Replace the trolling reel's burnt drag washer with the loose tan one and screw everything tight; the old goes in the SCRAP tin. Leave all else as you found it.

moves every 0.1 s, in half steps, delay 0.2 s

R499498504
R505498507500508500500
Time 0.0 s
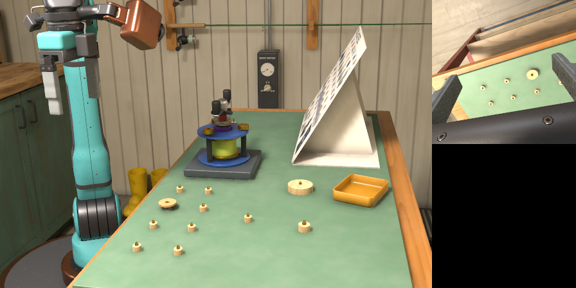C518 R435555479500600500533500594110

R512498514500518500500
R528496527500542500500
R545496543500568500460
R561496554498590500460
R570496562498602500460
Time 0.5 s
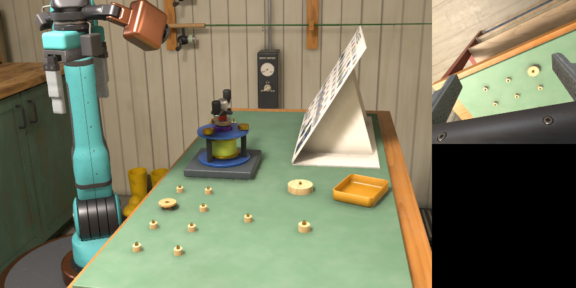C518 R438556481500600500549500587099

R572498562500606500464
R574498564500608500500
R574498564500610500500
R574498564498610500500
R574496564498610498500
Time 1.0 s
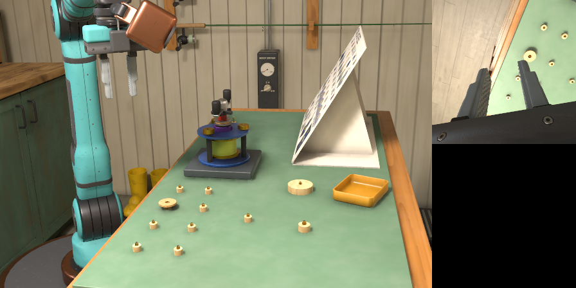C518 R454555495499600500597501526034

R574496564498608498500
R574498564500608498500
R574500564500608500500
R574502564500610500500
R574504564500610500500
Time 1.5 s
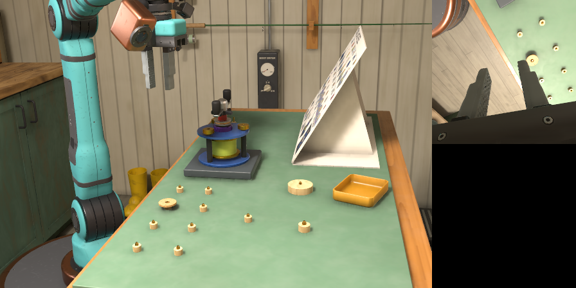C518 R471556509500600500583500444034

R574508564500610498500
R574512564502608498500
R572516564502608498500
R570518562502604500500
R563516554502594500500
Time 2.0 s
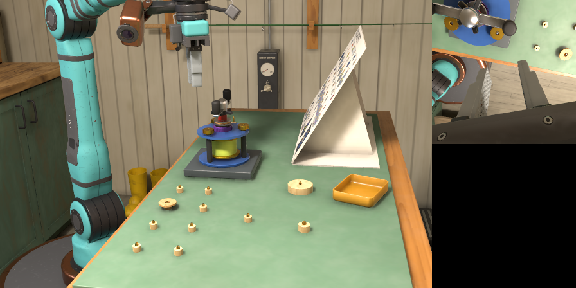C518 R488558523500600499511499401034

R547510541500572500500
R530506526500546498500
R514502515500522498500
R503500507502508498500
hold
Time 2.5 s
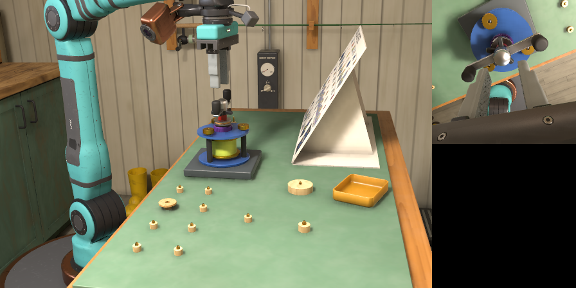C518 R500561532500600499454499411034

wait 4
R498496502
R497496504
hold
hold
hold
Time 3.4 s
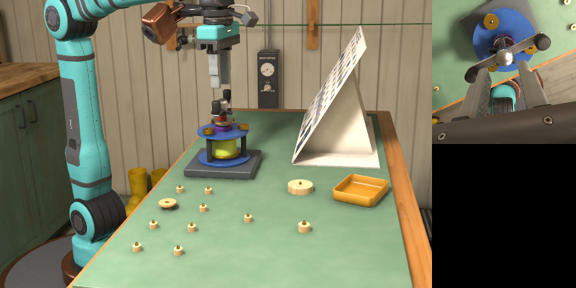C518 R500561533500600500452500412034

R500506500
R500516500
R500528498
R500534498
R500536500
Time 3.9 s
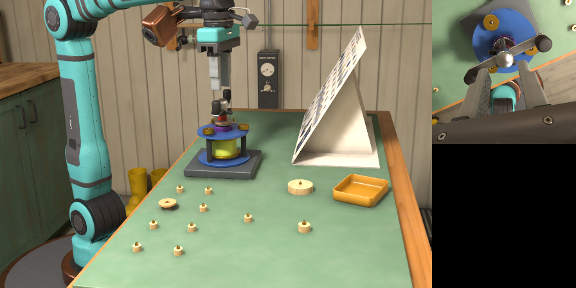C518 R500563533500600500452500412034

R500536502
R500530502
R500520502
R498510502
R498502502
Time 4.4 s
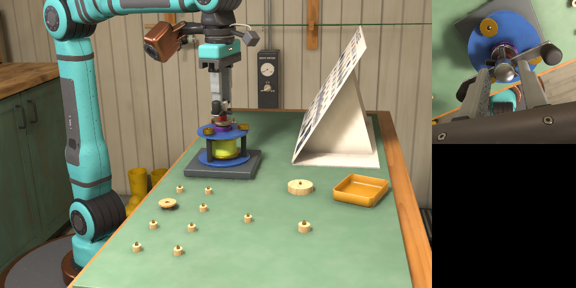C518 R500571532500600500452500412034

hold
R500498502500500500466
hold
hold
hold
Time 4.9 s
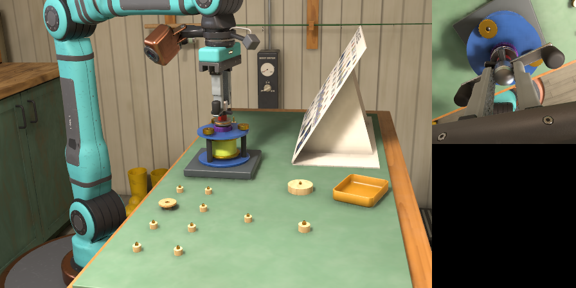C518 R500572532500600500452500412023

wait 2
R498498502500476500500
R498498502500448500500
R498498502500414500500
R498498502500390500500
R498498502500376500500
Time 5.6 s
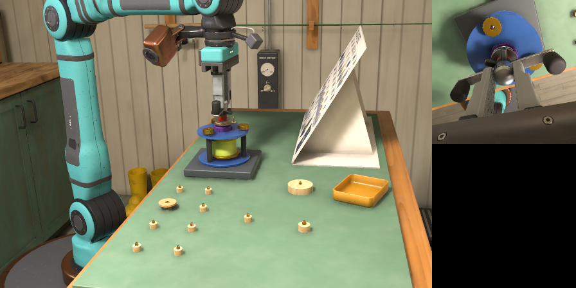C518 R500572532500600500470500405023

R498498502500372500500
R498498502500372500500
R498498502500372500500
R500498502500372500500
R500498502500372500500
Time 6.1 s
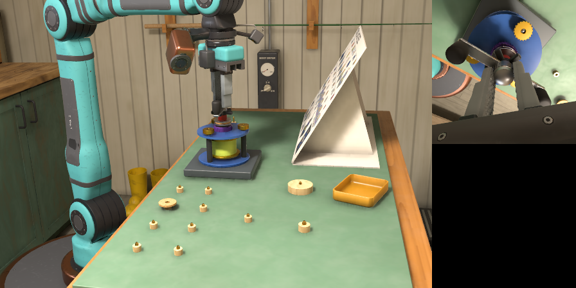C518 R500572532500600500562500421023

R500498500500372498500
R500498500500370498500
R500498500500370498500
R500498500500372498500
R500498500500372498500
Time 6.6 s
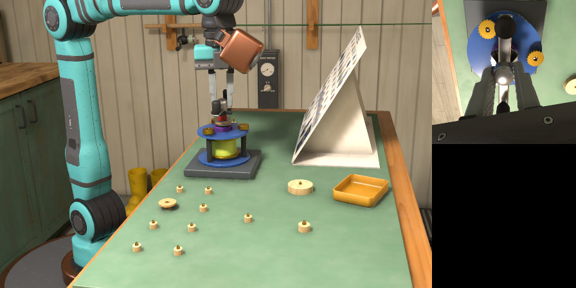C518 R500572533499600500599501511023

R500498500500372498500
R500498500500370498500
R500498500500370498500
R502498500500372498500
R502498502502372498500
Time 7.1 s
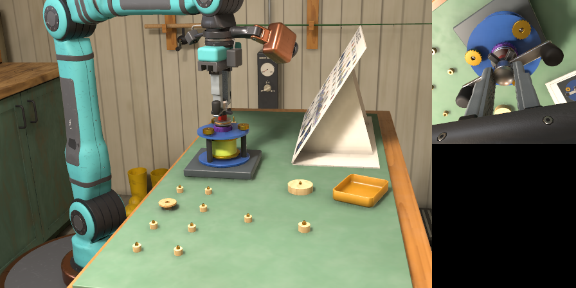C518 R500572532499600500543501590023

R502498502502372498500
R502498502502370500500
R502498502502372500500
R502498502502372500500
R500500502502372500500
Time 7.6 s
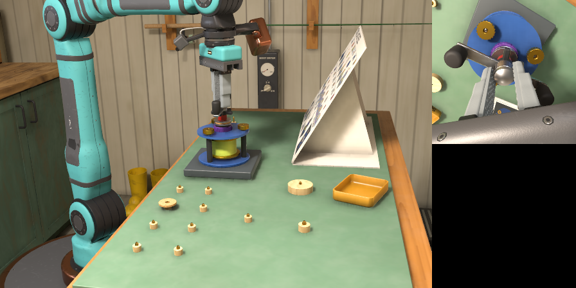C518 R500572532500600500446500584023

R500500502500370500500
R500500502500370500500
R500500502500372500500
R500500502500384500500
R500500502500406500500
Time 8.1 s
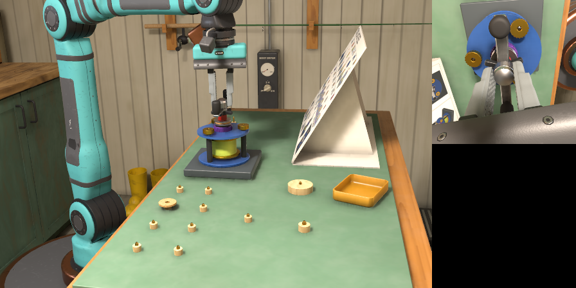C518 R500572532500600500400500498023

R500500502500436500500
hold
hold
hold
R500500502500500500511
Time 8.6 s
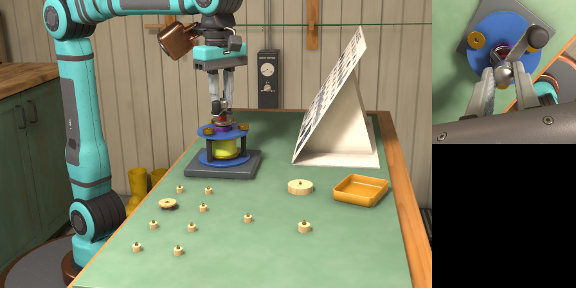C518 R500572532500600500417500445023

hold
hold
R497498504500520500500
R497498504500550500500
R500498502500584500500
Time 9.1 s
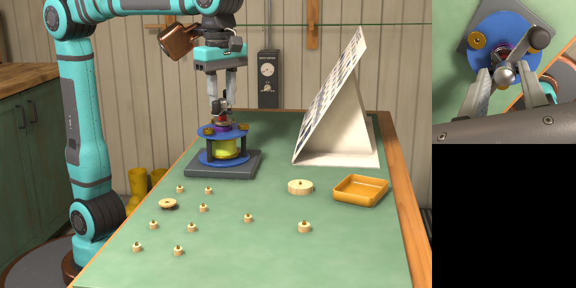C518 R500572532500600500417500445034

R500498502500608500500
R500498502500622500500
R498498502500628500500
R498496502500628498500
R498496502500628498500
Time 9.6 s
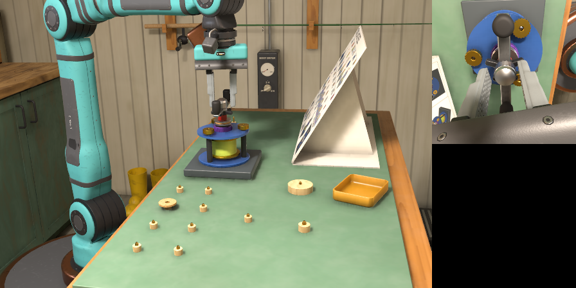C518 R501572532499600500401499515034

R498496502500628498500
R498498502500630500500
R498498502500630500500
R498498502498628500500
R500498502498628500500
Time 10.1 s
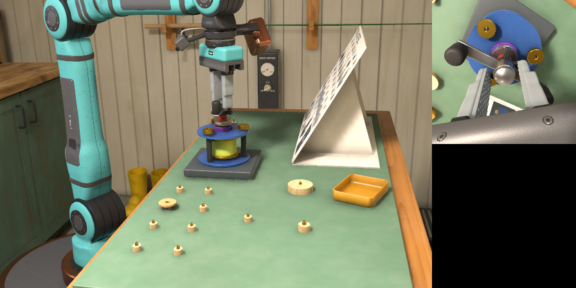C518 R500572532500600501461499592034

R500498502498628500500
R500498502500628500500
R498498502498628500500
R497498504498628500500
R497498504498630500500
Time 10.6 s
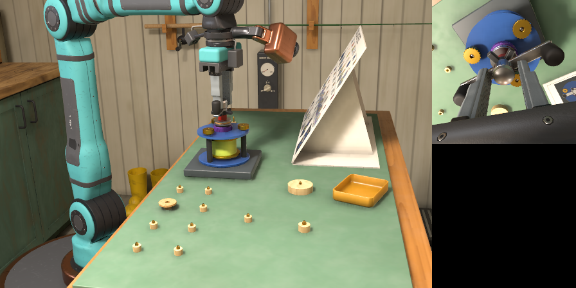C518 R501572532500600501557500582034

R500496502500630500500
R500498502500628500500
R500498502500628500500
R498498502498628502500
R498496502498628502500
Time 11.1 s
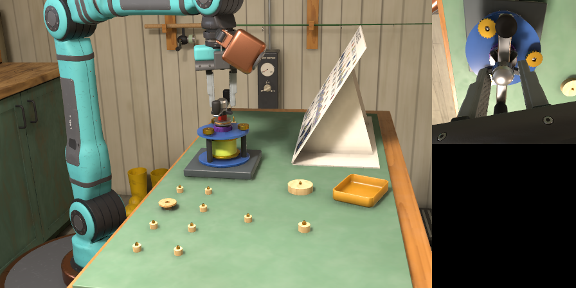C518 R501572532500600501600500494034

R500498502500628502500
R500498502500628500500
R498498502500630500500
R498498502500622500500
R498498502500608500500
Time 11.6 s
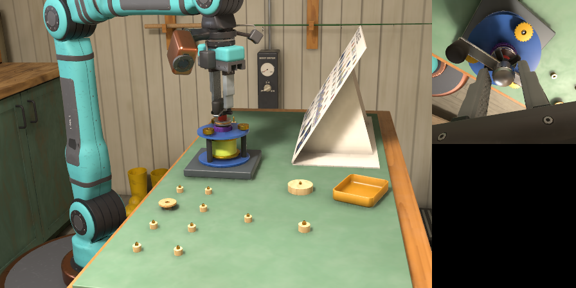C518 R501572532500600500548500412034

R500498502500584500500
R500498502500558500500
R500498502502532500466
R498498502
hold
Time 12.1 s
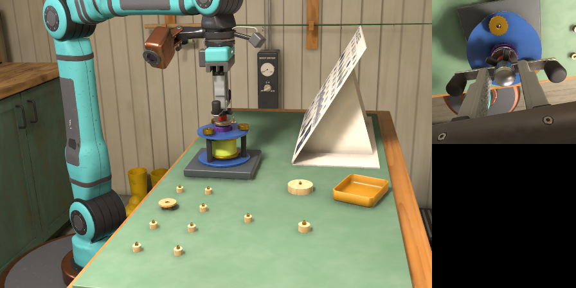C518 R501572532500600499480500402034

R498498502500500500500
R498498502500484500500
R498496502500452500500
R498496502500418500500
R498496502500392500500
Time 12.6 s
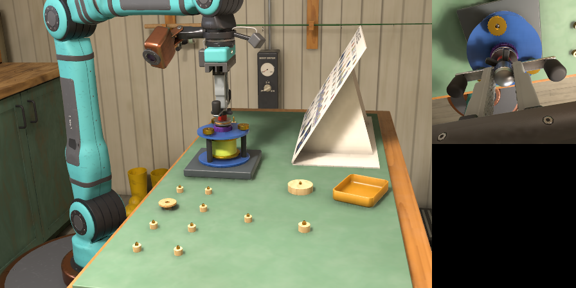C518 R501572532500600500482500402023

R498496502500378500500
R498496502500372500500
R498496502498372500500
R498496500498372500500
R500496500500372500500
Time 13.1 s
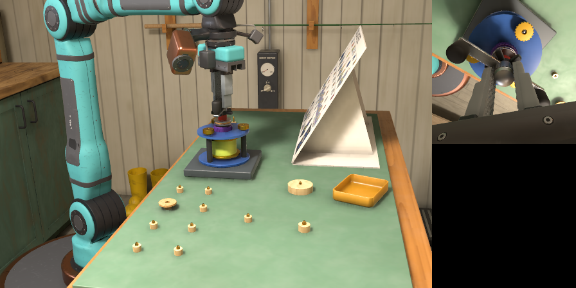C518 R500572532500600500564501423022

R500496500500370498500
R500496500500370498500
R500496500500370498500
R500498500500372498500
R500498500500372498500
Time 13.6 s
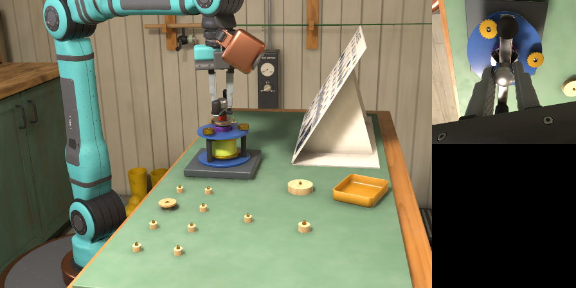C518 R500572533499600500599501514022

R500498500500372498500
R502498500500372498500
R502498500500372498500
R502498500500370498500
R502498500502370498500
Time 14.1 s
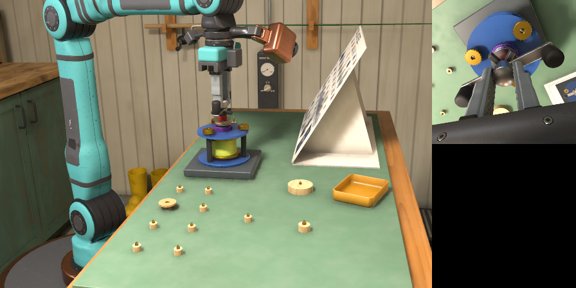C518 R500572532499600500541501591022

R502498500502370498500
R502498502502372498500
R502498502500372500500
R502498502500372500500
R502498502500372500500
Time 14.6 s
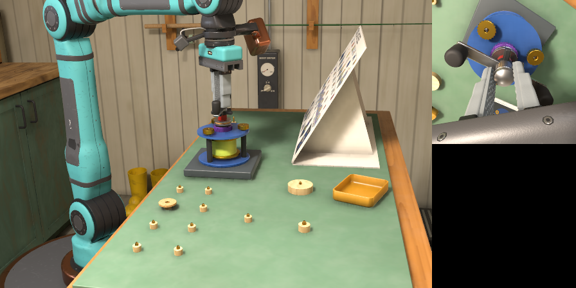C518 R500572532500600500444500583022

R502498502502370500500
R502498502502370500500
R500498502500374500500
R500498502500384500500
R499498504500404500500
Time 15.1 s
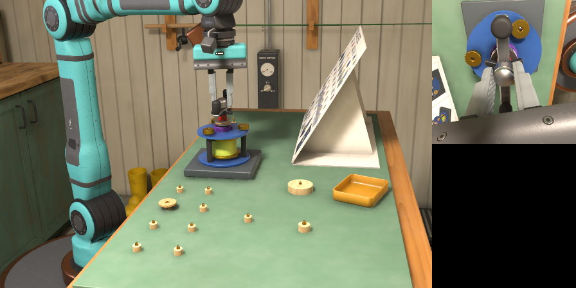C518 R500572532500600500400500495022

R499498504500442500500
hold
hold
R499498504500500500500
hold
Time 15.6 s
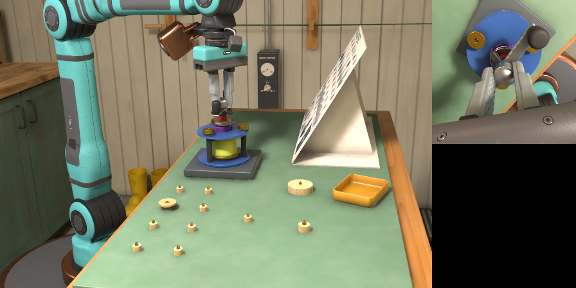C518 R500572532500600500417500445022

R500498502500500500512
hold
hold
hold
R497498504500510500500
R497498504500536500500
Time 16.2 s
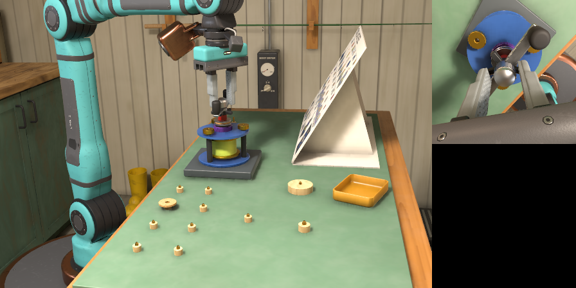C518 R501572532500600500417500445034

R498498502500568500500
R500498502500600500500
R500498502500618500500
R500498502500626500500
R498498502498628500500
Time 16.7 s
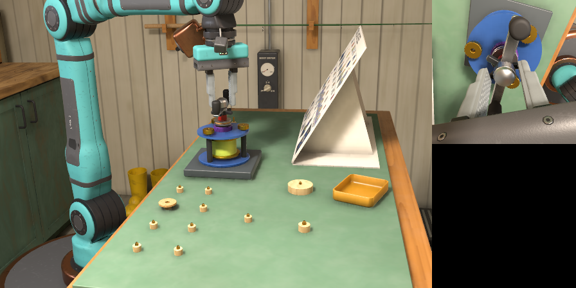C518 R501572532500600500401500487034

R498498502498628500500
R498498502500630498500
R498498502500630498500
R498498502500630498500
R498498502498628500500
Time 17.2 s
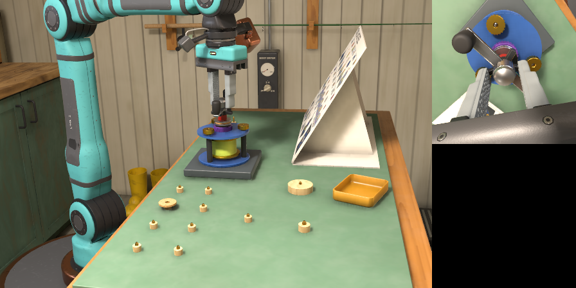C518 R500572532500600500437499577034

R498498502498628500500
R500498502498628500500
R500498502500628500500
R500496502500628500500
R498496502498628500500
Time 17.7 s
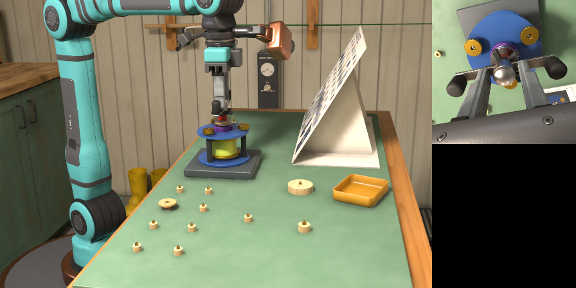C518 R500572532500600500532500595034

R497496504498628500500
R497498504498628500500
R500498502500630500500
R500498502500630500500
R500498502500628500500
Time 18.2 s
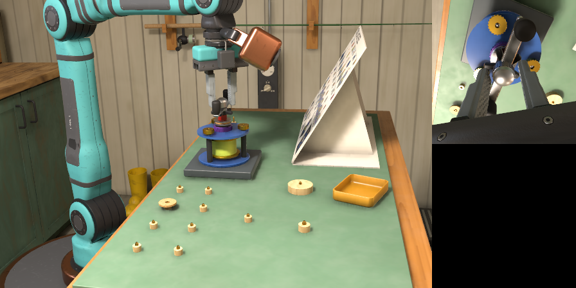C518 R500572532500600500597500523034

R498498502498628502500
R498498502500628502500
R500498502500628502500
R500498502500628500500
R500498502500626500500
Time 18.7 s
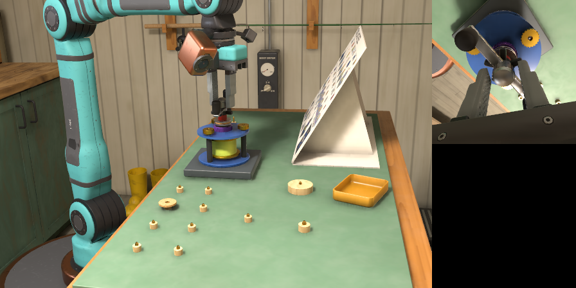C518 R500572532500600500571500429034

R498498502500614500500
R498498502500598500500
R498498502500568500500
R500498502502542500466
R500498502502518500500
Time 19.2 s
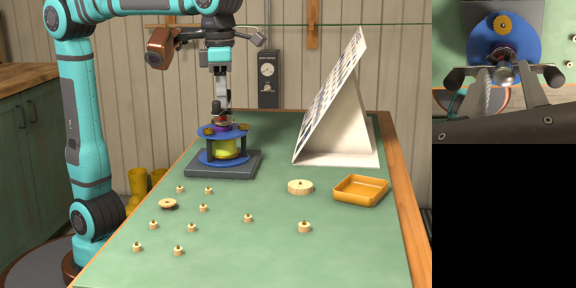C518 R500572532500600500489500401034

hold
hold
R498498502500494500500
R498496502500466500500
R498496502500432500500
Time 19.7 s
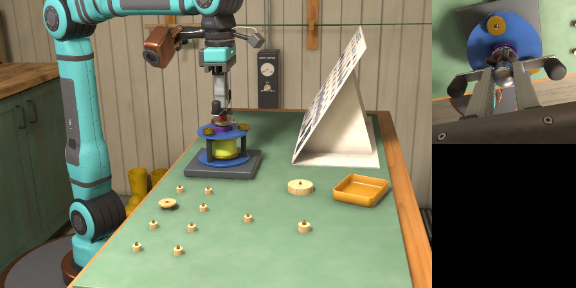C518 R500572532500600500477500403022

R498496502500400500500
R498496502500382500500
R498496502500374500500
R498496502500372500500
R498496502500372500500
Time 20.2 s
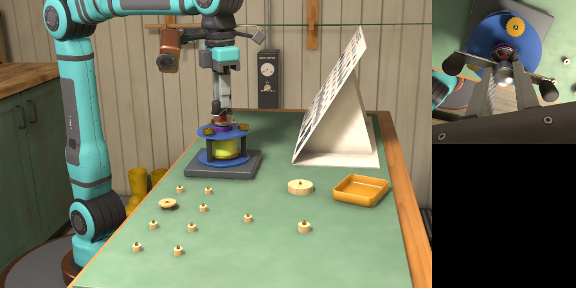C518 R500572532500600500540500408022

R500496500500370500500
R500498500500370500500
R500498500500370500500
R500498500500372500500
R500498500500372500500
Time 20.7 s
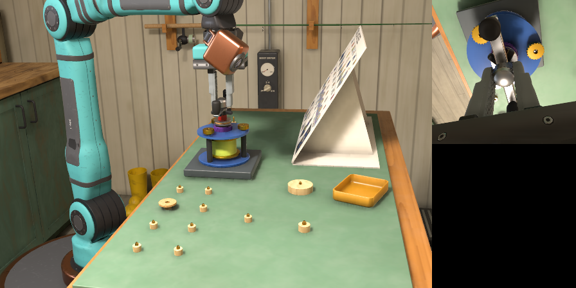C518 R500572533500600500599500486022

R500498500500372498500
R500498500500372498500
R500498500500372498500
R502498500500370498500
R502498500500370500500
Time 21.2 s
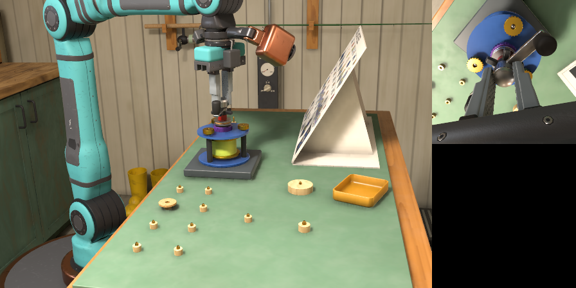C518 R500572532500600500565500576022

R502498500500370500500
R502498500500372500500
R502498502502372500500
R502498502502372500500
R502498502502372500500
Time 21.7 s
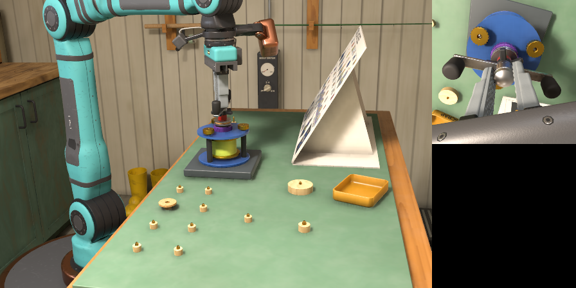C518 R500572532500600499469500595022

R502498502502372500500
R502498502502370500500
R502498502500370500500
R501498504500372500500
R499498504500380500500
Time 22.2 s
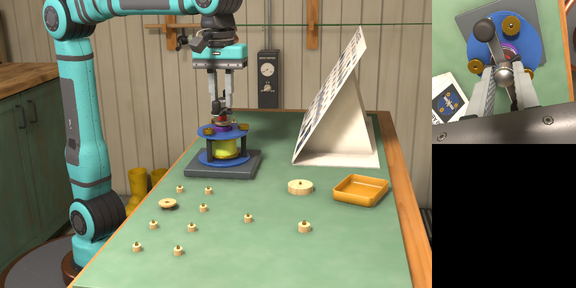C518 R500572532500600500403500524022

R499498504500392500500
R499498504500426500500
hold
R499498504500490500500
hold
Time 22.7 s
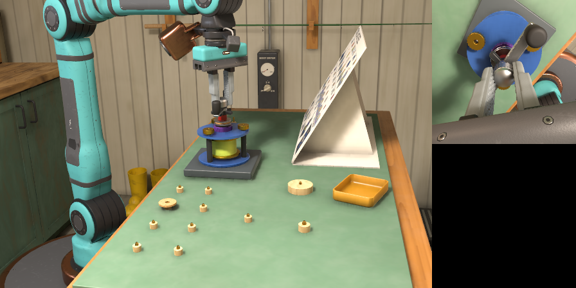C518 R500572532500600500416500446022

hold
R499498504500500500512
hold
hold
hold
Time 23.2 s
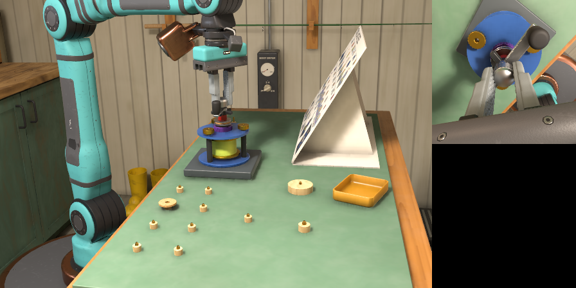C518 R500572532500600500417500444032

R498498502500504500500
R498498502500526500500
R498500502500556500500
R500500502500588500500
R500498502500612500500
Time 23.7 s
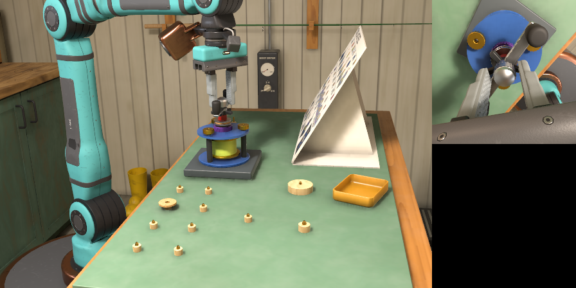C518 R500572532500600500412500452034

R500498502500624500500
R498498502500628500500
R498498502500628500500
R498496502500628498500
R498496502500630498500
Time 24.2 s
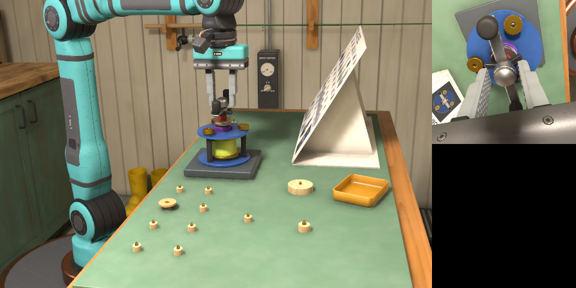C518 R501572532499600500408499538034

R498498502500630498500
R498498502500628500500
R500498502498628500500
R500498502498628500500
R500498502498628500500
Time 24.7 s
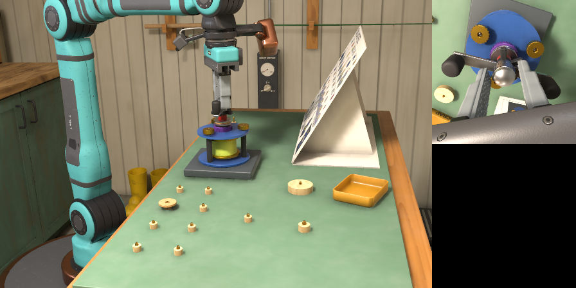C518 R500572532500600501484499599034

R498498502500628500500
R498498502500628500500
R498496502498630500500
R497496504498630500500
R499496504498628500500
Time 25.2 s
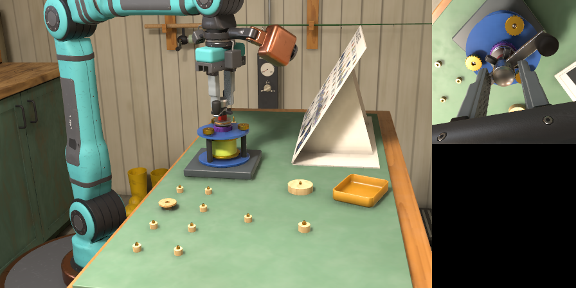C518 R500572532500600501575500566034

R500498502500628500500
R500498502500628500500
R498498502500630502500
R498498502500628502500
R500498502500628502500
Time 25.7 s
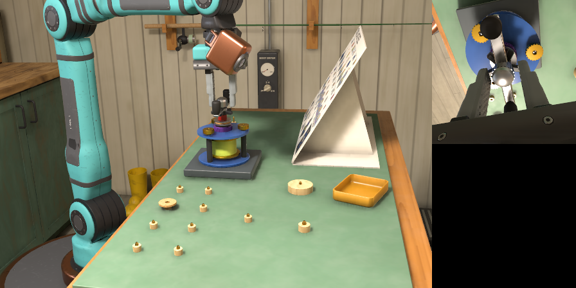C518 R501572532501600501596500470034

R500498502500628500500
R500498502500628500500
R498498502500620500500
R498498502500606502500
R498498502500580502500
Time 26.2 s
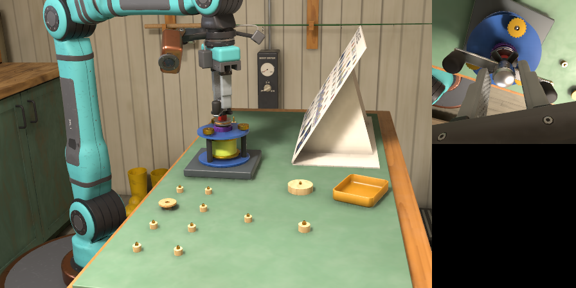C518 R500572532501600500526500403034

R500498502500552500466
R500498502500526500500
hold
hold
hold
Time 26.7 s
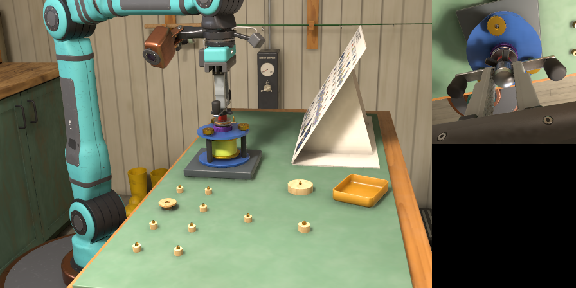C518 R501572532500600500477500403023

R498496502500478500500
R498496502500446500500
R498496502500410500500
R498496502500388500500
R498496502500376500500
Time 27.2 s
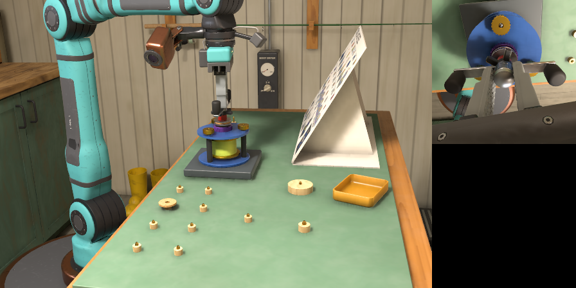C518 R501572532500600500497500400022

R498496502500372500500
R498496502500372500500
R498496500500372500500
R498496500500372500500
R500496500500372500500
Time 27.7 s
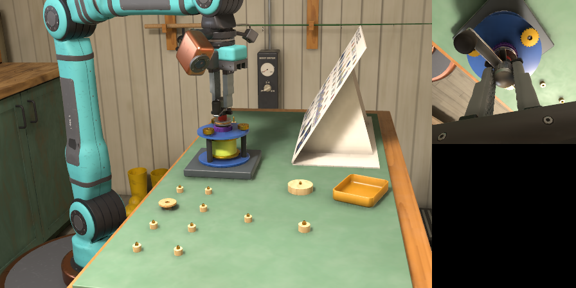C518 R500572533500600500581500441022

R500496500500372500500
R500498500500370500500
R500498500500370500500
R500498500500370500500
R500498500500372500500
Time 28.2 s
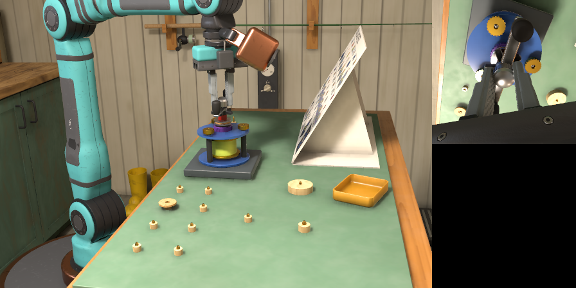C518 R500572533500600500593500537022

R500498500500372500500
R502498500500372500500
R502498500500372500500
R502498500500370500500
R502498500500370500500
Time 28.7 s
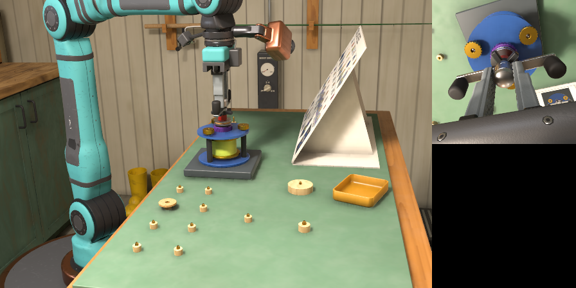C518 R500572532500600500517500598022

R502498502500370500500
R502498502500372500500
R502498502500372500500
R502498502500372500500
R502498502500372500500
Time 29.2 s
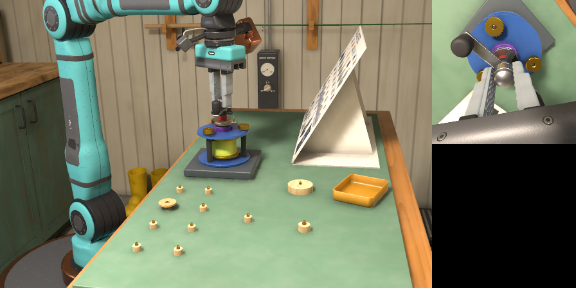C518 R500572532500600500425500566022

R501498504500372500500
R501498504500376500500
R499498504500386500500
R499498504500410500500
R499498504500448500500
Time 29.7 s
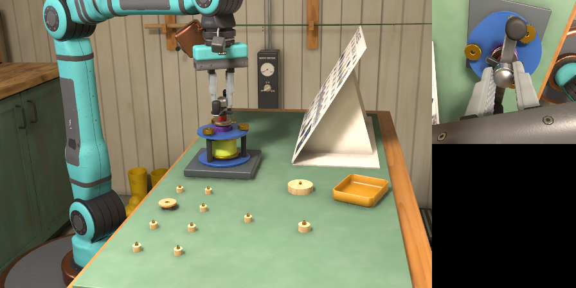C518 R500572532500600500404500473022

hold
hold
hold
R499498504500500500512
hold
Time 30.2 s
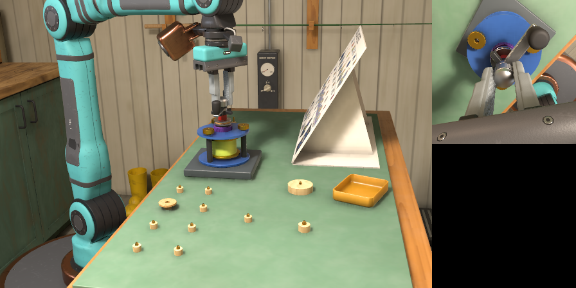C518 R500572532500600500417500445022

hold
hold
R498498502500506500500
R498498502500534500500
R498498502500570500500
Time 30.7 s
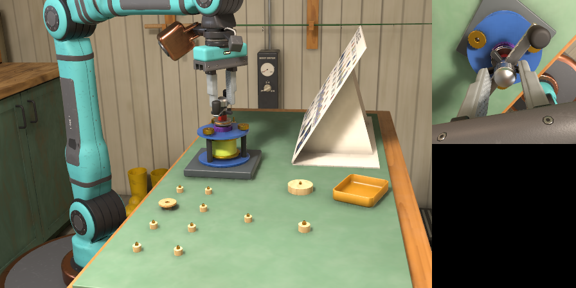C518 R500572532500600500417500445034

R500498502500602500500
R500498502500618500500
R500498502500626500500
R498498502500628498500
R498498502500630498500
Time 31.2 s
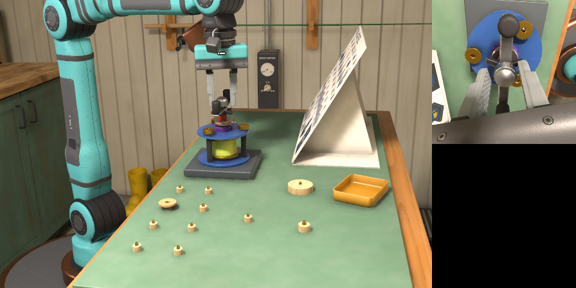C518 R501572532499600500400499506034

R498498502500630498500
R498498502500628500500
R498498502500628500500
R498498502500628500500
R500498502498628500500
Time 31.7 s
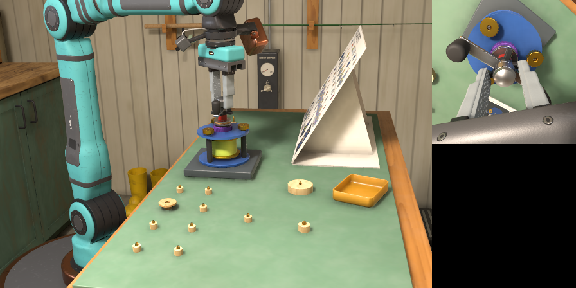C518 R500572532499600500453499588034

R500498502498628500500
R499498504498628500500
R497496504498630500500
R498496502498630500500
R498498502498628500500
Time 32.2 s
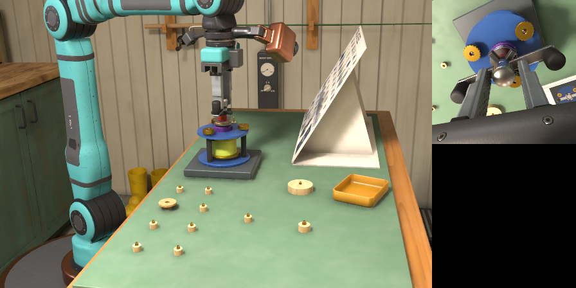C518 R501572532499600500550500587034

R498498502498628500500
R500498502500628500500
R500498502500628500500
R500498502500628500500
R498498502498628500500
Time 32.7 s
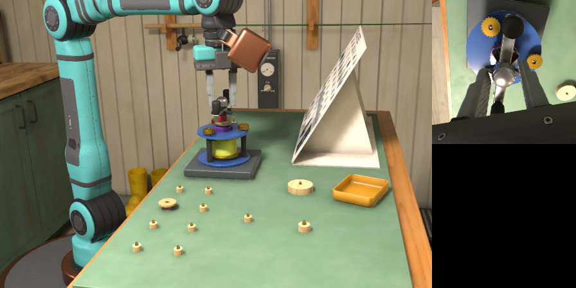C518 R500572532500600500600500503034

R498496502500620502500
R498498502500604502500
R500498502500574502500
R500498502500544500466
hold
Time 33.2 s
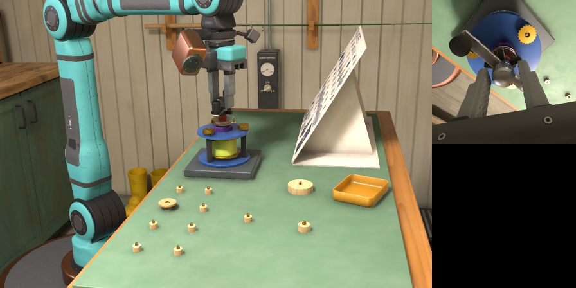C518 R500572532500600500563500422034

R498498502500506500500
hold
R498498502500490500500
R498498502500456500500
R498498502500420500500
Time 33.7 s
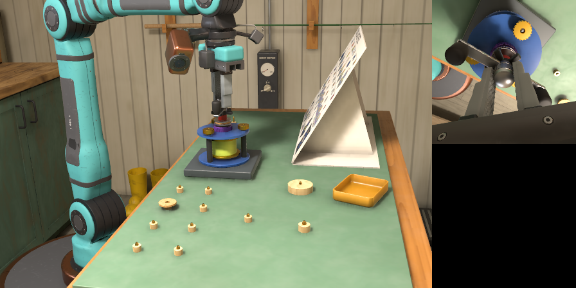C518 R500572532500600500552500415022

R500498502500390500500
R500498500500378500500
R500498500500372500500
R500498500500372500500
R500498500500372500500
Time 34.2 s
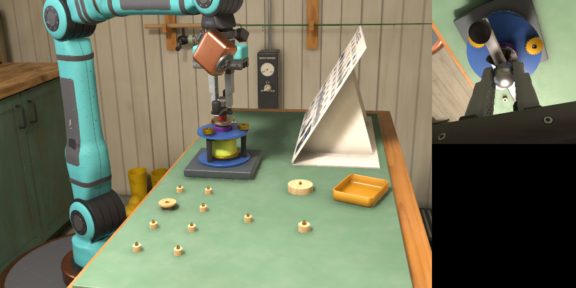C518 R500572532500600500595500469022

R500498500500372500500
R500498500500370500500
R500498500500370500500
R500498500500372500500
R500498500500372500500
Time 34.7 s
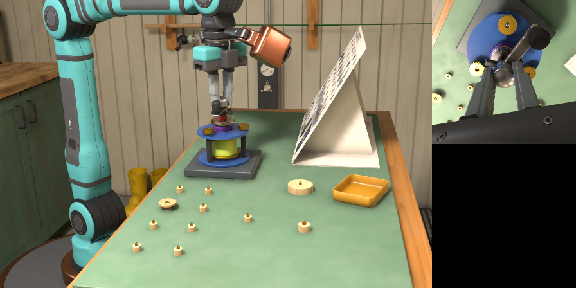C518 R500572532500600500576500565022

R502498500500372500500
R502498500500370500500
R502498502500370500500
R502498502500372500500
R502498502500372500500
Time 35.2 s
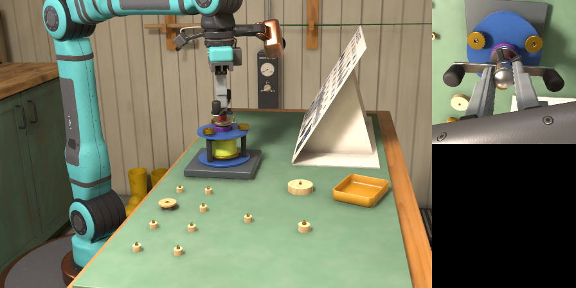C518 R500572532500600500485500599022

R500498502500372500500
R500496502502370500500
R500494502502374500500
R500494502500380500500
R500494502500408500500
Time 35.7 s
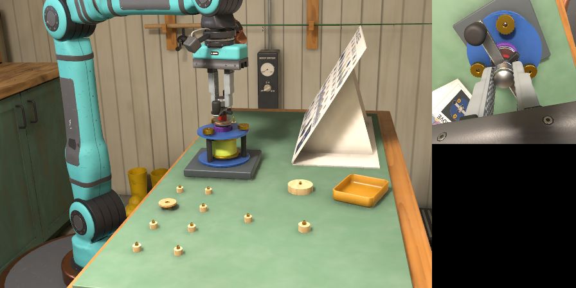C518 R500572532500600500408500539022

R499494504500448500500
hold
R500498502500496500500
R498498502
hold
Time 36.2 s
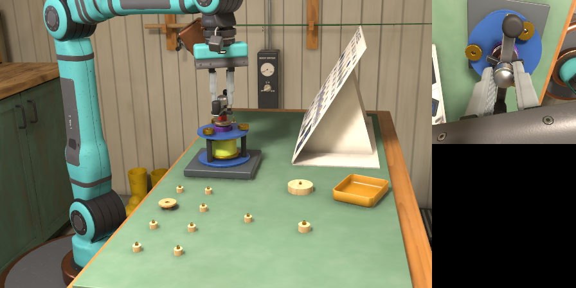C518 R501571532500600500401500489022

hold
R500488502
R498478502
R496464497500504500500
R490456488500510500500
R482460466500526500500
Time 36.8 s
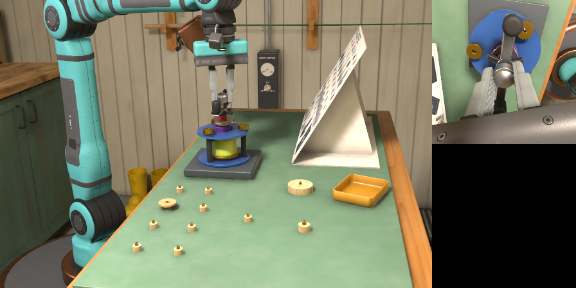C518 R500569532500600500401500489022

R472474444500540500500
R458490417498558500500
R449504399498570500500
R445520388498580502500
R443536386500582502500
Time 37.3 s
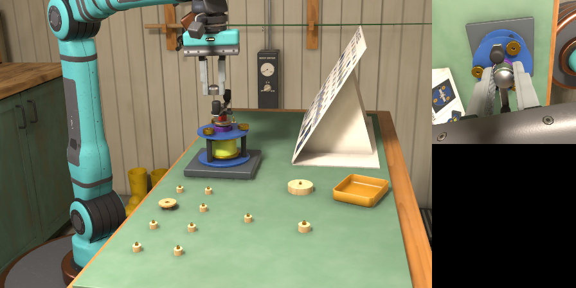C518 R495563521500600500402500517022

R443554386500582500500
R441566386498582500500
R441572388498582500500
R441574388498582502500
R443574386498582502500
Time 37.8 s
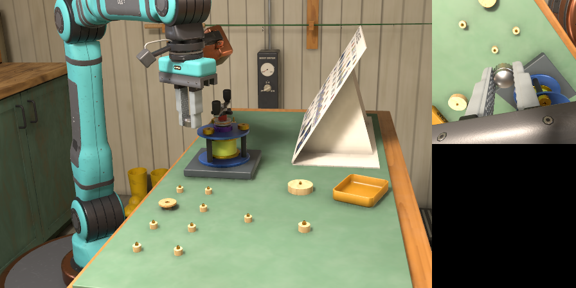C518 R483574494500600501432499573022

R443572388498580500500
R448566397498574500500
R453558410498566500500
R465542433498548502500
R477528457498532502500
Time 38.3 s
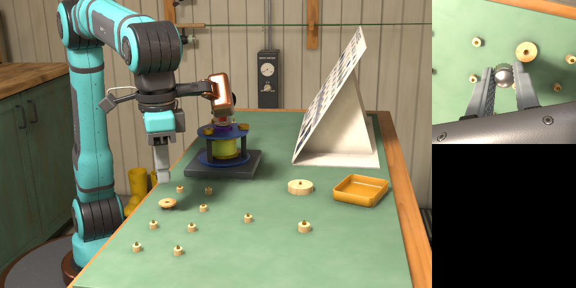C518 R470591469500600501488499599022

R489512480498516500500
hold
hold
hold
hold
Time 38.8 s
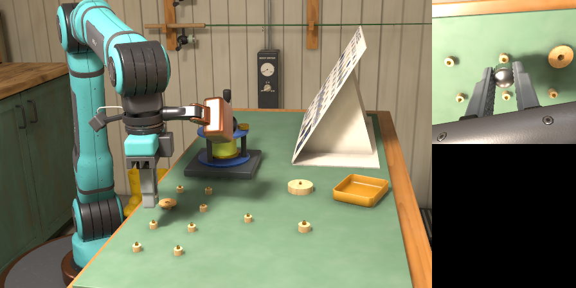C518 R467596461500600500507500600022

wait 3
R499504504
R500514502
R498524502
R498530502
R497532504
R499530504
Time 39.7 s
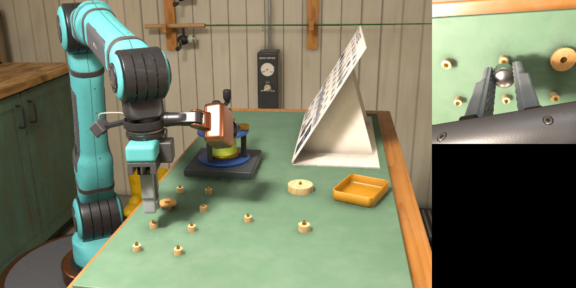C518 R467599461500600500507500600022

R500524502
R500518502
hold
hold
hold
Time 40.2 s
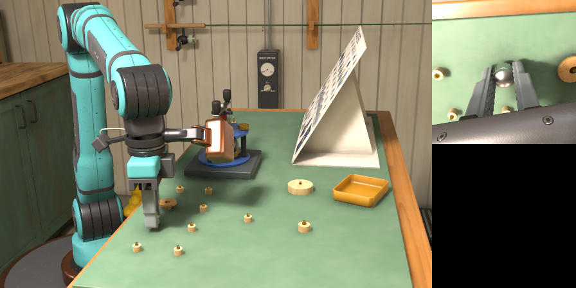C518 R467606461500600500507500600022

R500500502500500500512
hold
hold
hold
hold
hold
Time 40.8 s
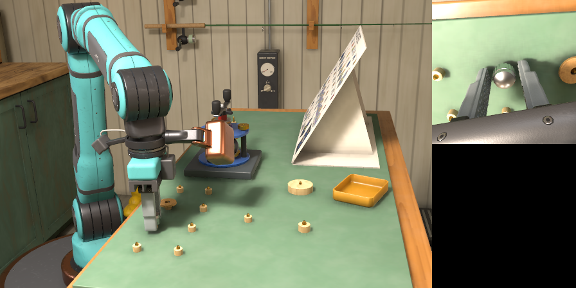C518 R467606461500600500507500600034

R497488504
R497476504
R498454502
R499436504
R506416513500508500500
R511406526500518500504
R523398551500534500500
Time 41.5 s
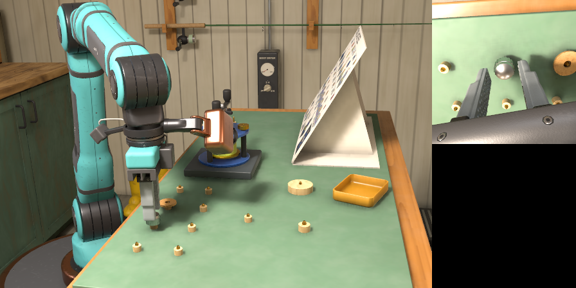C518 R467600461500600500507500600034

R533398575500550500500
R545398600500568500500
R552402615500578500500
R555416622500584500500
R555432624500586500500
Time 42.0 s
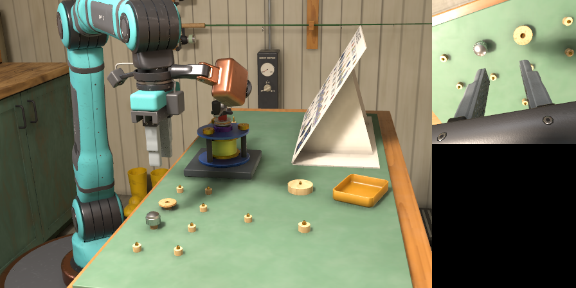C518 R473578473500600500536500593038

R555454622500586500500
R557472622500586500500
R557488622500586498500
R557494624500584498500
R555496622500584498500
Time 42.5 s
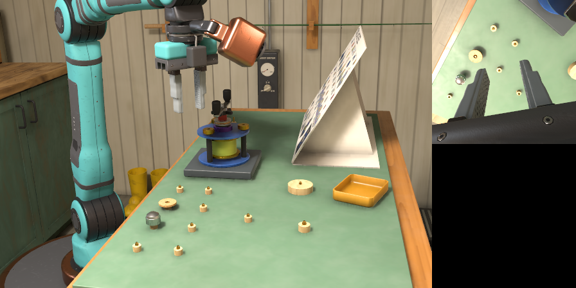C518 R485564500499600500586501551038

R552498615500580500500
R543506597500568500500
R533514575500552500500
R520520548500532498500
R509520526502516498500
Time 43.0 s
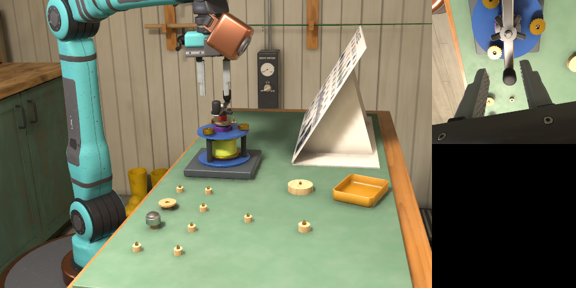C518 R497564526500600499600500490038

R502514511502506500500
hold
R500500502500500500500
hold
hold
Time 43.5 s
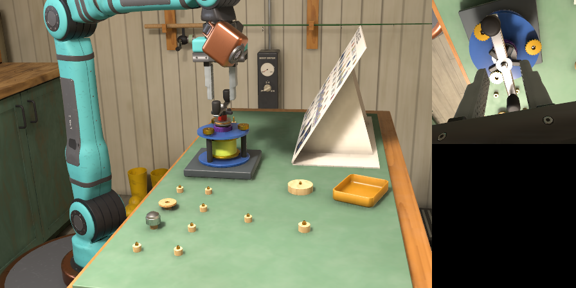C518 R500568532499600500597501475038

hold
hold
R498498500
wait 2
R498498502
hold
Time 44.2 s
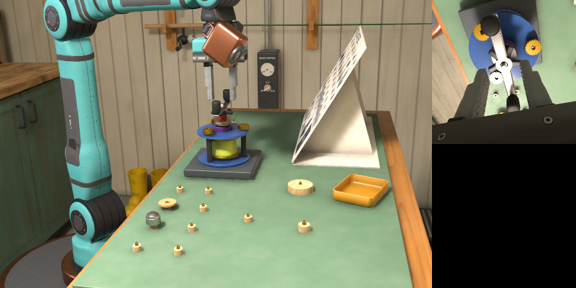C518 R500568532500600500597500475038

hold
R498510502
R498522502
R500528502
R500526502
R500516502
hold
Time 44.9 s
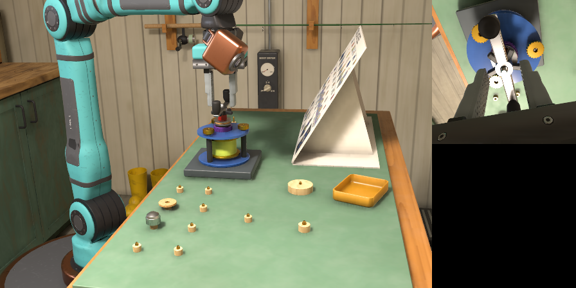C518 R500572532500600500597500475038

hold
hold
R497498504500500500462
hold
hold
hold
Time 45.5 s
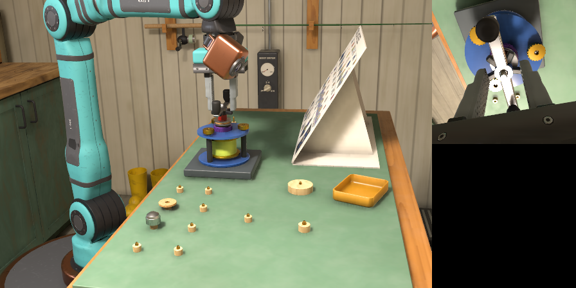C518 R500574532500600500597500475032

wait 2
R500488502
R500478502
R498462502
R498456500
R504460491
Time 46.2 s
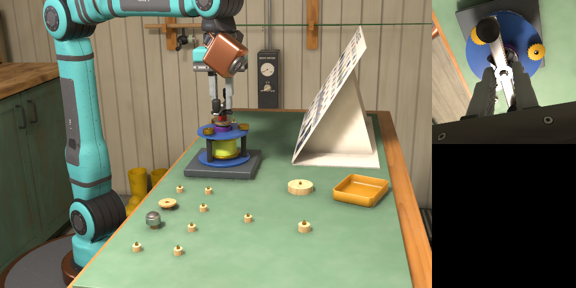C518 R500573532500600500597500475021

R514474478
R529486452
R541496430
R554510406
R562524391
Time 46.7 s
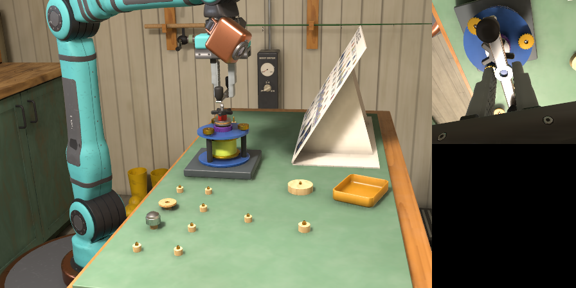C518 R503566528500600500597500475021

R566542384
R568556384
R568566384
R568570384
R568574384
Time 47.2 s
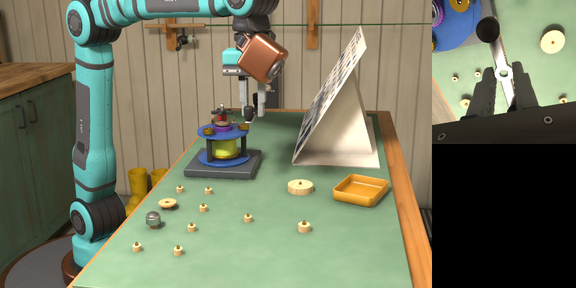C518 R517573504499600501597501475021

R567574386
R567574388
R564572392
R553566408
R541558430
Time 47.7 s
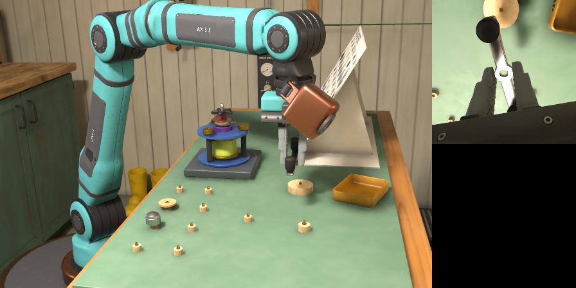C518 R533590478499600501597501475021

R524546460
R511534482
R503526496
R500520502
R500516502
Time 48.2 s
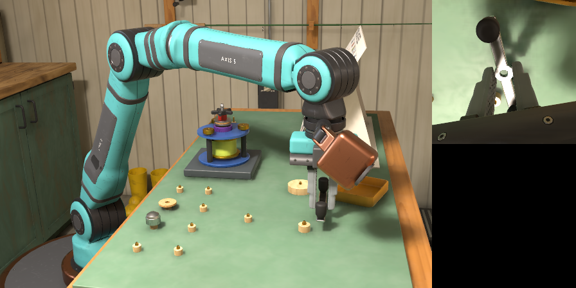C518 R542603463500600501597501475021

R500512502
R500506502
R499502504
hold
hold
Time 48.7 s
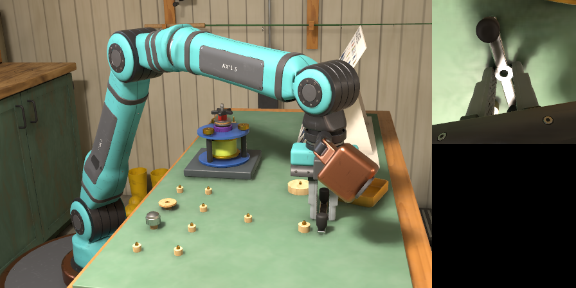C518 R542608463500600500597500475021

R498498502
hold
hold
R498498502500500500517
hold
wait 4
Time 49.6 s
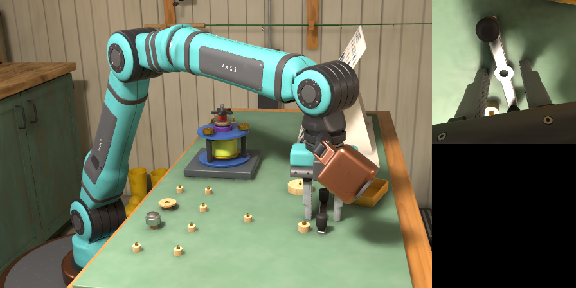C518 R542608463500600500597500475038

hold
hold
R499496504
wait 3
R500488502
R499476504
R494456513498506500500
R485436526498512500500
R471414548500522500500
R459404570500534500523
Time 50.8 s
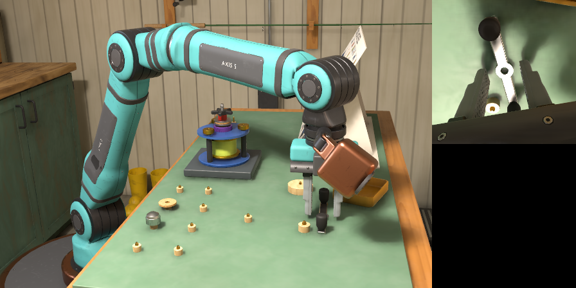C518 R542605463500600500597500474038

R447398590500544500500
R440398605500552500500
R435402610500554500500
R435408612500556500500
R435424612500556500500
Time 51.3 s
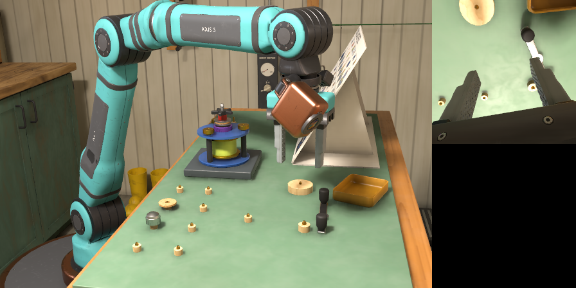C518 R532584479500600500586500449061

R435442612502556500500
R435466612502554500500
R435482612502554502500
R433492614502554502500
R435496612500554500500
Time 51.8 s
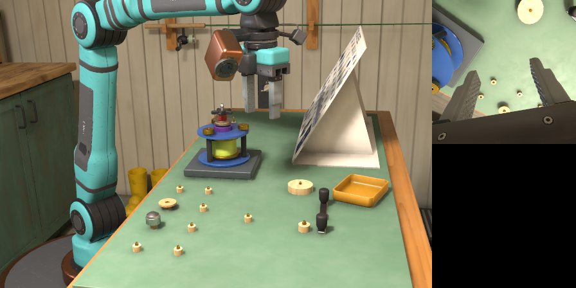C518 R518569503501600500556499417061

R439498603500550500500
R447498590500544500500
R462498566502534500500
R476498544502522500500
R488498522
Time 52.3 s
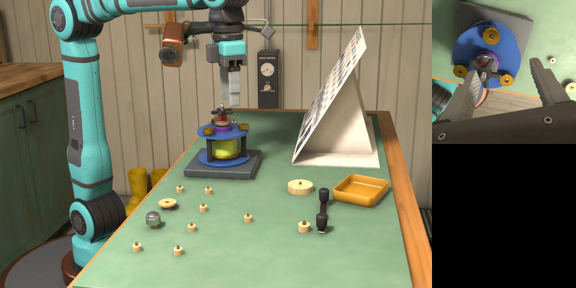C518 R504568527500600499518499402061

hold
hold
R498498502500500500500
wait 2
R498508502500502500500
R498520502500504500500
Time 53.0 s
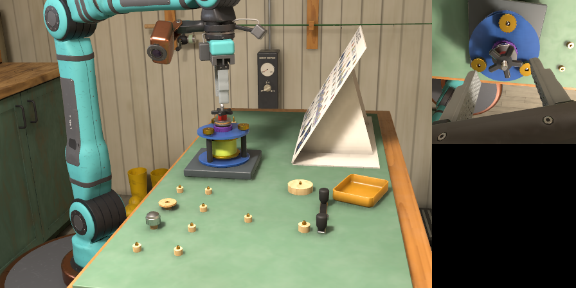C518 R500568532500600500508500400061

R498532502
R498536502
R498532502
R498524502
R497512504
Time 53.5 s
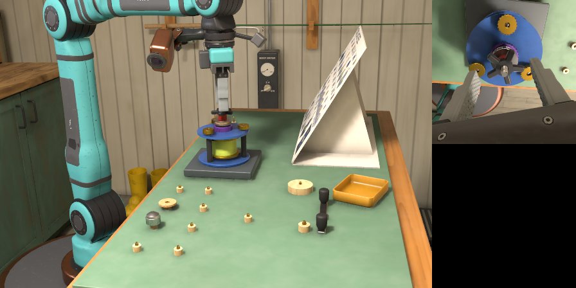C518 R500573532500600500507500400061

hold
hold
hold
R500498502500500500460
R500498502500500500460
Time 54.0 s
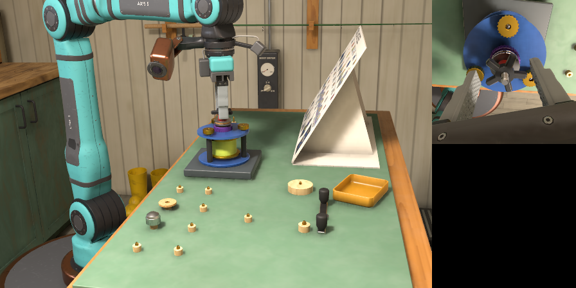C518 R500577533500600500507500400061

R498498502500500500460
R497498504500500500490
R497498504500500500490
R497498504500500500490
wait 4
R499498504500482500500
R499498504500460500500
R499498504500424500500
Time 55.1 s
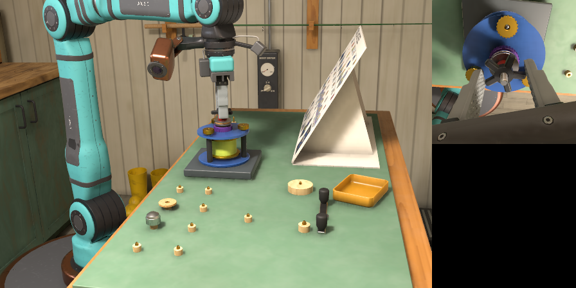C518 R500577532500600500507500400048

R499498504500396500500
R497498504500376500500
R497498504500370500500
R497498504500370500500
R497498504500370500500
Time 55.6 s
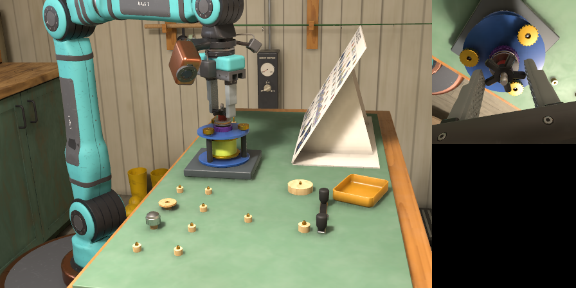C518 R500577532500600500569500428048

R497498504500370500500
R497498504500370500500
R497498504500370500500
R497498504500370500500
R497498504500370500500
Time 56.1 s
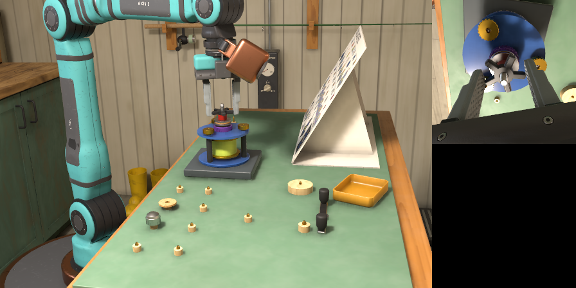C518 R500577532500600500598500520048

R497498504500370500500
R497498504500370500500
R497498504500370500500
R497498504500370500500
R497498504500370500500
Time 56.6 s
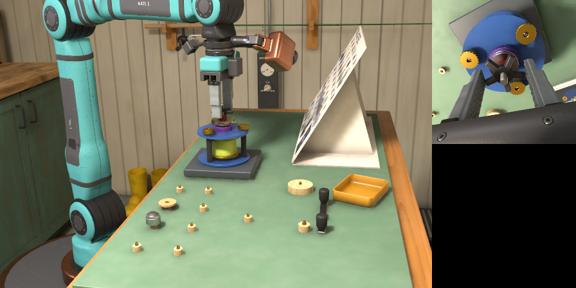C518 R500577532500600500534500594048

R497498504500370500500
R497498504500370500500
R497498504500370500500
R498498502500370500500
R498498502500370500500
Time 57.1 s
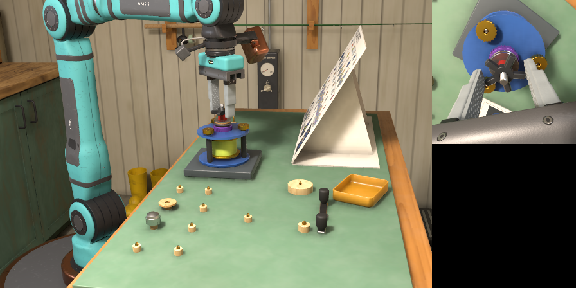C518 R500577532500600500438500579048

R498498502500370500500
R498498502500372500500
R498498502500374500500
R498498502500394500500
R498498502500422500500
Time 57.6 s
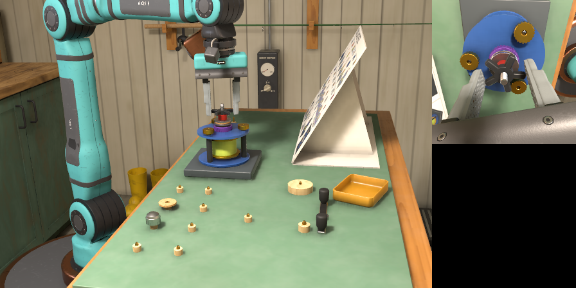C518 R500577532500600500401500489048

R498498502500454500500
hold
hold
hold
R498498502500500500513
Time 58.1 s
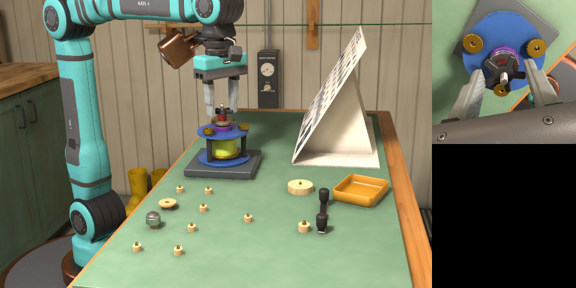C518 R500577532500600500417500445048

hold
hold
hold
R500498502500504500500
R500498502500530500500
R500500502500566500500
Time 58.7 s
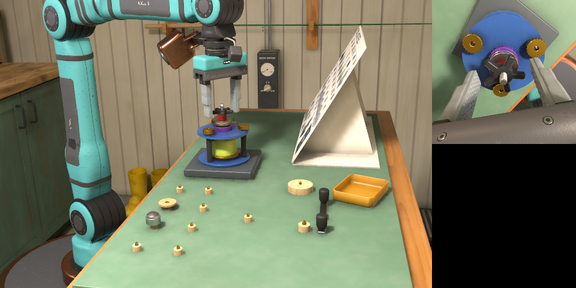C518 R500577532500600500417500445061

R498500502500600500500
R498498502500618500500
R498498502500626500500
R500498502498630500500
R500498502498630500500
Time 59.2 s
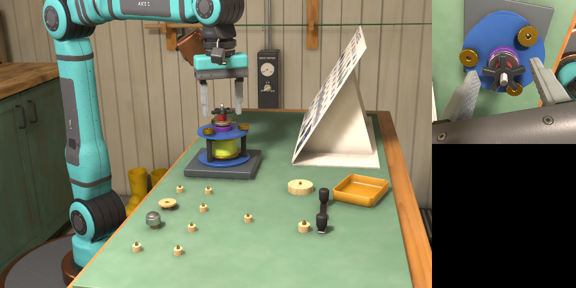C518 R500577532499600500400499495061

R497496504498628498500
R498496502500628498500
R498498502500628498500
R500498502500630498500
R498498502498628500500
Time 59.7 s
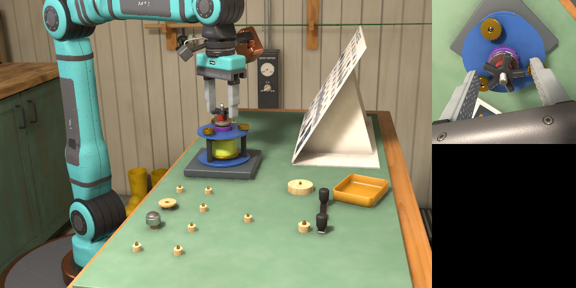C518 R500577532500600500443500582061

R497496504498628500500
R498498502500628500500
R500498502500630500500
R500498502498630500500
R500498502498628500500
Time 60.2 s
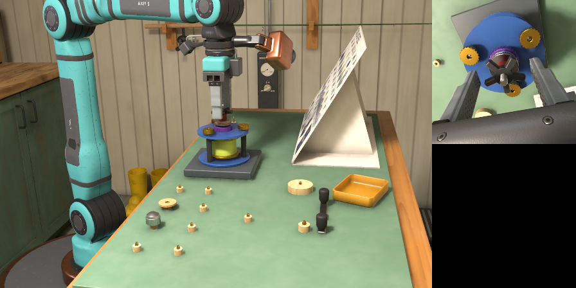C518 R500577532500600500540500592061

R497498504498628500500
R498498502500628500500
R498498502500628500500
R500498502500628500500
R500498502500628502500
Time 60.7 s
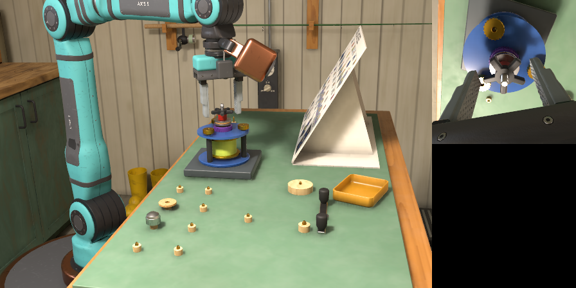C518 R500577533500600500599500514061

R500498502500628502500
R498498502500628502500
R498496502500630500500
R498496502500630500500
R500498502500624500500
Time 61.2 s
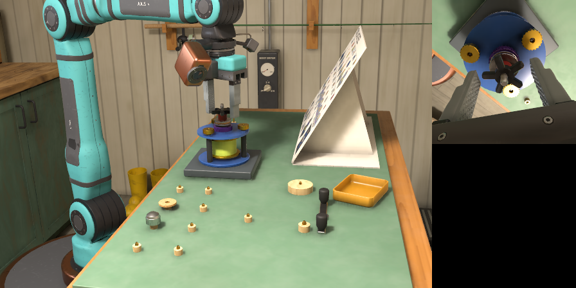C518 R500577532500600500565500424061

R500498502500616502500
R500498502500590502500
R498498502500560500460
R498498502502530500460
R498498502502512500460
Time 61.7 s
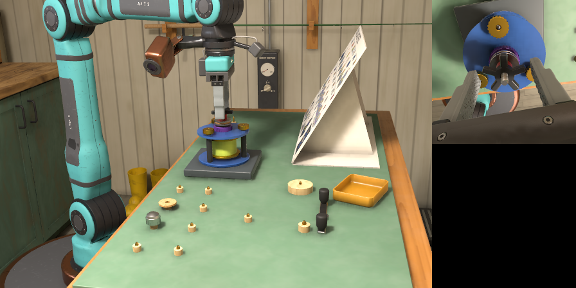C518 R500577532500600500477499403061

R497498504502502500490
R499498504500498500490
R499496504500488500490
R499496504502472500500
R498496502500442500500
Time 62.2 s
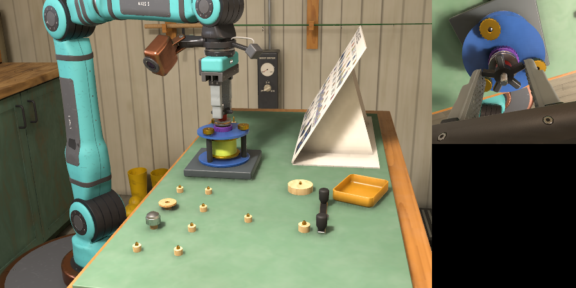C518 R500577532500600500464499407048

R498496502500408500500
R497496504502384500500
R499496504502374500500
R499496504502372500500
R499496504502372500500
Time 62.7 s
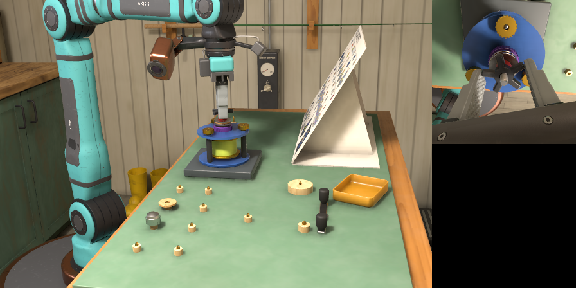C518 R500577532500600500515500401048

R497496504502372500500
R497496504502372500500
R497496504502370500500
R497496504502370500500
R497498504500370500500
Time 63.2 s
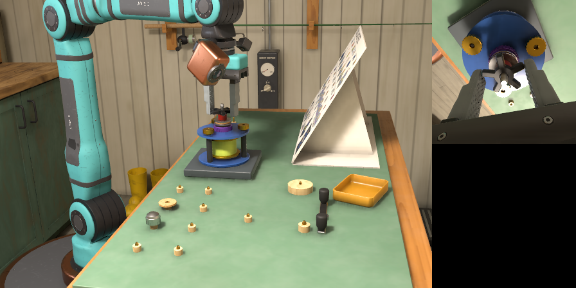C518 R500577532500600500592500460048

R497498504500372502500
R497498504500372502500
R497498504500372502500
R497498504500372502500
R497498504500370502500
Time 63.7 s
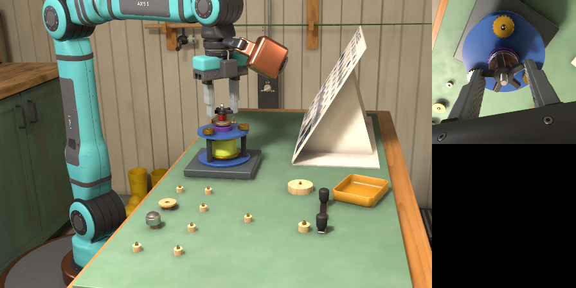C518 R500577532501600500582500557048

R497498504500370502500
R497498504500370502500
R497498504498372500500
R497498504498372500500
R498498502498372500500
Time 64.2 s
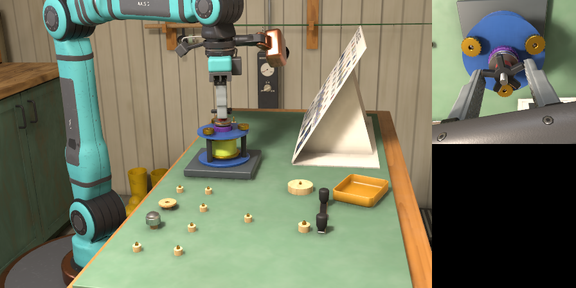C518 R500577532500600501495499600048

R498498502498372500500
R498498502498372500500
R498498502498370500500
R498498502498370500500
R498498502498372498500
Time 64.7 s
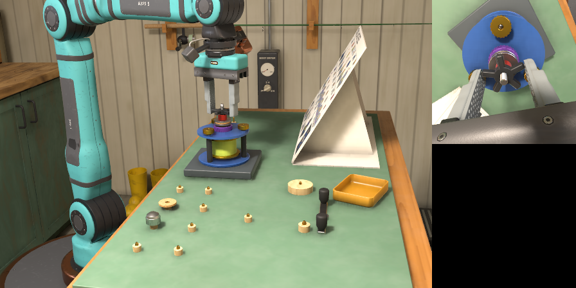C518 R500577532500600501413499549048

R498498502500380498500
R498498502500406498500
R498498502500436498500
R498498502500468498500
hold
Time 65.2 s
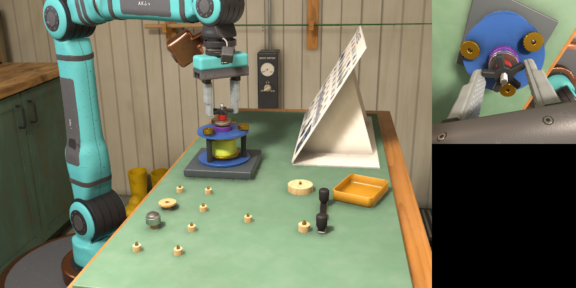C518 R500577532499600500410499457048

hold
hold
R498498502500502498513
hold
hold
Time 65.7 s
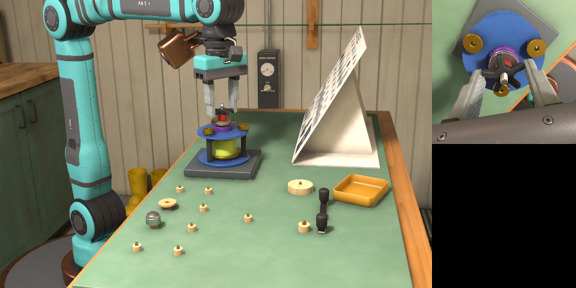C518 R500577532499600500417499445048

R500498502
R500498502500504500500
R500498502500518500500
R500498502500540500500
R500498502500576500500
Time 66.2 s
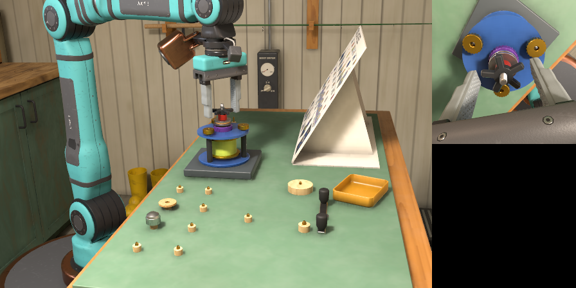C518 R500577532500600500416500446061

R498498502500606500500
R498498502500624500500
R498498502500628500500
R500498502500630500500
R500498502500630498500
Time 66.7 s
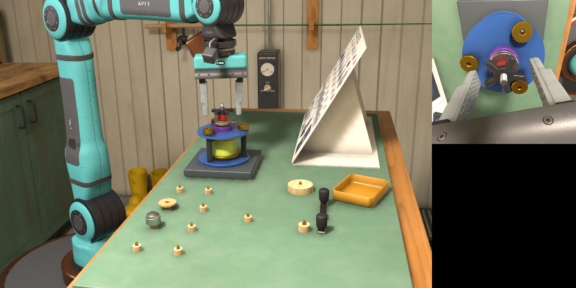C518 R500577532499600500401499513061

R497498504498630498500
R497498504498628500500
R497498504500628500500
R500498502500628500500
R498498500498628498500
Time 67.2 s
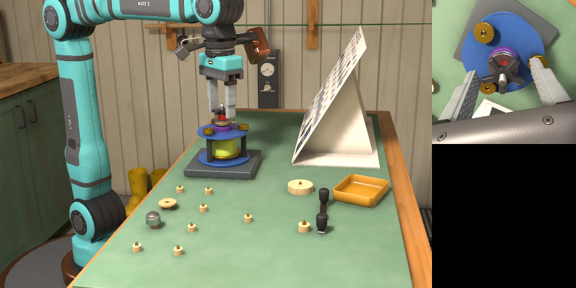C518 R500577533499600500460500591061

R498498502498628500500
R498498502498628500500
R500498502500628500500
R500496502498630500500
R498496502498630500500
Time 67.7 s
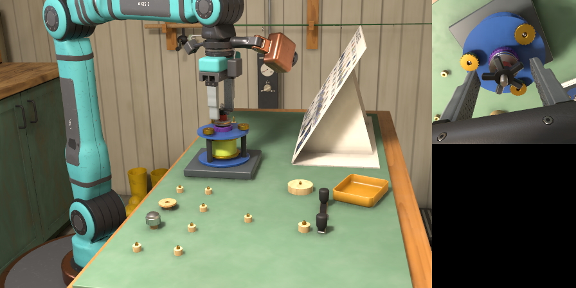C518 R500577532500600500556500583061

R497498504498628500500
R498498502500628500500
R500498502500628500500
R500498502500628500500
R500498502500628502500
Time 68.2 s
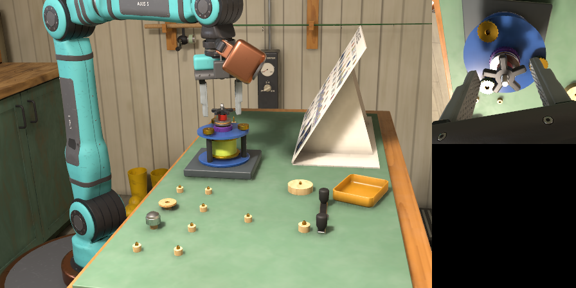C518 R500577532500600500600500496061

R498498502500628502500
R500498502500630502500
R500498502500630500500
R500496502500628500500
R498498502500626500500
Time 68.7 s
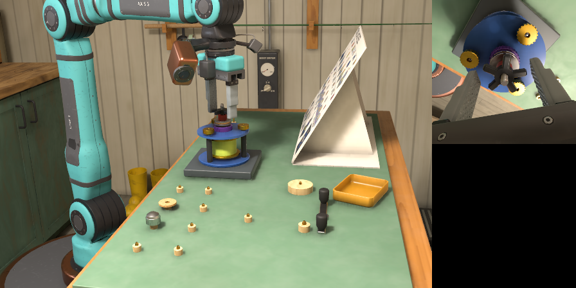C518 R500577532500600500549500413061

R498498502500604500500
R498498502500576500500
R498496502500548500500
R498498502502530500460
R500498502502516500460
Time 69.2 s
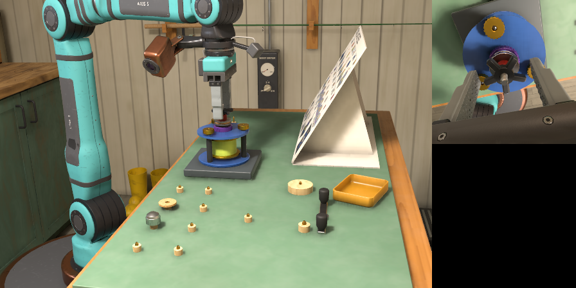C518 R500577532500600500470500405061

R500498502500508500460
R500498502500502500490
R500498502500498500490
R500498502500484500490
R500498502500464500500
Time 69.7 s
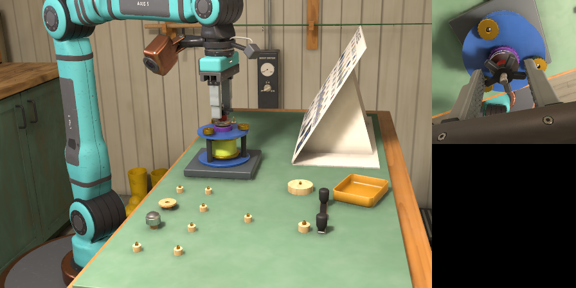C518 R500577532500600500459500409048

R500498502500430500500
R500498502500398500500
R500498502500378500500
R500498502500370500500
R499498504500370500500
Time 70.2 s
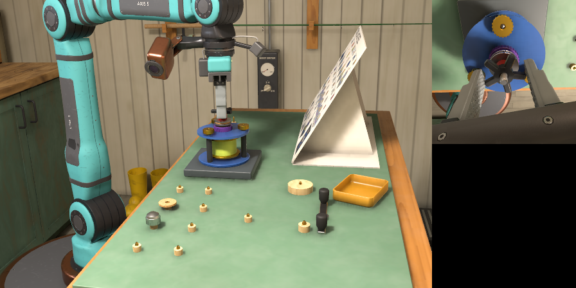C518 R500577532500600500505500400048

R499498504500370500500
R499498504500370500500
R499498504500368500500
R499498504500368500500
R499498504500370500500
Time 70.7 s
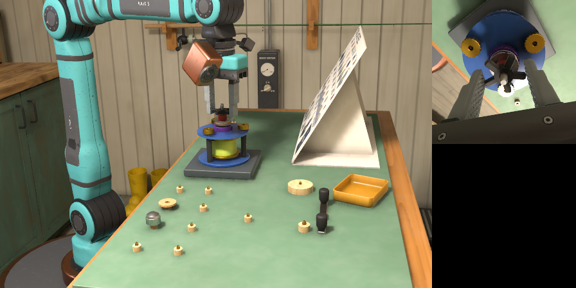C518 R500577532500600500587500451048

R499498506500370500500
R497498506500370500500
R497498506500368500500
R497498506500368500500
R497498506500370500500
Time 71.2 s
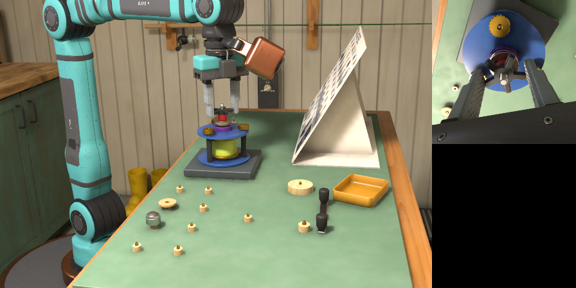C518 R500577532500600500587500549048

R497498504500370500500
R497498504500370500500
R495498503500368500500
R495498503500370500500
R495498503500370502500
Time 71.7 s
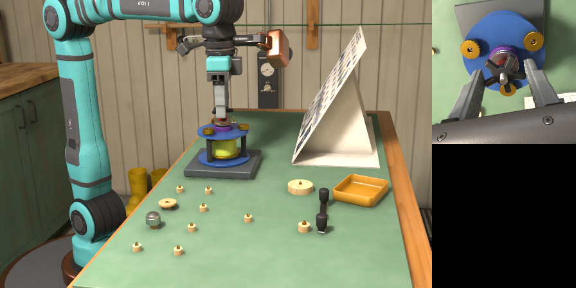C518 R501577532500600500505500600048

R495498503500370502500
R496498501500368502500
R496498501500368500500
R498498502500370500500
R498498502500370500500
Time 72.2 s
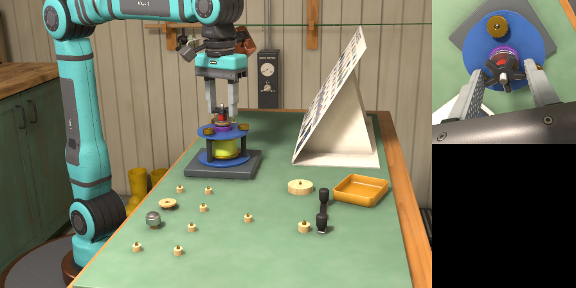C518 R500577533500600500417500556048

R498498502500370500500
R498498502498382500500
R498500502498406500500
R498500502500438500500
R498500502500468500500
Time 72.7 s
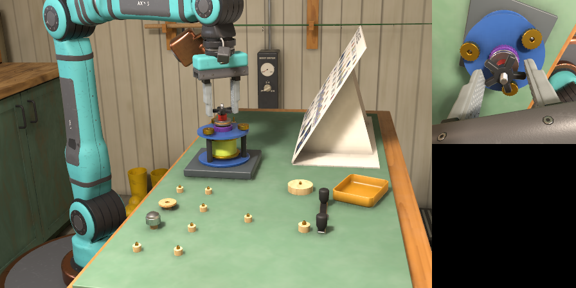C518 R500577533500600500407500463048

hold
hold
hold
R500500502500502500513
hold
hold
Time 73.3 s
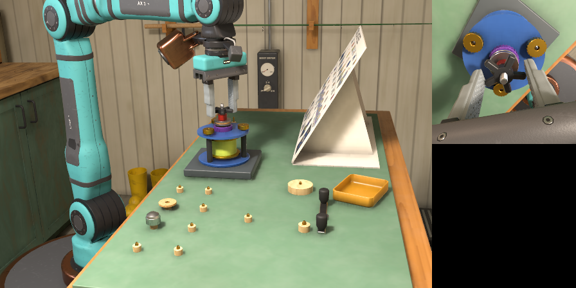C518 R500577533500600500417500444048

hold
R498496502500512500500
R498498502500538500500
R498498502500568500500
R498498502498598500500
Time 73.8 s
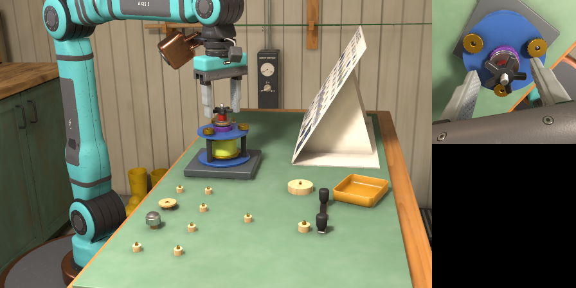C518 R500577533500600500416500446061

R498498502498618500500
R498498502500626500500
R500498502500628498500
R500498502500630498500
R498496502500630500500
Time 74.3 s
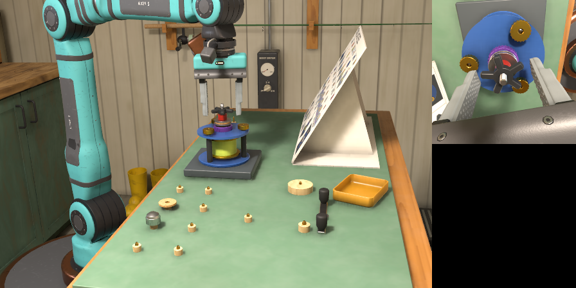C518 R500577533499600500402499518061

R498498502500630500500
R498498502500628500500
R500498502498628498500
R498496502498628498500
R498498502498628500500
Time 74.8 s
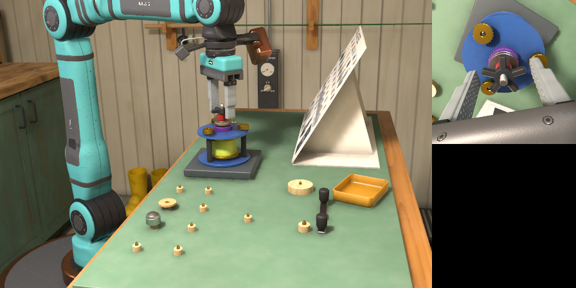C518 R500577532499600500464499593061

R498498502500628500500
R500498502500628500500
R500498502498628500500
R499498504498628500500
R499498504498630500500
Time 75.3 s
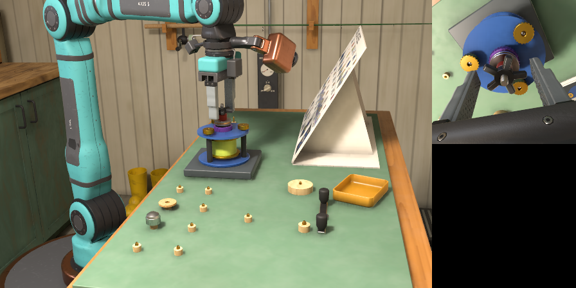C518 R500577532500600501560500580061

R498496502500630500500
R498496502500628500500
R498498502500628500500
R500498502500628502500
R500498502500628502500
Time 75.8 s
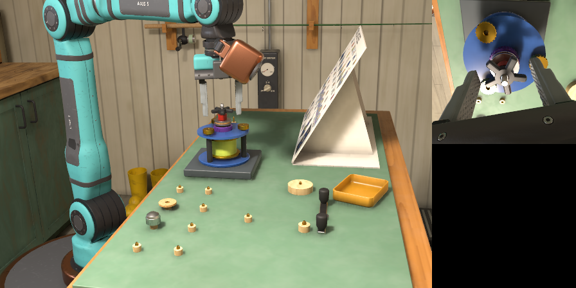C518 R500577532500600501600500491061

R500498502500620502500
R498498502500604500500
R498498502500578500500
R498498502500552500500
R500498502500528502460
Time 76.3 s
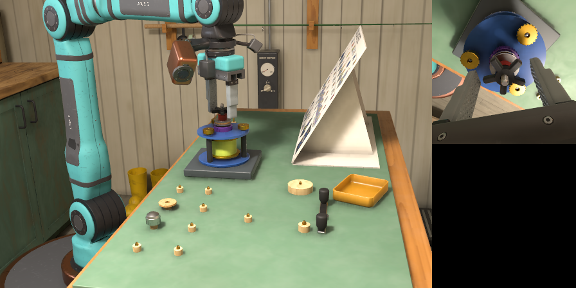C518 R500577533500600500550500414061

R500498502500512500460
R500498502500504500460
R499498504500500500490
R499498504500486500490
R499496504500456500490
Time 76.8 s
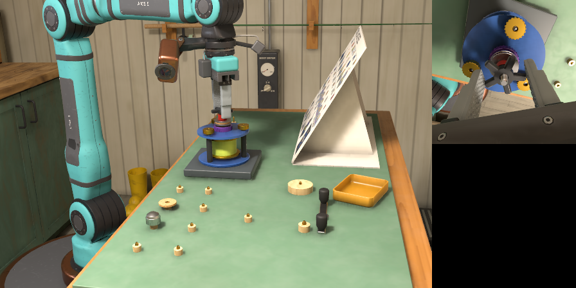C518 R500577532500600500527500404048

R499496504500424500500
R499496504500394500500
R499496504500378500500
R497496504500372500500
R497496504500370500500
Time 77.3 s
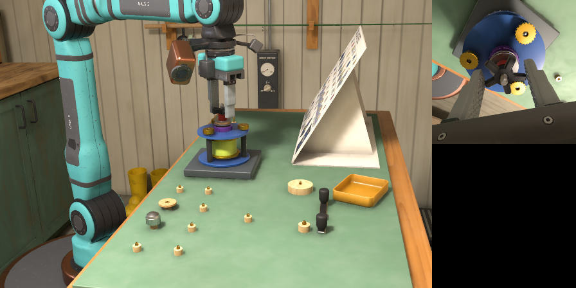C518 R500577532500600500562500421048

R497496504500370500500
R497496504500368500500
R497496504500368500500
R497496504500368500500
R497498504500370500500
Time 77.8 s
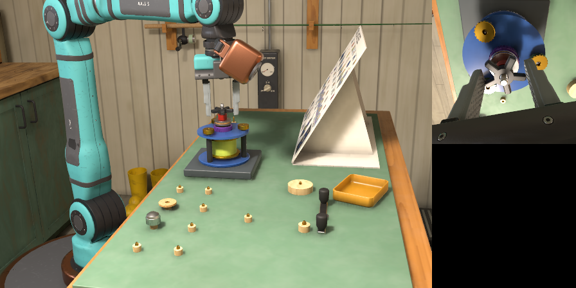C518 R500577532500600500599500510048

R497498504500370500500
R497498504500370500500
R497498504500368500500
R497498504500368500500
R497498504500368500500
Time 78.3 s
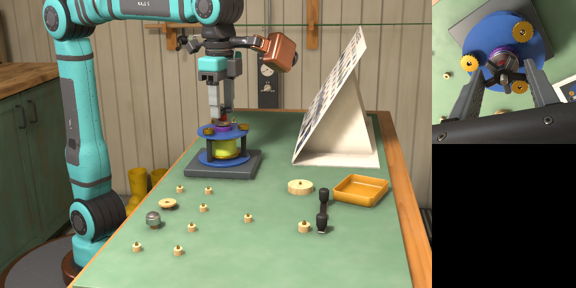C518 R500577532500600500544500590048

R497498504500370500500
R497498504500370500500
R497498504498370500500
R498498502498370500500
R498498502500370500500
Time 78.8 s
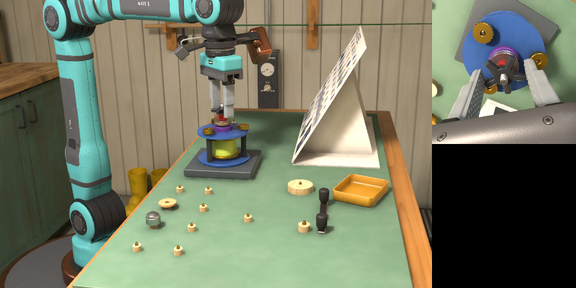C518 R500577532500600500446500584048

R498498502500370500500
R498498502500372500500
R498498502500378500500
R498498502500392500500
R498498502500418500500
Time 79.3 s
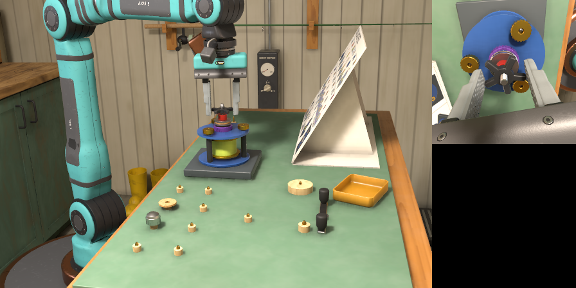C518 R500577532500600500400500498048

R498498502500454500500
hold
hold
hold
R498498502500500498513
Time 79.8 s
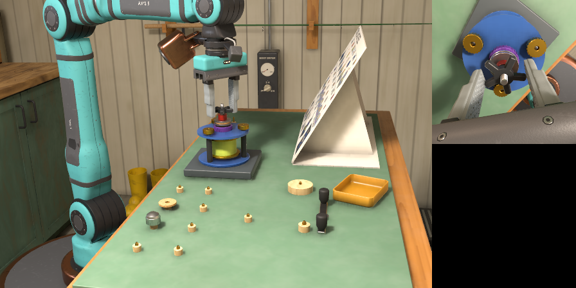C518 R500577532500600500416500445048

hold
hold
hold
R500498502500504500500
R500498502500526500500
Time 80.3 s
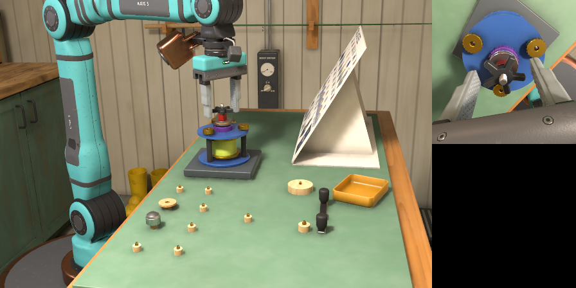C518 R500577532500600500417500445061

R500498502500554500500
R498498502500586500500
R498498502500610500500
R498498502500624500500
R500498502500628500500
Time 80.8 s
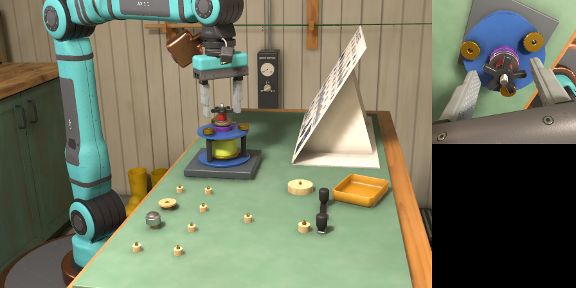C518 R500577532500600500404500471061

R500498502500630500500
R498498502500628500500
R498498502500628500500
R498498502500628498500
R499498504498630498500
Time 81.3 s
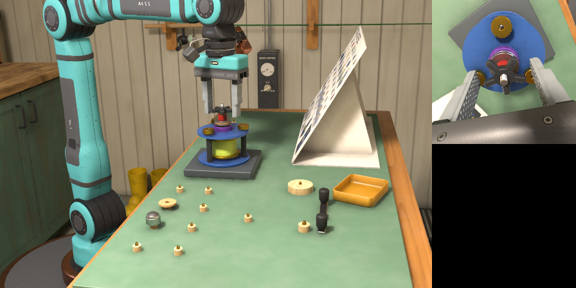C518 R500577532499600500424499564061

R497498504498630500500
R497498504498628500500
R498498502500628500500
R500496502500628500500
R500496502500628500500
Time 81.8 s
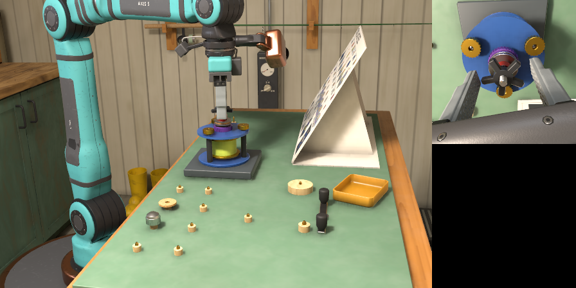C518 R500577533499600500515500599061

R500498502498628500500
R498498502498628500500
R498498502498630500500
R498498502500630500500
R500498502500628500500
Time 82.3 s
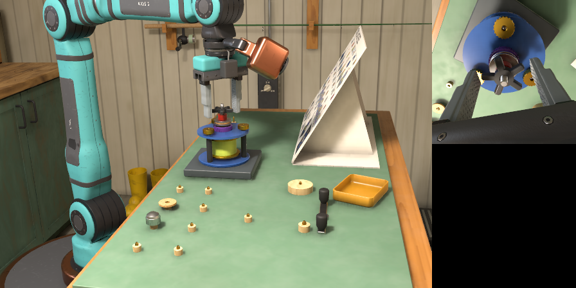C518 R500577533500600501592500540061

R500498502500628502500
R500498502500628502500
R498498502500626502500
R498498502500614500500
R498496502500594500500
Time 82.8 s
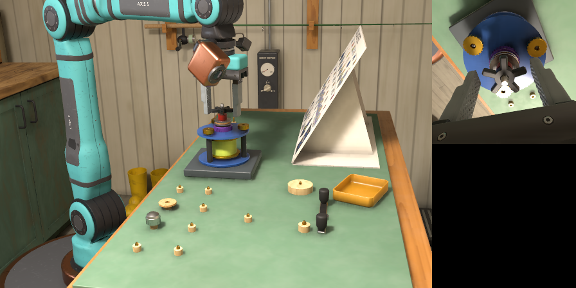C518 R500577532500600500582500443061

R500496502500566500500
R500498502500542502460
R500498502500520502460
R498498502500508500460
R497498504500500500490
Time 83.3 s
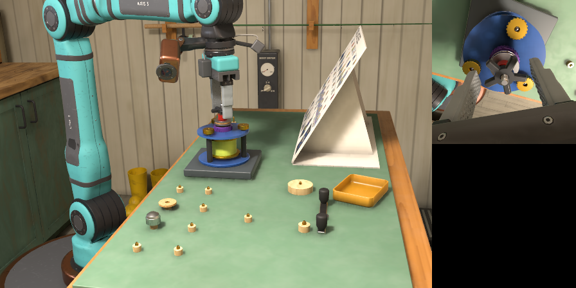C518 R500577532500600500528500404051

R498498502500496500490
R497498504500478500490
R497498504500452500500
R497498504500418500500
R497498504500392500500
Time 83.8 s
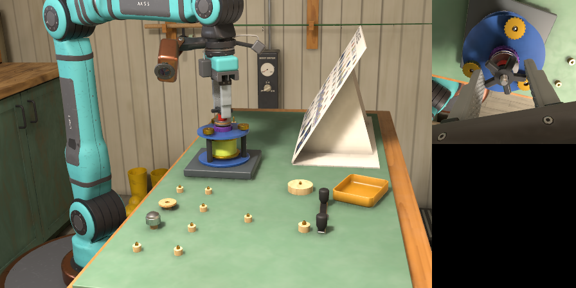C518 R500577532500600500528500404048

R497498504500376500500
R497498504500372500500
R497498504500370500500
R497498504500370500500
R497498504500370500500
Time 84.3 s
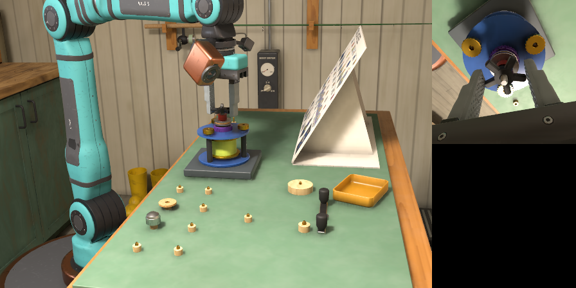C518 R500577532500600500588500453048

R497498504500370500500
R497498504500370500500
R497498504500370500500
R497498504500370500500
R497498504500370500500
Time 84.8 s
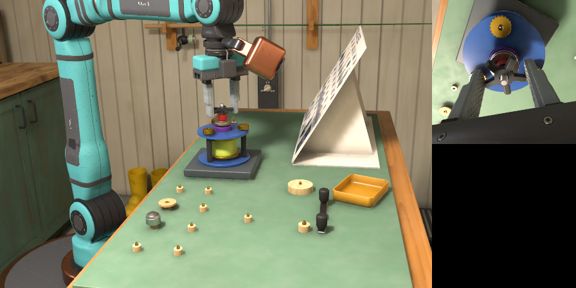C518 R500577532500600500586500550048

R497498504500368500500
R497498504500368500500
R497498504500370500500
R497498504500370500500
R497498504500370500500
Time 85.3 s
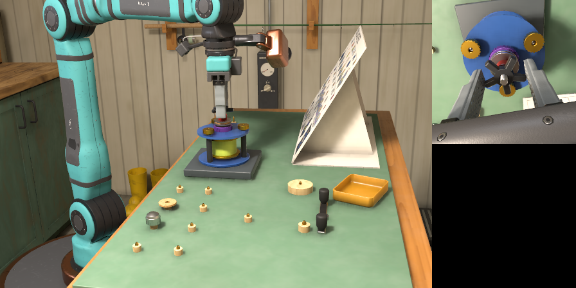C518 R500577532500600500502500600048

R497498504500370500500
R497498504500370500500
R497496504500374500500
R497494504500392500500
R498494502500420500500
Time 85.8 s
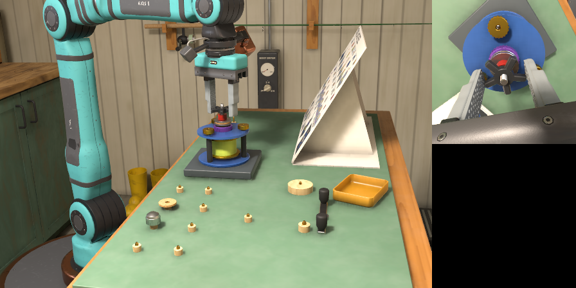C518 R500577532500600500416500555048

R498494502500454500500
hold
hold
hold
R500490502
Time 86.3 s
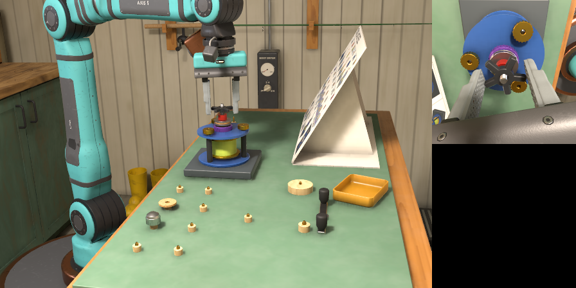C518 R500576532500600500400500501048

R500480502
R498466502
R498460502
R499466496
R501480486500498500500
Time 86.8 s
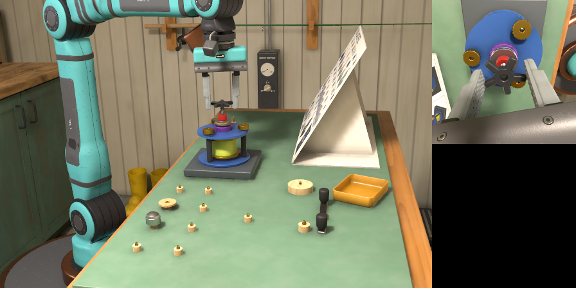C518 R500572532500600500400500501048

R503492462
R506498436500496500500
R509502406498494500500
R513508384498492500500
R513524372498492500500
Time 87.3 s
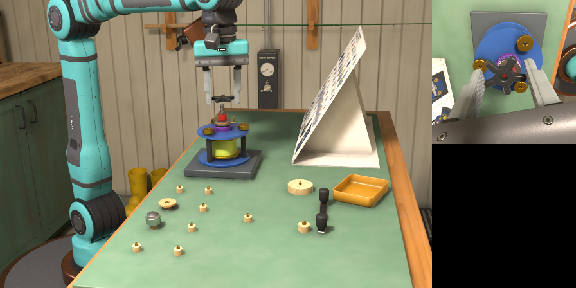C518 R501569524500600501400500499048

R513544370500494502500
R511568370500494502500
R513584370498492500500
R513592370498492500500
R513594374498492500500
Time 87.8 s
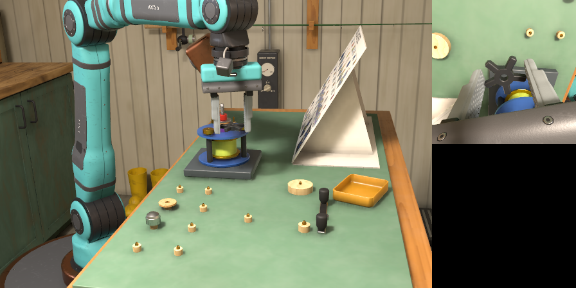C518 R505579495500600501400500493048

R511588382498494500500
R511578396498494500500
R508560424498496500500
R505544452
R502530478498498500500
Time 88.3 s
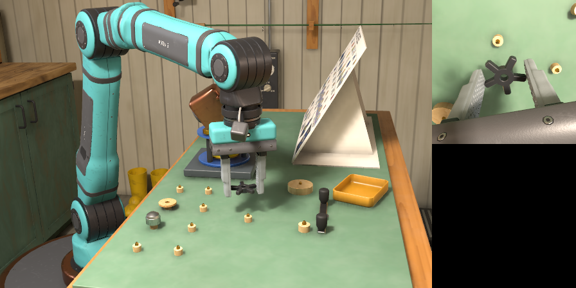C518 R508599468500600501401500488048

R501522494
R500516502
R499512504
hold
R498504502
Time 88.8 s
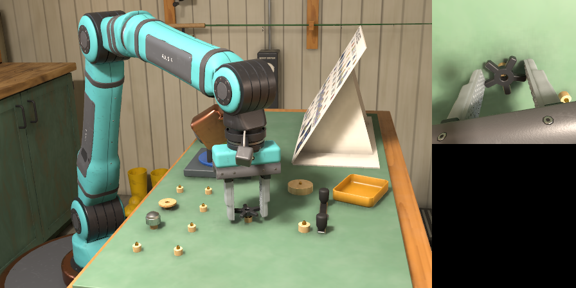C518 R508606464500600500401500486048

hold
hold
R498500502500500500513
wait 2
R499498504
hold
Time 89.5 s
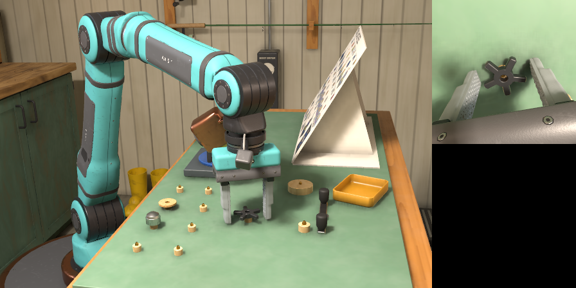C518 R508607463500600500401500486061

hold
hold
R499488504
R499476508
R498454522
R496436544500498500487
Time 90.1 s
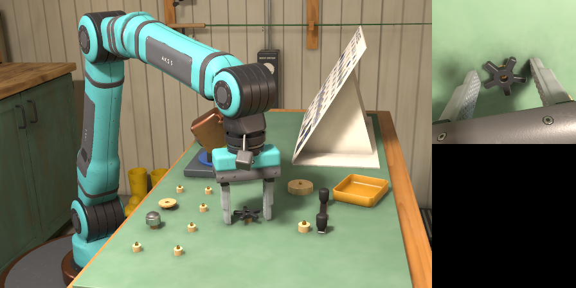C518 R508607464500600500401500486061

R494416576500494500500
R491404604500492500500
R489400626500490500500
R489404636500490500500
R490418643500490500500
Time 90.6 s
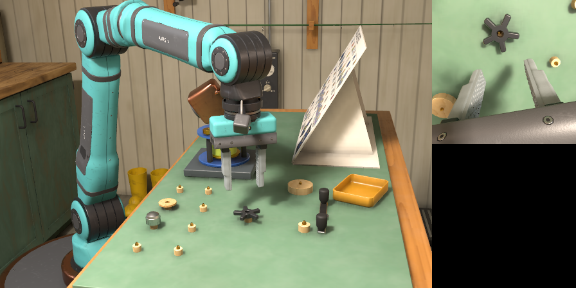C518 R508593475500600500401500483048

R491434641500490500500
R491458630500490500500
R491476614502490500500
R493490586
R494496558502496500500
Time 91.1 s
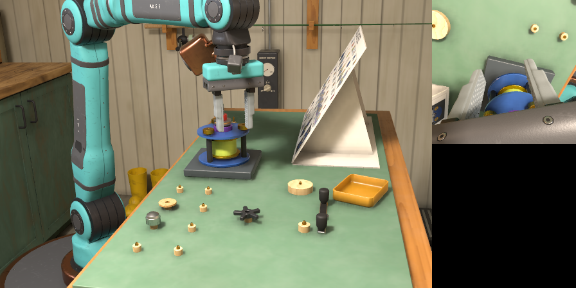C518 R505576506500600499403500476048

R497498530
hold
R499498504
hold
hold
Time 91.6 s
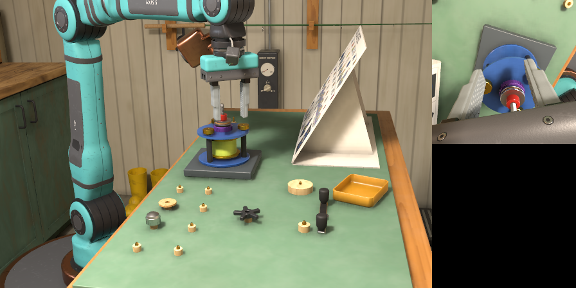C518 R504575518499600500404500473048

R496500513
R491504525
R489508539
R486512546
R487514550
R485514550
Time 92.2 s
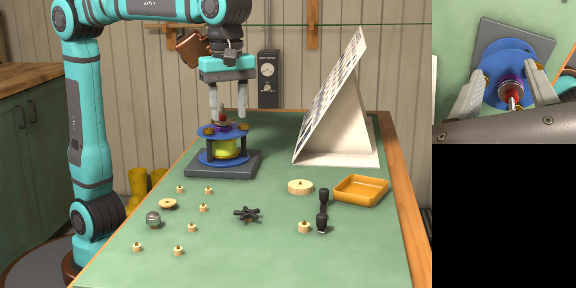C518 R503576522500600500404500473048

R486514544
R489514537
R494514523
R496512511
R497508504
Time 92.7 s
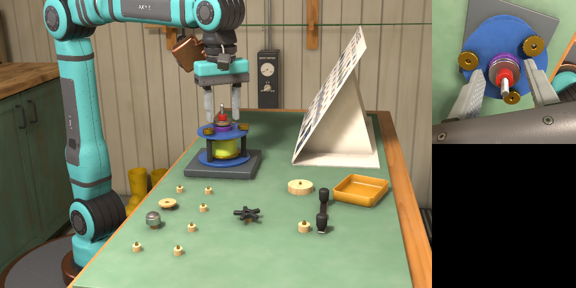C518 R500580532500600500404500473048

R498504502
hold
R500500502500500500460
R500498502500500500460
R498498502500500500460
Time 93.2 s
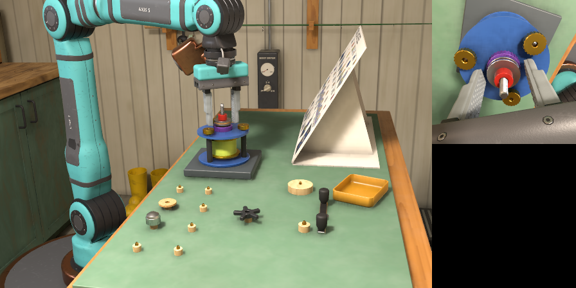C518 R500582533500600500404500473048

R498498502500500498490
R498498502500500498490
R498498502500500500490
hold
hold
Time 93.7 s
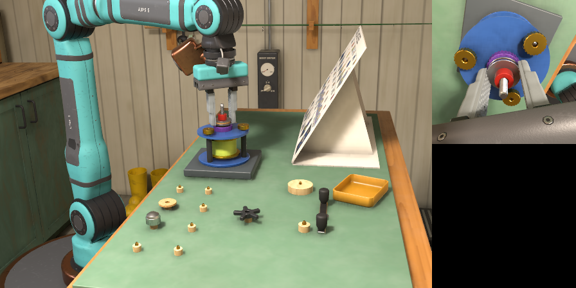C518 R500582533500600501404500473034

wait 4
R500500502
hold
hold
R498494500
R498486500
R498470502
R498454502
R498442502
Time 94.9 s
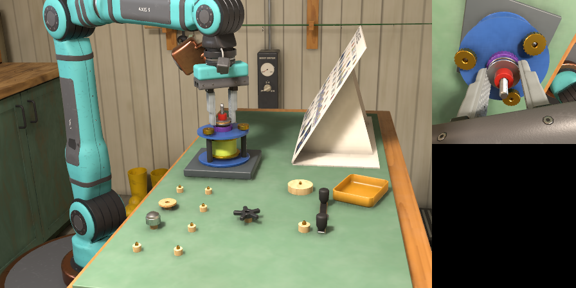C518 R500582532500600501404500473034

R500438502
R500448502
R498460500
R496476491
R493488481
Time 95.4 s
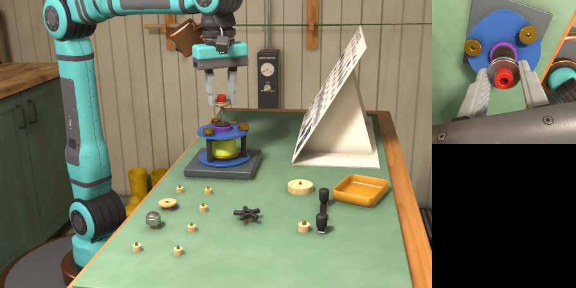C518 R500570532500600500404500473034

R490494464
R487498449
R482500432
R480506419498500500500
R480516411
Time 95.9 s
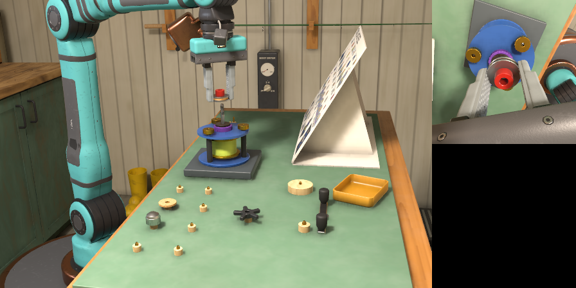C518 R499567526500600501404500473034

R480530411
R480548411
R478562411
R478574411
R479580413
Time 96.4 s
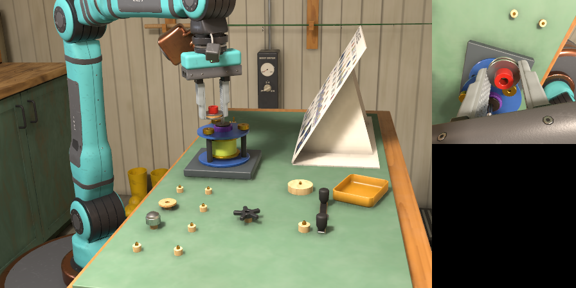C518 R495573507500600500404500472034

R479584413
R480580417
R483570428
R484558440
R489542459
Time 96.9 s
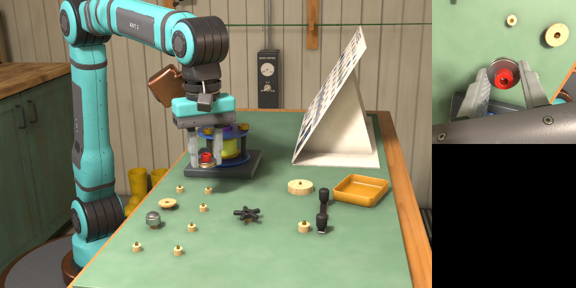C518 R491591486500600500404500473034

R492534474
R496524489
R498520498
R498514502
R500512502
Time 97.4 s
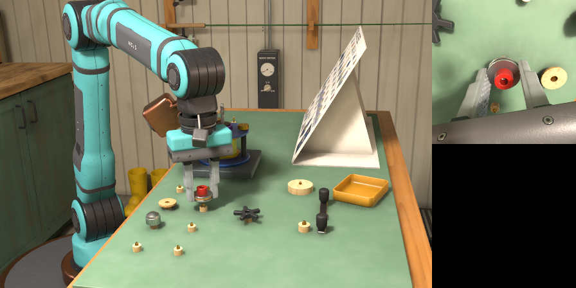C518 R488602476500600500404500473034

R500508502
R500504502
hold
hold
R497498504500500500513
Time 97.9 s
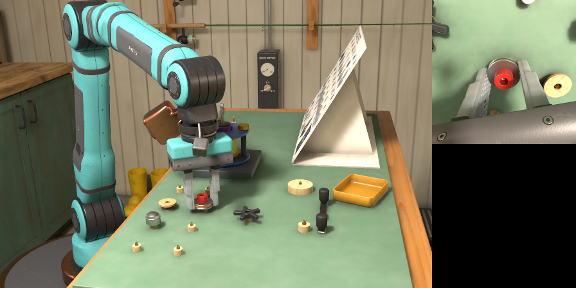C518 R488605476500600500404500473034

hold
hold
R500498502
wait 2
R500488502
R500476502
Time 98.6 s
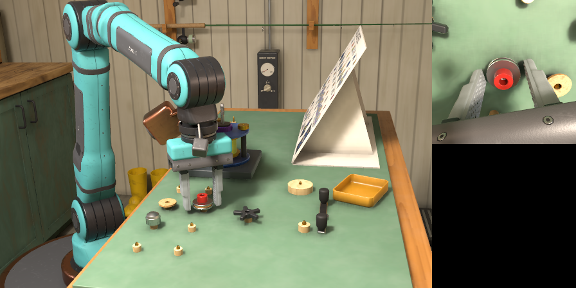C518 R488606476500600500404500473047

R499454504
R499436506500504500500
R503418519500518500500
R506406536500538500497
R513400565500566500500
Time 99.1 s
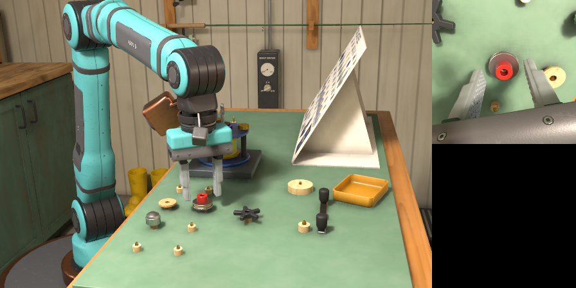C518 R488599476500600500404500473047

R517398586500588500500
R520408601500604500500
R521416608500612498500
R521436609500614498500
R523452610500616498500
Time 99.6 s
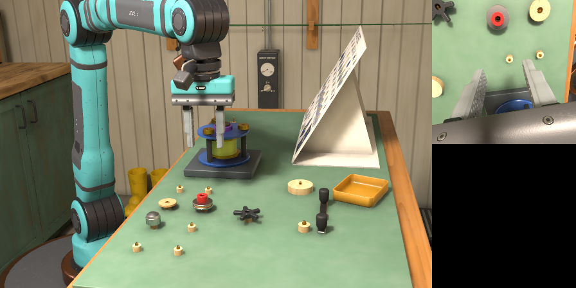C518 R492578490499600500403499525044

R523472610500614500500
R523486608500612500500
R520494603500608498500
R519496597500602498500
R517498586500590498500
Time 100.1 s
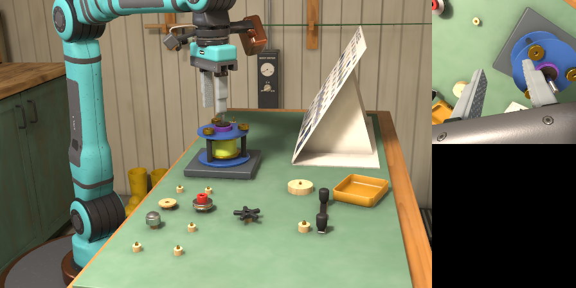C518 R497569515499600500460500591044

R513498565500568498500
R507500542500542498500
R503498519500520500500
hold
R500498502
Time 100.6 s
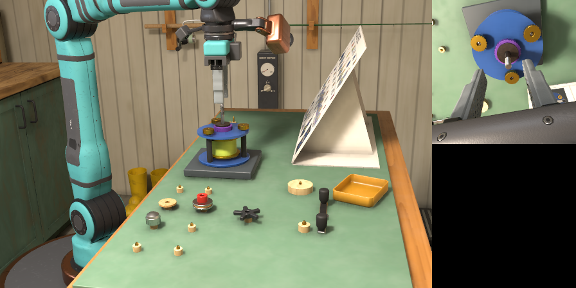C518 R500568532500600500522500598044

hold
hold
hold
R498506502
R498516502
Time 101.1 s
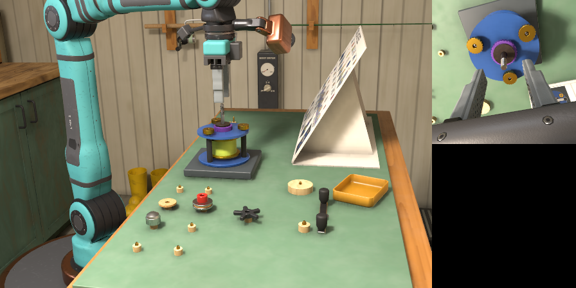C518 R500568532499600500525500597044

R498526502
R500534502
R498538502
R498540502
R498538502
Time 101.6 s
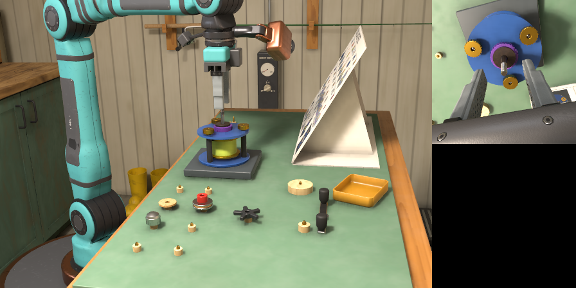C518 R500573532499600500524500597044

R500534502
R500526502
R498516502
R498508502
hold
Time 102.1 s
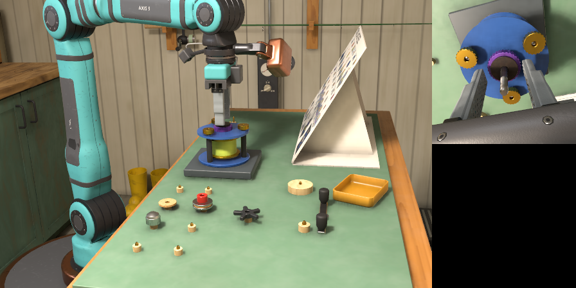C518 R500581532499600500524500597044

hold
R500498502500500498460
R498496502500500498460
R498496502500500500460
R498496502500500500490
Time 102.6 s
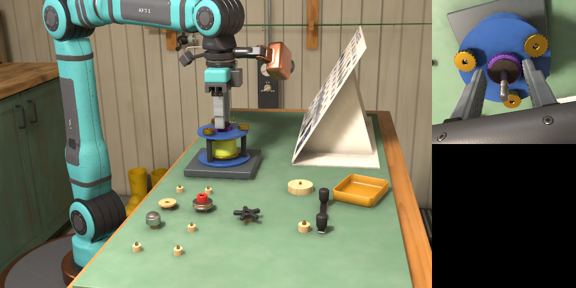C518 R500583532500600500524500597043

R500498502500500500490
R500498502500500500490
hold
R498498502
hold
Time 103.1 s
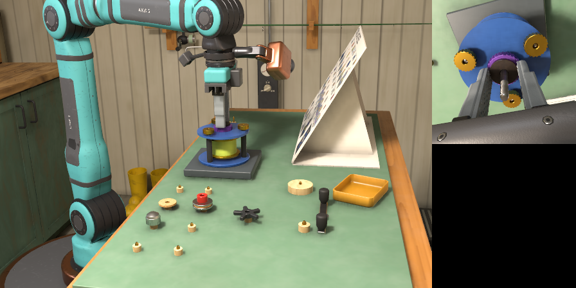C518 R500583532500600501524500597032

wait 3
R500488502
R500478502
R498456502
R497440504
R497428504
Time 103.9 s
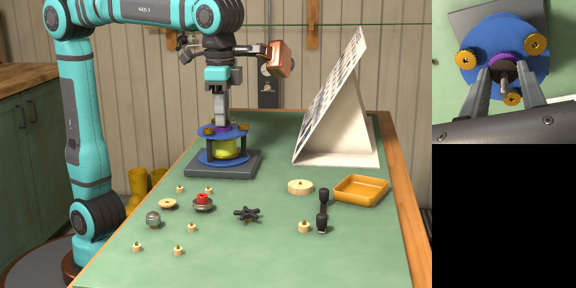C518 R500581532500600500524500597032

R500432502
R501448494
R507470483
R518496458500502500500
R530518434500504500500
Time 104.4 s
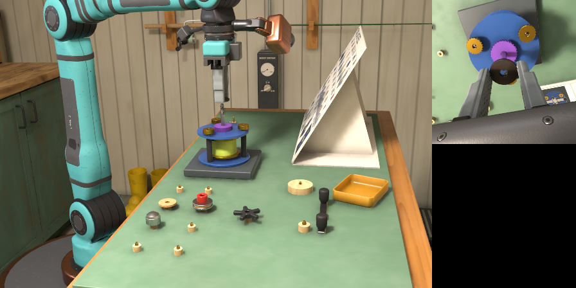C518 R500568532500600500524500597032

R547536409498508500500
R562546393498508500500
R575552390498508500500
R584554395500508500500
R590554405498508500500
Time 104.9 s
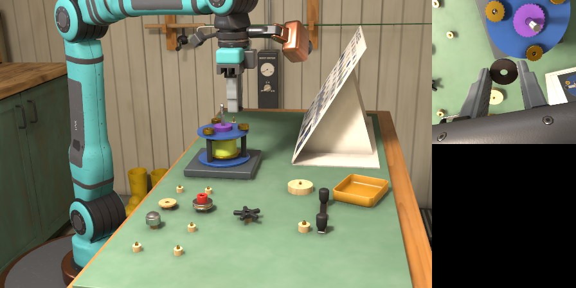C518 R509572516500600500528500596032

R597554414498508500500
R605554426498508500500
R613554435500508500500
R624554445500508498500
R628552454498508498500
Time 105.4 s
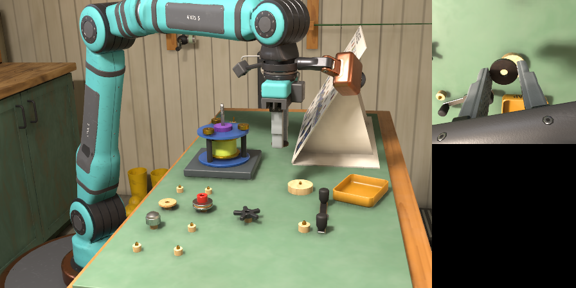C518 R530585495499600500534500594032

R622548465498508498500
R612542476498506500500
R584530485500506500500
R556520494
R527506499
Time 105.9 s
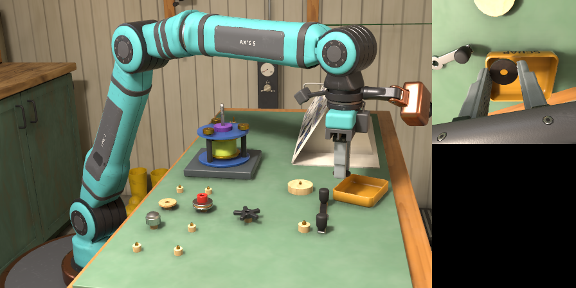C518 R558597484500600500540500592032

R510500502
hold
R500498502
hold
hold
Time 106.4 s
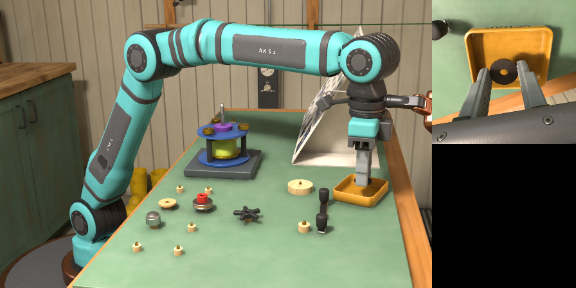C518 R565600483500600500542500591032

hold
R496506511
R494514519
R494522519
R496526511
R497524504
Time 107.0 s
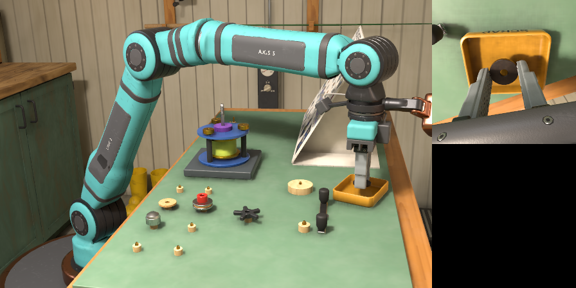C518 R565602485500600500541500591032

R498518502
R499508504
hold
hold
R498496502
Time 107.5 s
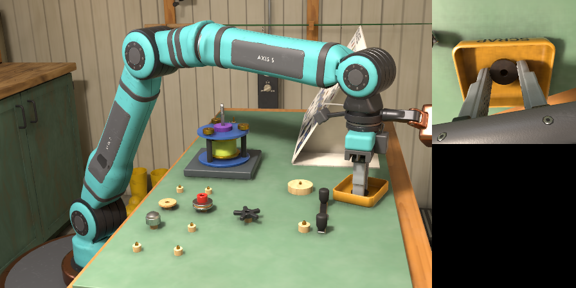C518 R565607486500600501541500591032

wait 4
R500496502
hold
hold
R499496504498500500510
R499496504498500500509
hold
hold
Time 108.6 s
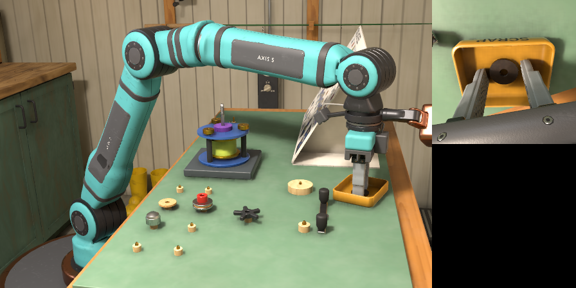C518 R565606486500600500541500591041

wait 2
R498488502
R498478502
R498462502
R498452502
R487456502
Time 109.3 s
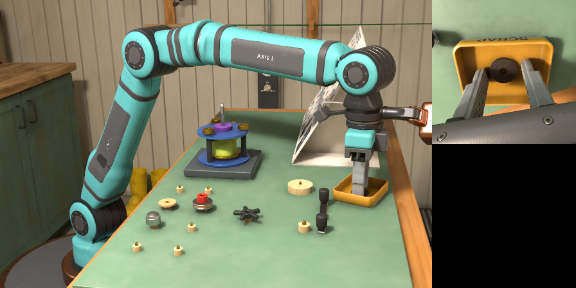C518 R565605486500600500541500591041

R473468501500498500500
R447484501
R421492500500496500504
R395496497500494500500
R381494497500492500500
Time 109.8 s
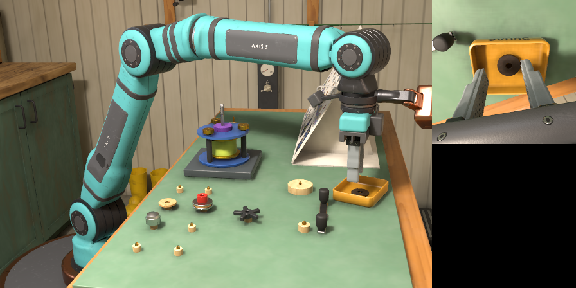C518 R561598485500600500541500591041

R373496495500492500500
R370498497500494500500
R370498497500494500500
R370496497500494500500
R371496495500492500500
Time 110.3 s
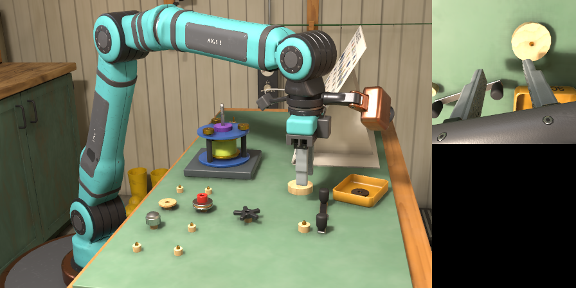C518 R535598484500600500536500593045

R371496495500492502500
R370496497500492502500
R370496497500494502500
R370498497500494500500
R373500495500494500500
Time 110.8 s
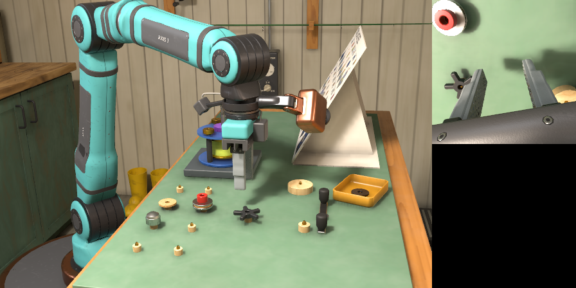C518 R506597482500600500530500595045

R383510497500494502500
R397518498500494502500
R423520498
R449516499
R473510501
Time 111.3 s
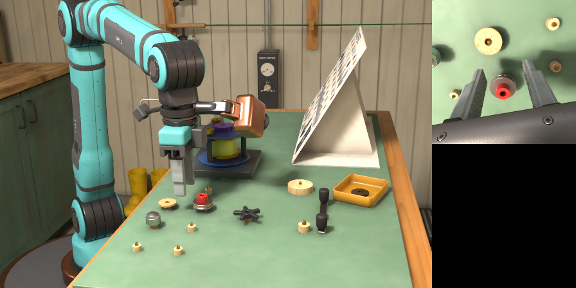C518 R478599481500600500526500597045

R489502502
hold
R500496502500498500500
hold
hold
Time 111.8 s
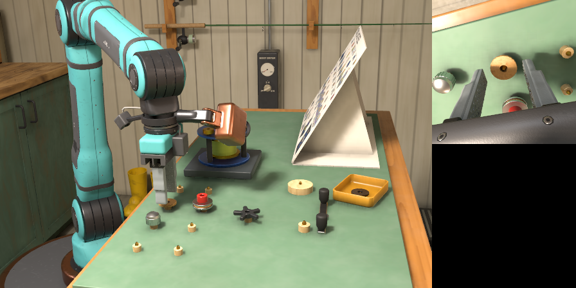C518 R472602480500600500525500597045

R500504502
R499512504
R499516504
R497514504
hold
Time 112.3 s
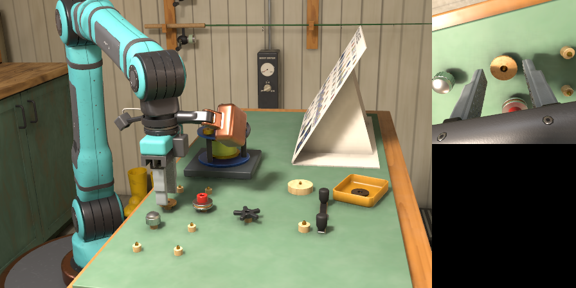C518 R472603480500600501524499597045

hold
R500498502
R500498502498500500460
R500498502498500500460
R500496502500500500460
R500496502500500500490
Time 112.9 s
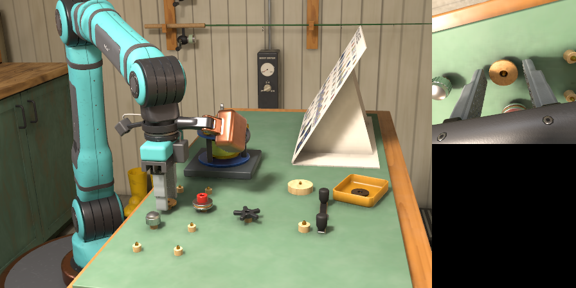C518 R472605480500600500524500597045

R500498502500500500490
R498498502500500500490
hold
hold
R499496504
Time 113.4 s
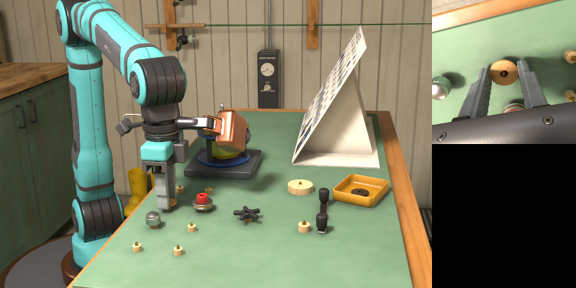C518 R472605480500600500524500597033

hold
hold
hold
R500488502
R500478502
R499456504
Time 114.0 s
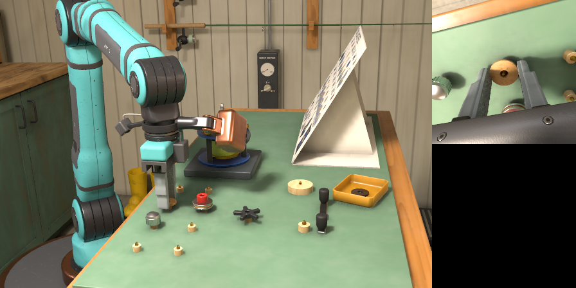C518 R472605480500600500524500597033

R503436509
R510416524
R521406542
R535400567
R547400586
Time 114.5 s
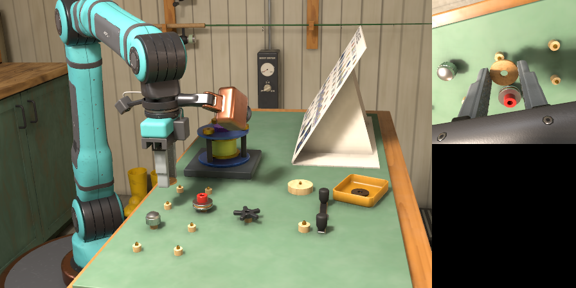C518 R473593483500600500524500597033

R553404599
R556416606
R556434606
R558454606
R556474606
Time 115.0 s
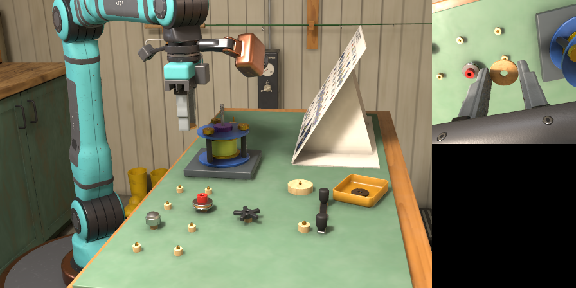C518 R484572502500600500524500597033

R556490606
R551496599
R545498587
R533500563
R521500542
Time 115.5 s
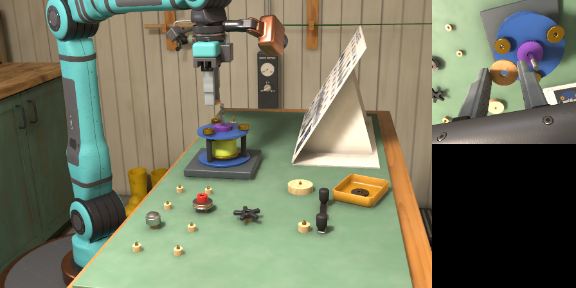C518 R496568525499600500524500597033

R510498522
hold
hold
hold
hold
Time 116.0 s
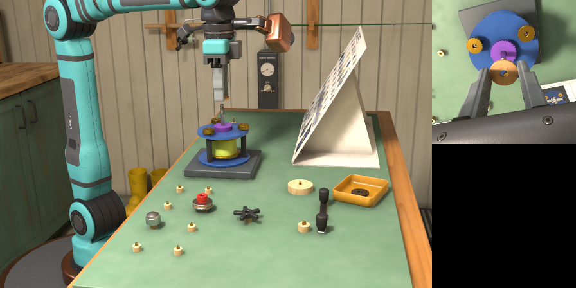C518 R500568533500600500524500597033

hold
R498500500
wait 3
R500504502
R499512504
R499522504
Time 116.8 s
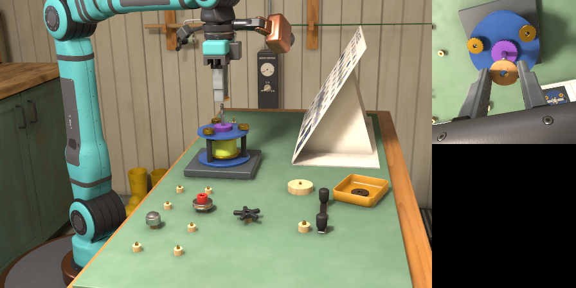C518 R500568532500600500524500597033

R498526502
R498530502
R498534502
R498534502
R498532502
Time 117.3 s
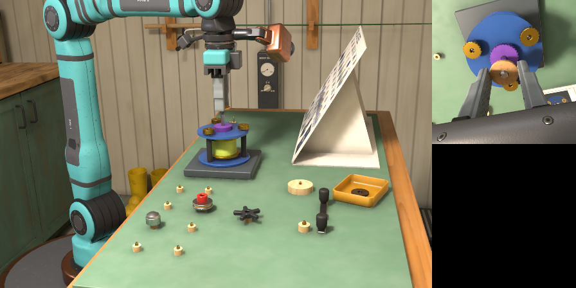C518 R500574532500600500524500597033

R500530502
R500526502
R500520502
R498512502500500500490
R498506502500500500490
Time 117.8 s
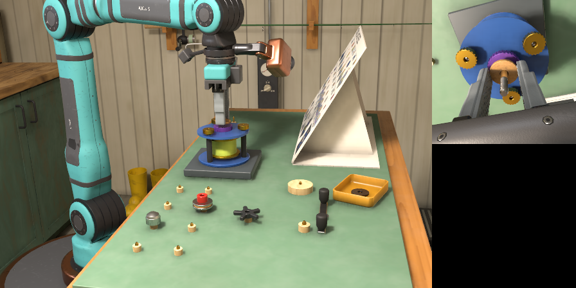C518 R500582532500600500524500597032

R498500502498500500490
hold
hold
hold
hold
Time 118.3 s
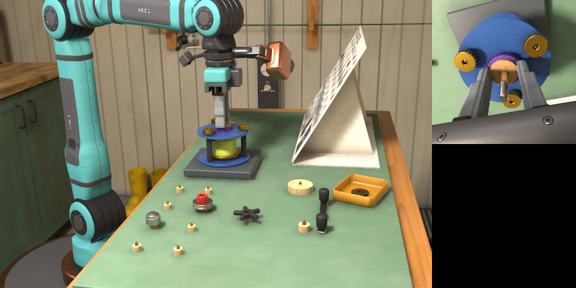C518 R500583532500600500524500597032

R500500502502500500513
hold
R498498502
hold
hold
hold
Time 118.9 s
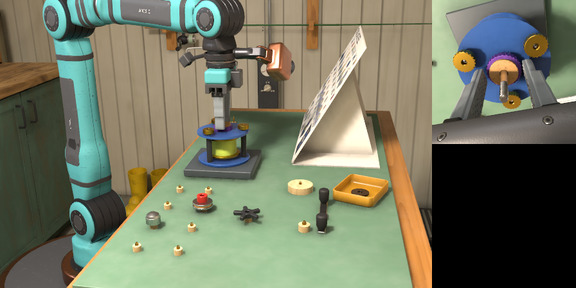C518 R500583532500600500524500597045

R500488502
R500476502
R500456502
R498442502
R497434495
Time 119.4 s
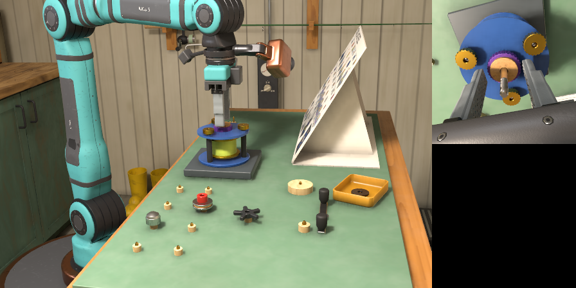C518 R500581532500600500524500597045

R495440485500500500503
R491456462
R485478436
R478504409
R474526387
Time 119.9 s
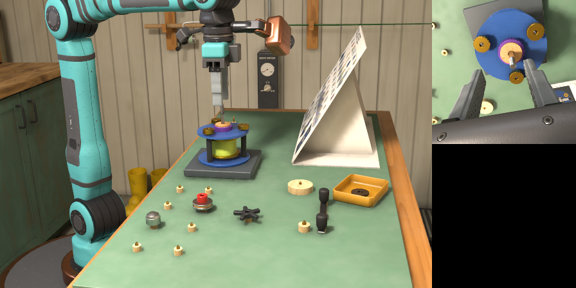C518 R499569528500600501524500597048

R472550375
R471570371
R468586372
R470592375
R472588383
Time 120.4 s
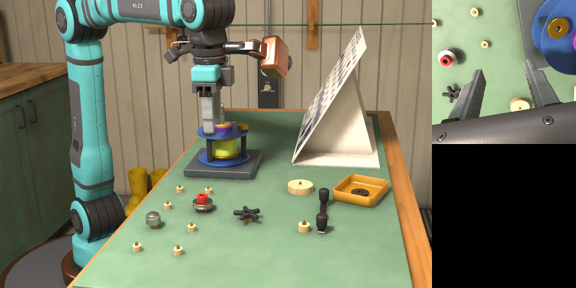C518 R494578502500600501524499597048

R476578398
R481558425
R486538453
R494516477
R497504493
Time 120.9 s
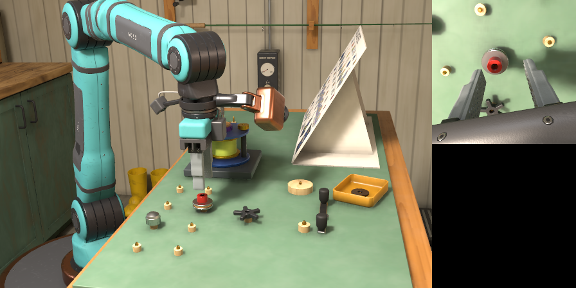C518 R489596478500600501524499597048

R500498500498500500500
hold
hold
R497508504
R497518504
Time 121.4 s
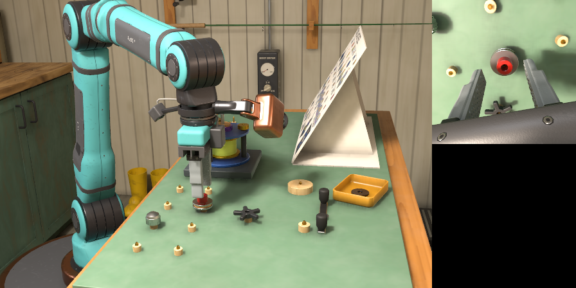C518 R489598476500600500524500597048

R497528504
R499530504
R499528504
R499522504
R500512502
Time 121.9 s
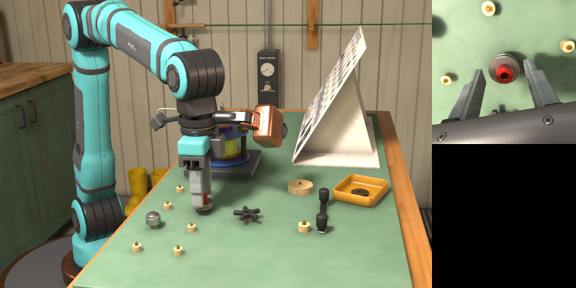C518 R488603476500600500524500597048

hold
hold
R498496502500500500460
R498496502500500500460
R500496502500500500461
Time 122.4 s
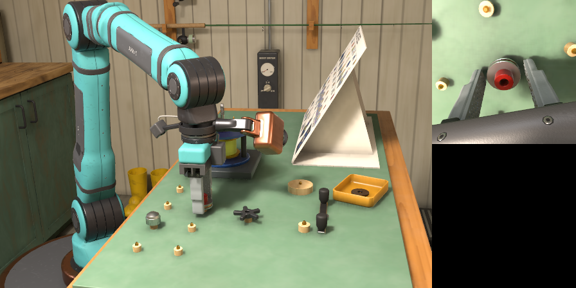C518 R488606476500600500524500597048

hold
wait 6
R499496504
hold
hold
hold
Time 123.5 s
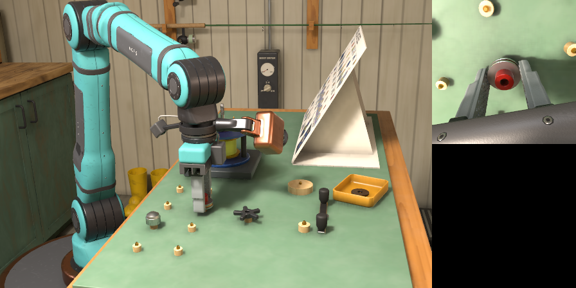C518 R489606476500600500524500597036

R498490502
R498482502
R497466504
R499452506
R501434514
R505424527
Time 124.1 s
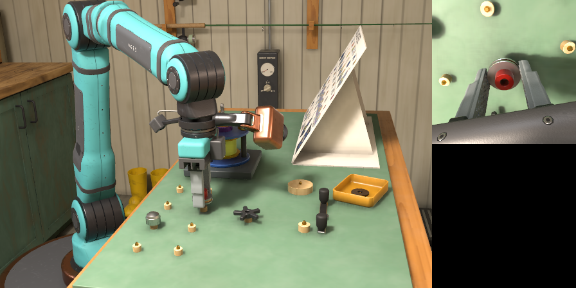C518 R488602476500600500524500597036

R510414547
R512410567
R517408586
R521412599
R523422606
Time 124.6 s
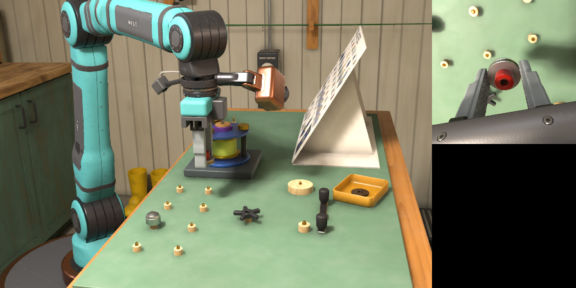C518 R490585485500600500524500597036

R523434608
R521450609
R521464609
R521480608
R522490604
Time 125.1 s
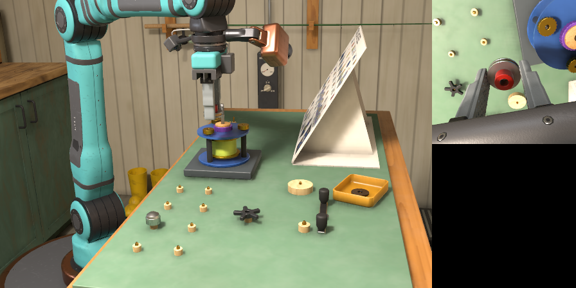C518 R495570509500600500524500597036

R520496591
R515498576
R510498555
R506498536
R503496519
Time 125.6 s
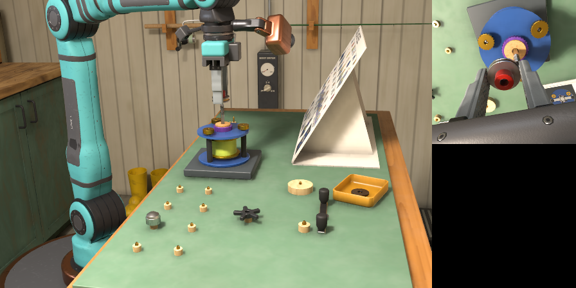C518 R500568529500600500524500597036

hold
hold
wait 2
R498506502
R498516502
R498526502
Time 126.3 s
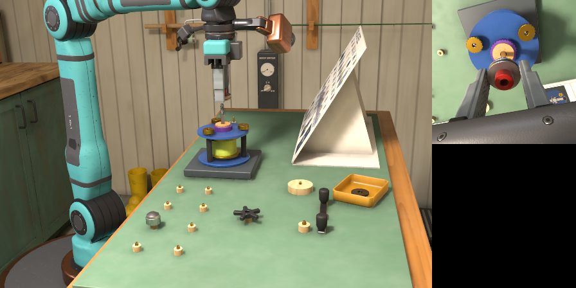C518 R501568532500600500524500597036

R498532502
R498536502
R500538502
R500536502
R499532504
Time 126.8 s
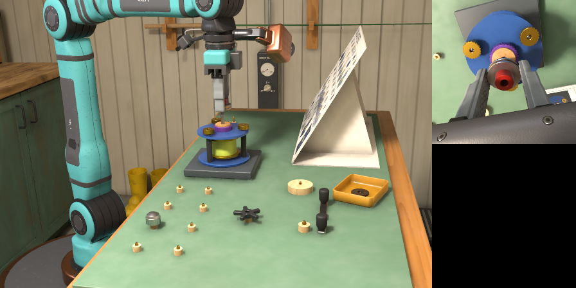C518 R500574532500600500524500597036

R500524502
R500516502
R500508502
hold
hold
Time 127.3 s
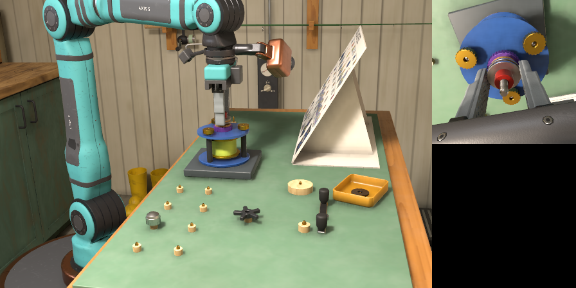C518 R500581532500600500524500597036

hold
R500498502500500500512
hold
hold
hold
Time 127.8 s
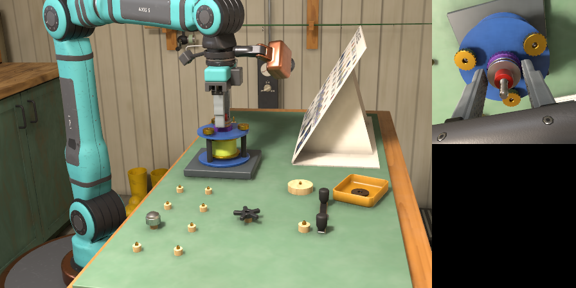C518 R500582532500600500524500597048

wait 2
R498488502
R498478502
R498458502
R500442502
R501434496500496500500
R501442486500492500500
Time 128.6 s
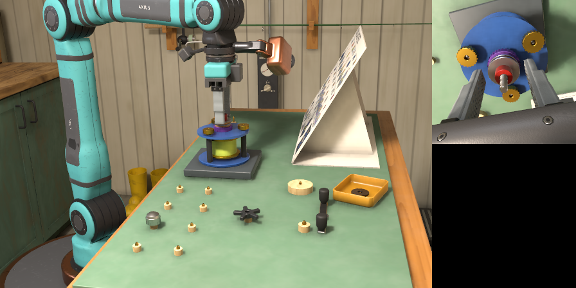C518 R500579532500600500524500597048

R503460462500478500500
R506478436500464500513
R509494406500448500500
R511506386500438500500
R513524374500430500500
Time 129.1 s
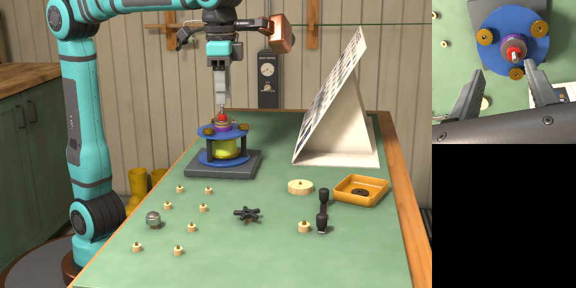C518 R501568526500600500512500599050

R511542370498428500500
R512566368498428500500
R511582370498428500500
R513592370500426500500
R513594374500428500500
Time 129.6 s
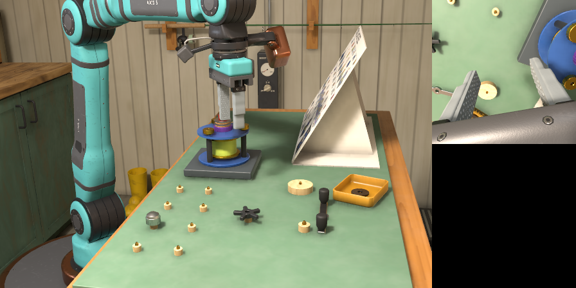C518 R504575498500600500461500592061

R511588382498434500500
R510576398498442500500
R507554426498456502500
R505534452498470502500
R502516478
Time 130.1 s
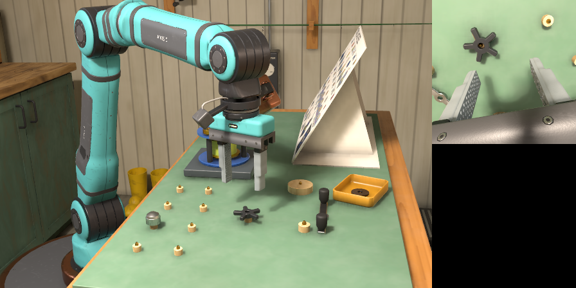C518 R508596470500600501419500559061

hold
hold
hold
R498504502500502500500
R498512500500506500500
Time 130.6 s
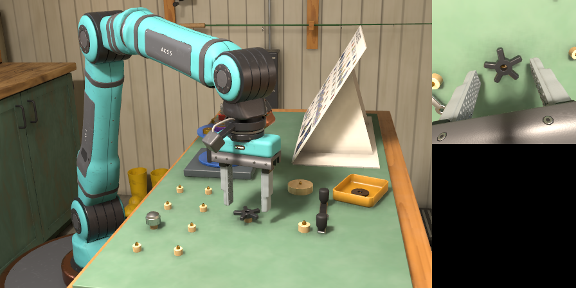C518 R508601464500600500412500547061

R498520500
R500524502
R499522504
R500516502
hold
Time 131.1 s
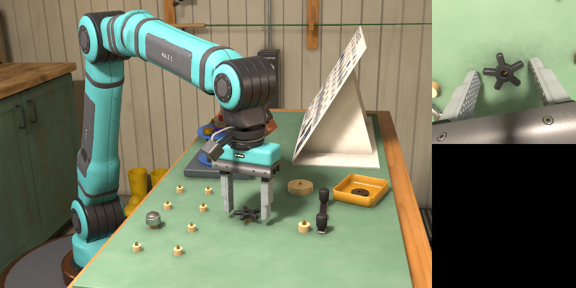C518 R508605463500600500413500550061

R498502502
hold
R497498504500500500460
R499496504500500500460
R499496504500500500460
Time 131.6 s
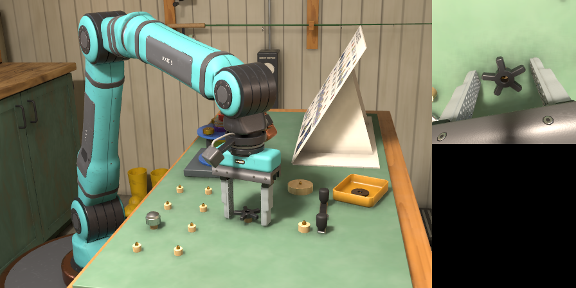C518 R508607463500600500413500550061

R500496502500500500490
R500496502500500500490
R500496502500500500490
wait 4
R497488504
R497476504
R497456506
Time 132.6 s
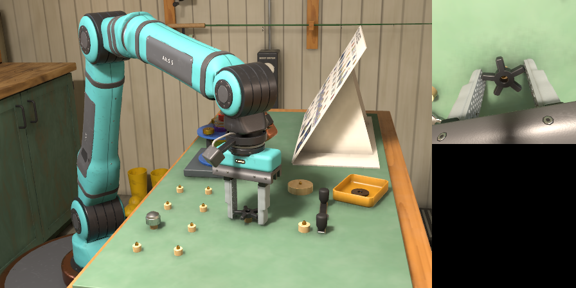C518 R509607463499600500413499550048

R498436510500496498500
R497416526500488498500
R493404548500478500500
R490398575498468500500
R488400597500458500500
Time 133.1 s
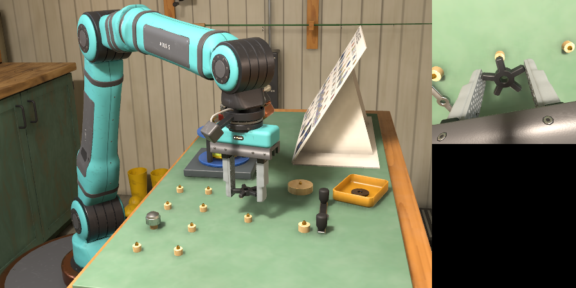C518 R508595466500600501411500546048

R488404612500450500500
R487414618500448500500
R486434619500446500500
R486454619500446500500
R486474619502446502500
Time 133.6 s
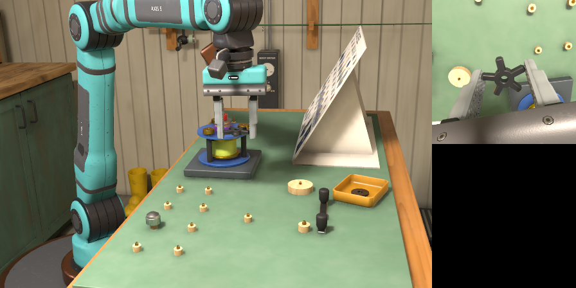C518 R506574488500600500401500512048

R486488619502448502500
R486494619502448500500
R484498619500448500500
R486498609500452500500
R488498597500458500500
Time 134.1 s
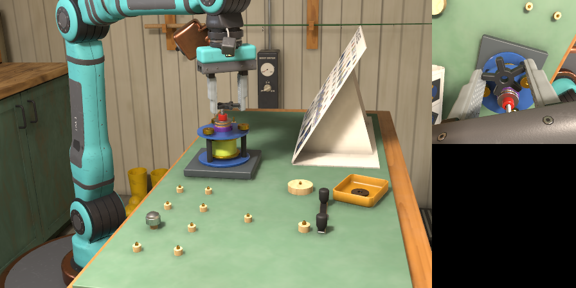C518 R503570515500600500405500470048

R491498572502468500500
R493498548502478500500
R496496524
hold
hold
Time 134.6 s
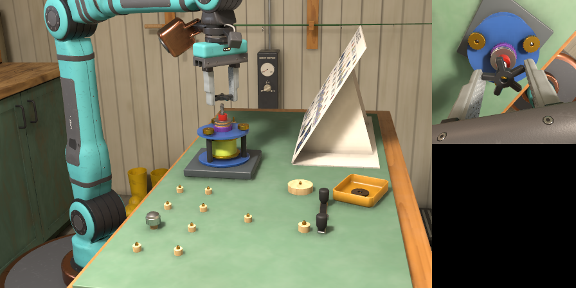C518 R500570532500600500416500445048

hold
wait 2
R498504502
R498512502
R498520502
R500522502
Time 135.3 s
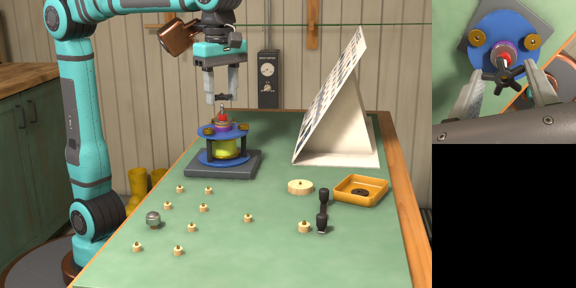C518 R500570532500600500416500445048

R499522504
R499524504
R497530504
R497528504
R497508504
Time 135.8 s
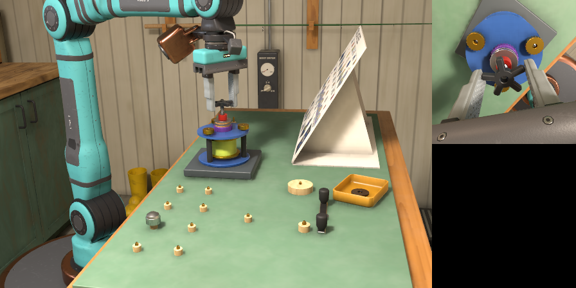C518 R500575532500600500416500445048

hold
hold
R497500506500524500500
R497500506500552500500
R497500506500586500500
R497500506500610500500
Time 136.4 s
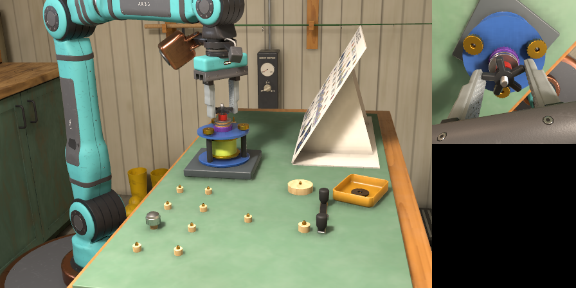C518 R500577532500600500415500448048

R497500506500624500500
R499500506500628500500
R499500506500630500500
R499500504500630500500
R499500504500630500500
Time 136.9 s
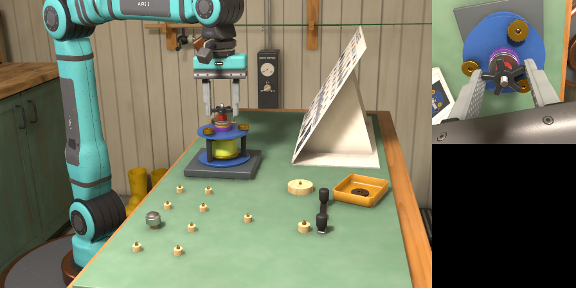C518 R500577532500600500404500527048

R499500504500630500500
R499500504500630500500
R499500504500630500500
R499500504500630500500
R499500504500630500500
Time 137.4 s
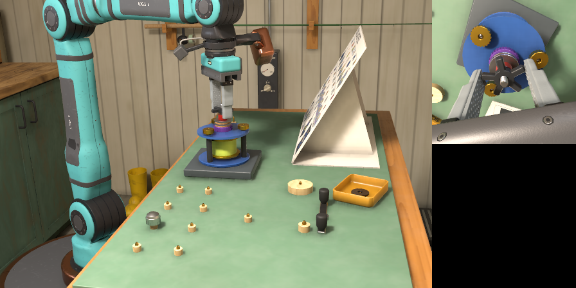C518 R500577532500600500472500596048

R500498502500630500500
R500498502500630500500
R500498502500630500500
R500498502500630500500
R500498502500628500500
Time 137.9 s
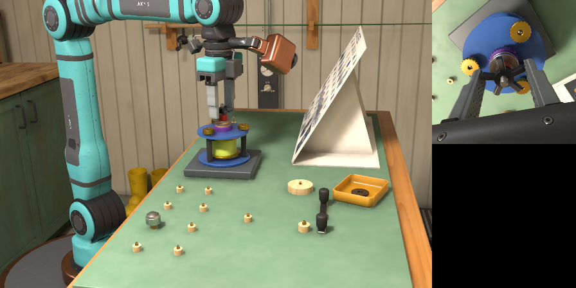C518 R500577533500600500567500574048

R500498502500628500500
R500498502500628500500
R498498502500630500500
R498498502500630500500
R498498502500628502500
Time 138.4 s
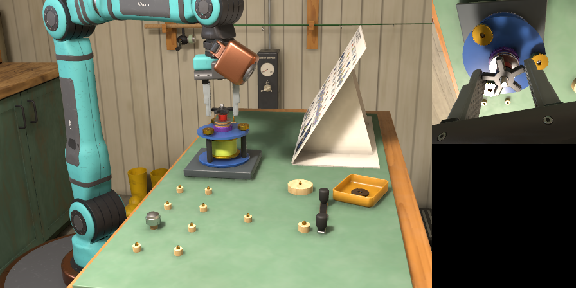C518 R500577533500600500598500482048

R498498502500628502500
R498498502500628500500
R498498502500630500500
R496498501500628502500
R495498503500616500500
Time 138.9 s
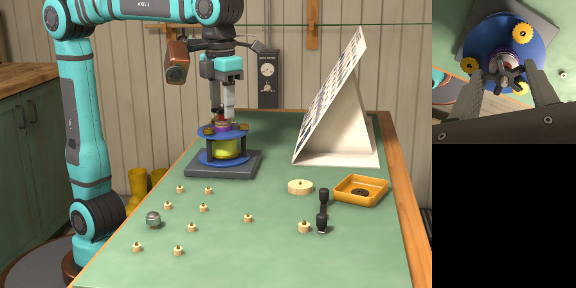C518 R501577532500600500537500407048

R495498503500594500500
R497498504500564500500
hold
hold
hold
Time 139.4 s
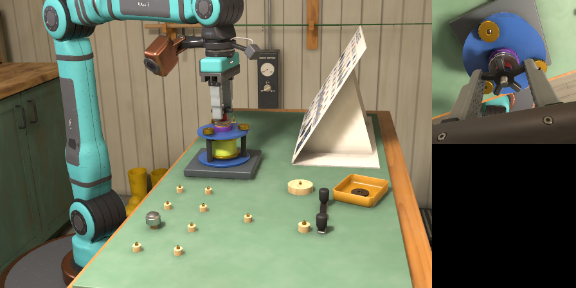C518 R500577532500600500456500410048

R497498504502500500513
hold
hold
hold
hold
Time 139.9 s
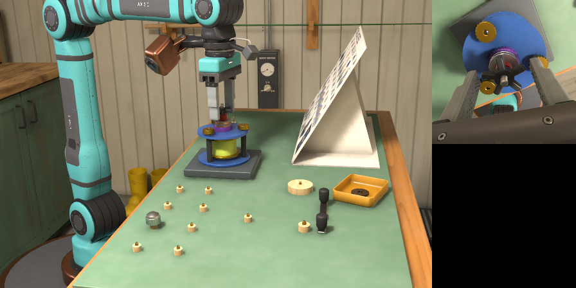C518 R500577532500600500452501412061

R498496502498482500500
R498494502498452500500
R498494502500418500500
R500496502500394500500
R500498502500380500500
R498498502498372500500
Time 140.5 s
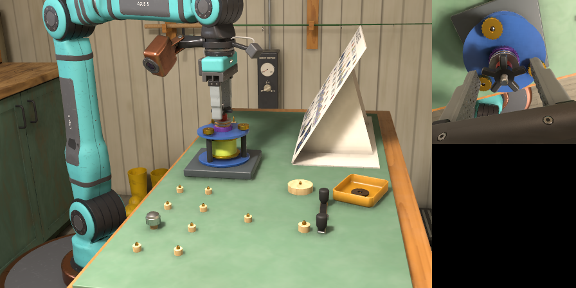C518 R500577532500600500475500403061

R498498502498370500500
R498498502498370500500
R499498504500372500500
R498498502500372500500
R498498502500372500500
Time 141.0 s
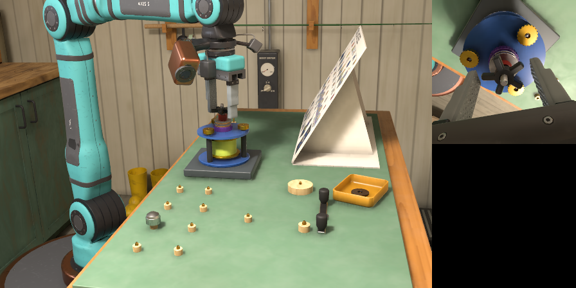C518 R500577532500600500567500426061

R498498502500372498500
R498496502500372498500
R498496502500372498500
R498498502500372498500
R500498502500372498500
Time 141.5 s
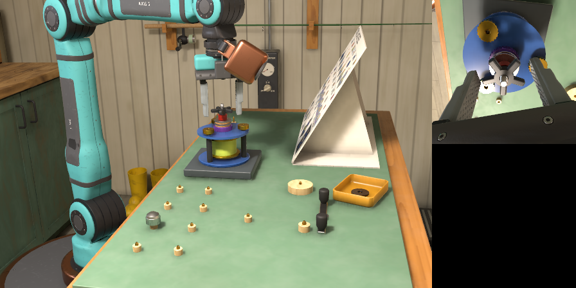C518 R500577532499600500598501518061

R500498502500370498500
R500498502500370500500
R498498502500372500500
R498498502500372500500
R498498502500372498500
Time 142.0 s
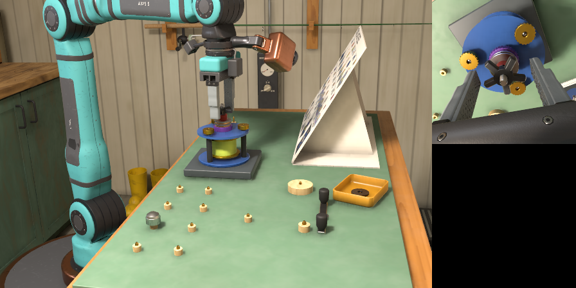C518 R500577532500600500537500593061

R498498502500372500500
R500498502500372500500
R500496502502372500500
R500496502502380500500
R498498502500396500500
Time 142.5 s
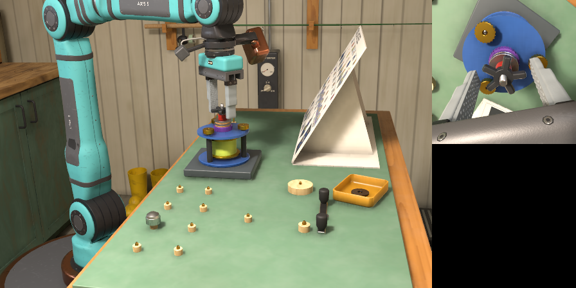C518 R500577532500600499441501580061

R498498502500422500500
R498498502500450502460
R500498502500474502460
R500498502500490500460
R498498502500498500490
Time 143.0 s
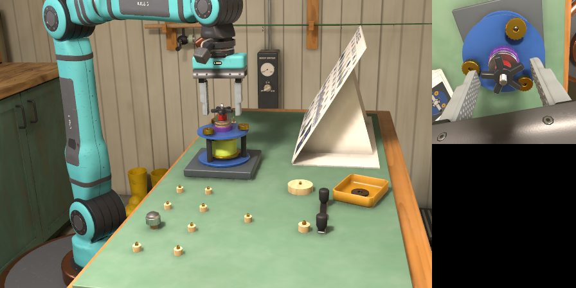C518 R500577532500600500402500519055

R498498502500502500490
R498498502500522500490
R498498502500554500500
R500500502500588500500
R500500502500610500500
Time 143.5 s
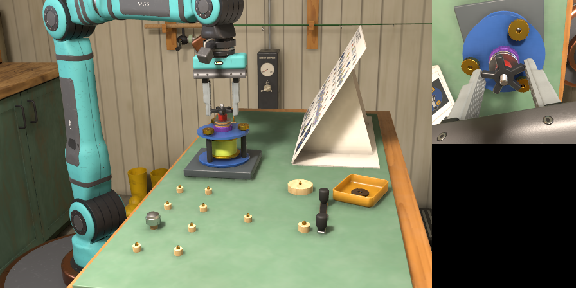C518 R500577532500600500402500518048

R500500502500622500500
R498498502500628500500
R498498502500628500500
R498498502500628500500
R498498502500628500500
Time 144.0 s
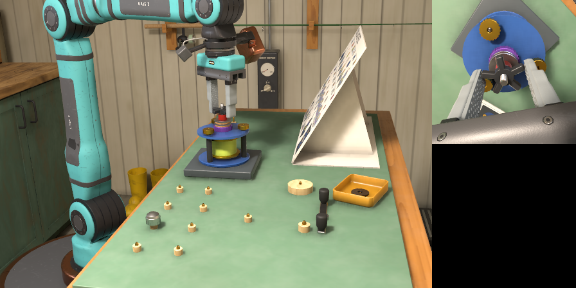C518 R500577532500600500447500585048

R498498502500630500500
R497498504500630500500
R497498504500628500500
R497498504500628500500
R497498504500628500500
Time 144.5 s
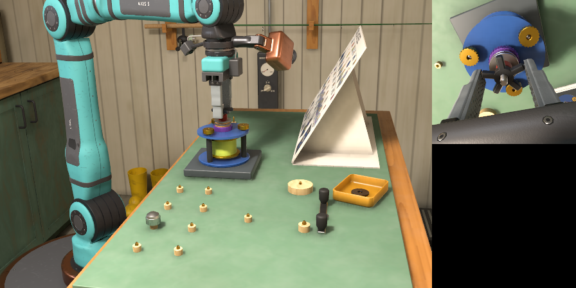C518 R500577532500600500544500590048

R497498504500630500500
R497498504500630500500
R497498504500628500500
R497498504500628500500
R497498504500628500500
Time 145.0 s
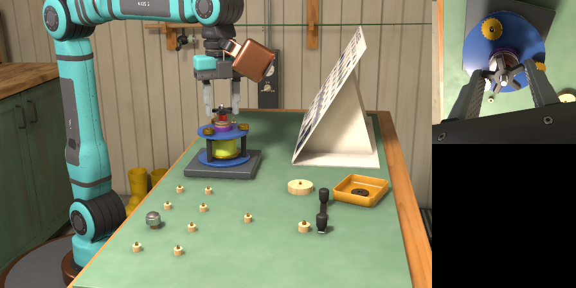C518 R500577532500600500599500510048

R497498504500630500500
R499498504500628500500
R499498504500628500500
R499498504500628500500
R499498504500630500500
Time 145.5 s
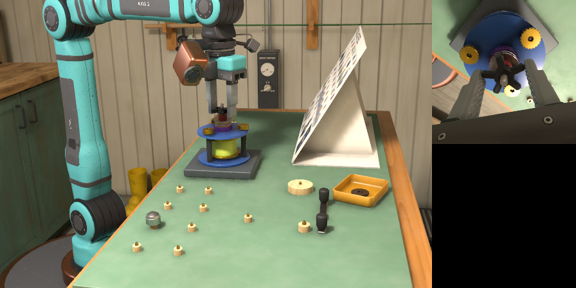C518 R500577532500600500561500421048

R497498504500622500500
R498498502500610500500
R498498502500578500500
R499498504500542500500
hold
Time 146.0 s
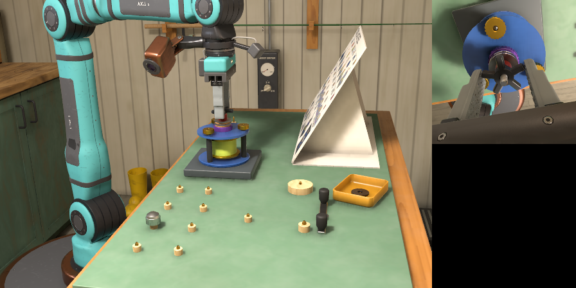C518 R500577532500600500469500405048

hold
hold
R500498502500500500513
hold
hold
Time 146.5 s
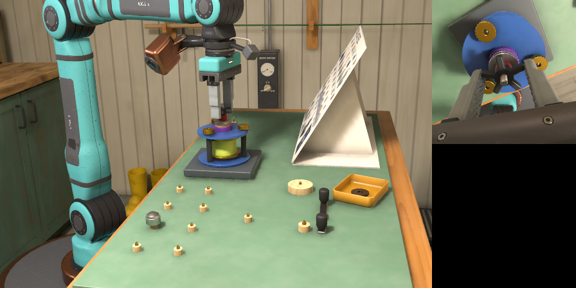C518 R500577532500600500452500412048

R498496502
R498496502500492500500
R498496502500468500500
R498498502500438500500
R498498502500408500500
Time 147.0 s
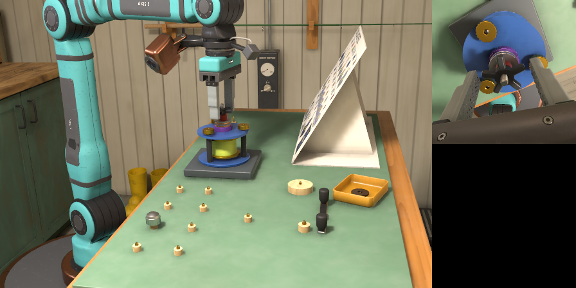C518 R500577532500600500454500411061

R497498504500386500500
R499498504500374500500
R500498502498372500500
R500498502498372498500
R498496502500372498500
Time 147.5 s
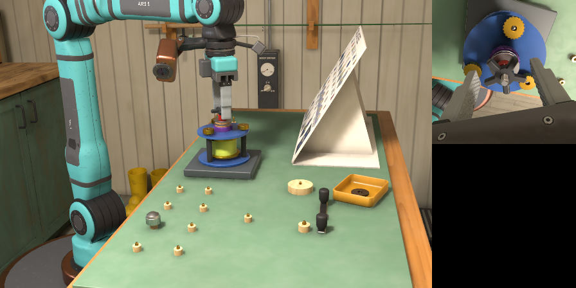C518 R500577533499600501531501405061

R498496502500370500500
R498498502498370500500
R498498502498372500500
R498498502500372498500
R498498502500372498500
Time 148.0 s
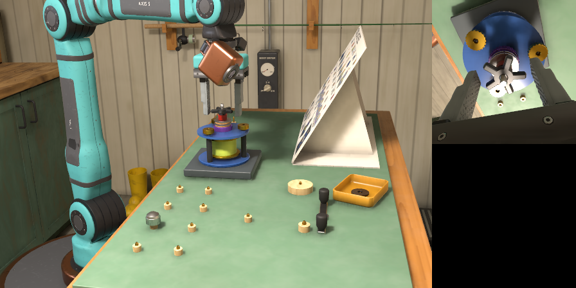C518 R500577532499600500597501477061

R500498502500372498500
R500496502500372500500
R500496502500372500500
R498498502500370500500
R498498502500370498500
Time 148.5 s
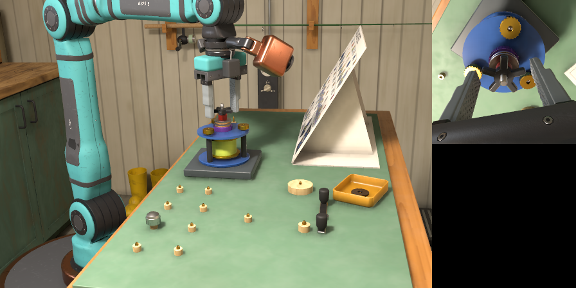C518 R500577532499600500571501570061

R498498502500372498500
R498498502502372500500
R498498502502372500500
R500498502500372500500
R500498502500372500500
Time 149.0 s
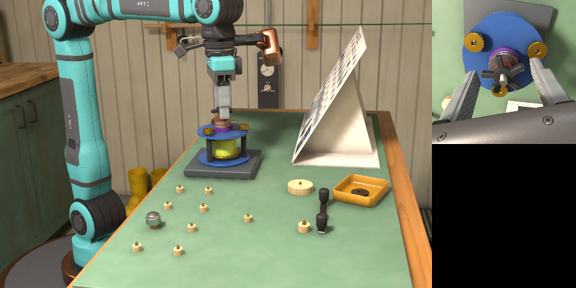C518 R500577532500600500478500598061

R500498502500374500500
R498498502500390500500
R498498502500410500500
R498498502500438502500
R500498502500462502460
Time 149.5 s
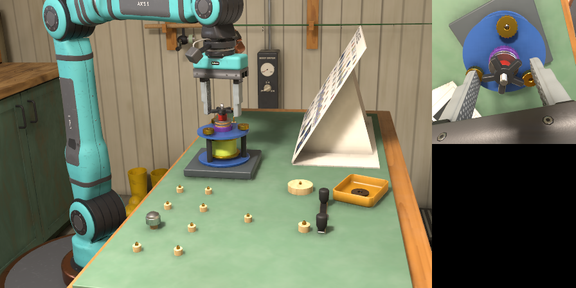C518 R500577532501600500408501539061

R500498502500484500460
R498496502500496500460
R498496502500500500490
R498496502500508500490
R498498502500536500490
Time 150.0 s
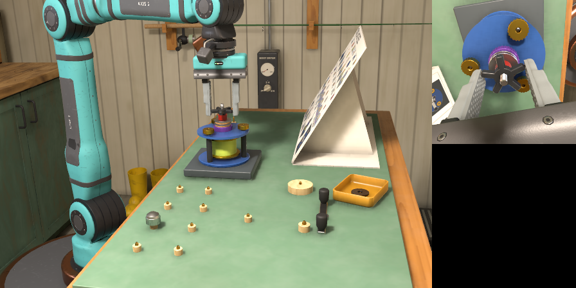C518 R500577532500600500401500516048

R498498502500568500500
R498498502500600500500
R498498502500618500500
R498498502500626500500
R498498502500628500500
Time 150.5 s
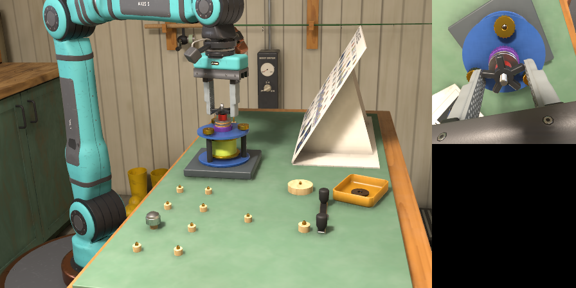C518 R500577532500600500418500558048

R498498502500628500500
R498498502500628500500
R498498502500628500500
R498498502500630500500
R497498504500630500500
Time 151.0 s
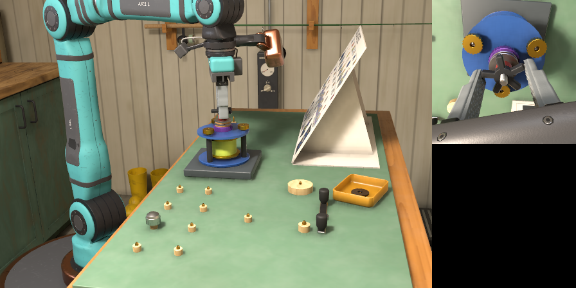C518 R500577532500600500505500600048

R497496504500630500500
R497496504500628500500
R497496504500628500500
R497496504500628500500
R497496504500628500500
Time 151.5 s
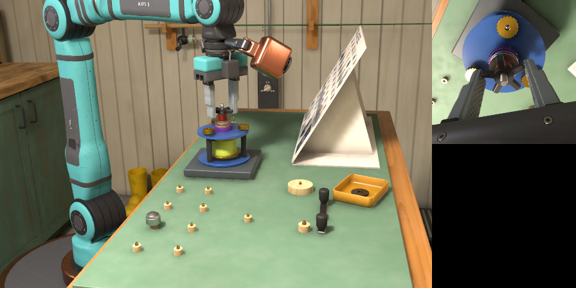C518 R500577532500600500588500548048

R497496504500628500500
R497496504500630500500
R497496504500630500500
R499496504500628500500
R499496504500628500500
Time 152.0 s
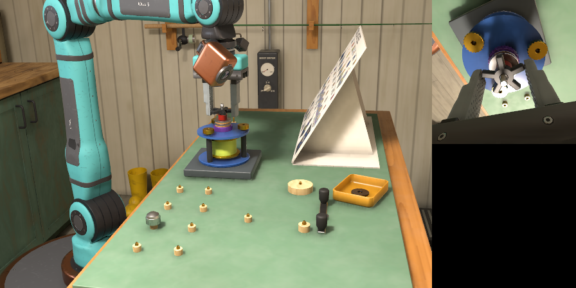C518 R500577532500600500587500451048

R499496504500628500500
R499496504500630500500
R499496504500626500500
R499496504500614500500
R500496502500594500500
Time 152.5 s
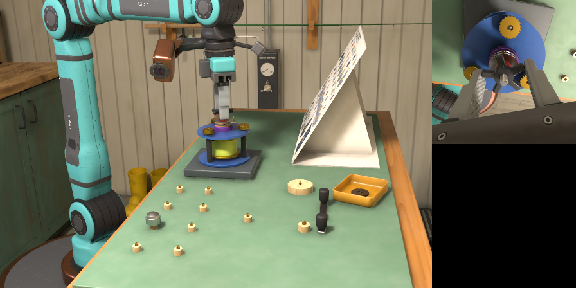C518 R500577532500600500504500400048

R500496502500560500500
hold
hold
hold
R500496502500500500513
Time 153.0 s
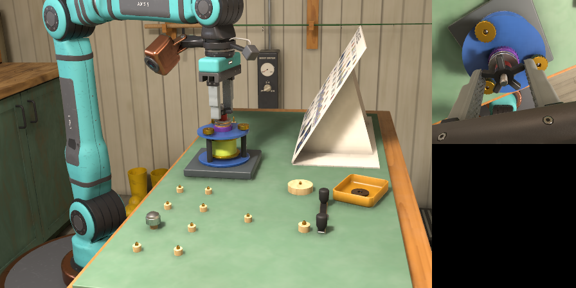C518 R500577532500600500452500412048

hold
hold
hold
R498498502500498500500
R498498502500482500500
R498496502500456500500
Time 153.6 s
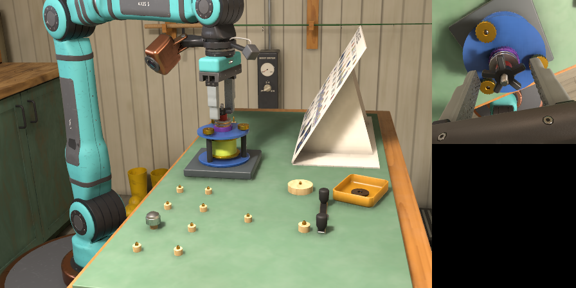C518 R500577532500600500452500412061

R498496502500422500500
R499496504500396500500
R499498504500380500500
R500498502500372500500
R498498502498370500500
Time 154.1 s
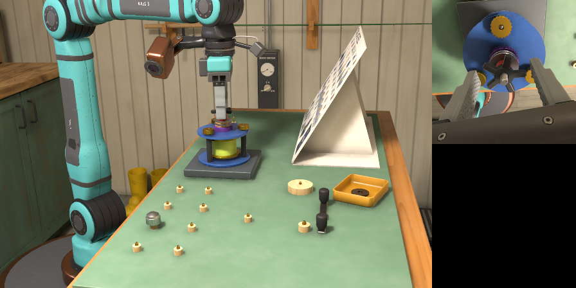C518 R500577532500600500501500400061

R498498502498370500500
R497498504498372498500
R498498502500372498500
R498498502500372500500
R498498502500372500500
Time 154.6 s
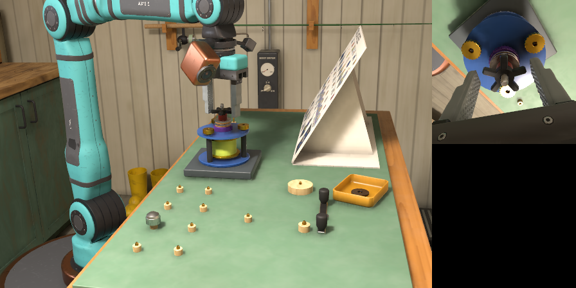C518 R500577533500600500585500448061

R500498502500372500500
R498496502500372498500
R498496502500370498500
R498498502500370498500
R500498502500372498500
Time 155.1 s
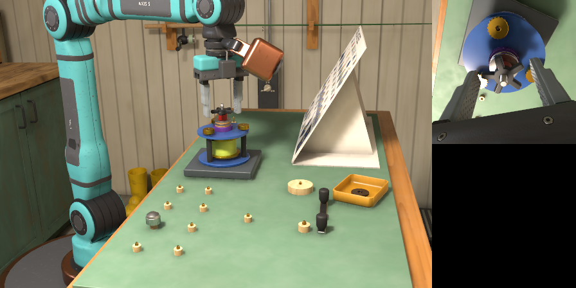C518 R500577532499600500589500545061

R500498502500372500500
R498498502500372500500
R498498502500372500500
R498498502502372500500
R500498502502372500500
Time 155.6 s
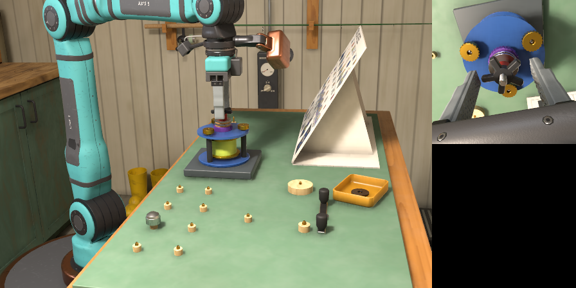C518 R500577533500600500509500600061

R500498502502370500500
R500498502500372500500
R498496502500382500500
R498496502500400500500
R498498502500426500500
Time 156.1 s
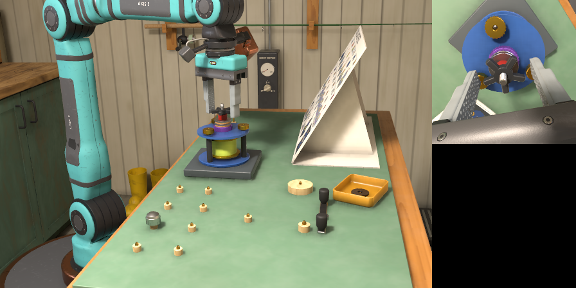C518 R500577533500600500420500560061

R500498502500452500460
R500498502500474500460
R500498502500490500460
R498498502500498500490
R498498502500502500490
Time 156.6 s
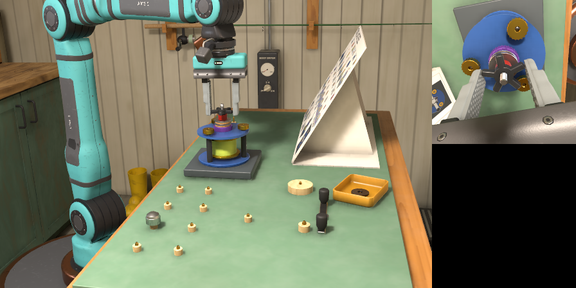C518 R500577533500600500402500518048

R498498502500520500490
R498498502500550500500
R498498502500584500500
R498498502500610500500
R498498502500622500500
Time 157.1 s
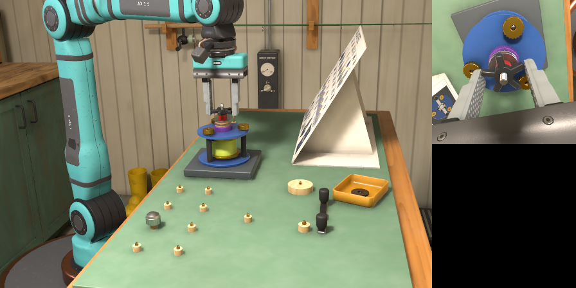C518 R500577533500600500407500536048

R498498502500628500500
R498498502500628500500
R498498502500630500500
R498498502500630500500
R498498502500630500500
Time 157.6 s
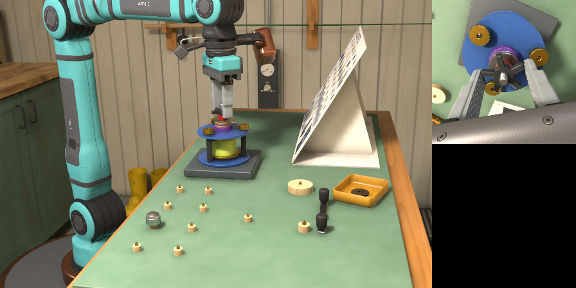C518 R500577532500600500476500597048

R497498504500628500500
R497498504500628500500
R497498504500628500500
R497498504500630500500
R497498504500630500500
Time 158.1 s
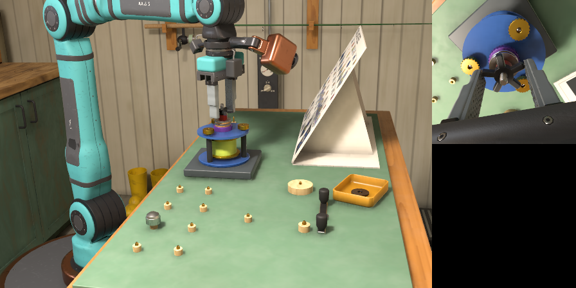C518 R500577532500600500570500572048

R497498504500630500500
R497498504500628500500
R497498504500628500500
R499498504500630500500
R499498504500630500500
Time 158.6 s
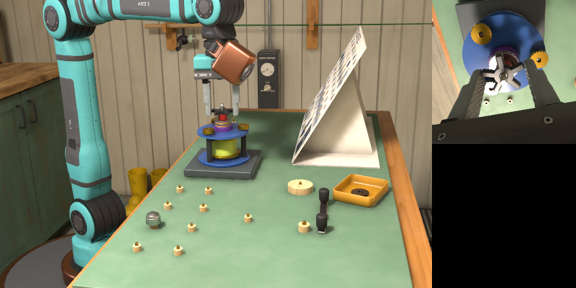C518 R500577532500600500598500479048

R499498504500630500500
R499498504500628500500
R499498504500628500500
R499498504500628500500
R499498504500620500500
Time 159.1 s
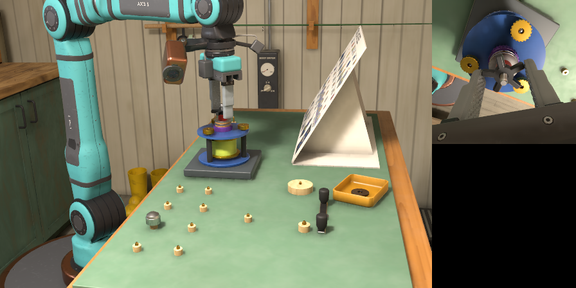C518 R500577532500600500533500406048

R500498502500608500500
R500498502500576500500
R500496502500540500500
hold
hold
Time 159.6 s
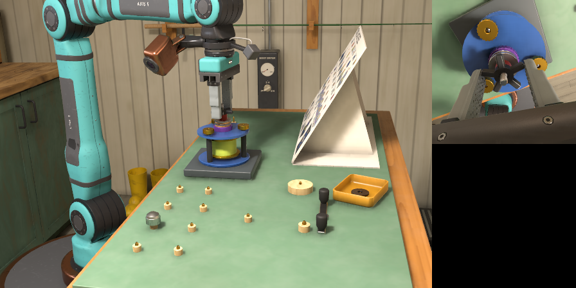C518 R500577532500600500455500411048

hold
R500496502500500500513
hold
hold
hold
R498498502500492500500
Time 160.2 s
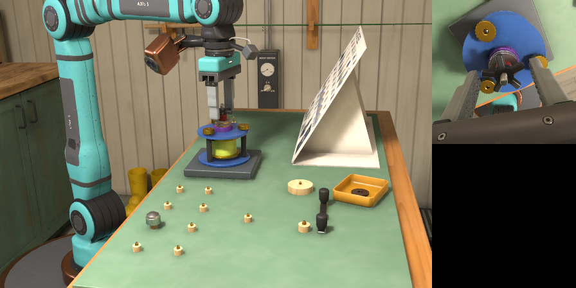C518 R500577532500600500452500412061

R498498502500468500500
R500498502500438500500
R500498502498406500500
R500498502498386500500
R498498502498376500500
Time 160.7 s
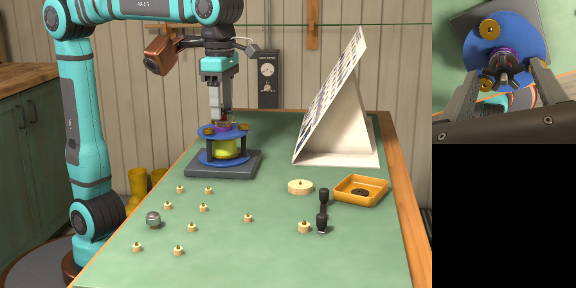C518 R500577532500600501468501405061

R498496502500372500500
R498498502500370500500
R498498502500370500500
R497498504498372500500
R497496504498372498500
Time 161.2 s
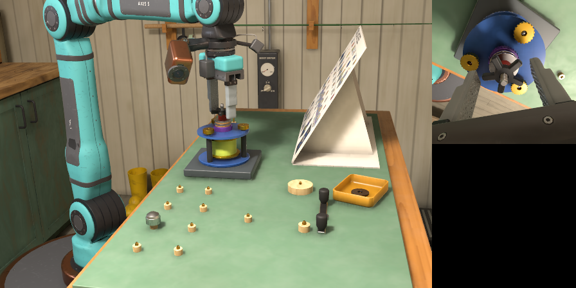C518 R500577532500600501558501419061

R500496502500372498500
R500498502500372500500
R500498502500372500500
R498498502500372498500
R498498502500370498500
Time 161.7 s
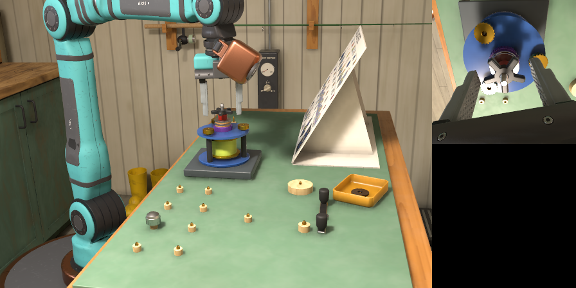C518 R500577532499600500600501507061

R498498502500370498500
R498498502500372500500
R498498502500372500500
R498498502500372500500
R500498502500372498500
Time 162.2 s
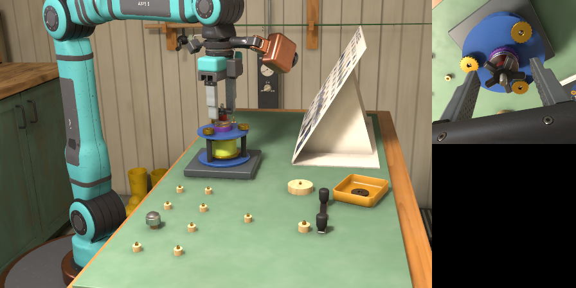C518 R500577533500600500547500588061

R500496502502372500500
R498498502502372500500
R498498502500370500500
R498498502500374500500
R500496502500390500500
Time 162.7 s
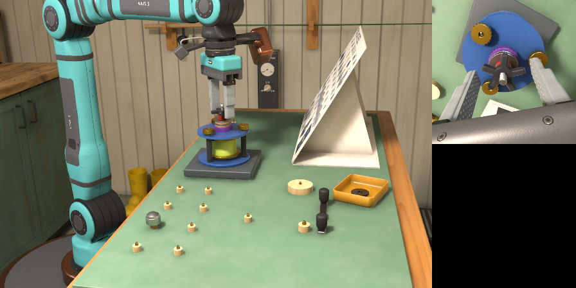C518 R500577533500600500450500586061

R500498502500410502500
R500498502500438500500
R498498502500462500460
R498498502500484500460
R498498502500494502460
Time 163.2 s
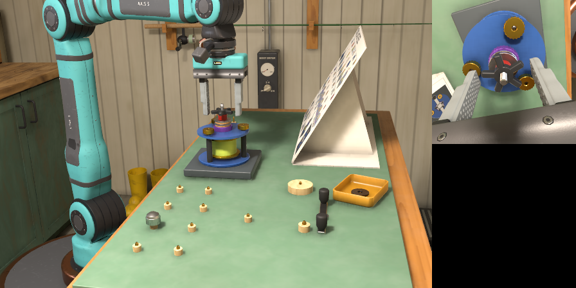C518 R500577533500600500403500523061

R498498502500500500490
R498498502500508500490
R498498502500534502490
R498498502500564500500
R498498502500596500500
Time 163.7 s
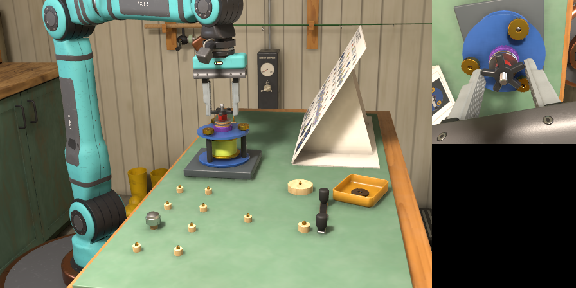C518 R500577533500600500401500517048

R498498502502616500500
R498498502502626500500
R498498502502628500500
R498498502502628500500
R498498502502630500500
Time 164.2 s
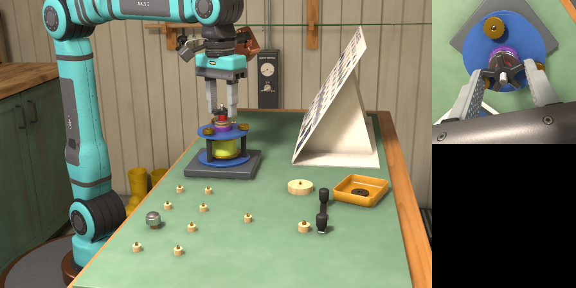C518 R500577532500600500437500578048

R498498502502630500500
R497498504502630500500
R497498504502630500500
R497498504500630500500
R497498504500628500500
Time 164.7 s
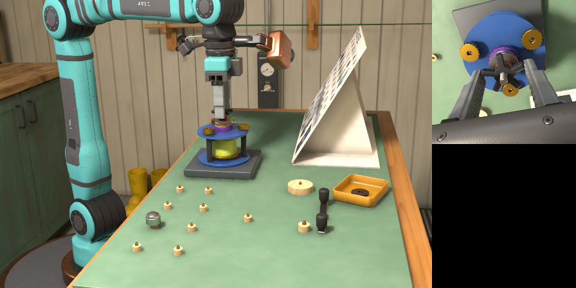C518 R500577532500600500533500594048

R497498504500628498500
R497498504500630498500
R497498504500630498500
R497498504500630498500
R499498504500628498500
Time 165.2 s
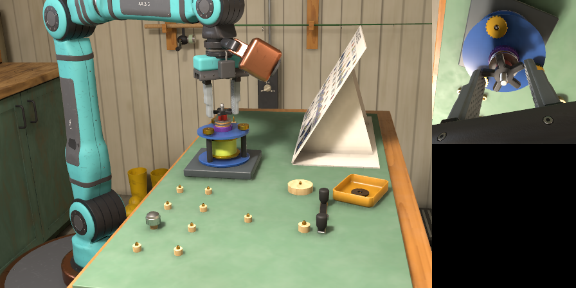C518 R500577532499600500598501522048

R499498504500628498500
R499498504500630500500
R499498504500630500500
R499498504498624500500
R499498504498610500500
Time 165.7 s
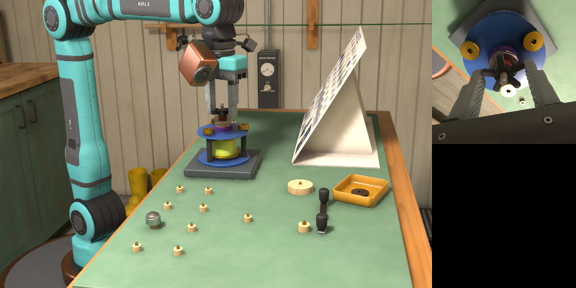C518 R500577532500600500570501429048

R499498504498586500500
R499496504498550500500
hold
hold
R500496502498504500500
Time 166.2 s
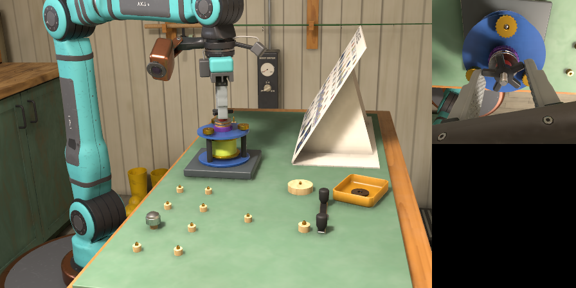C518 R500577532500600501502501400048

hold
R500496502498504500513
hold
hold
R500498502
hold
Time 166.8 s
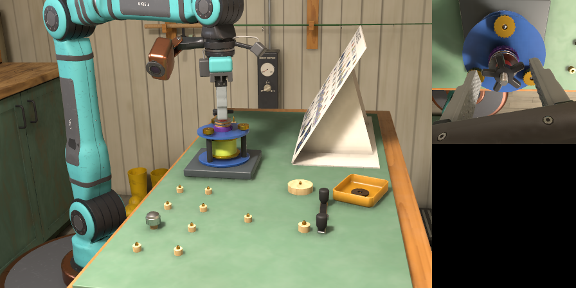C518 R500577532500600500500500400061

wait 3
R498498502
hold
hold
R498490502
R498480502
R498464502
R500456498500498500500
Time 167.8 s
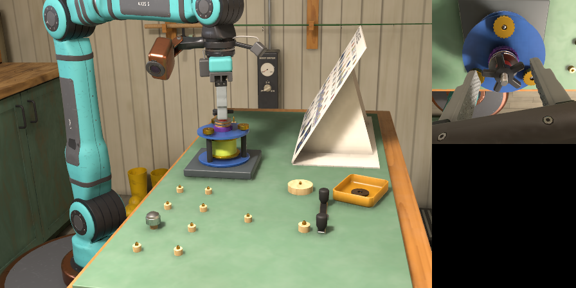C518 R500577532500600500499500400061

R508460487500492500500
R518474471500482500477
R532488447500468500500
R544494425500458500500
R553498408500448500500
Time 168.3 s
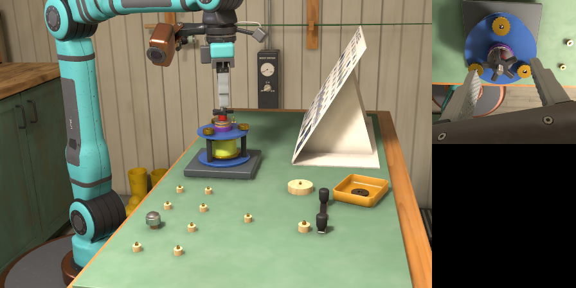C518 R502569530500600500503500400051

R557500399500444500500
R559506397500442498500
R559516397500442498500
R561534397498442500500
R560554395498440500500
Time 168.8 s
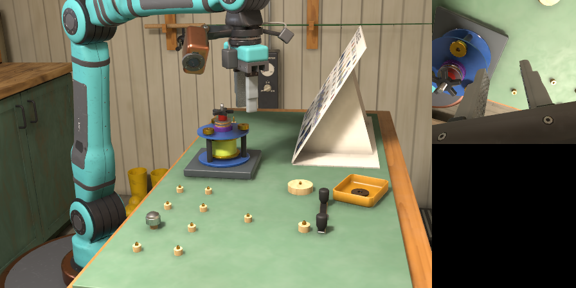C518 R514569510500600501542501409038

R562574395498440500500
R562588395498442498500
R561594397498442498500
R559596399498442498500
R556588406498446500500
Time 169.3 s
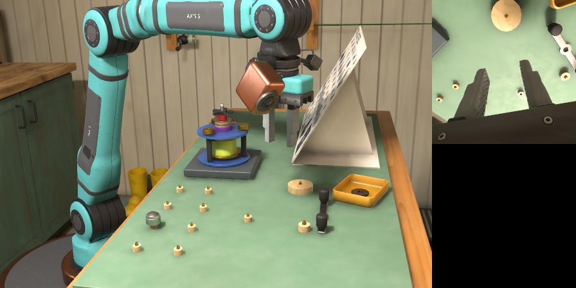C518 R528582486499600501578501438038

R550578418498454500500
R535556441498466500500
R523534462498478498500
R509514483498488498500
R503504494
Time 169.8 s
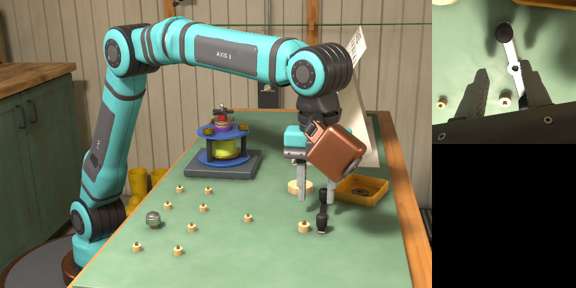C518 R540602465499600500596501473038

hold
hold
hold
R500502502500502500500
R501510504
R501514504500502500500
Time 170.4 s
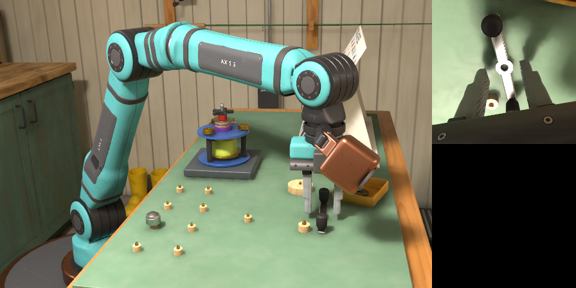C518 R542604462500600500598500478038

R499514504
hold
R498502502
R500498502
R500498502500500500462
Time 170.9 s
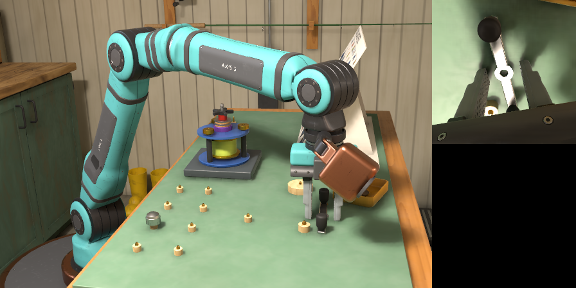C518 R542607463500600500597500477038

hold
hold
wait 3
R500488502
R497476504
R494454509
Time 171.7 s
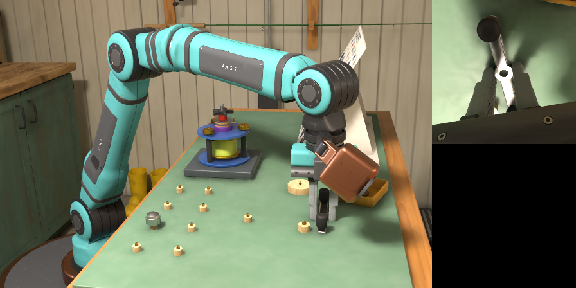C518 R542608463500600500597500477021

R491434517
R479414537
R467404559
R450398584
R441396603500502500500
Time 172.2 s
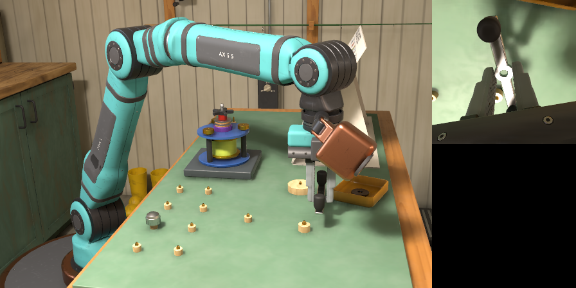C518 R540598465500600500597500477021

R433400612
R432406616
R430424615
R432442616
R432464616
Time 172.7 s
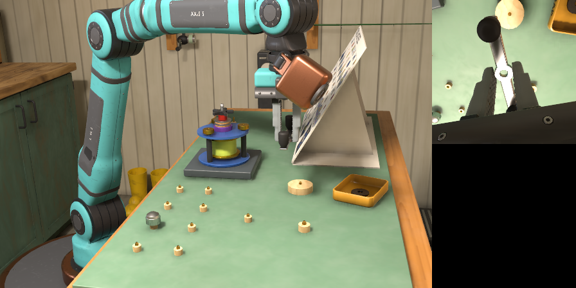C518 R527576487500600500597500476021

R432480616
R432492616500502500500
R432496616
R438496607
R444496594
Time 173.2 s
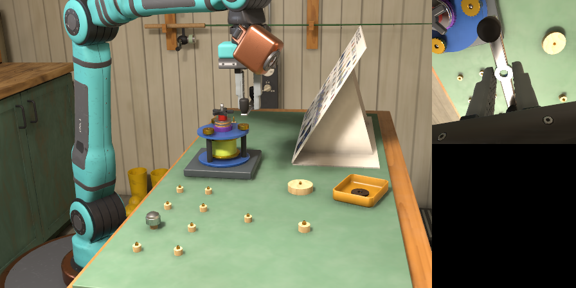C518 R512568512500600500597500476021

R459498568
R473498546
R486498524
hold
hold
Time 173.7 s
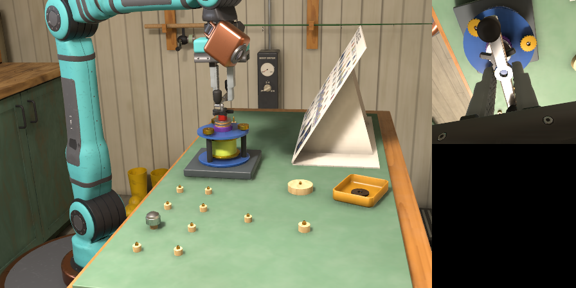C518 R501568531500600500597500475021

hold
R500502502
R498508502
R498514502
R498518502
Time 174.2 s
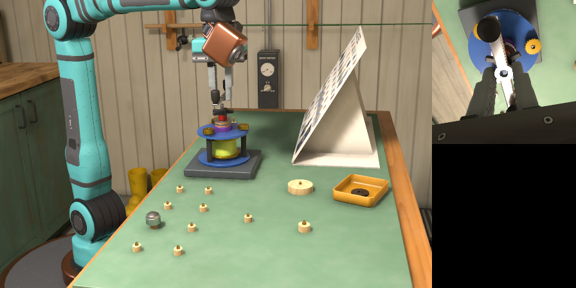C518 R500569532500600500597500475021

R498518502
R498518502
R498514502
R498510502
hold
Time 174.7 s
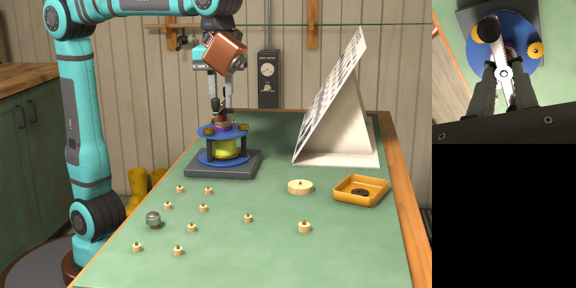C518 R500573532500600500597500475021

hold
hold
R500498502500500500517
hold
hold
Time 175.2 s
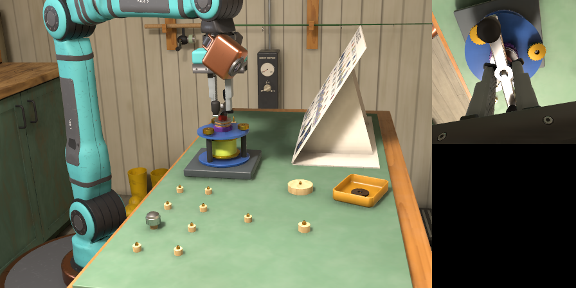C518 R500574532500600500597500475023

R498498502
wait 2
R498490502
R498478502
R493460493500494500500
R489446480500484500500
R478446455500468500500
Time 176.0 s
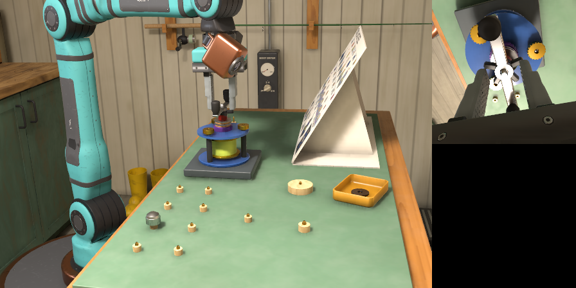C518 R500573532500600500597500475038

R467458433500452500496
R455476413500438500500
R449488399500428500500
R445502390500422500500
R443514390498420500500
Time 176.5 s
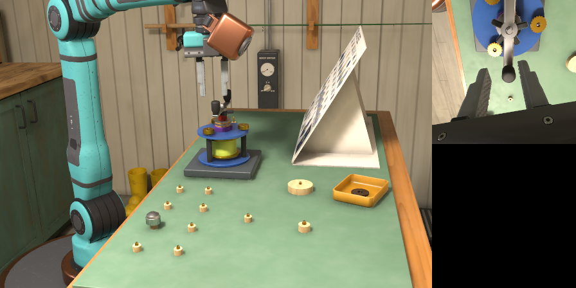C518 R495563521500600500600500503034

R443534390498420500500
R444552392498422500500
R447574391500422502500
R447588391500420502500
R445596390500420500500
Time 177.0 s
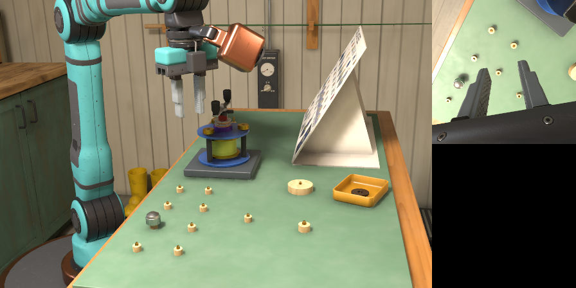C518 R483569496500600500580499560034

R444594392498422500500
R449586401498428500500
R457576415498436500500
R467556437500452500500
R479536460500468500500
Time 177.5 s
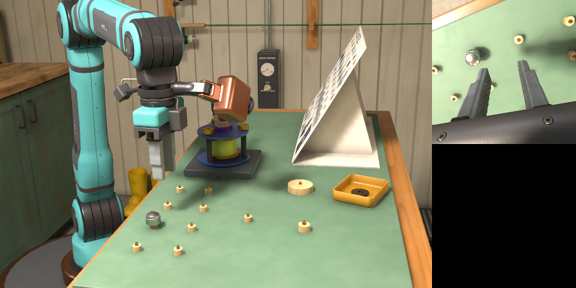C518 R471590471500600500531500595034

R489516480
hold
R498498502
hold
hold
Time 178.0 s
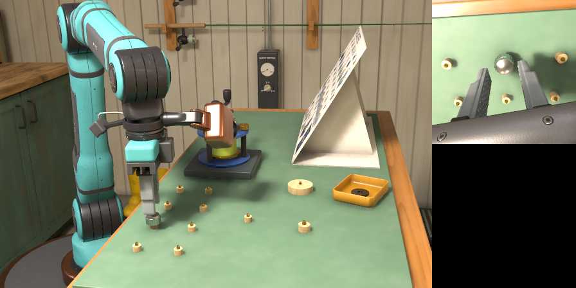C518 R467598461500600501507499600034

hold
hold
R499496504
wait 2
R502506502
R502516502
R500526502
R500530502
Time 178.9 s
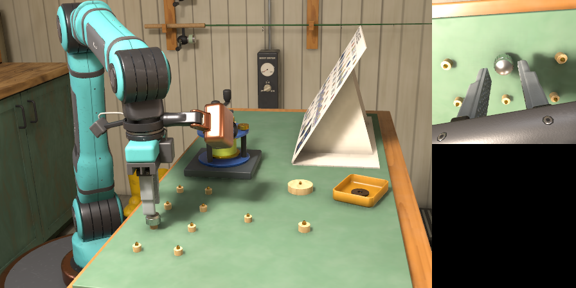C518 R467599461500600501508499600034

R498526502
R499520504
R500510502
hold
hold
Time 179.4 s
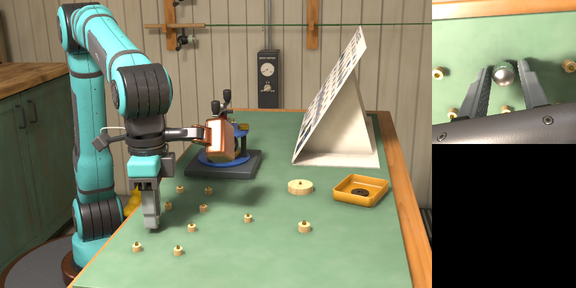C518 R467605461500600501508499600034

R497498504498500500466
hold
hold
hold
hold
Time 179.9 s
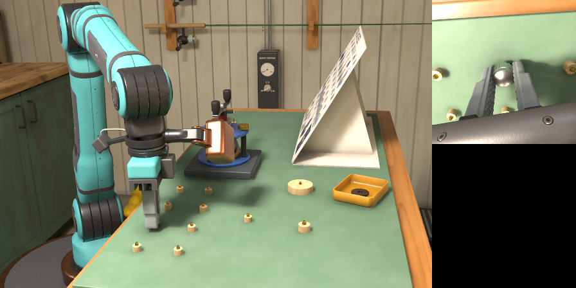C518 R467606461500600500508500600022

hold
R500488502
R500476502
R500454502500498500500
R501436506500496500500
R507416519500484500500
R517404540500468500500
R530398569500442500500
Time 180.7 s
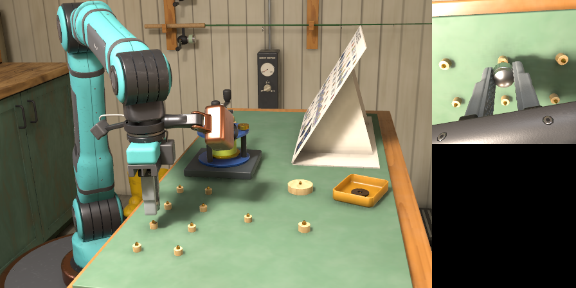C518 R467598461500600500506500600022

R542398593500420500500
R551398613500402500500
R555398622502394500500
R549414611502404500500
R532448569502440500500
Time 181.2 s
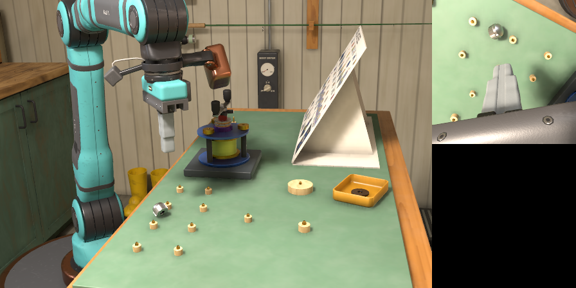C518 R476575479500600499452501588000

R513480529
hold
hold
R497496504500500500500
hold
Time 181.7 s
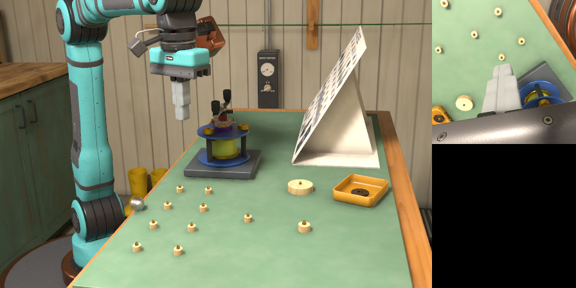C518 R481567490500600500425500566000

hold
R496502501498508500540
R490508498498520502540
R481516492495542505534
R472526487495560507500
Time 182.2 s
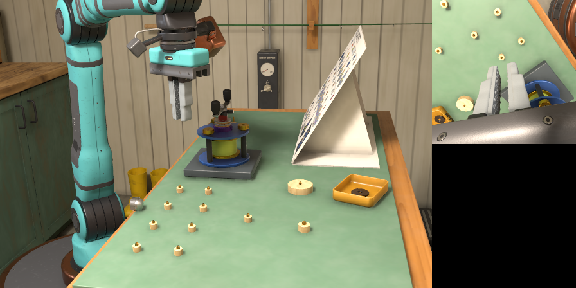C518 R480567490500600500427500568021

R463540481494580511500
R457550480493590515500
R453560479494598519500
R453564481496598522500
R452568483498590522500
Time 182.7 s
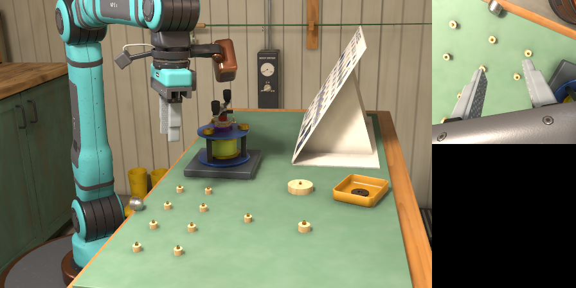C518 R473576486490600498473499596044

R454568484500578522500
R458562484502558521500
R462556487505540517500
R471548491505520515500
R480538496504508511500
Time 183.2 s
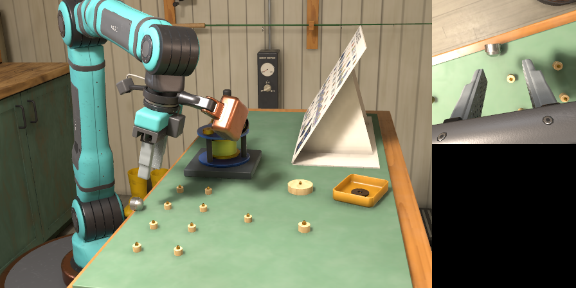C518 R463591482475596509534500594044

R490526500503500509500
R496514501
R498504502502498502500
hold
hold
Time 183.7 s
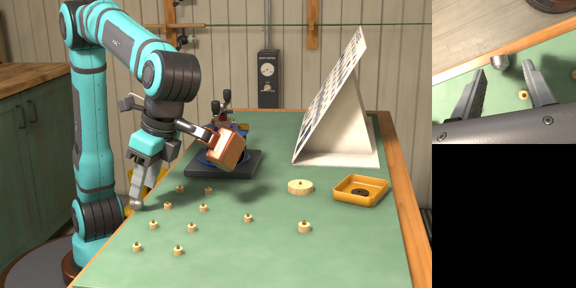C518 R460599480469594513540500592044

hold
R496506501500504500500
R492516501500508500500
R490526500500510500500
R490528500500510500500
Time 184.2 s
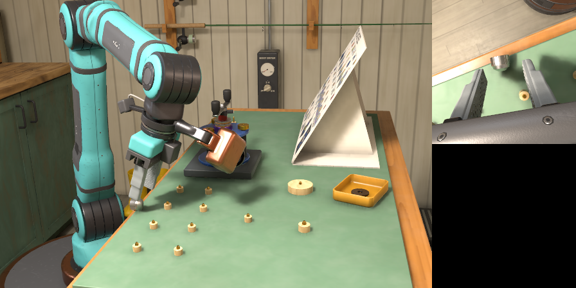C518 R460600480469594514541500591044

R489526502
R491520503
R495512503
R497506504
hold
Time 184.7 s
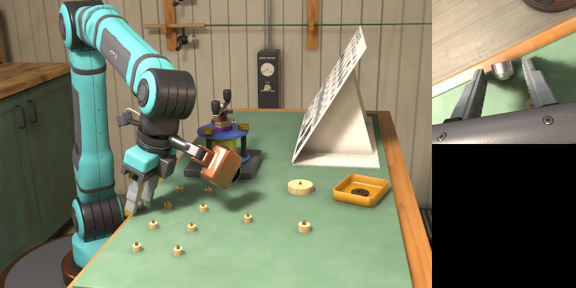C518 R458606480470594516545500589044

hold
R500498502498500500460
R500498502498500500460
R500498502500500500460
R497496504500500500477
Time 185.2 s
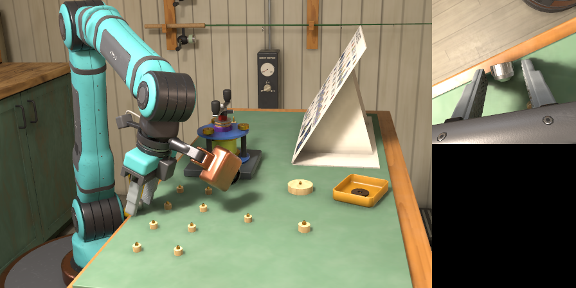C518 R458607480470594515545500589032

hold
hold
R500498502
hold
R500498500
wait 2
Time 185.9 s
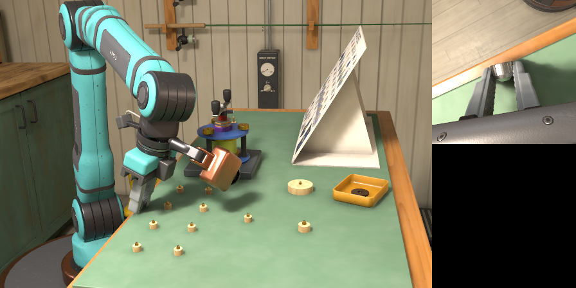C518 R458607480469594515545500589022

hold
R500494500497500493500
R502490498492500486500
R505484495485500473500
R508480491477500457500
R511484486470500442500
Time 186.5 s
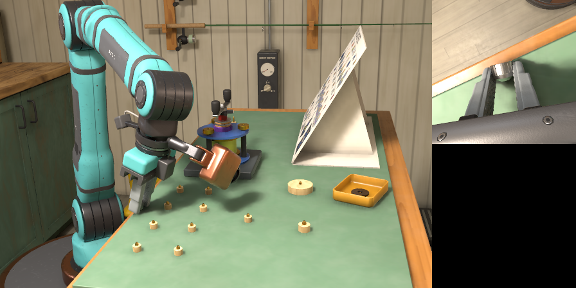C518 R458606480473595514545500589022

R513488482464500430500
R515494482461500424500
R516494480459500423500
R516494480459500423500
R514494480459500425500
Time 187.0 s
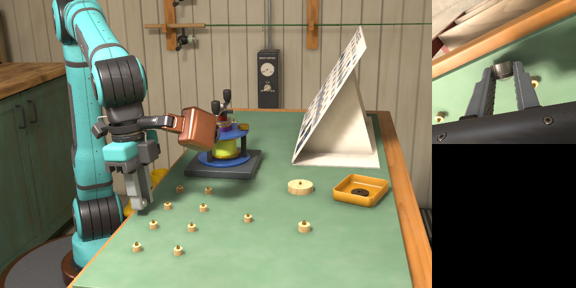C518 R461604476516598493545499589022

R511494484462502428500
R509494485463502432500
R506496489467502437500
R503500492470500442500
R501504494476500453500
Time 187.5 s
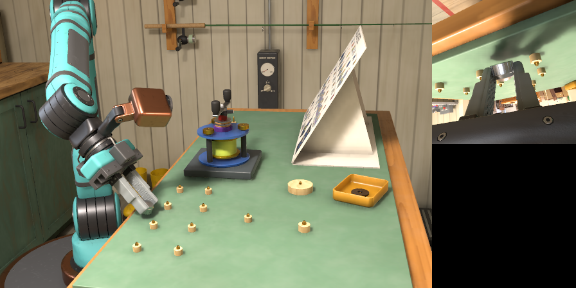C518 R465603472566568467545500589022

R498506498482502466500
R500506500489502480500
R498504502494500489500
R500502502
R500502502500500500500
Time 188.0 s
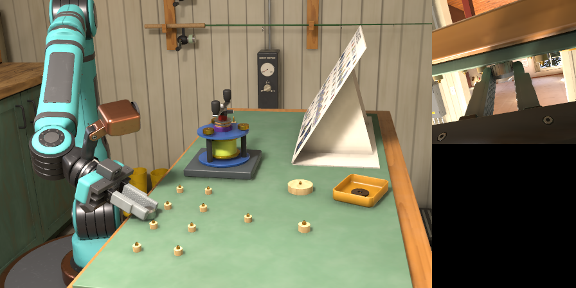C518 R465605471583536458545500589022

hold
hold
hold
R500502502500500500515
hold
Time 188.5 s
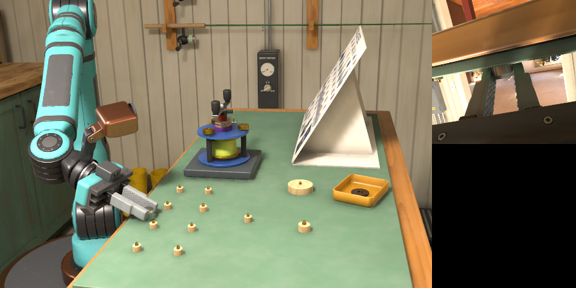C518 R465605471584534457545500589022

hold
hold
R499496504501498504500
R499494504504500511500
R499492504510500522500
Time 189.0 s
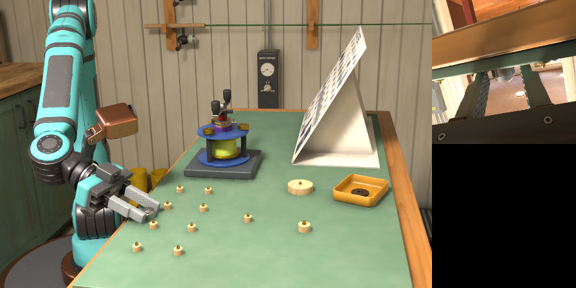C518 R465605471584534457546500589037

R499488504518500534500
R497488504526500547500
R498488502528500556500
R496486501531500563500
R493486503533500565500
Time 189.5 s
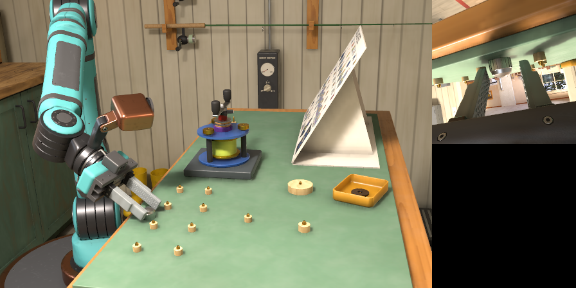C518 R465604471573558464545500589037

R491486503534500569500
R491490504534500569500
R491492503534502569500
R493494503531502563500
R493496503527502552500
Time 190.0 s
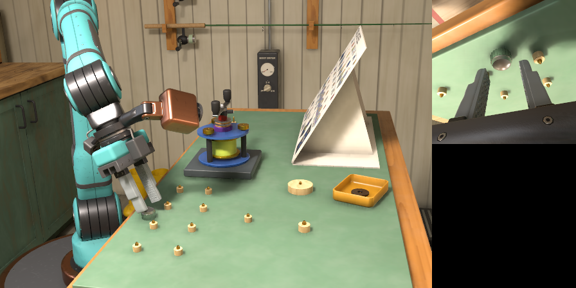C518 R464602471533593484545500589037

R495498505520500538500
R497498506512500523500
hold
hold
hold
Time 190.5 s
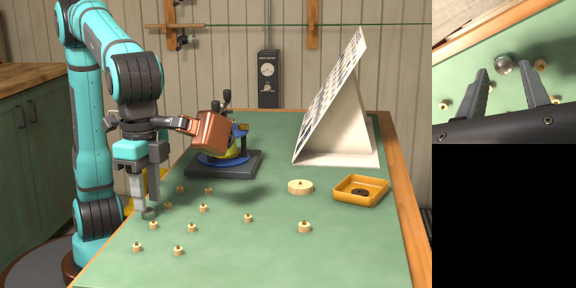C518 R464602471501600499546500589037

R500506502
R498514502
R498522502
R497524504
R500520502
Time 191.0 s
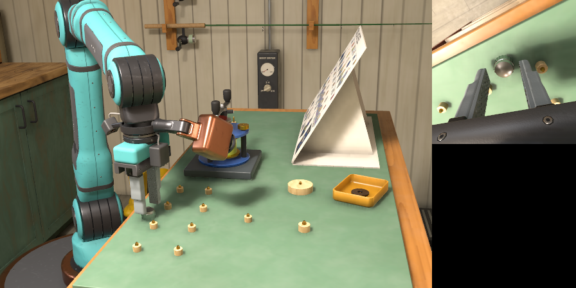C518 R464603471500600500546500589037

R500514502
R500508502
hold
hold
R500498502500500502463
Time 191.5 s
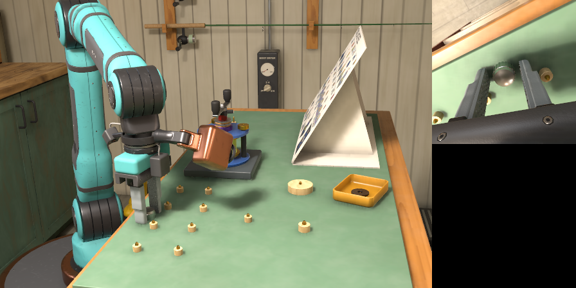C518 R464608471500600500546500589037

hold
hold
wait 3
R497488504
R497478504500498500500
R501454508500494500500
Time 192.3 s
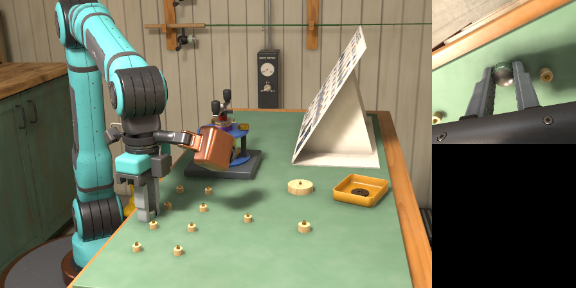C518 R464608471500600500546500589022

R507436516500484500500
R519416532500464500500
R529406552500440500500
R542398573500412500500
R553398591502392500500
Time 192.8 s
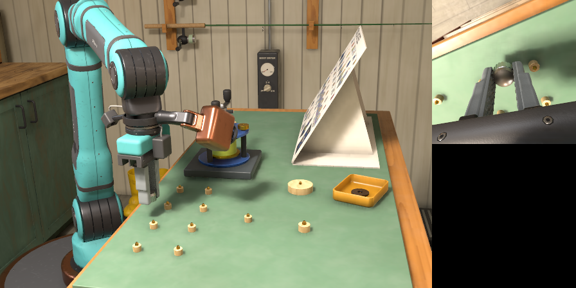C518 R465598474499600500536501593022

R557398598502382500500
R559400602502378500500
R559406602502378500500
R559418602502376500500
R561440602502376500500
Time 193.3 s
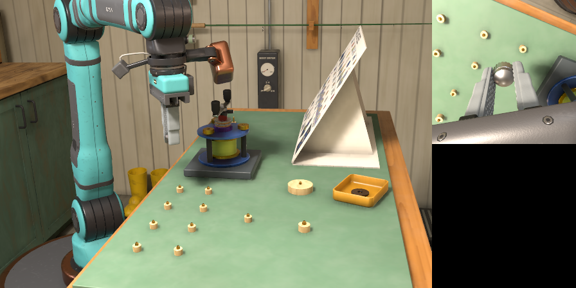C518 R476576492499600499457501590022

R561458602502376500500
R560478604502378500500
R559494600502380500500
R554512593502388500500
R548524582502402500500
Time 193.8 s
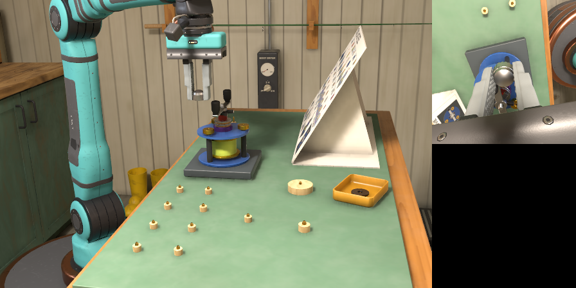C518 R490563515500600499401500516022

R536528561500426500500
R523524543500452500500
R508514522500474500500
R503506509
hold
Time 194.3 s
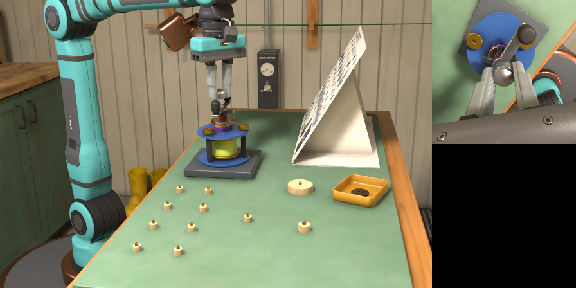C518 R500568532499600499414499448022

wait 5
R498496502
hold
hold
hold
R498502502
R497506504
R497512504
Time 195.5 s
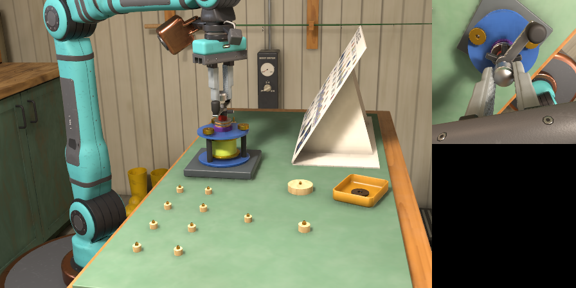C518 R500568533499600500417499445022

R498514502
R498512502
R498508502
hold
hold
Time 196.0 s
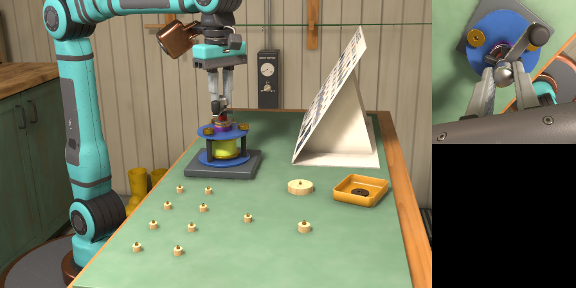C518 R500571533500600499417499444023

R497502504500524500500
R497502504500552500500
R497502504500586500500
R497502504500610500500
R497502504500624500500
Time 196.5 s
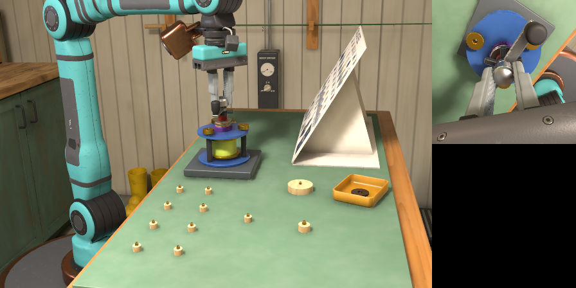C518 R500572533500600500410500456022

R497502504500630500500
R495502503500630498500
R495502503500630498500
R495502503500630500500
R495502503500630500500
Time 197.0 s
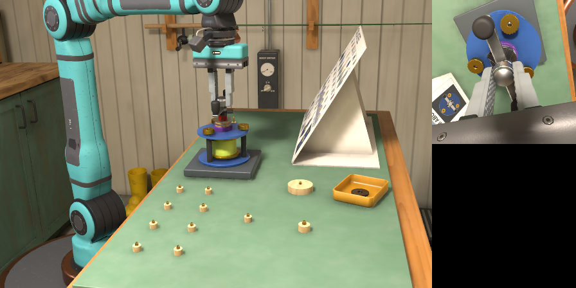C518 R500572533500600500411500545022

R495502503500630500500
R495502503500630500500
R495502503500630500500
R495500503500630500500
R495500505498630500500
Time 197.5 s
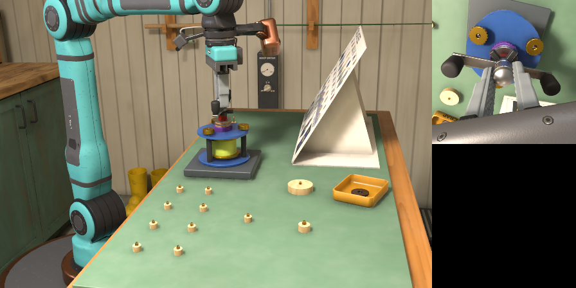C518 R500572532500600500492500600022

R495500505498630500500
R495500505500630500500
R495500505500630500500
R495500505500630500500
R495500505500630500500
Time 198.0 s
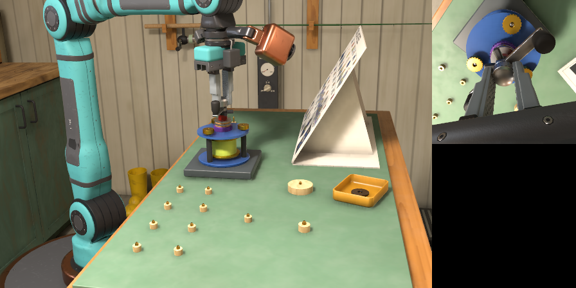C518 R500572532500600500580500560022

R495500505500630500500
R497500506500630500500
R497500506500630500500
R497500506500630500500
R497500506500630500500
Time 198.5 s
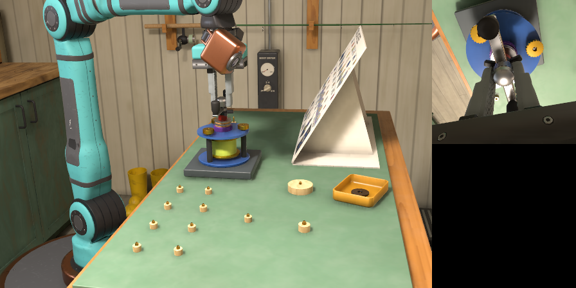C518 R500572532500600500593500463022

R497500506500630500500
R497500506500630500500
R497500506500630500500
R497498504500616500500
R497498504500596500500
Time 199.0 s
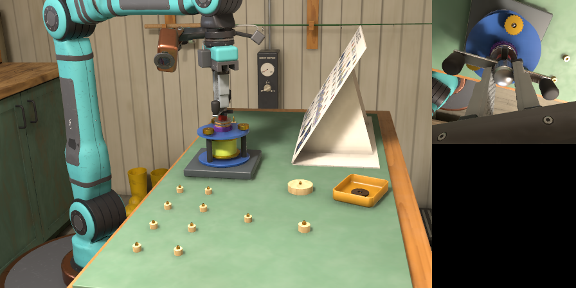C518 R500572532500600499518499402022

R497498504500564500500
R497498504500534500500
hold
hold
hold
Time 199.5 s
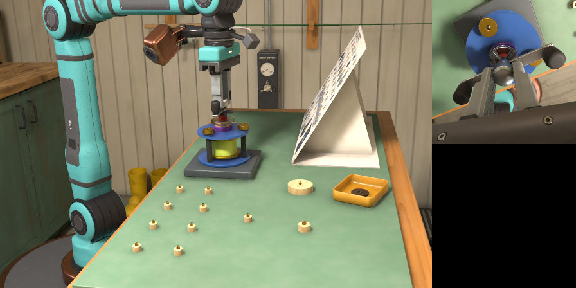C518 R500572532500600500453499412022

R497498504500500500512
hold
hold
hold
R500498502500494500500
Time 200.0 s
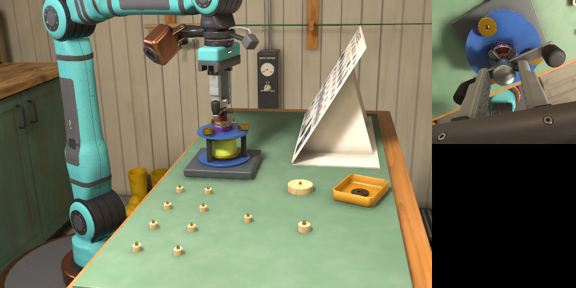C518 R500572533500600500452500412034

R500498500500466500500
R500498500500434500500
R500498500500404500500
R500498502500384500500
R498498502500374500500
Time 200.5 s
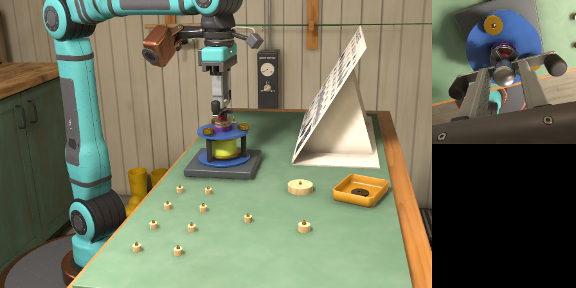C518 R500572532500600500476500403034

R498498502500372500500
R498498502500372500500
R500498502500372500500
R499498504500370500500
R498498502498370498500
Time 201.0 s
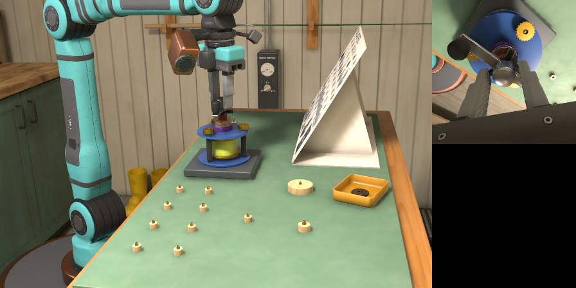C518 R500572532499600500568501426034

R498498502500372498500
R498496502500372498500
R500498502500372500500
R498498502500372500500
R498498502500372498500
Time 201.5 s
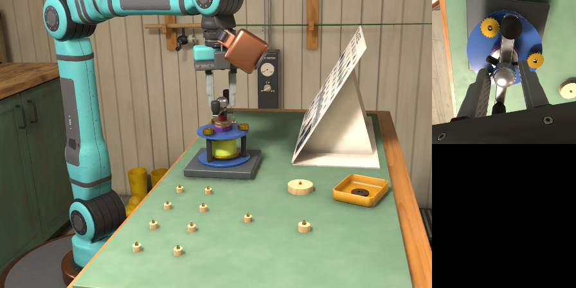C518 R500572532499600500598501519034

R498498502500372498500
R498498502500370498500
R498498502500370500500
R500496502500372500500
R500496502500372500500
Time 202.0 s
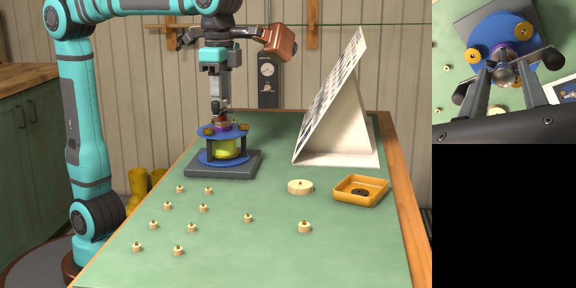C518 R500572532500600500536500593034

R500498502502372500500
R498498502502372500500
R498498502500372500500
R498498502500370500500
R498498502500370500500
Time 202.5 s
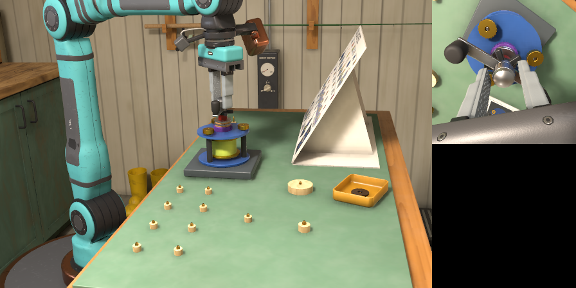C518 R500572532500600500440500580034

R500498502500372502500
R500498502500386502500
R500498502500402502500
R498498502500430500500
R498498502500456500466
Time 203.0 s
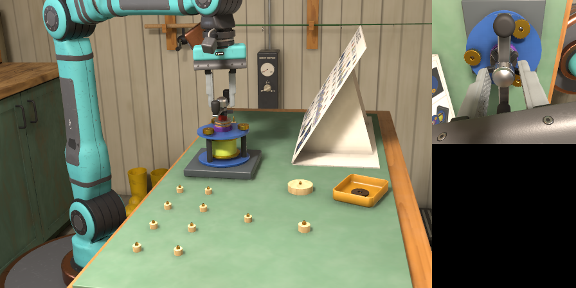C518 R500572532500600500400500495034

R498496502500480500500
R500498502500492502500
hold
R498498502500504500500
R498498502500532500500
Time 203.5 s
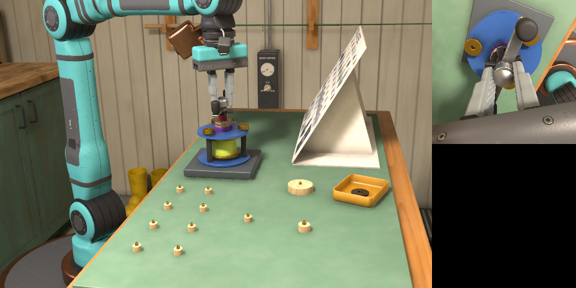C518 R500572532500600500405500468022

R498498502500566500500
R498498502500598500500
R498498502500616500500
R498498502500626500500
R498498502500628500500
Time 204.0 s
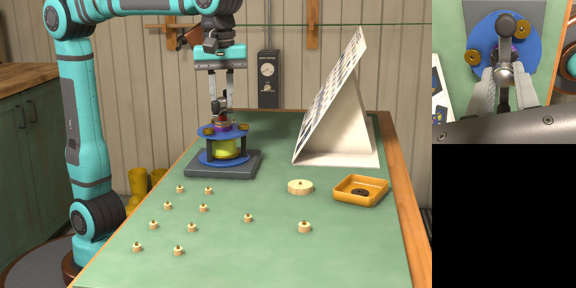C518 R500572532500600500401500511022

R498498502500628500500
R498498502500628500500
R498498502500630500500
R498498502500630500500
R498498502500630500500
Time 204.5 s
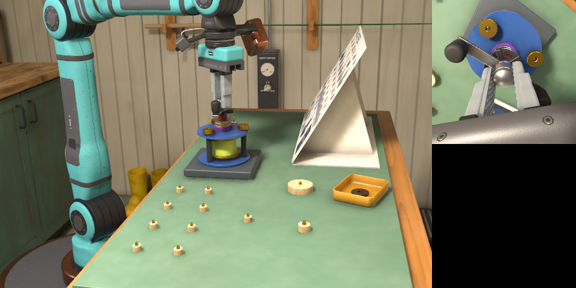C518 R500572532500600500456500590022

R498498502500628500500
R498498502500628500500
R497498504498628500500
R497498504498628500500
R497498504498628500500
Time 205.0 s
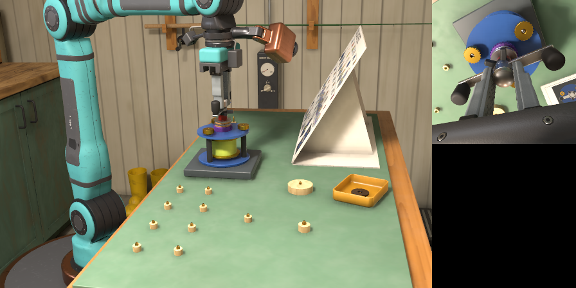C518 R500572532500600500553500585022

R497498504500630500500
R497498504500630500500
R497496504498628500500
R497496504498628500500
R497496504500628500500
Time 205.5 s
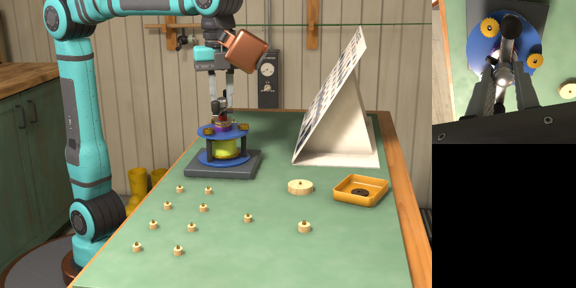C518 R500572532500600500600500499022

R497496504500630500500
R497496504500628500500
R497496504500628500500
R497496504500628500500
R498496502500630500500
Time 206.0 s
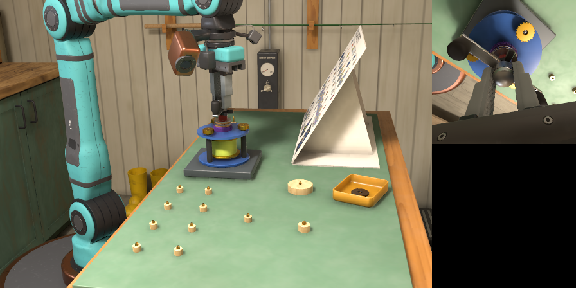C518 R500572532500600500552500415022

R498496502500622500500
R498496502500610500500
R498496502500576500500
R498496502500540500500
hold
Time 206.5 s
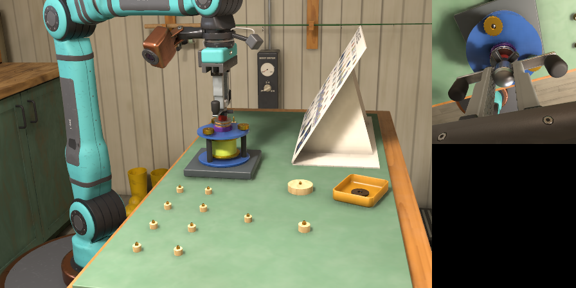C518 R500572532500600500462500408022

hold
hold
R498496502500500500512
hold
hold
hold
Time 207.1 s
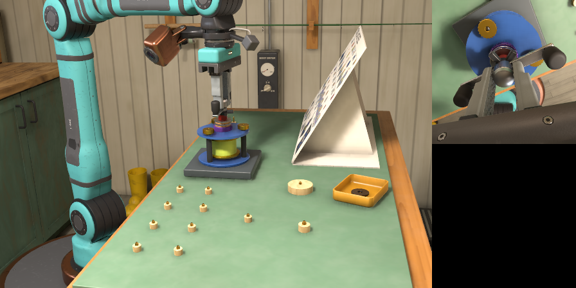C518 R500572532500600500452500412026

R500498502500490500500
R500498502500462500500
R500496502500430500500
R498496502500400500500
R497498504500384500500
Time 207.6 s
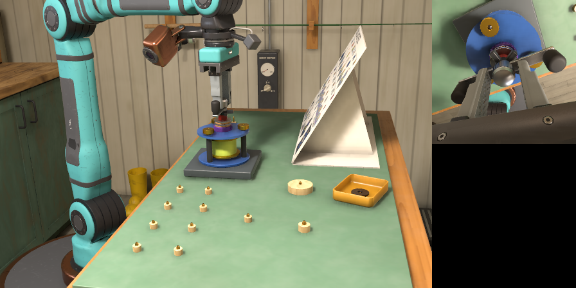C518 R500572532500600500464500407034

R497498504498374500500
R500498502498372500500
R498496502498370500500
R498498502500372500500
R498498502500372500500
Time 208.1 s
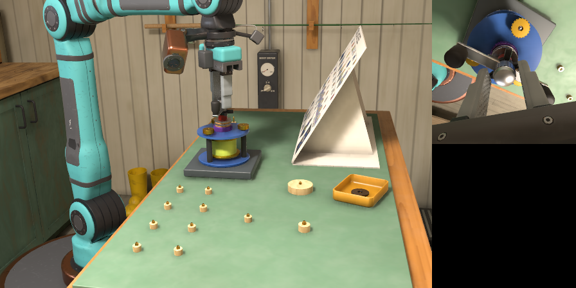C518 R500572532500600500553500415034

R500498502500372500500
R500498502500370500500
R498498502500370498500
R498498502500372498500
R498496502500372498500
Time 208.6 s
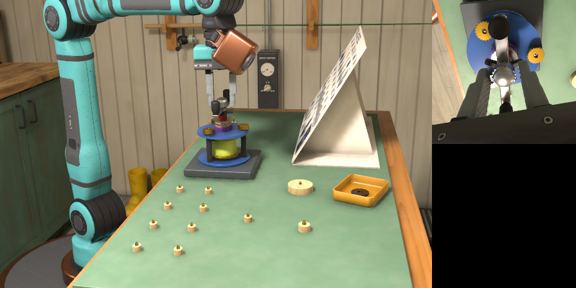C518 R500572532499600500600501501034

R498496502500372500500
R498498502500372500500
R498498502500372500500
R500498502500372498500
R500498502500370498500
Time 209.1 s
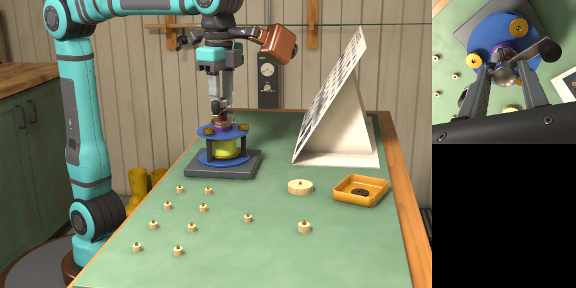C518 R500572532499600500552501585034

R498498502502370500500
R498498502502372500500
R498498502502372500500
R500498502500372500500
R500498502500372500500
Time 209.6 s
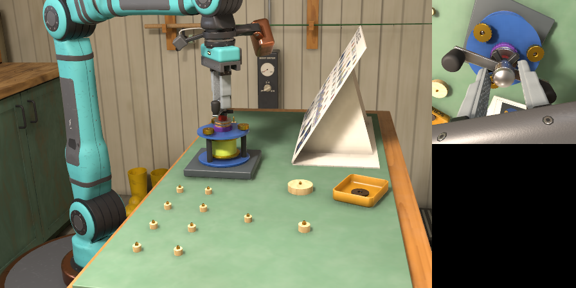C518 R500572532500600500455500589034

R500498502500372500500
R498498502500374502500
R498498502500386502500
R498496502500402502500
R500498502500432500500
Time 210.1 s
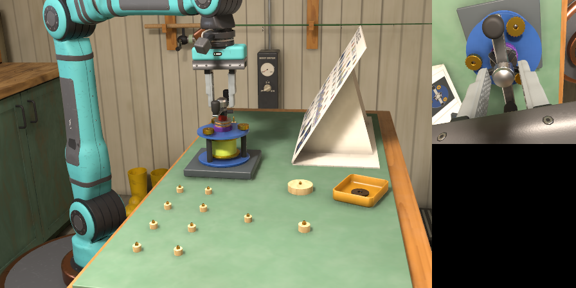C518 R500572532500600500401500510034

R500498502500458500466
hold
hold
hold
R498498502500506500500
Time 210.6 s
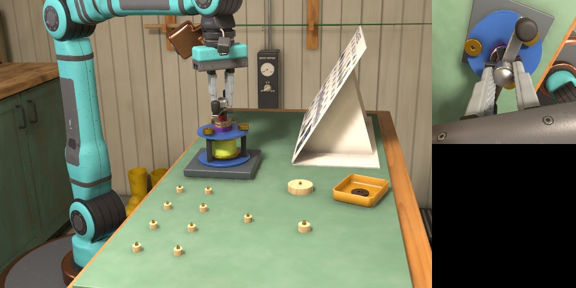C518 R500572532500600500405500469022

R498498502500534500500
R498498502500568500500
R498498502500600500500
R498498502500618500500
R498498502500626500500
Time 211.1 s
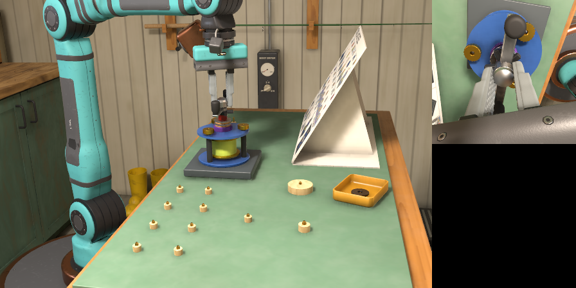C518 R500572532500600500400500495022

R498498502500628500500
R498498502500628500500
R498498502500628500500
R498498502500628500500
R498498502500628500500
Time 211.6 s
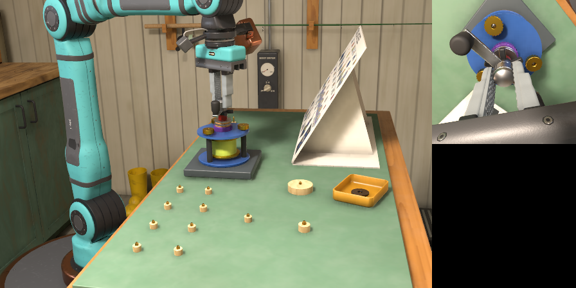C518 R500572532500600500441500580022

R498498502500630500500
R498498502500630500500
R498498502500628500500
R497498504500628500500
R497498504500628500500
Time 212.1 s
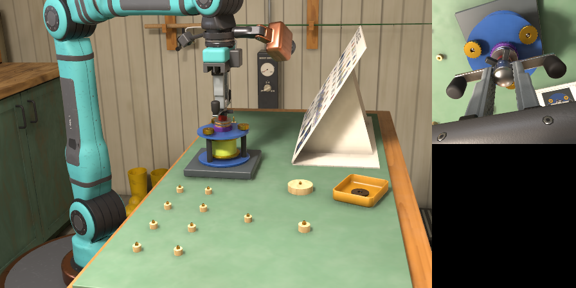C518 R500572532500600500537500593022

R497498504498630500500
R497496504498628500500
R498496502498628500500
R498496502500628500500
R498496502500630500500
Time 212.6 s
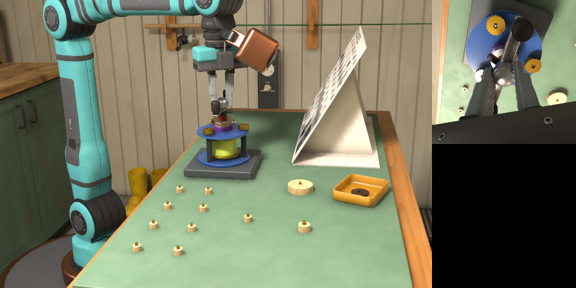C518 R500572532500600500598500518022

R498496502500630500500
R497496504500628500500
R497496504500628500500
R497496504500628500500
R498496502500630500500
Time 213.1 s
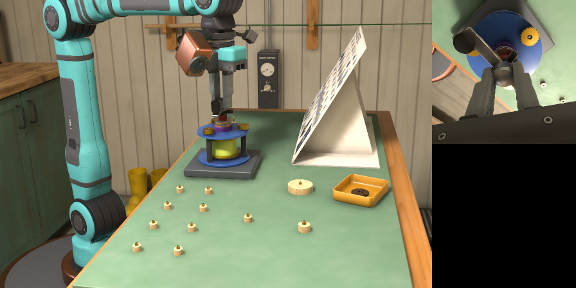C518 R500572532500600500567500426022

R498496502500628500500
R498496502500620500500
R498496502500608500500
R498496502500574500500
R498496502500538500500
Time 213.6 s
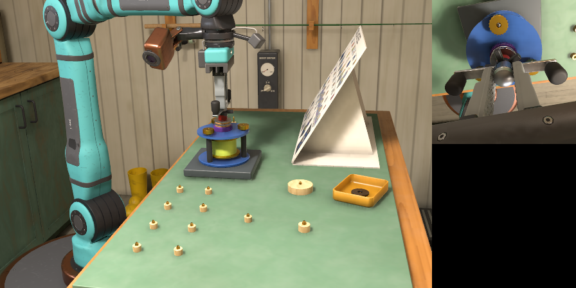C518 R500572532500600500475500403022

hold
hold
hold
R498496502500500500512
hold
hold
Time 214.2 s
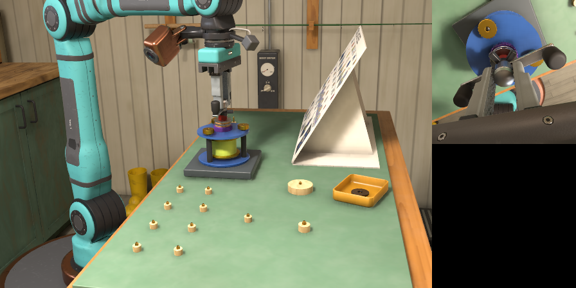C518 R500572532500600500452500412022

hold
R500498502500486502500
R500498502500452500500
R500496502500416500500
R498496502500390500500
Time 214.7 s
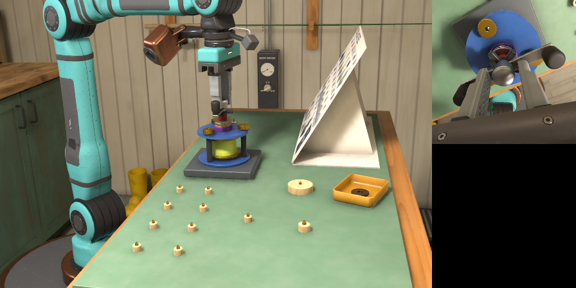C518 R500572532500600500454500411034

R497496504500378500500
R497498504500372500500
R498498502498370500500
R498498502498370500500
R498498502498372500500
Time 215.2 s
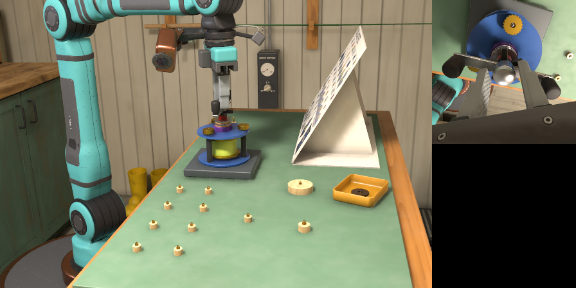C518 R500572532500600501532501405034

R500498502500372500500
R500498502500372500500
R500498502500372498500
R498498502500372498500
R498496502500372498500
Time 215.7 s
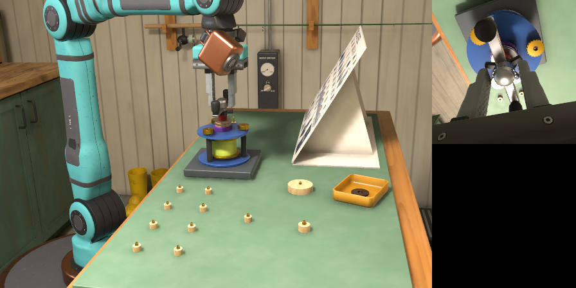C518 R500572532499600500598501478034

R498498502500370500500
R498498502500370500500
R498498502500372500500
R498498502500372500500
R498498502500372500500
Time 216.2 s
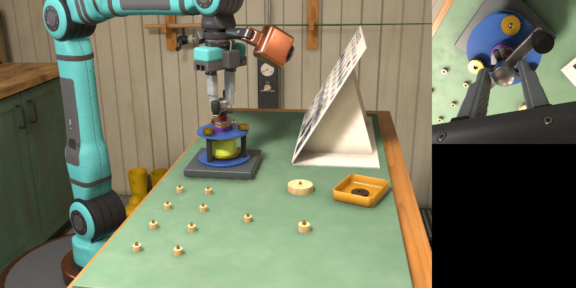C518 R500572532499600500570501571034

R500498502502372500500
R500496502502372500500
R500498502502372500500
R498498502502376500500
R498498502500384500500
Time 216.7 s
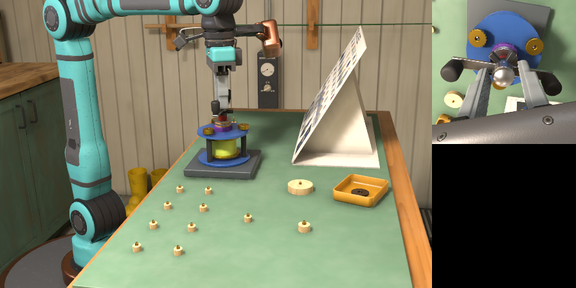C518 R500572532500600499477500597034

R498498502500406500500
R498498502500438500500
R500498502500468500466
R500498502
hold
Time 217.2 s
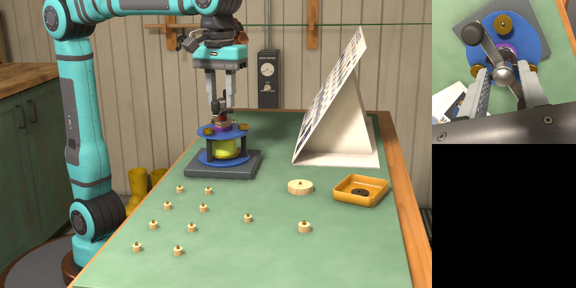C518 R500572532500600499413500550034

hold
R497498504500508500500
R497498504500522500500
R497498504502552500500
R497498504502588500500
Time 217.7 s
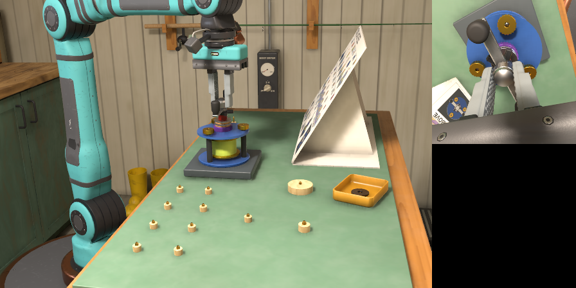C518 R500572532500600499411501546022

R497498504500614500500
R498498502500628500500
R498498502500630500500
R498498502500630500500
R498498502500630500500
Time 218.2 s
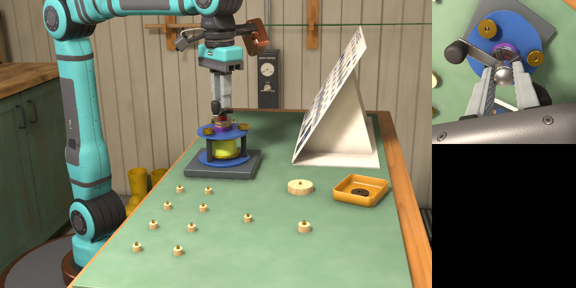C518 R500572532500600500458500591022

R498498502500628500500
R498498502500628500500
R498498502500628500500
R498498502500630500500
R498498502500630500500
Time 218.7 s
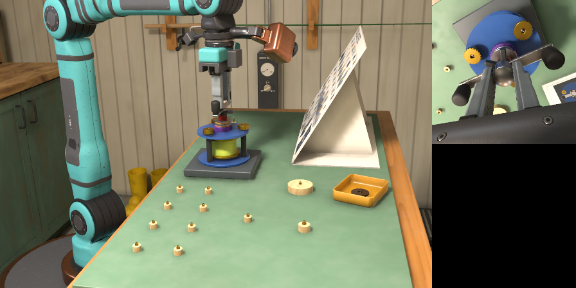C518 R500572532500600500555500583022

R498498502500628500500
R498498502500628500500
R498496502500628500500
R498496502500630500500
R498496502500630500500
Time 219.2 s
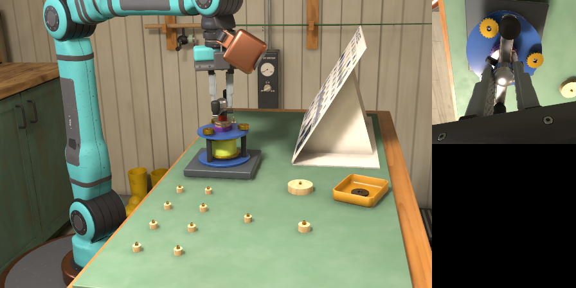C518 R500572532500600500600500497022

R498496502500628500500
R498496502500628500500
R498496502500628500500
R498496502500630500500
R498496502500630500500
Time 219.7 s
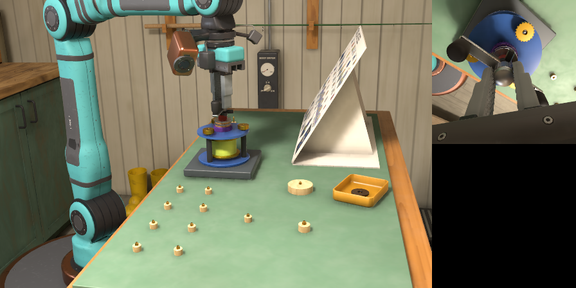C518 R500572532500600500550500413022

R498496502500612500500
R498496502500584500500
R498496502500550500500
R498496502500524500500
hold
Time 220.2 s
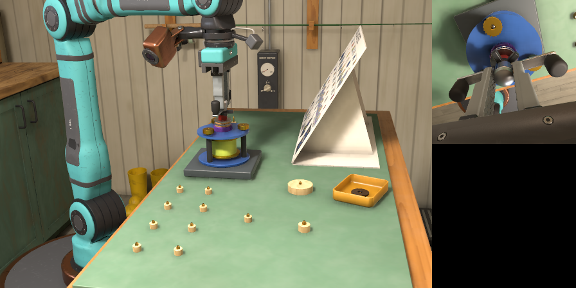C518 R500572532500600500462500408022

hold
hold
R497496504500500500512
hold
hold
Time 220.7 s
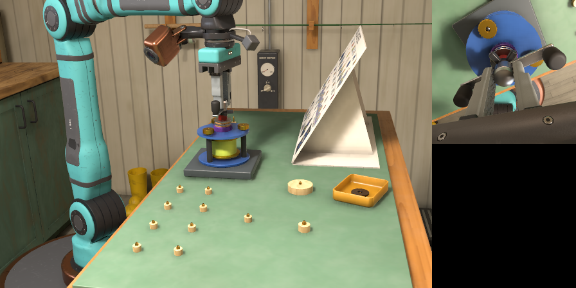C518 R500572532500600500452500412022

hold
R500498500500480500500
R498498502500446500500
R498498502500410500500
R498498502500386500500
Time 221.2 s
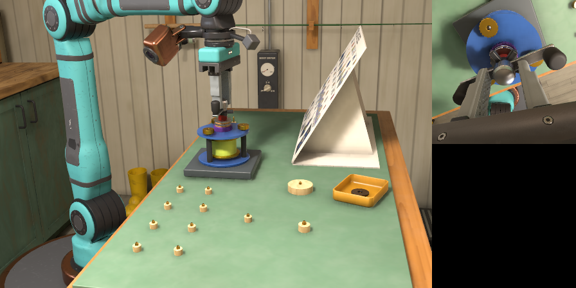C518 R500572532500600500458500409034

R500496502500376500500
R500496502498372500500
R498498502498372500500
R498498502498372500500
R498498502500372500500
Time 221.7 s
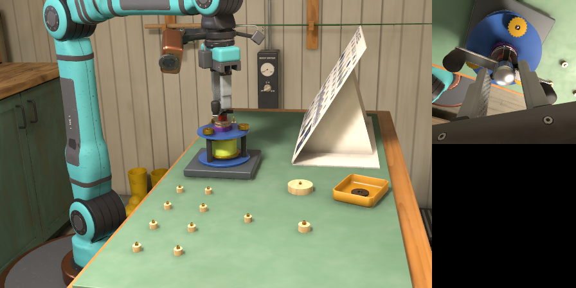C518 R500572532500600500546500411034

R500498502500370500500
R498498502500370500500
R498498502500370498500
R498496502500372498500
R498496502500372498500
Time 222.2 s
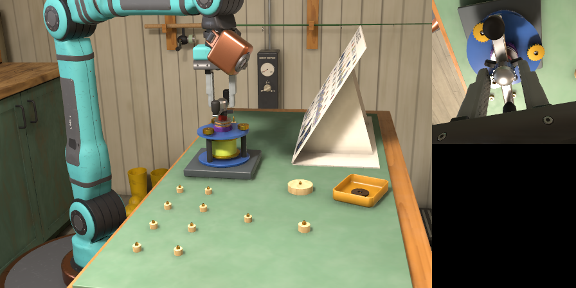C518 R500572532499600500600501492034

R499498504500372500500
R499498504500372500500
R500498502500372500500
R498498502500372498500
R498498502500372498500
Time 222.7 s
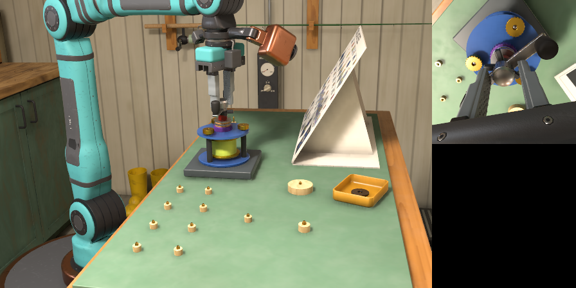C518 R500572533499600500560501580034

R498498502500370500500
R498498502500370500500
R498498502502372500500
R498498502502378500500
R500498500502388500500
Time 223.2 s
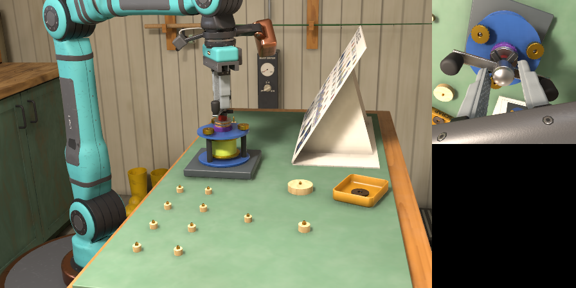C518 R500572533500600499463501593034

R500498502500414500500
R500498502500444502466
R498496502500472502500
hold
hold
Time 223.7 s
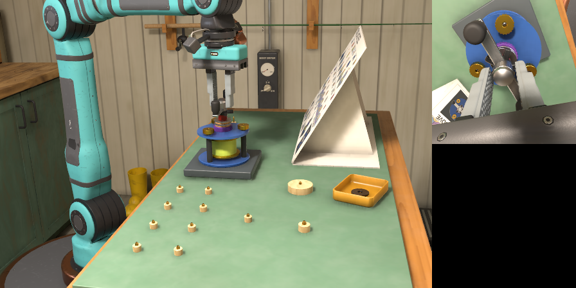C518 R500572532500600500412500547023

R498498502500502500500
R498498502500520500500
R498498502500546500500
R498498502500578500500
R498498502500604500500
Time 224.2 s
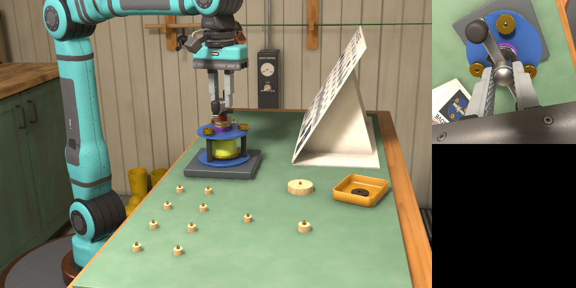C518 R500572532500600500413500550022

R498498502500622500500
R498498502500628500500
R498498502500630500500
R498498502500628500500
R498498502500628500500
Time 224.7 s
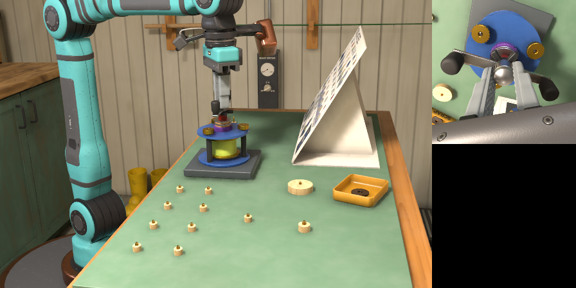C518 R500572532500600500481500598022

R498498502498628500500
R497498504498630500500
R497498504498630500500
R497498504498628500500
R497498504500628500500
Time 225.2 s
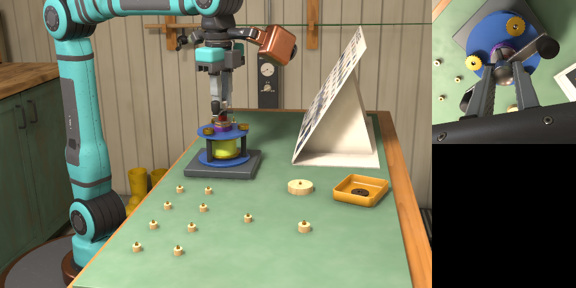C518 R500572532500600500574500568022

R497498504500628500500
R497498504500630500500
R497496504500628500500
R497496504500628500500
R497496504500628500500
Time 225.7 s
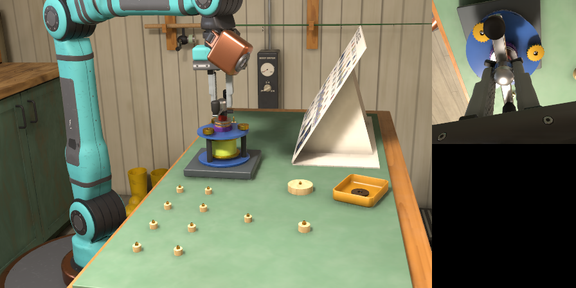C518 R500572532500600500596500473022

R497496504500626500500
R497496504500608500500
R497496504500584500500
R497496504500550500500
hold
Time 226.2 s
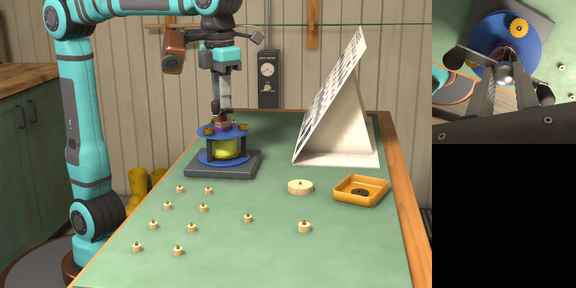C518 R500572532500600500536500407022

hold
R500496502500504500500
hold
hold
R500496502500504500513
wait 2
R500496502500502500500
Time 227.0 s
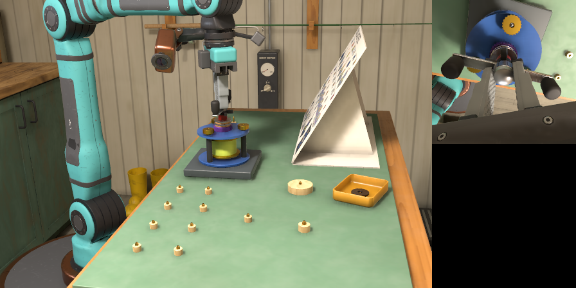C518 R500572532500600500521500402022

hold
R498498502
R497496504
R497488504
R498476502
R498456502
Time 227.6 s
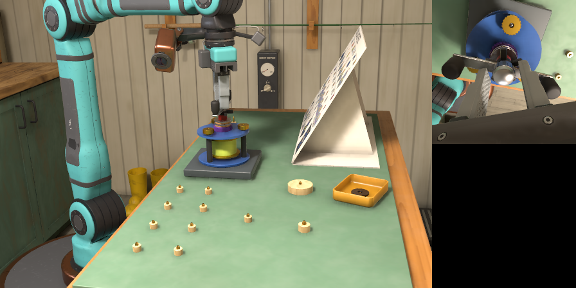C518 R500572532500600500520500402035

R500436502
R502418502
R509408504500500500540
R529410509500500500540
R545422512500500500540
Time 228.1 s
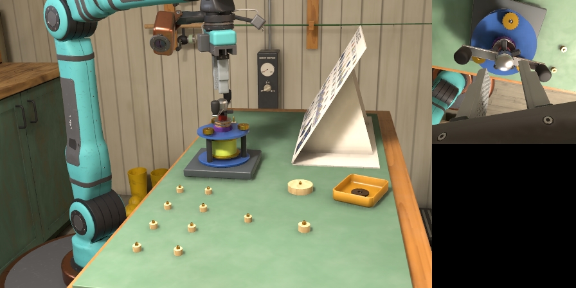C518 R500562532500600500520500402035

R548442513500500500540
R541462509500500500533
R523480508
hold
hold
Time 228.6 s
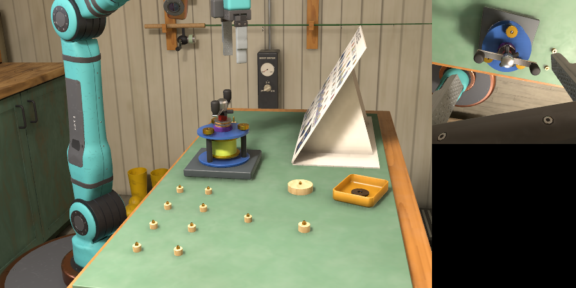C518 R509546534500600499520499402110

hold
R498498502
hold
hold
hold
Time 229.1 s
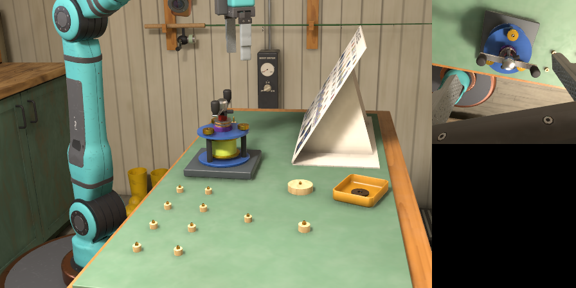C518 R510545535500600500520500402110

hold
hold
hold
hold
hold
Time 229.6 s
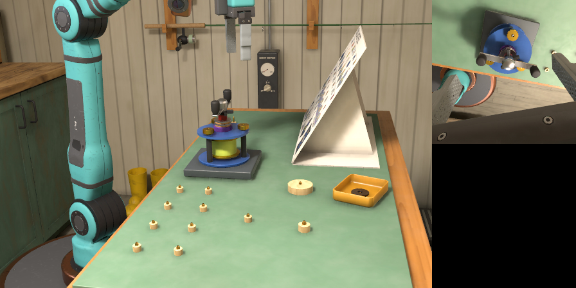C518 R510545535500600500520500402110

done
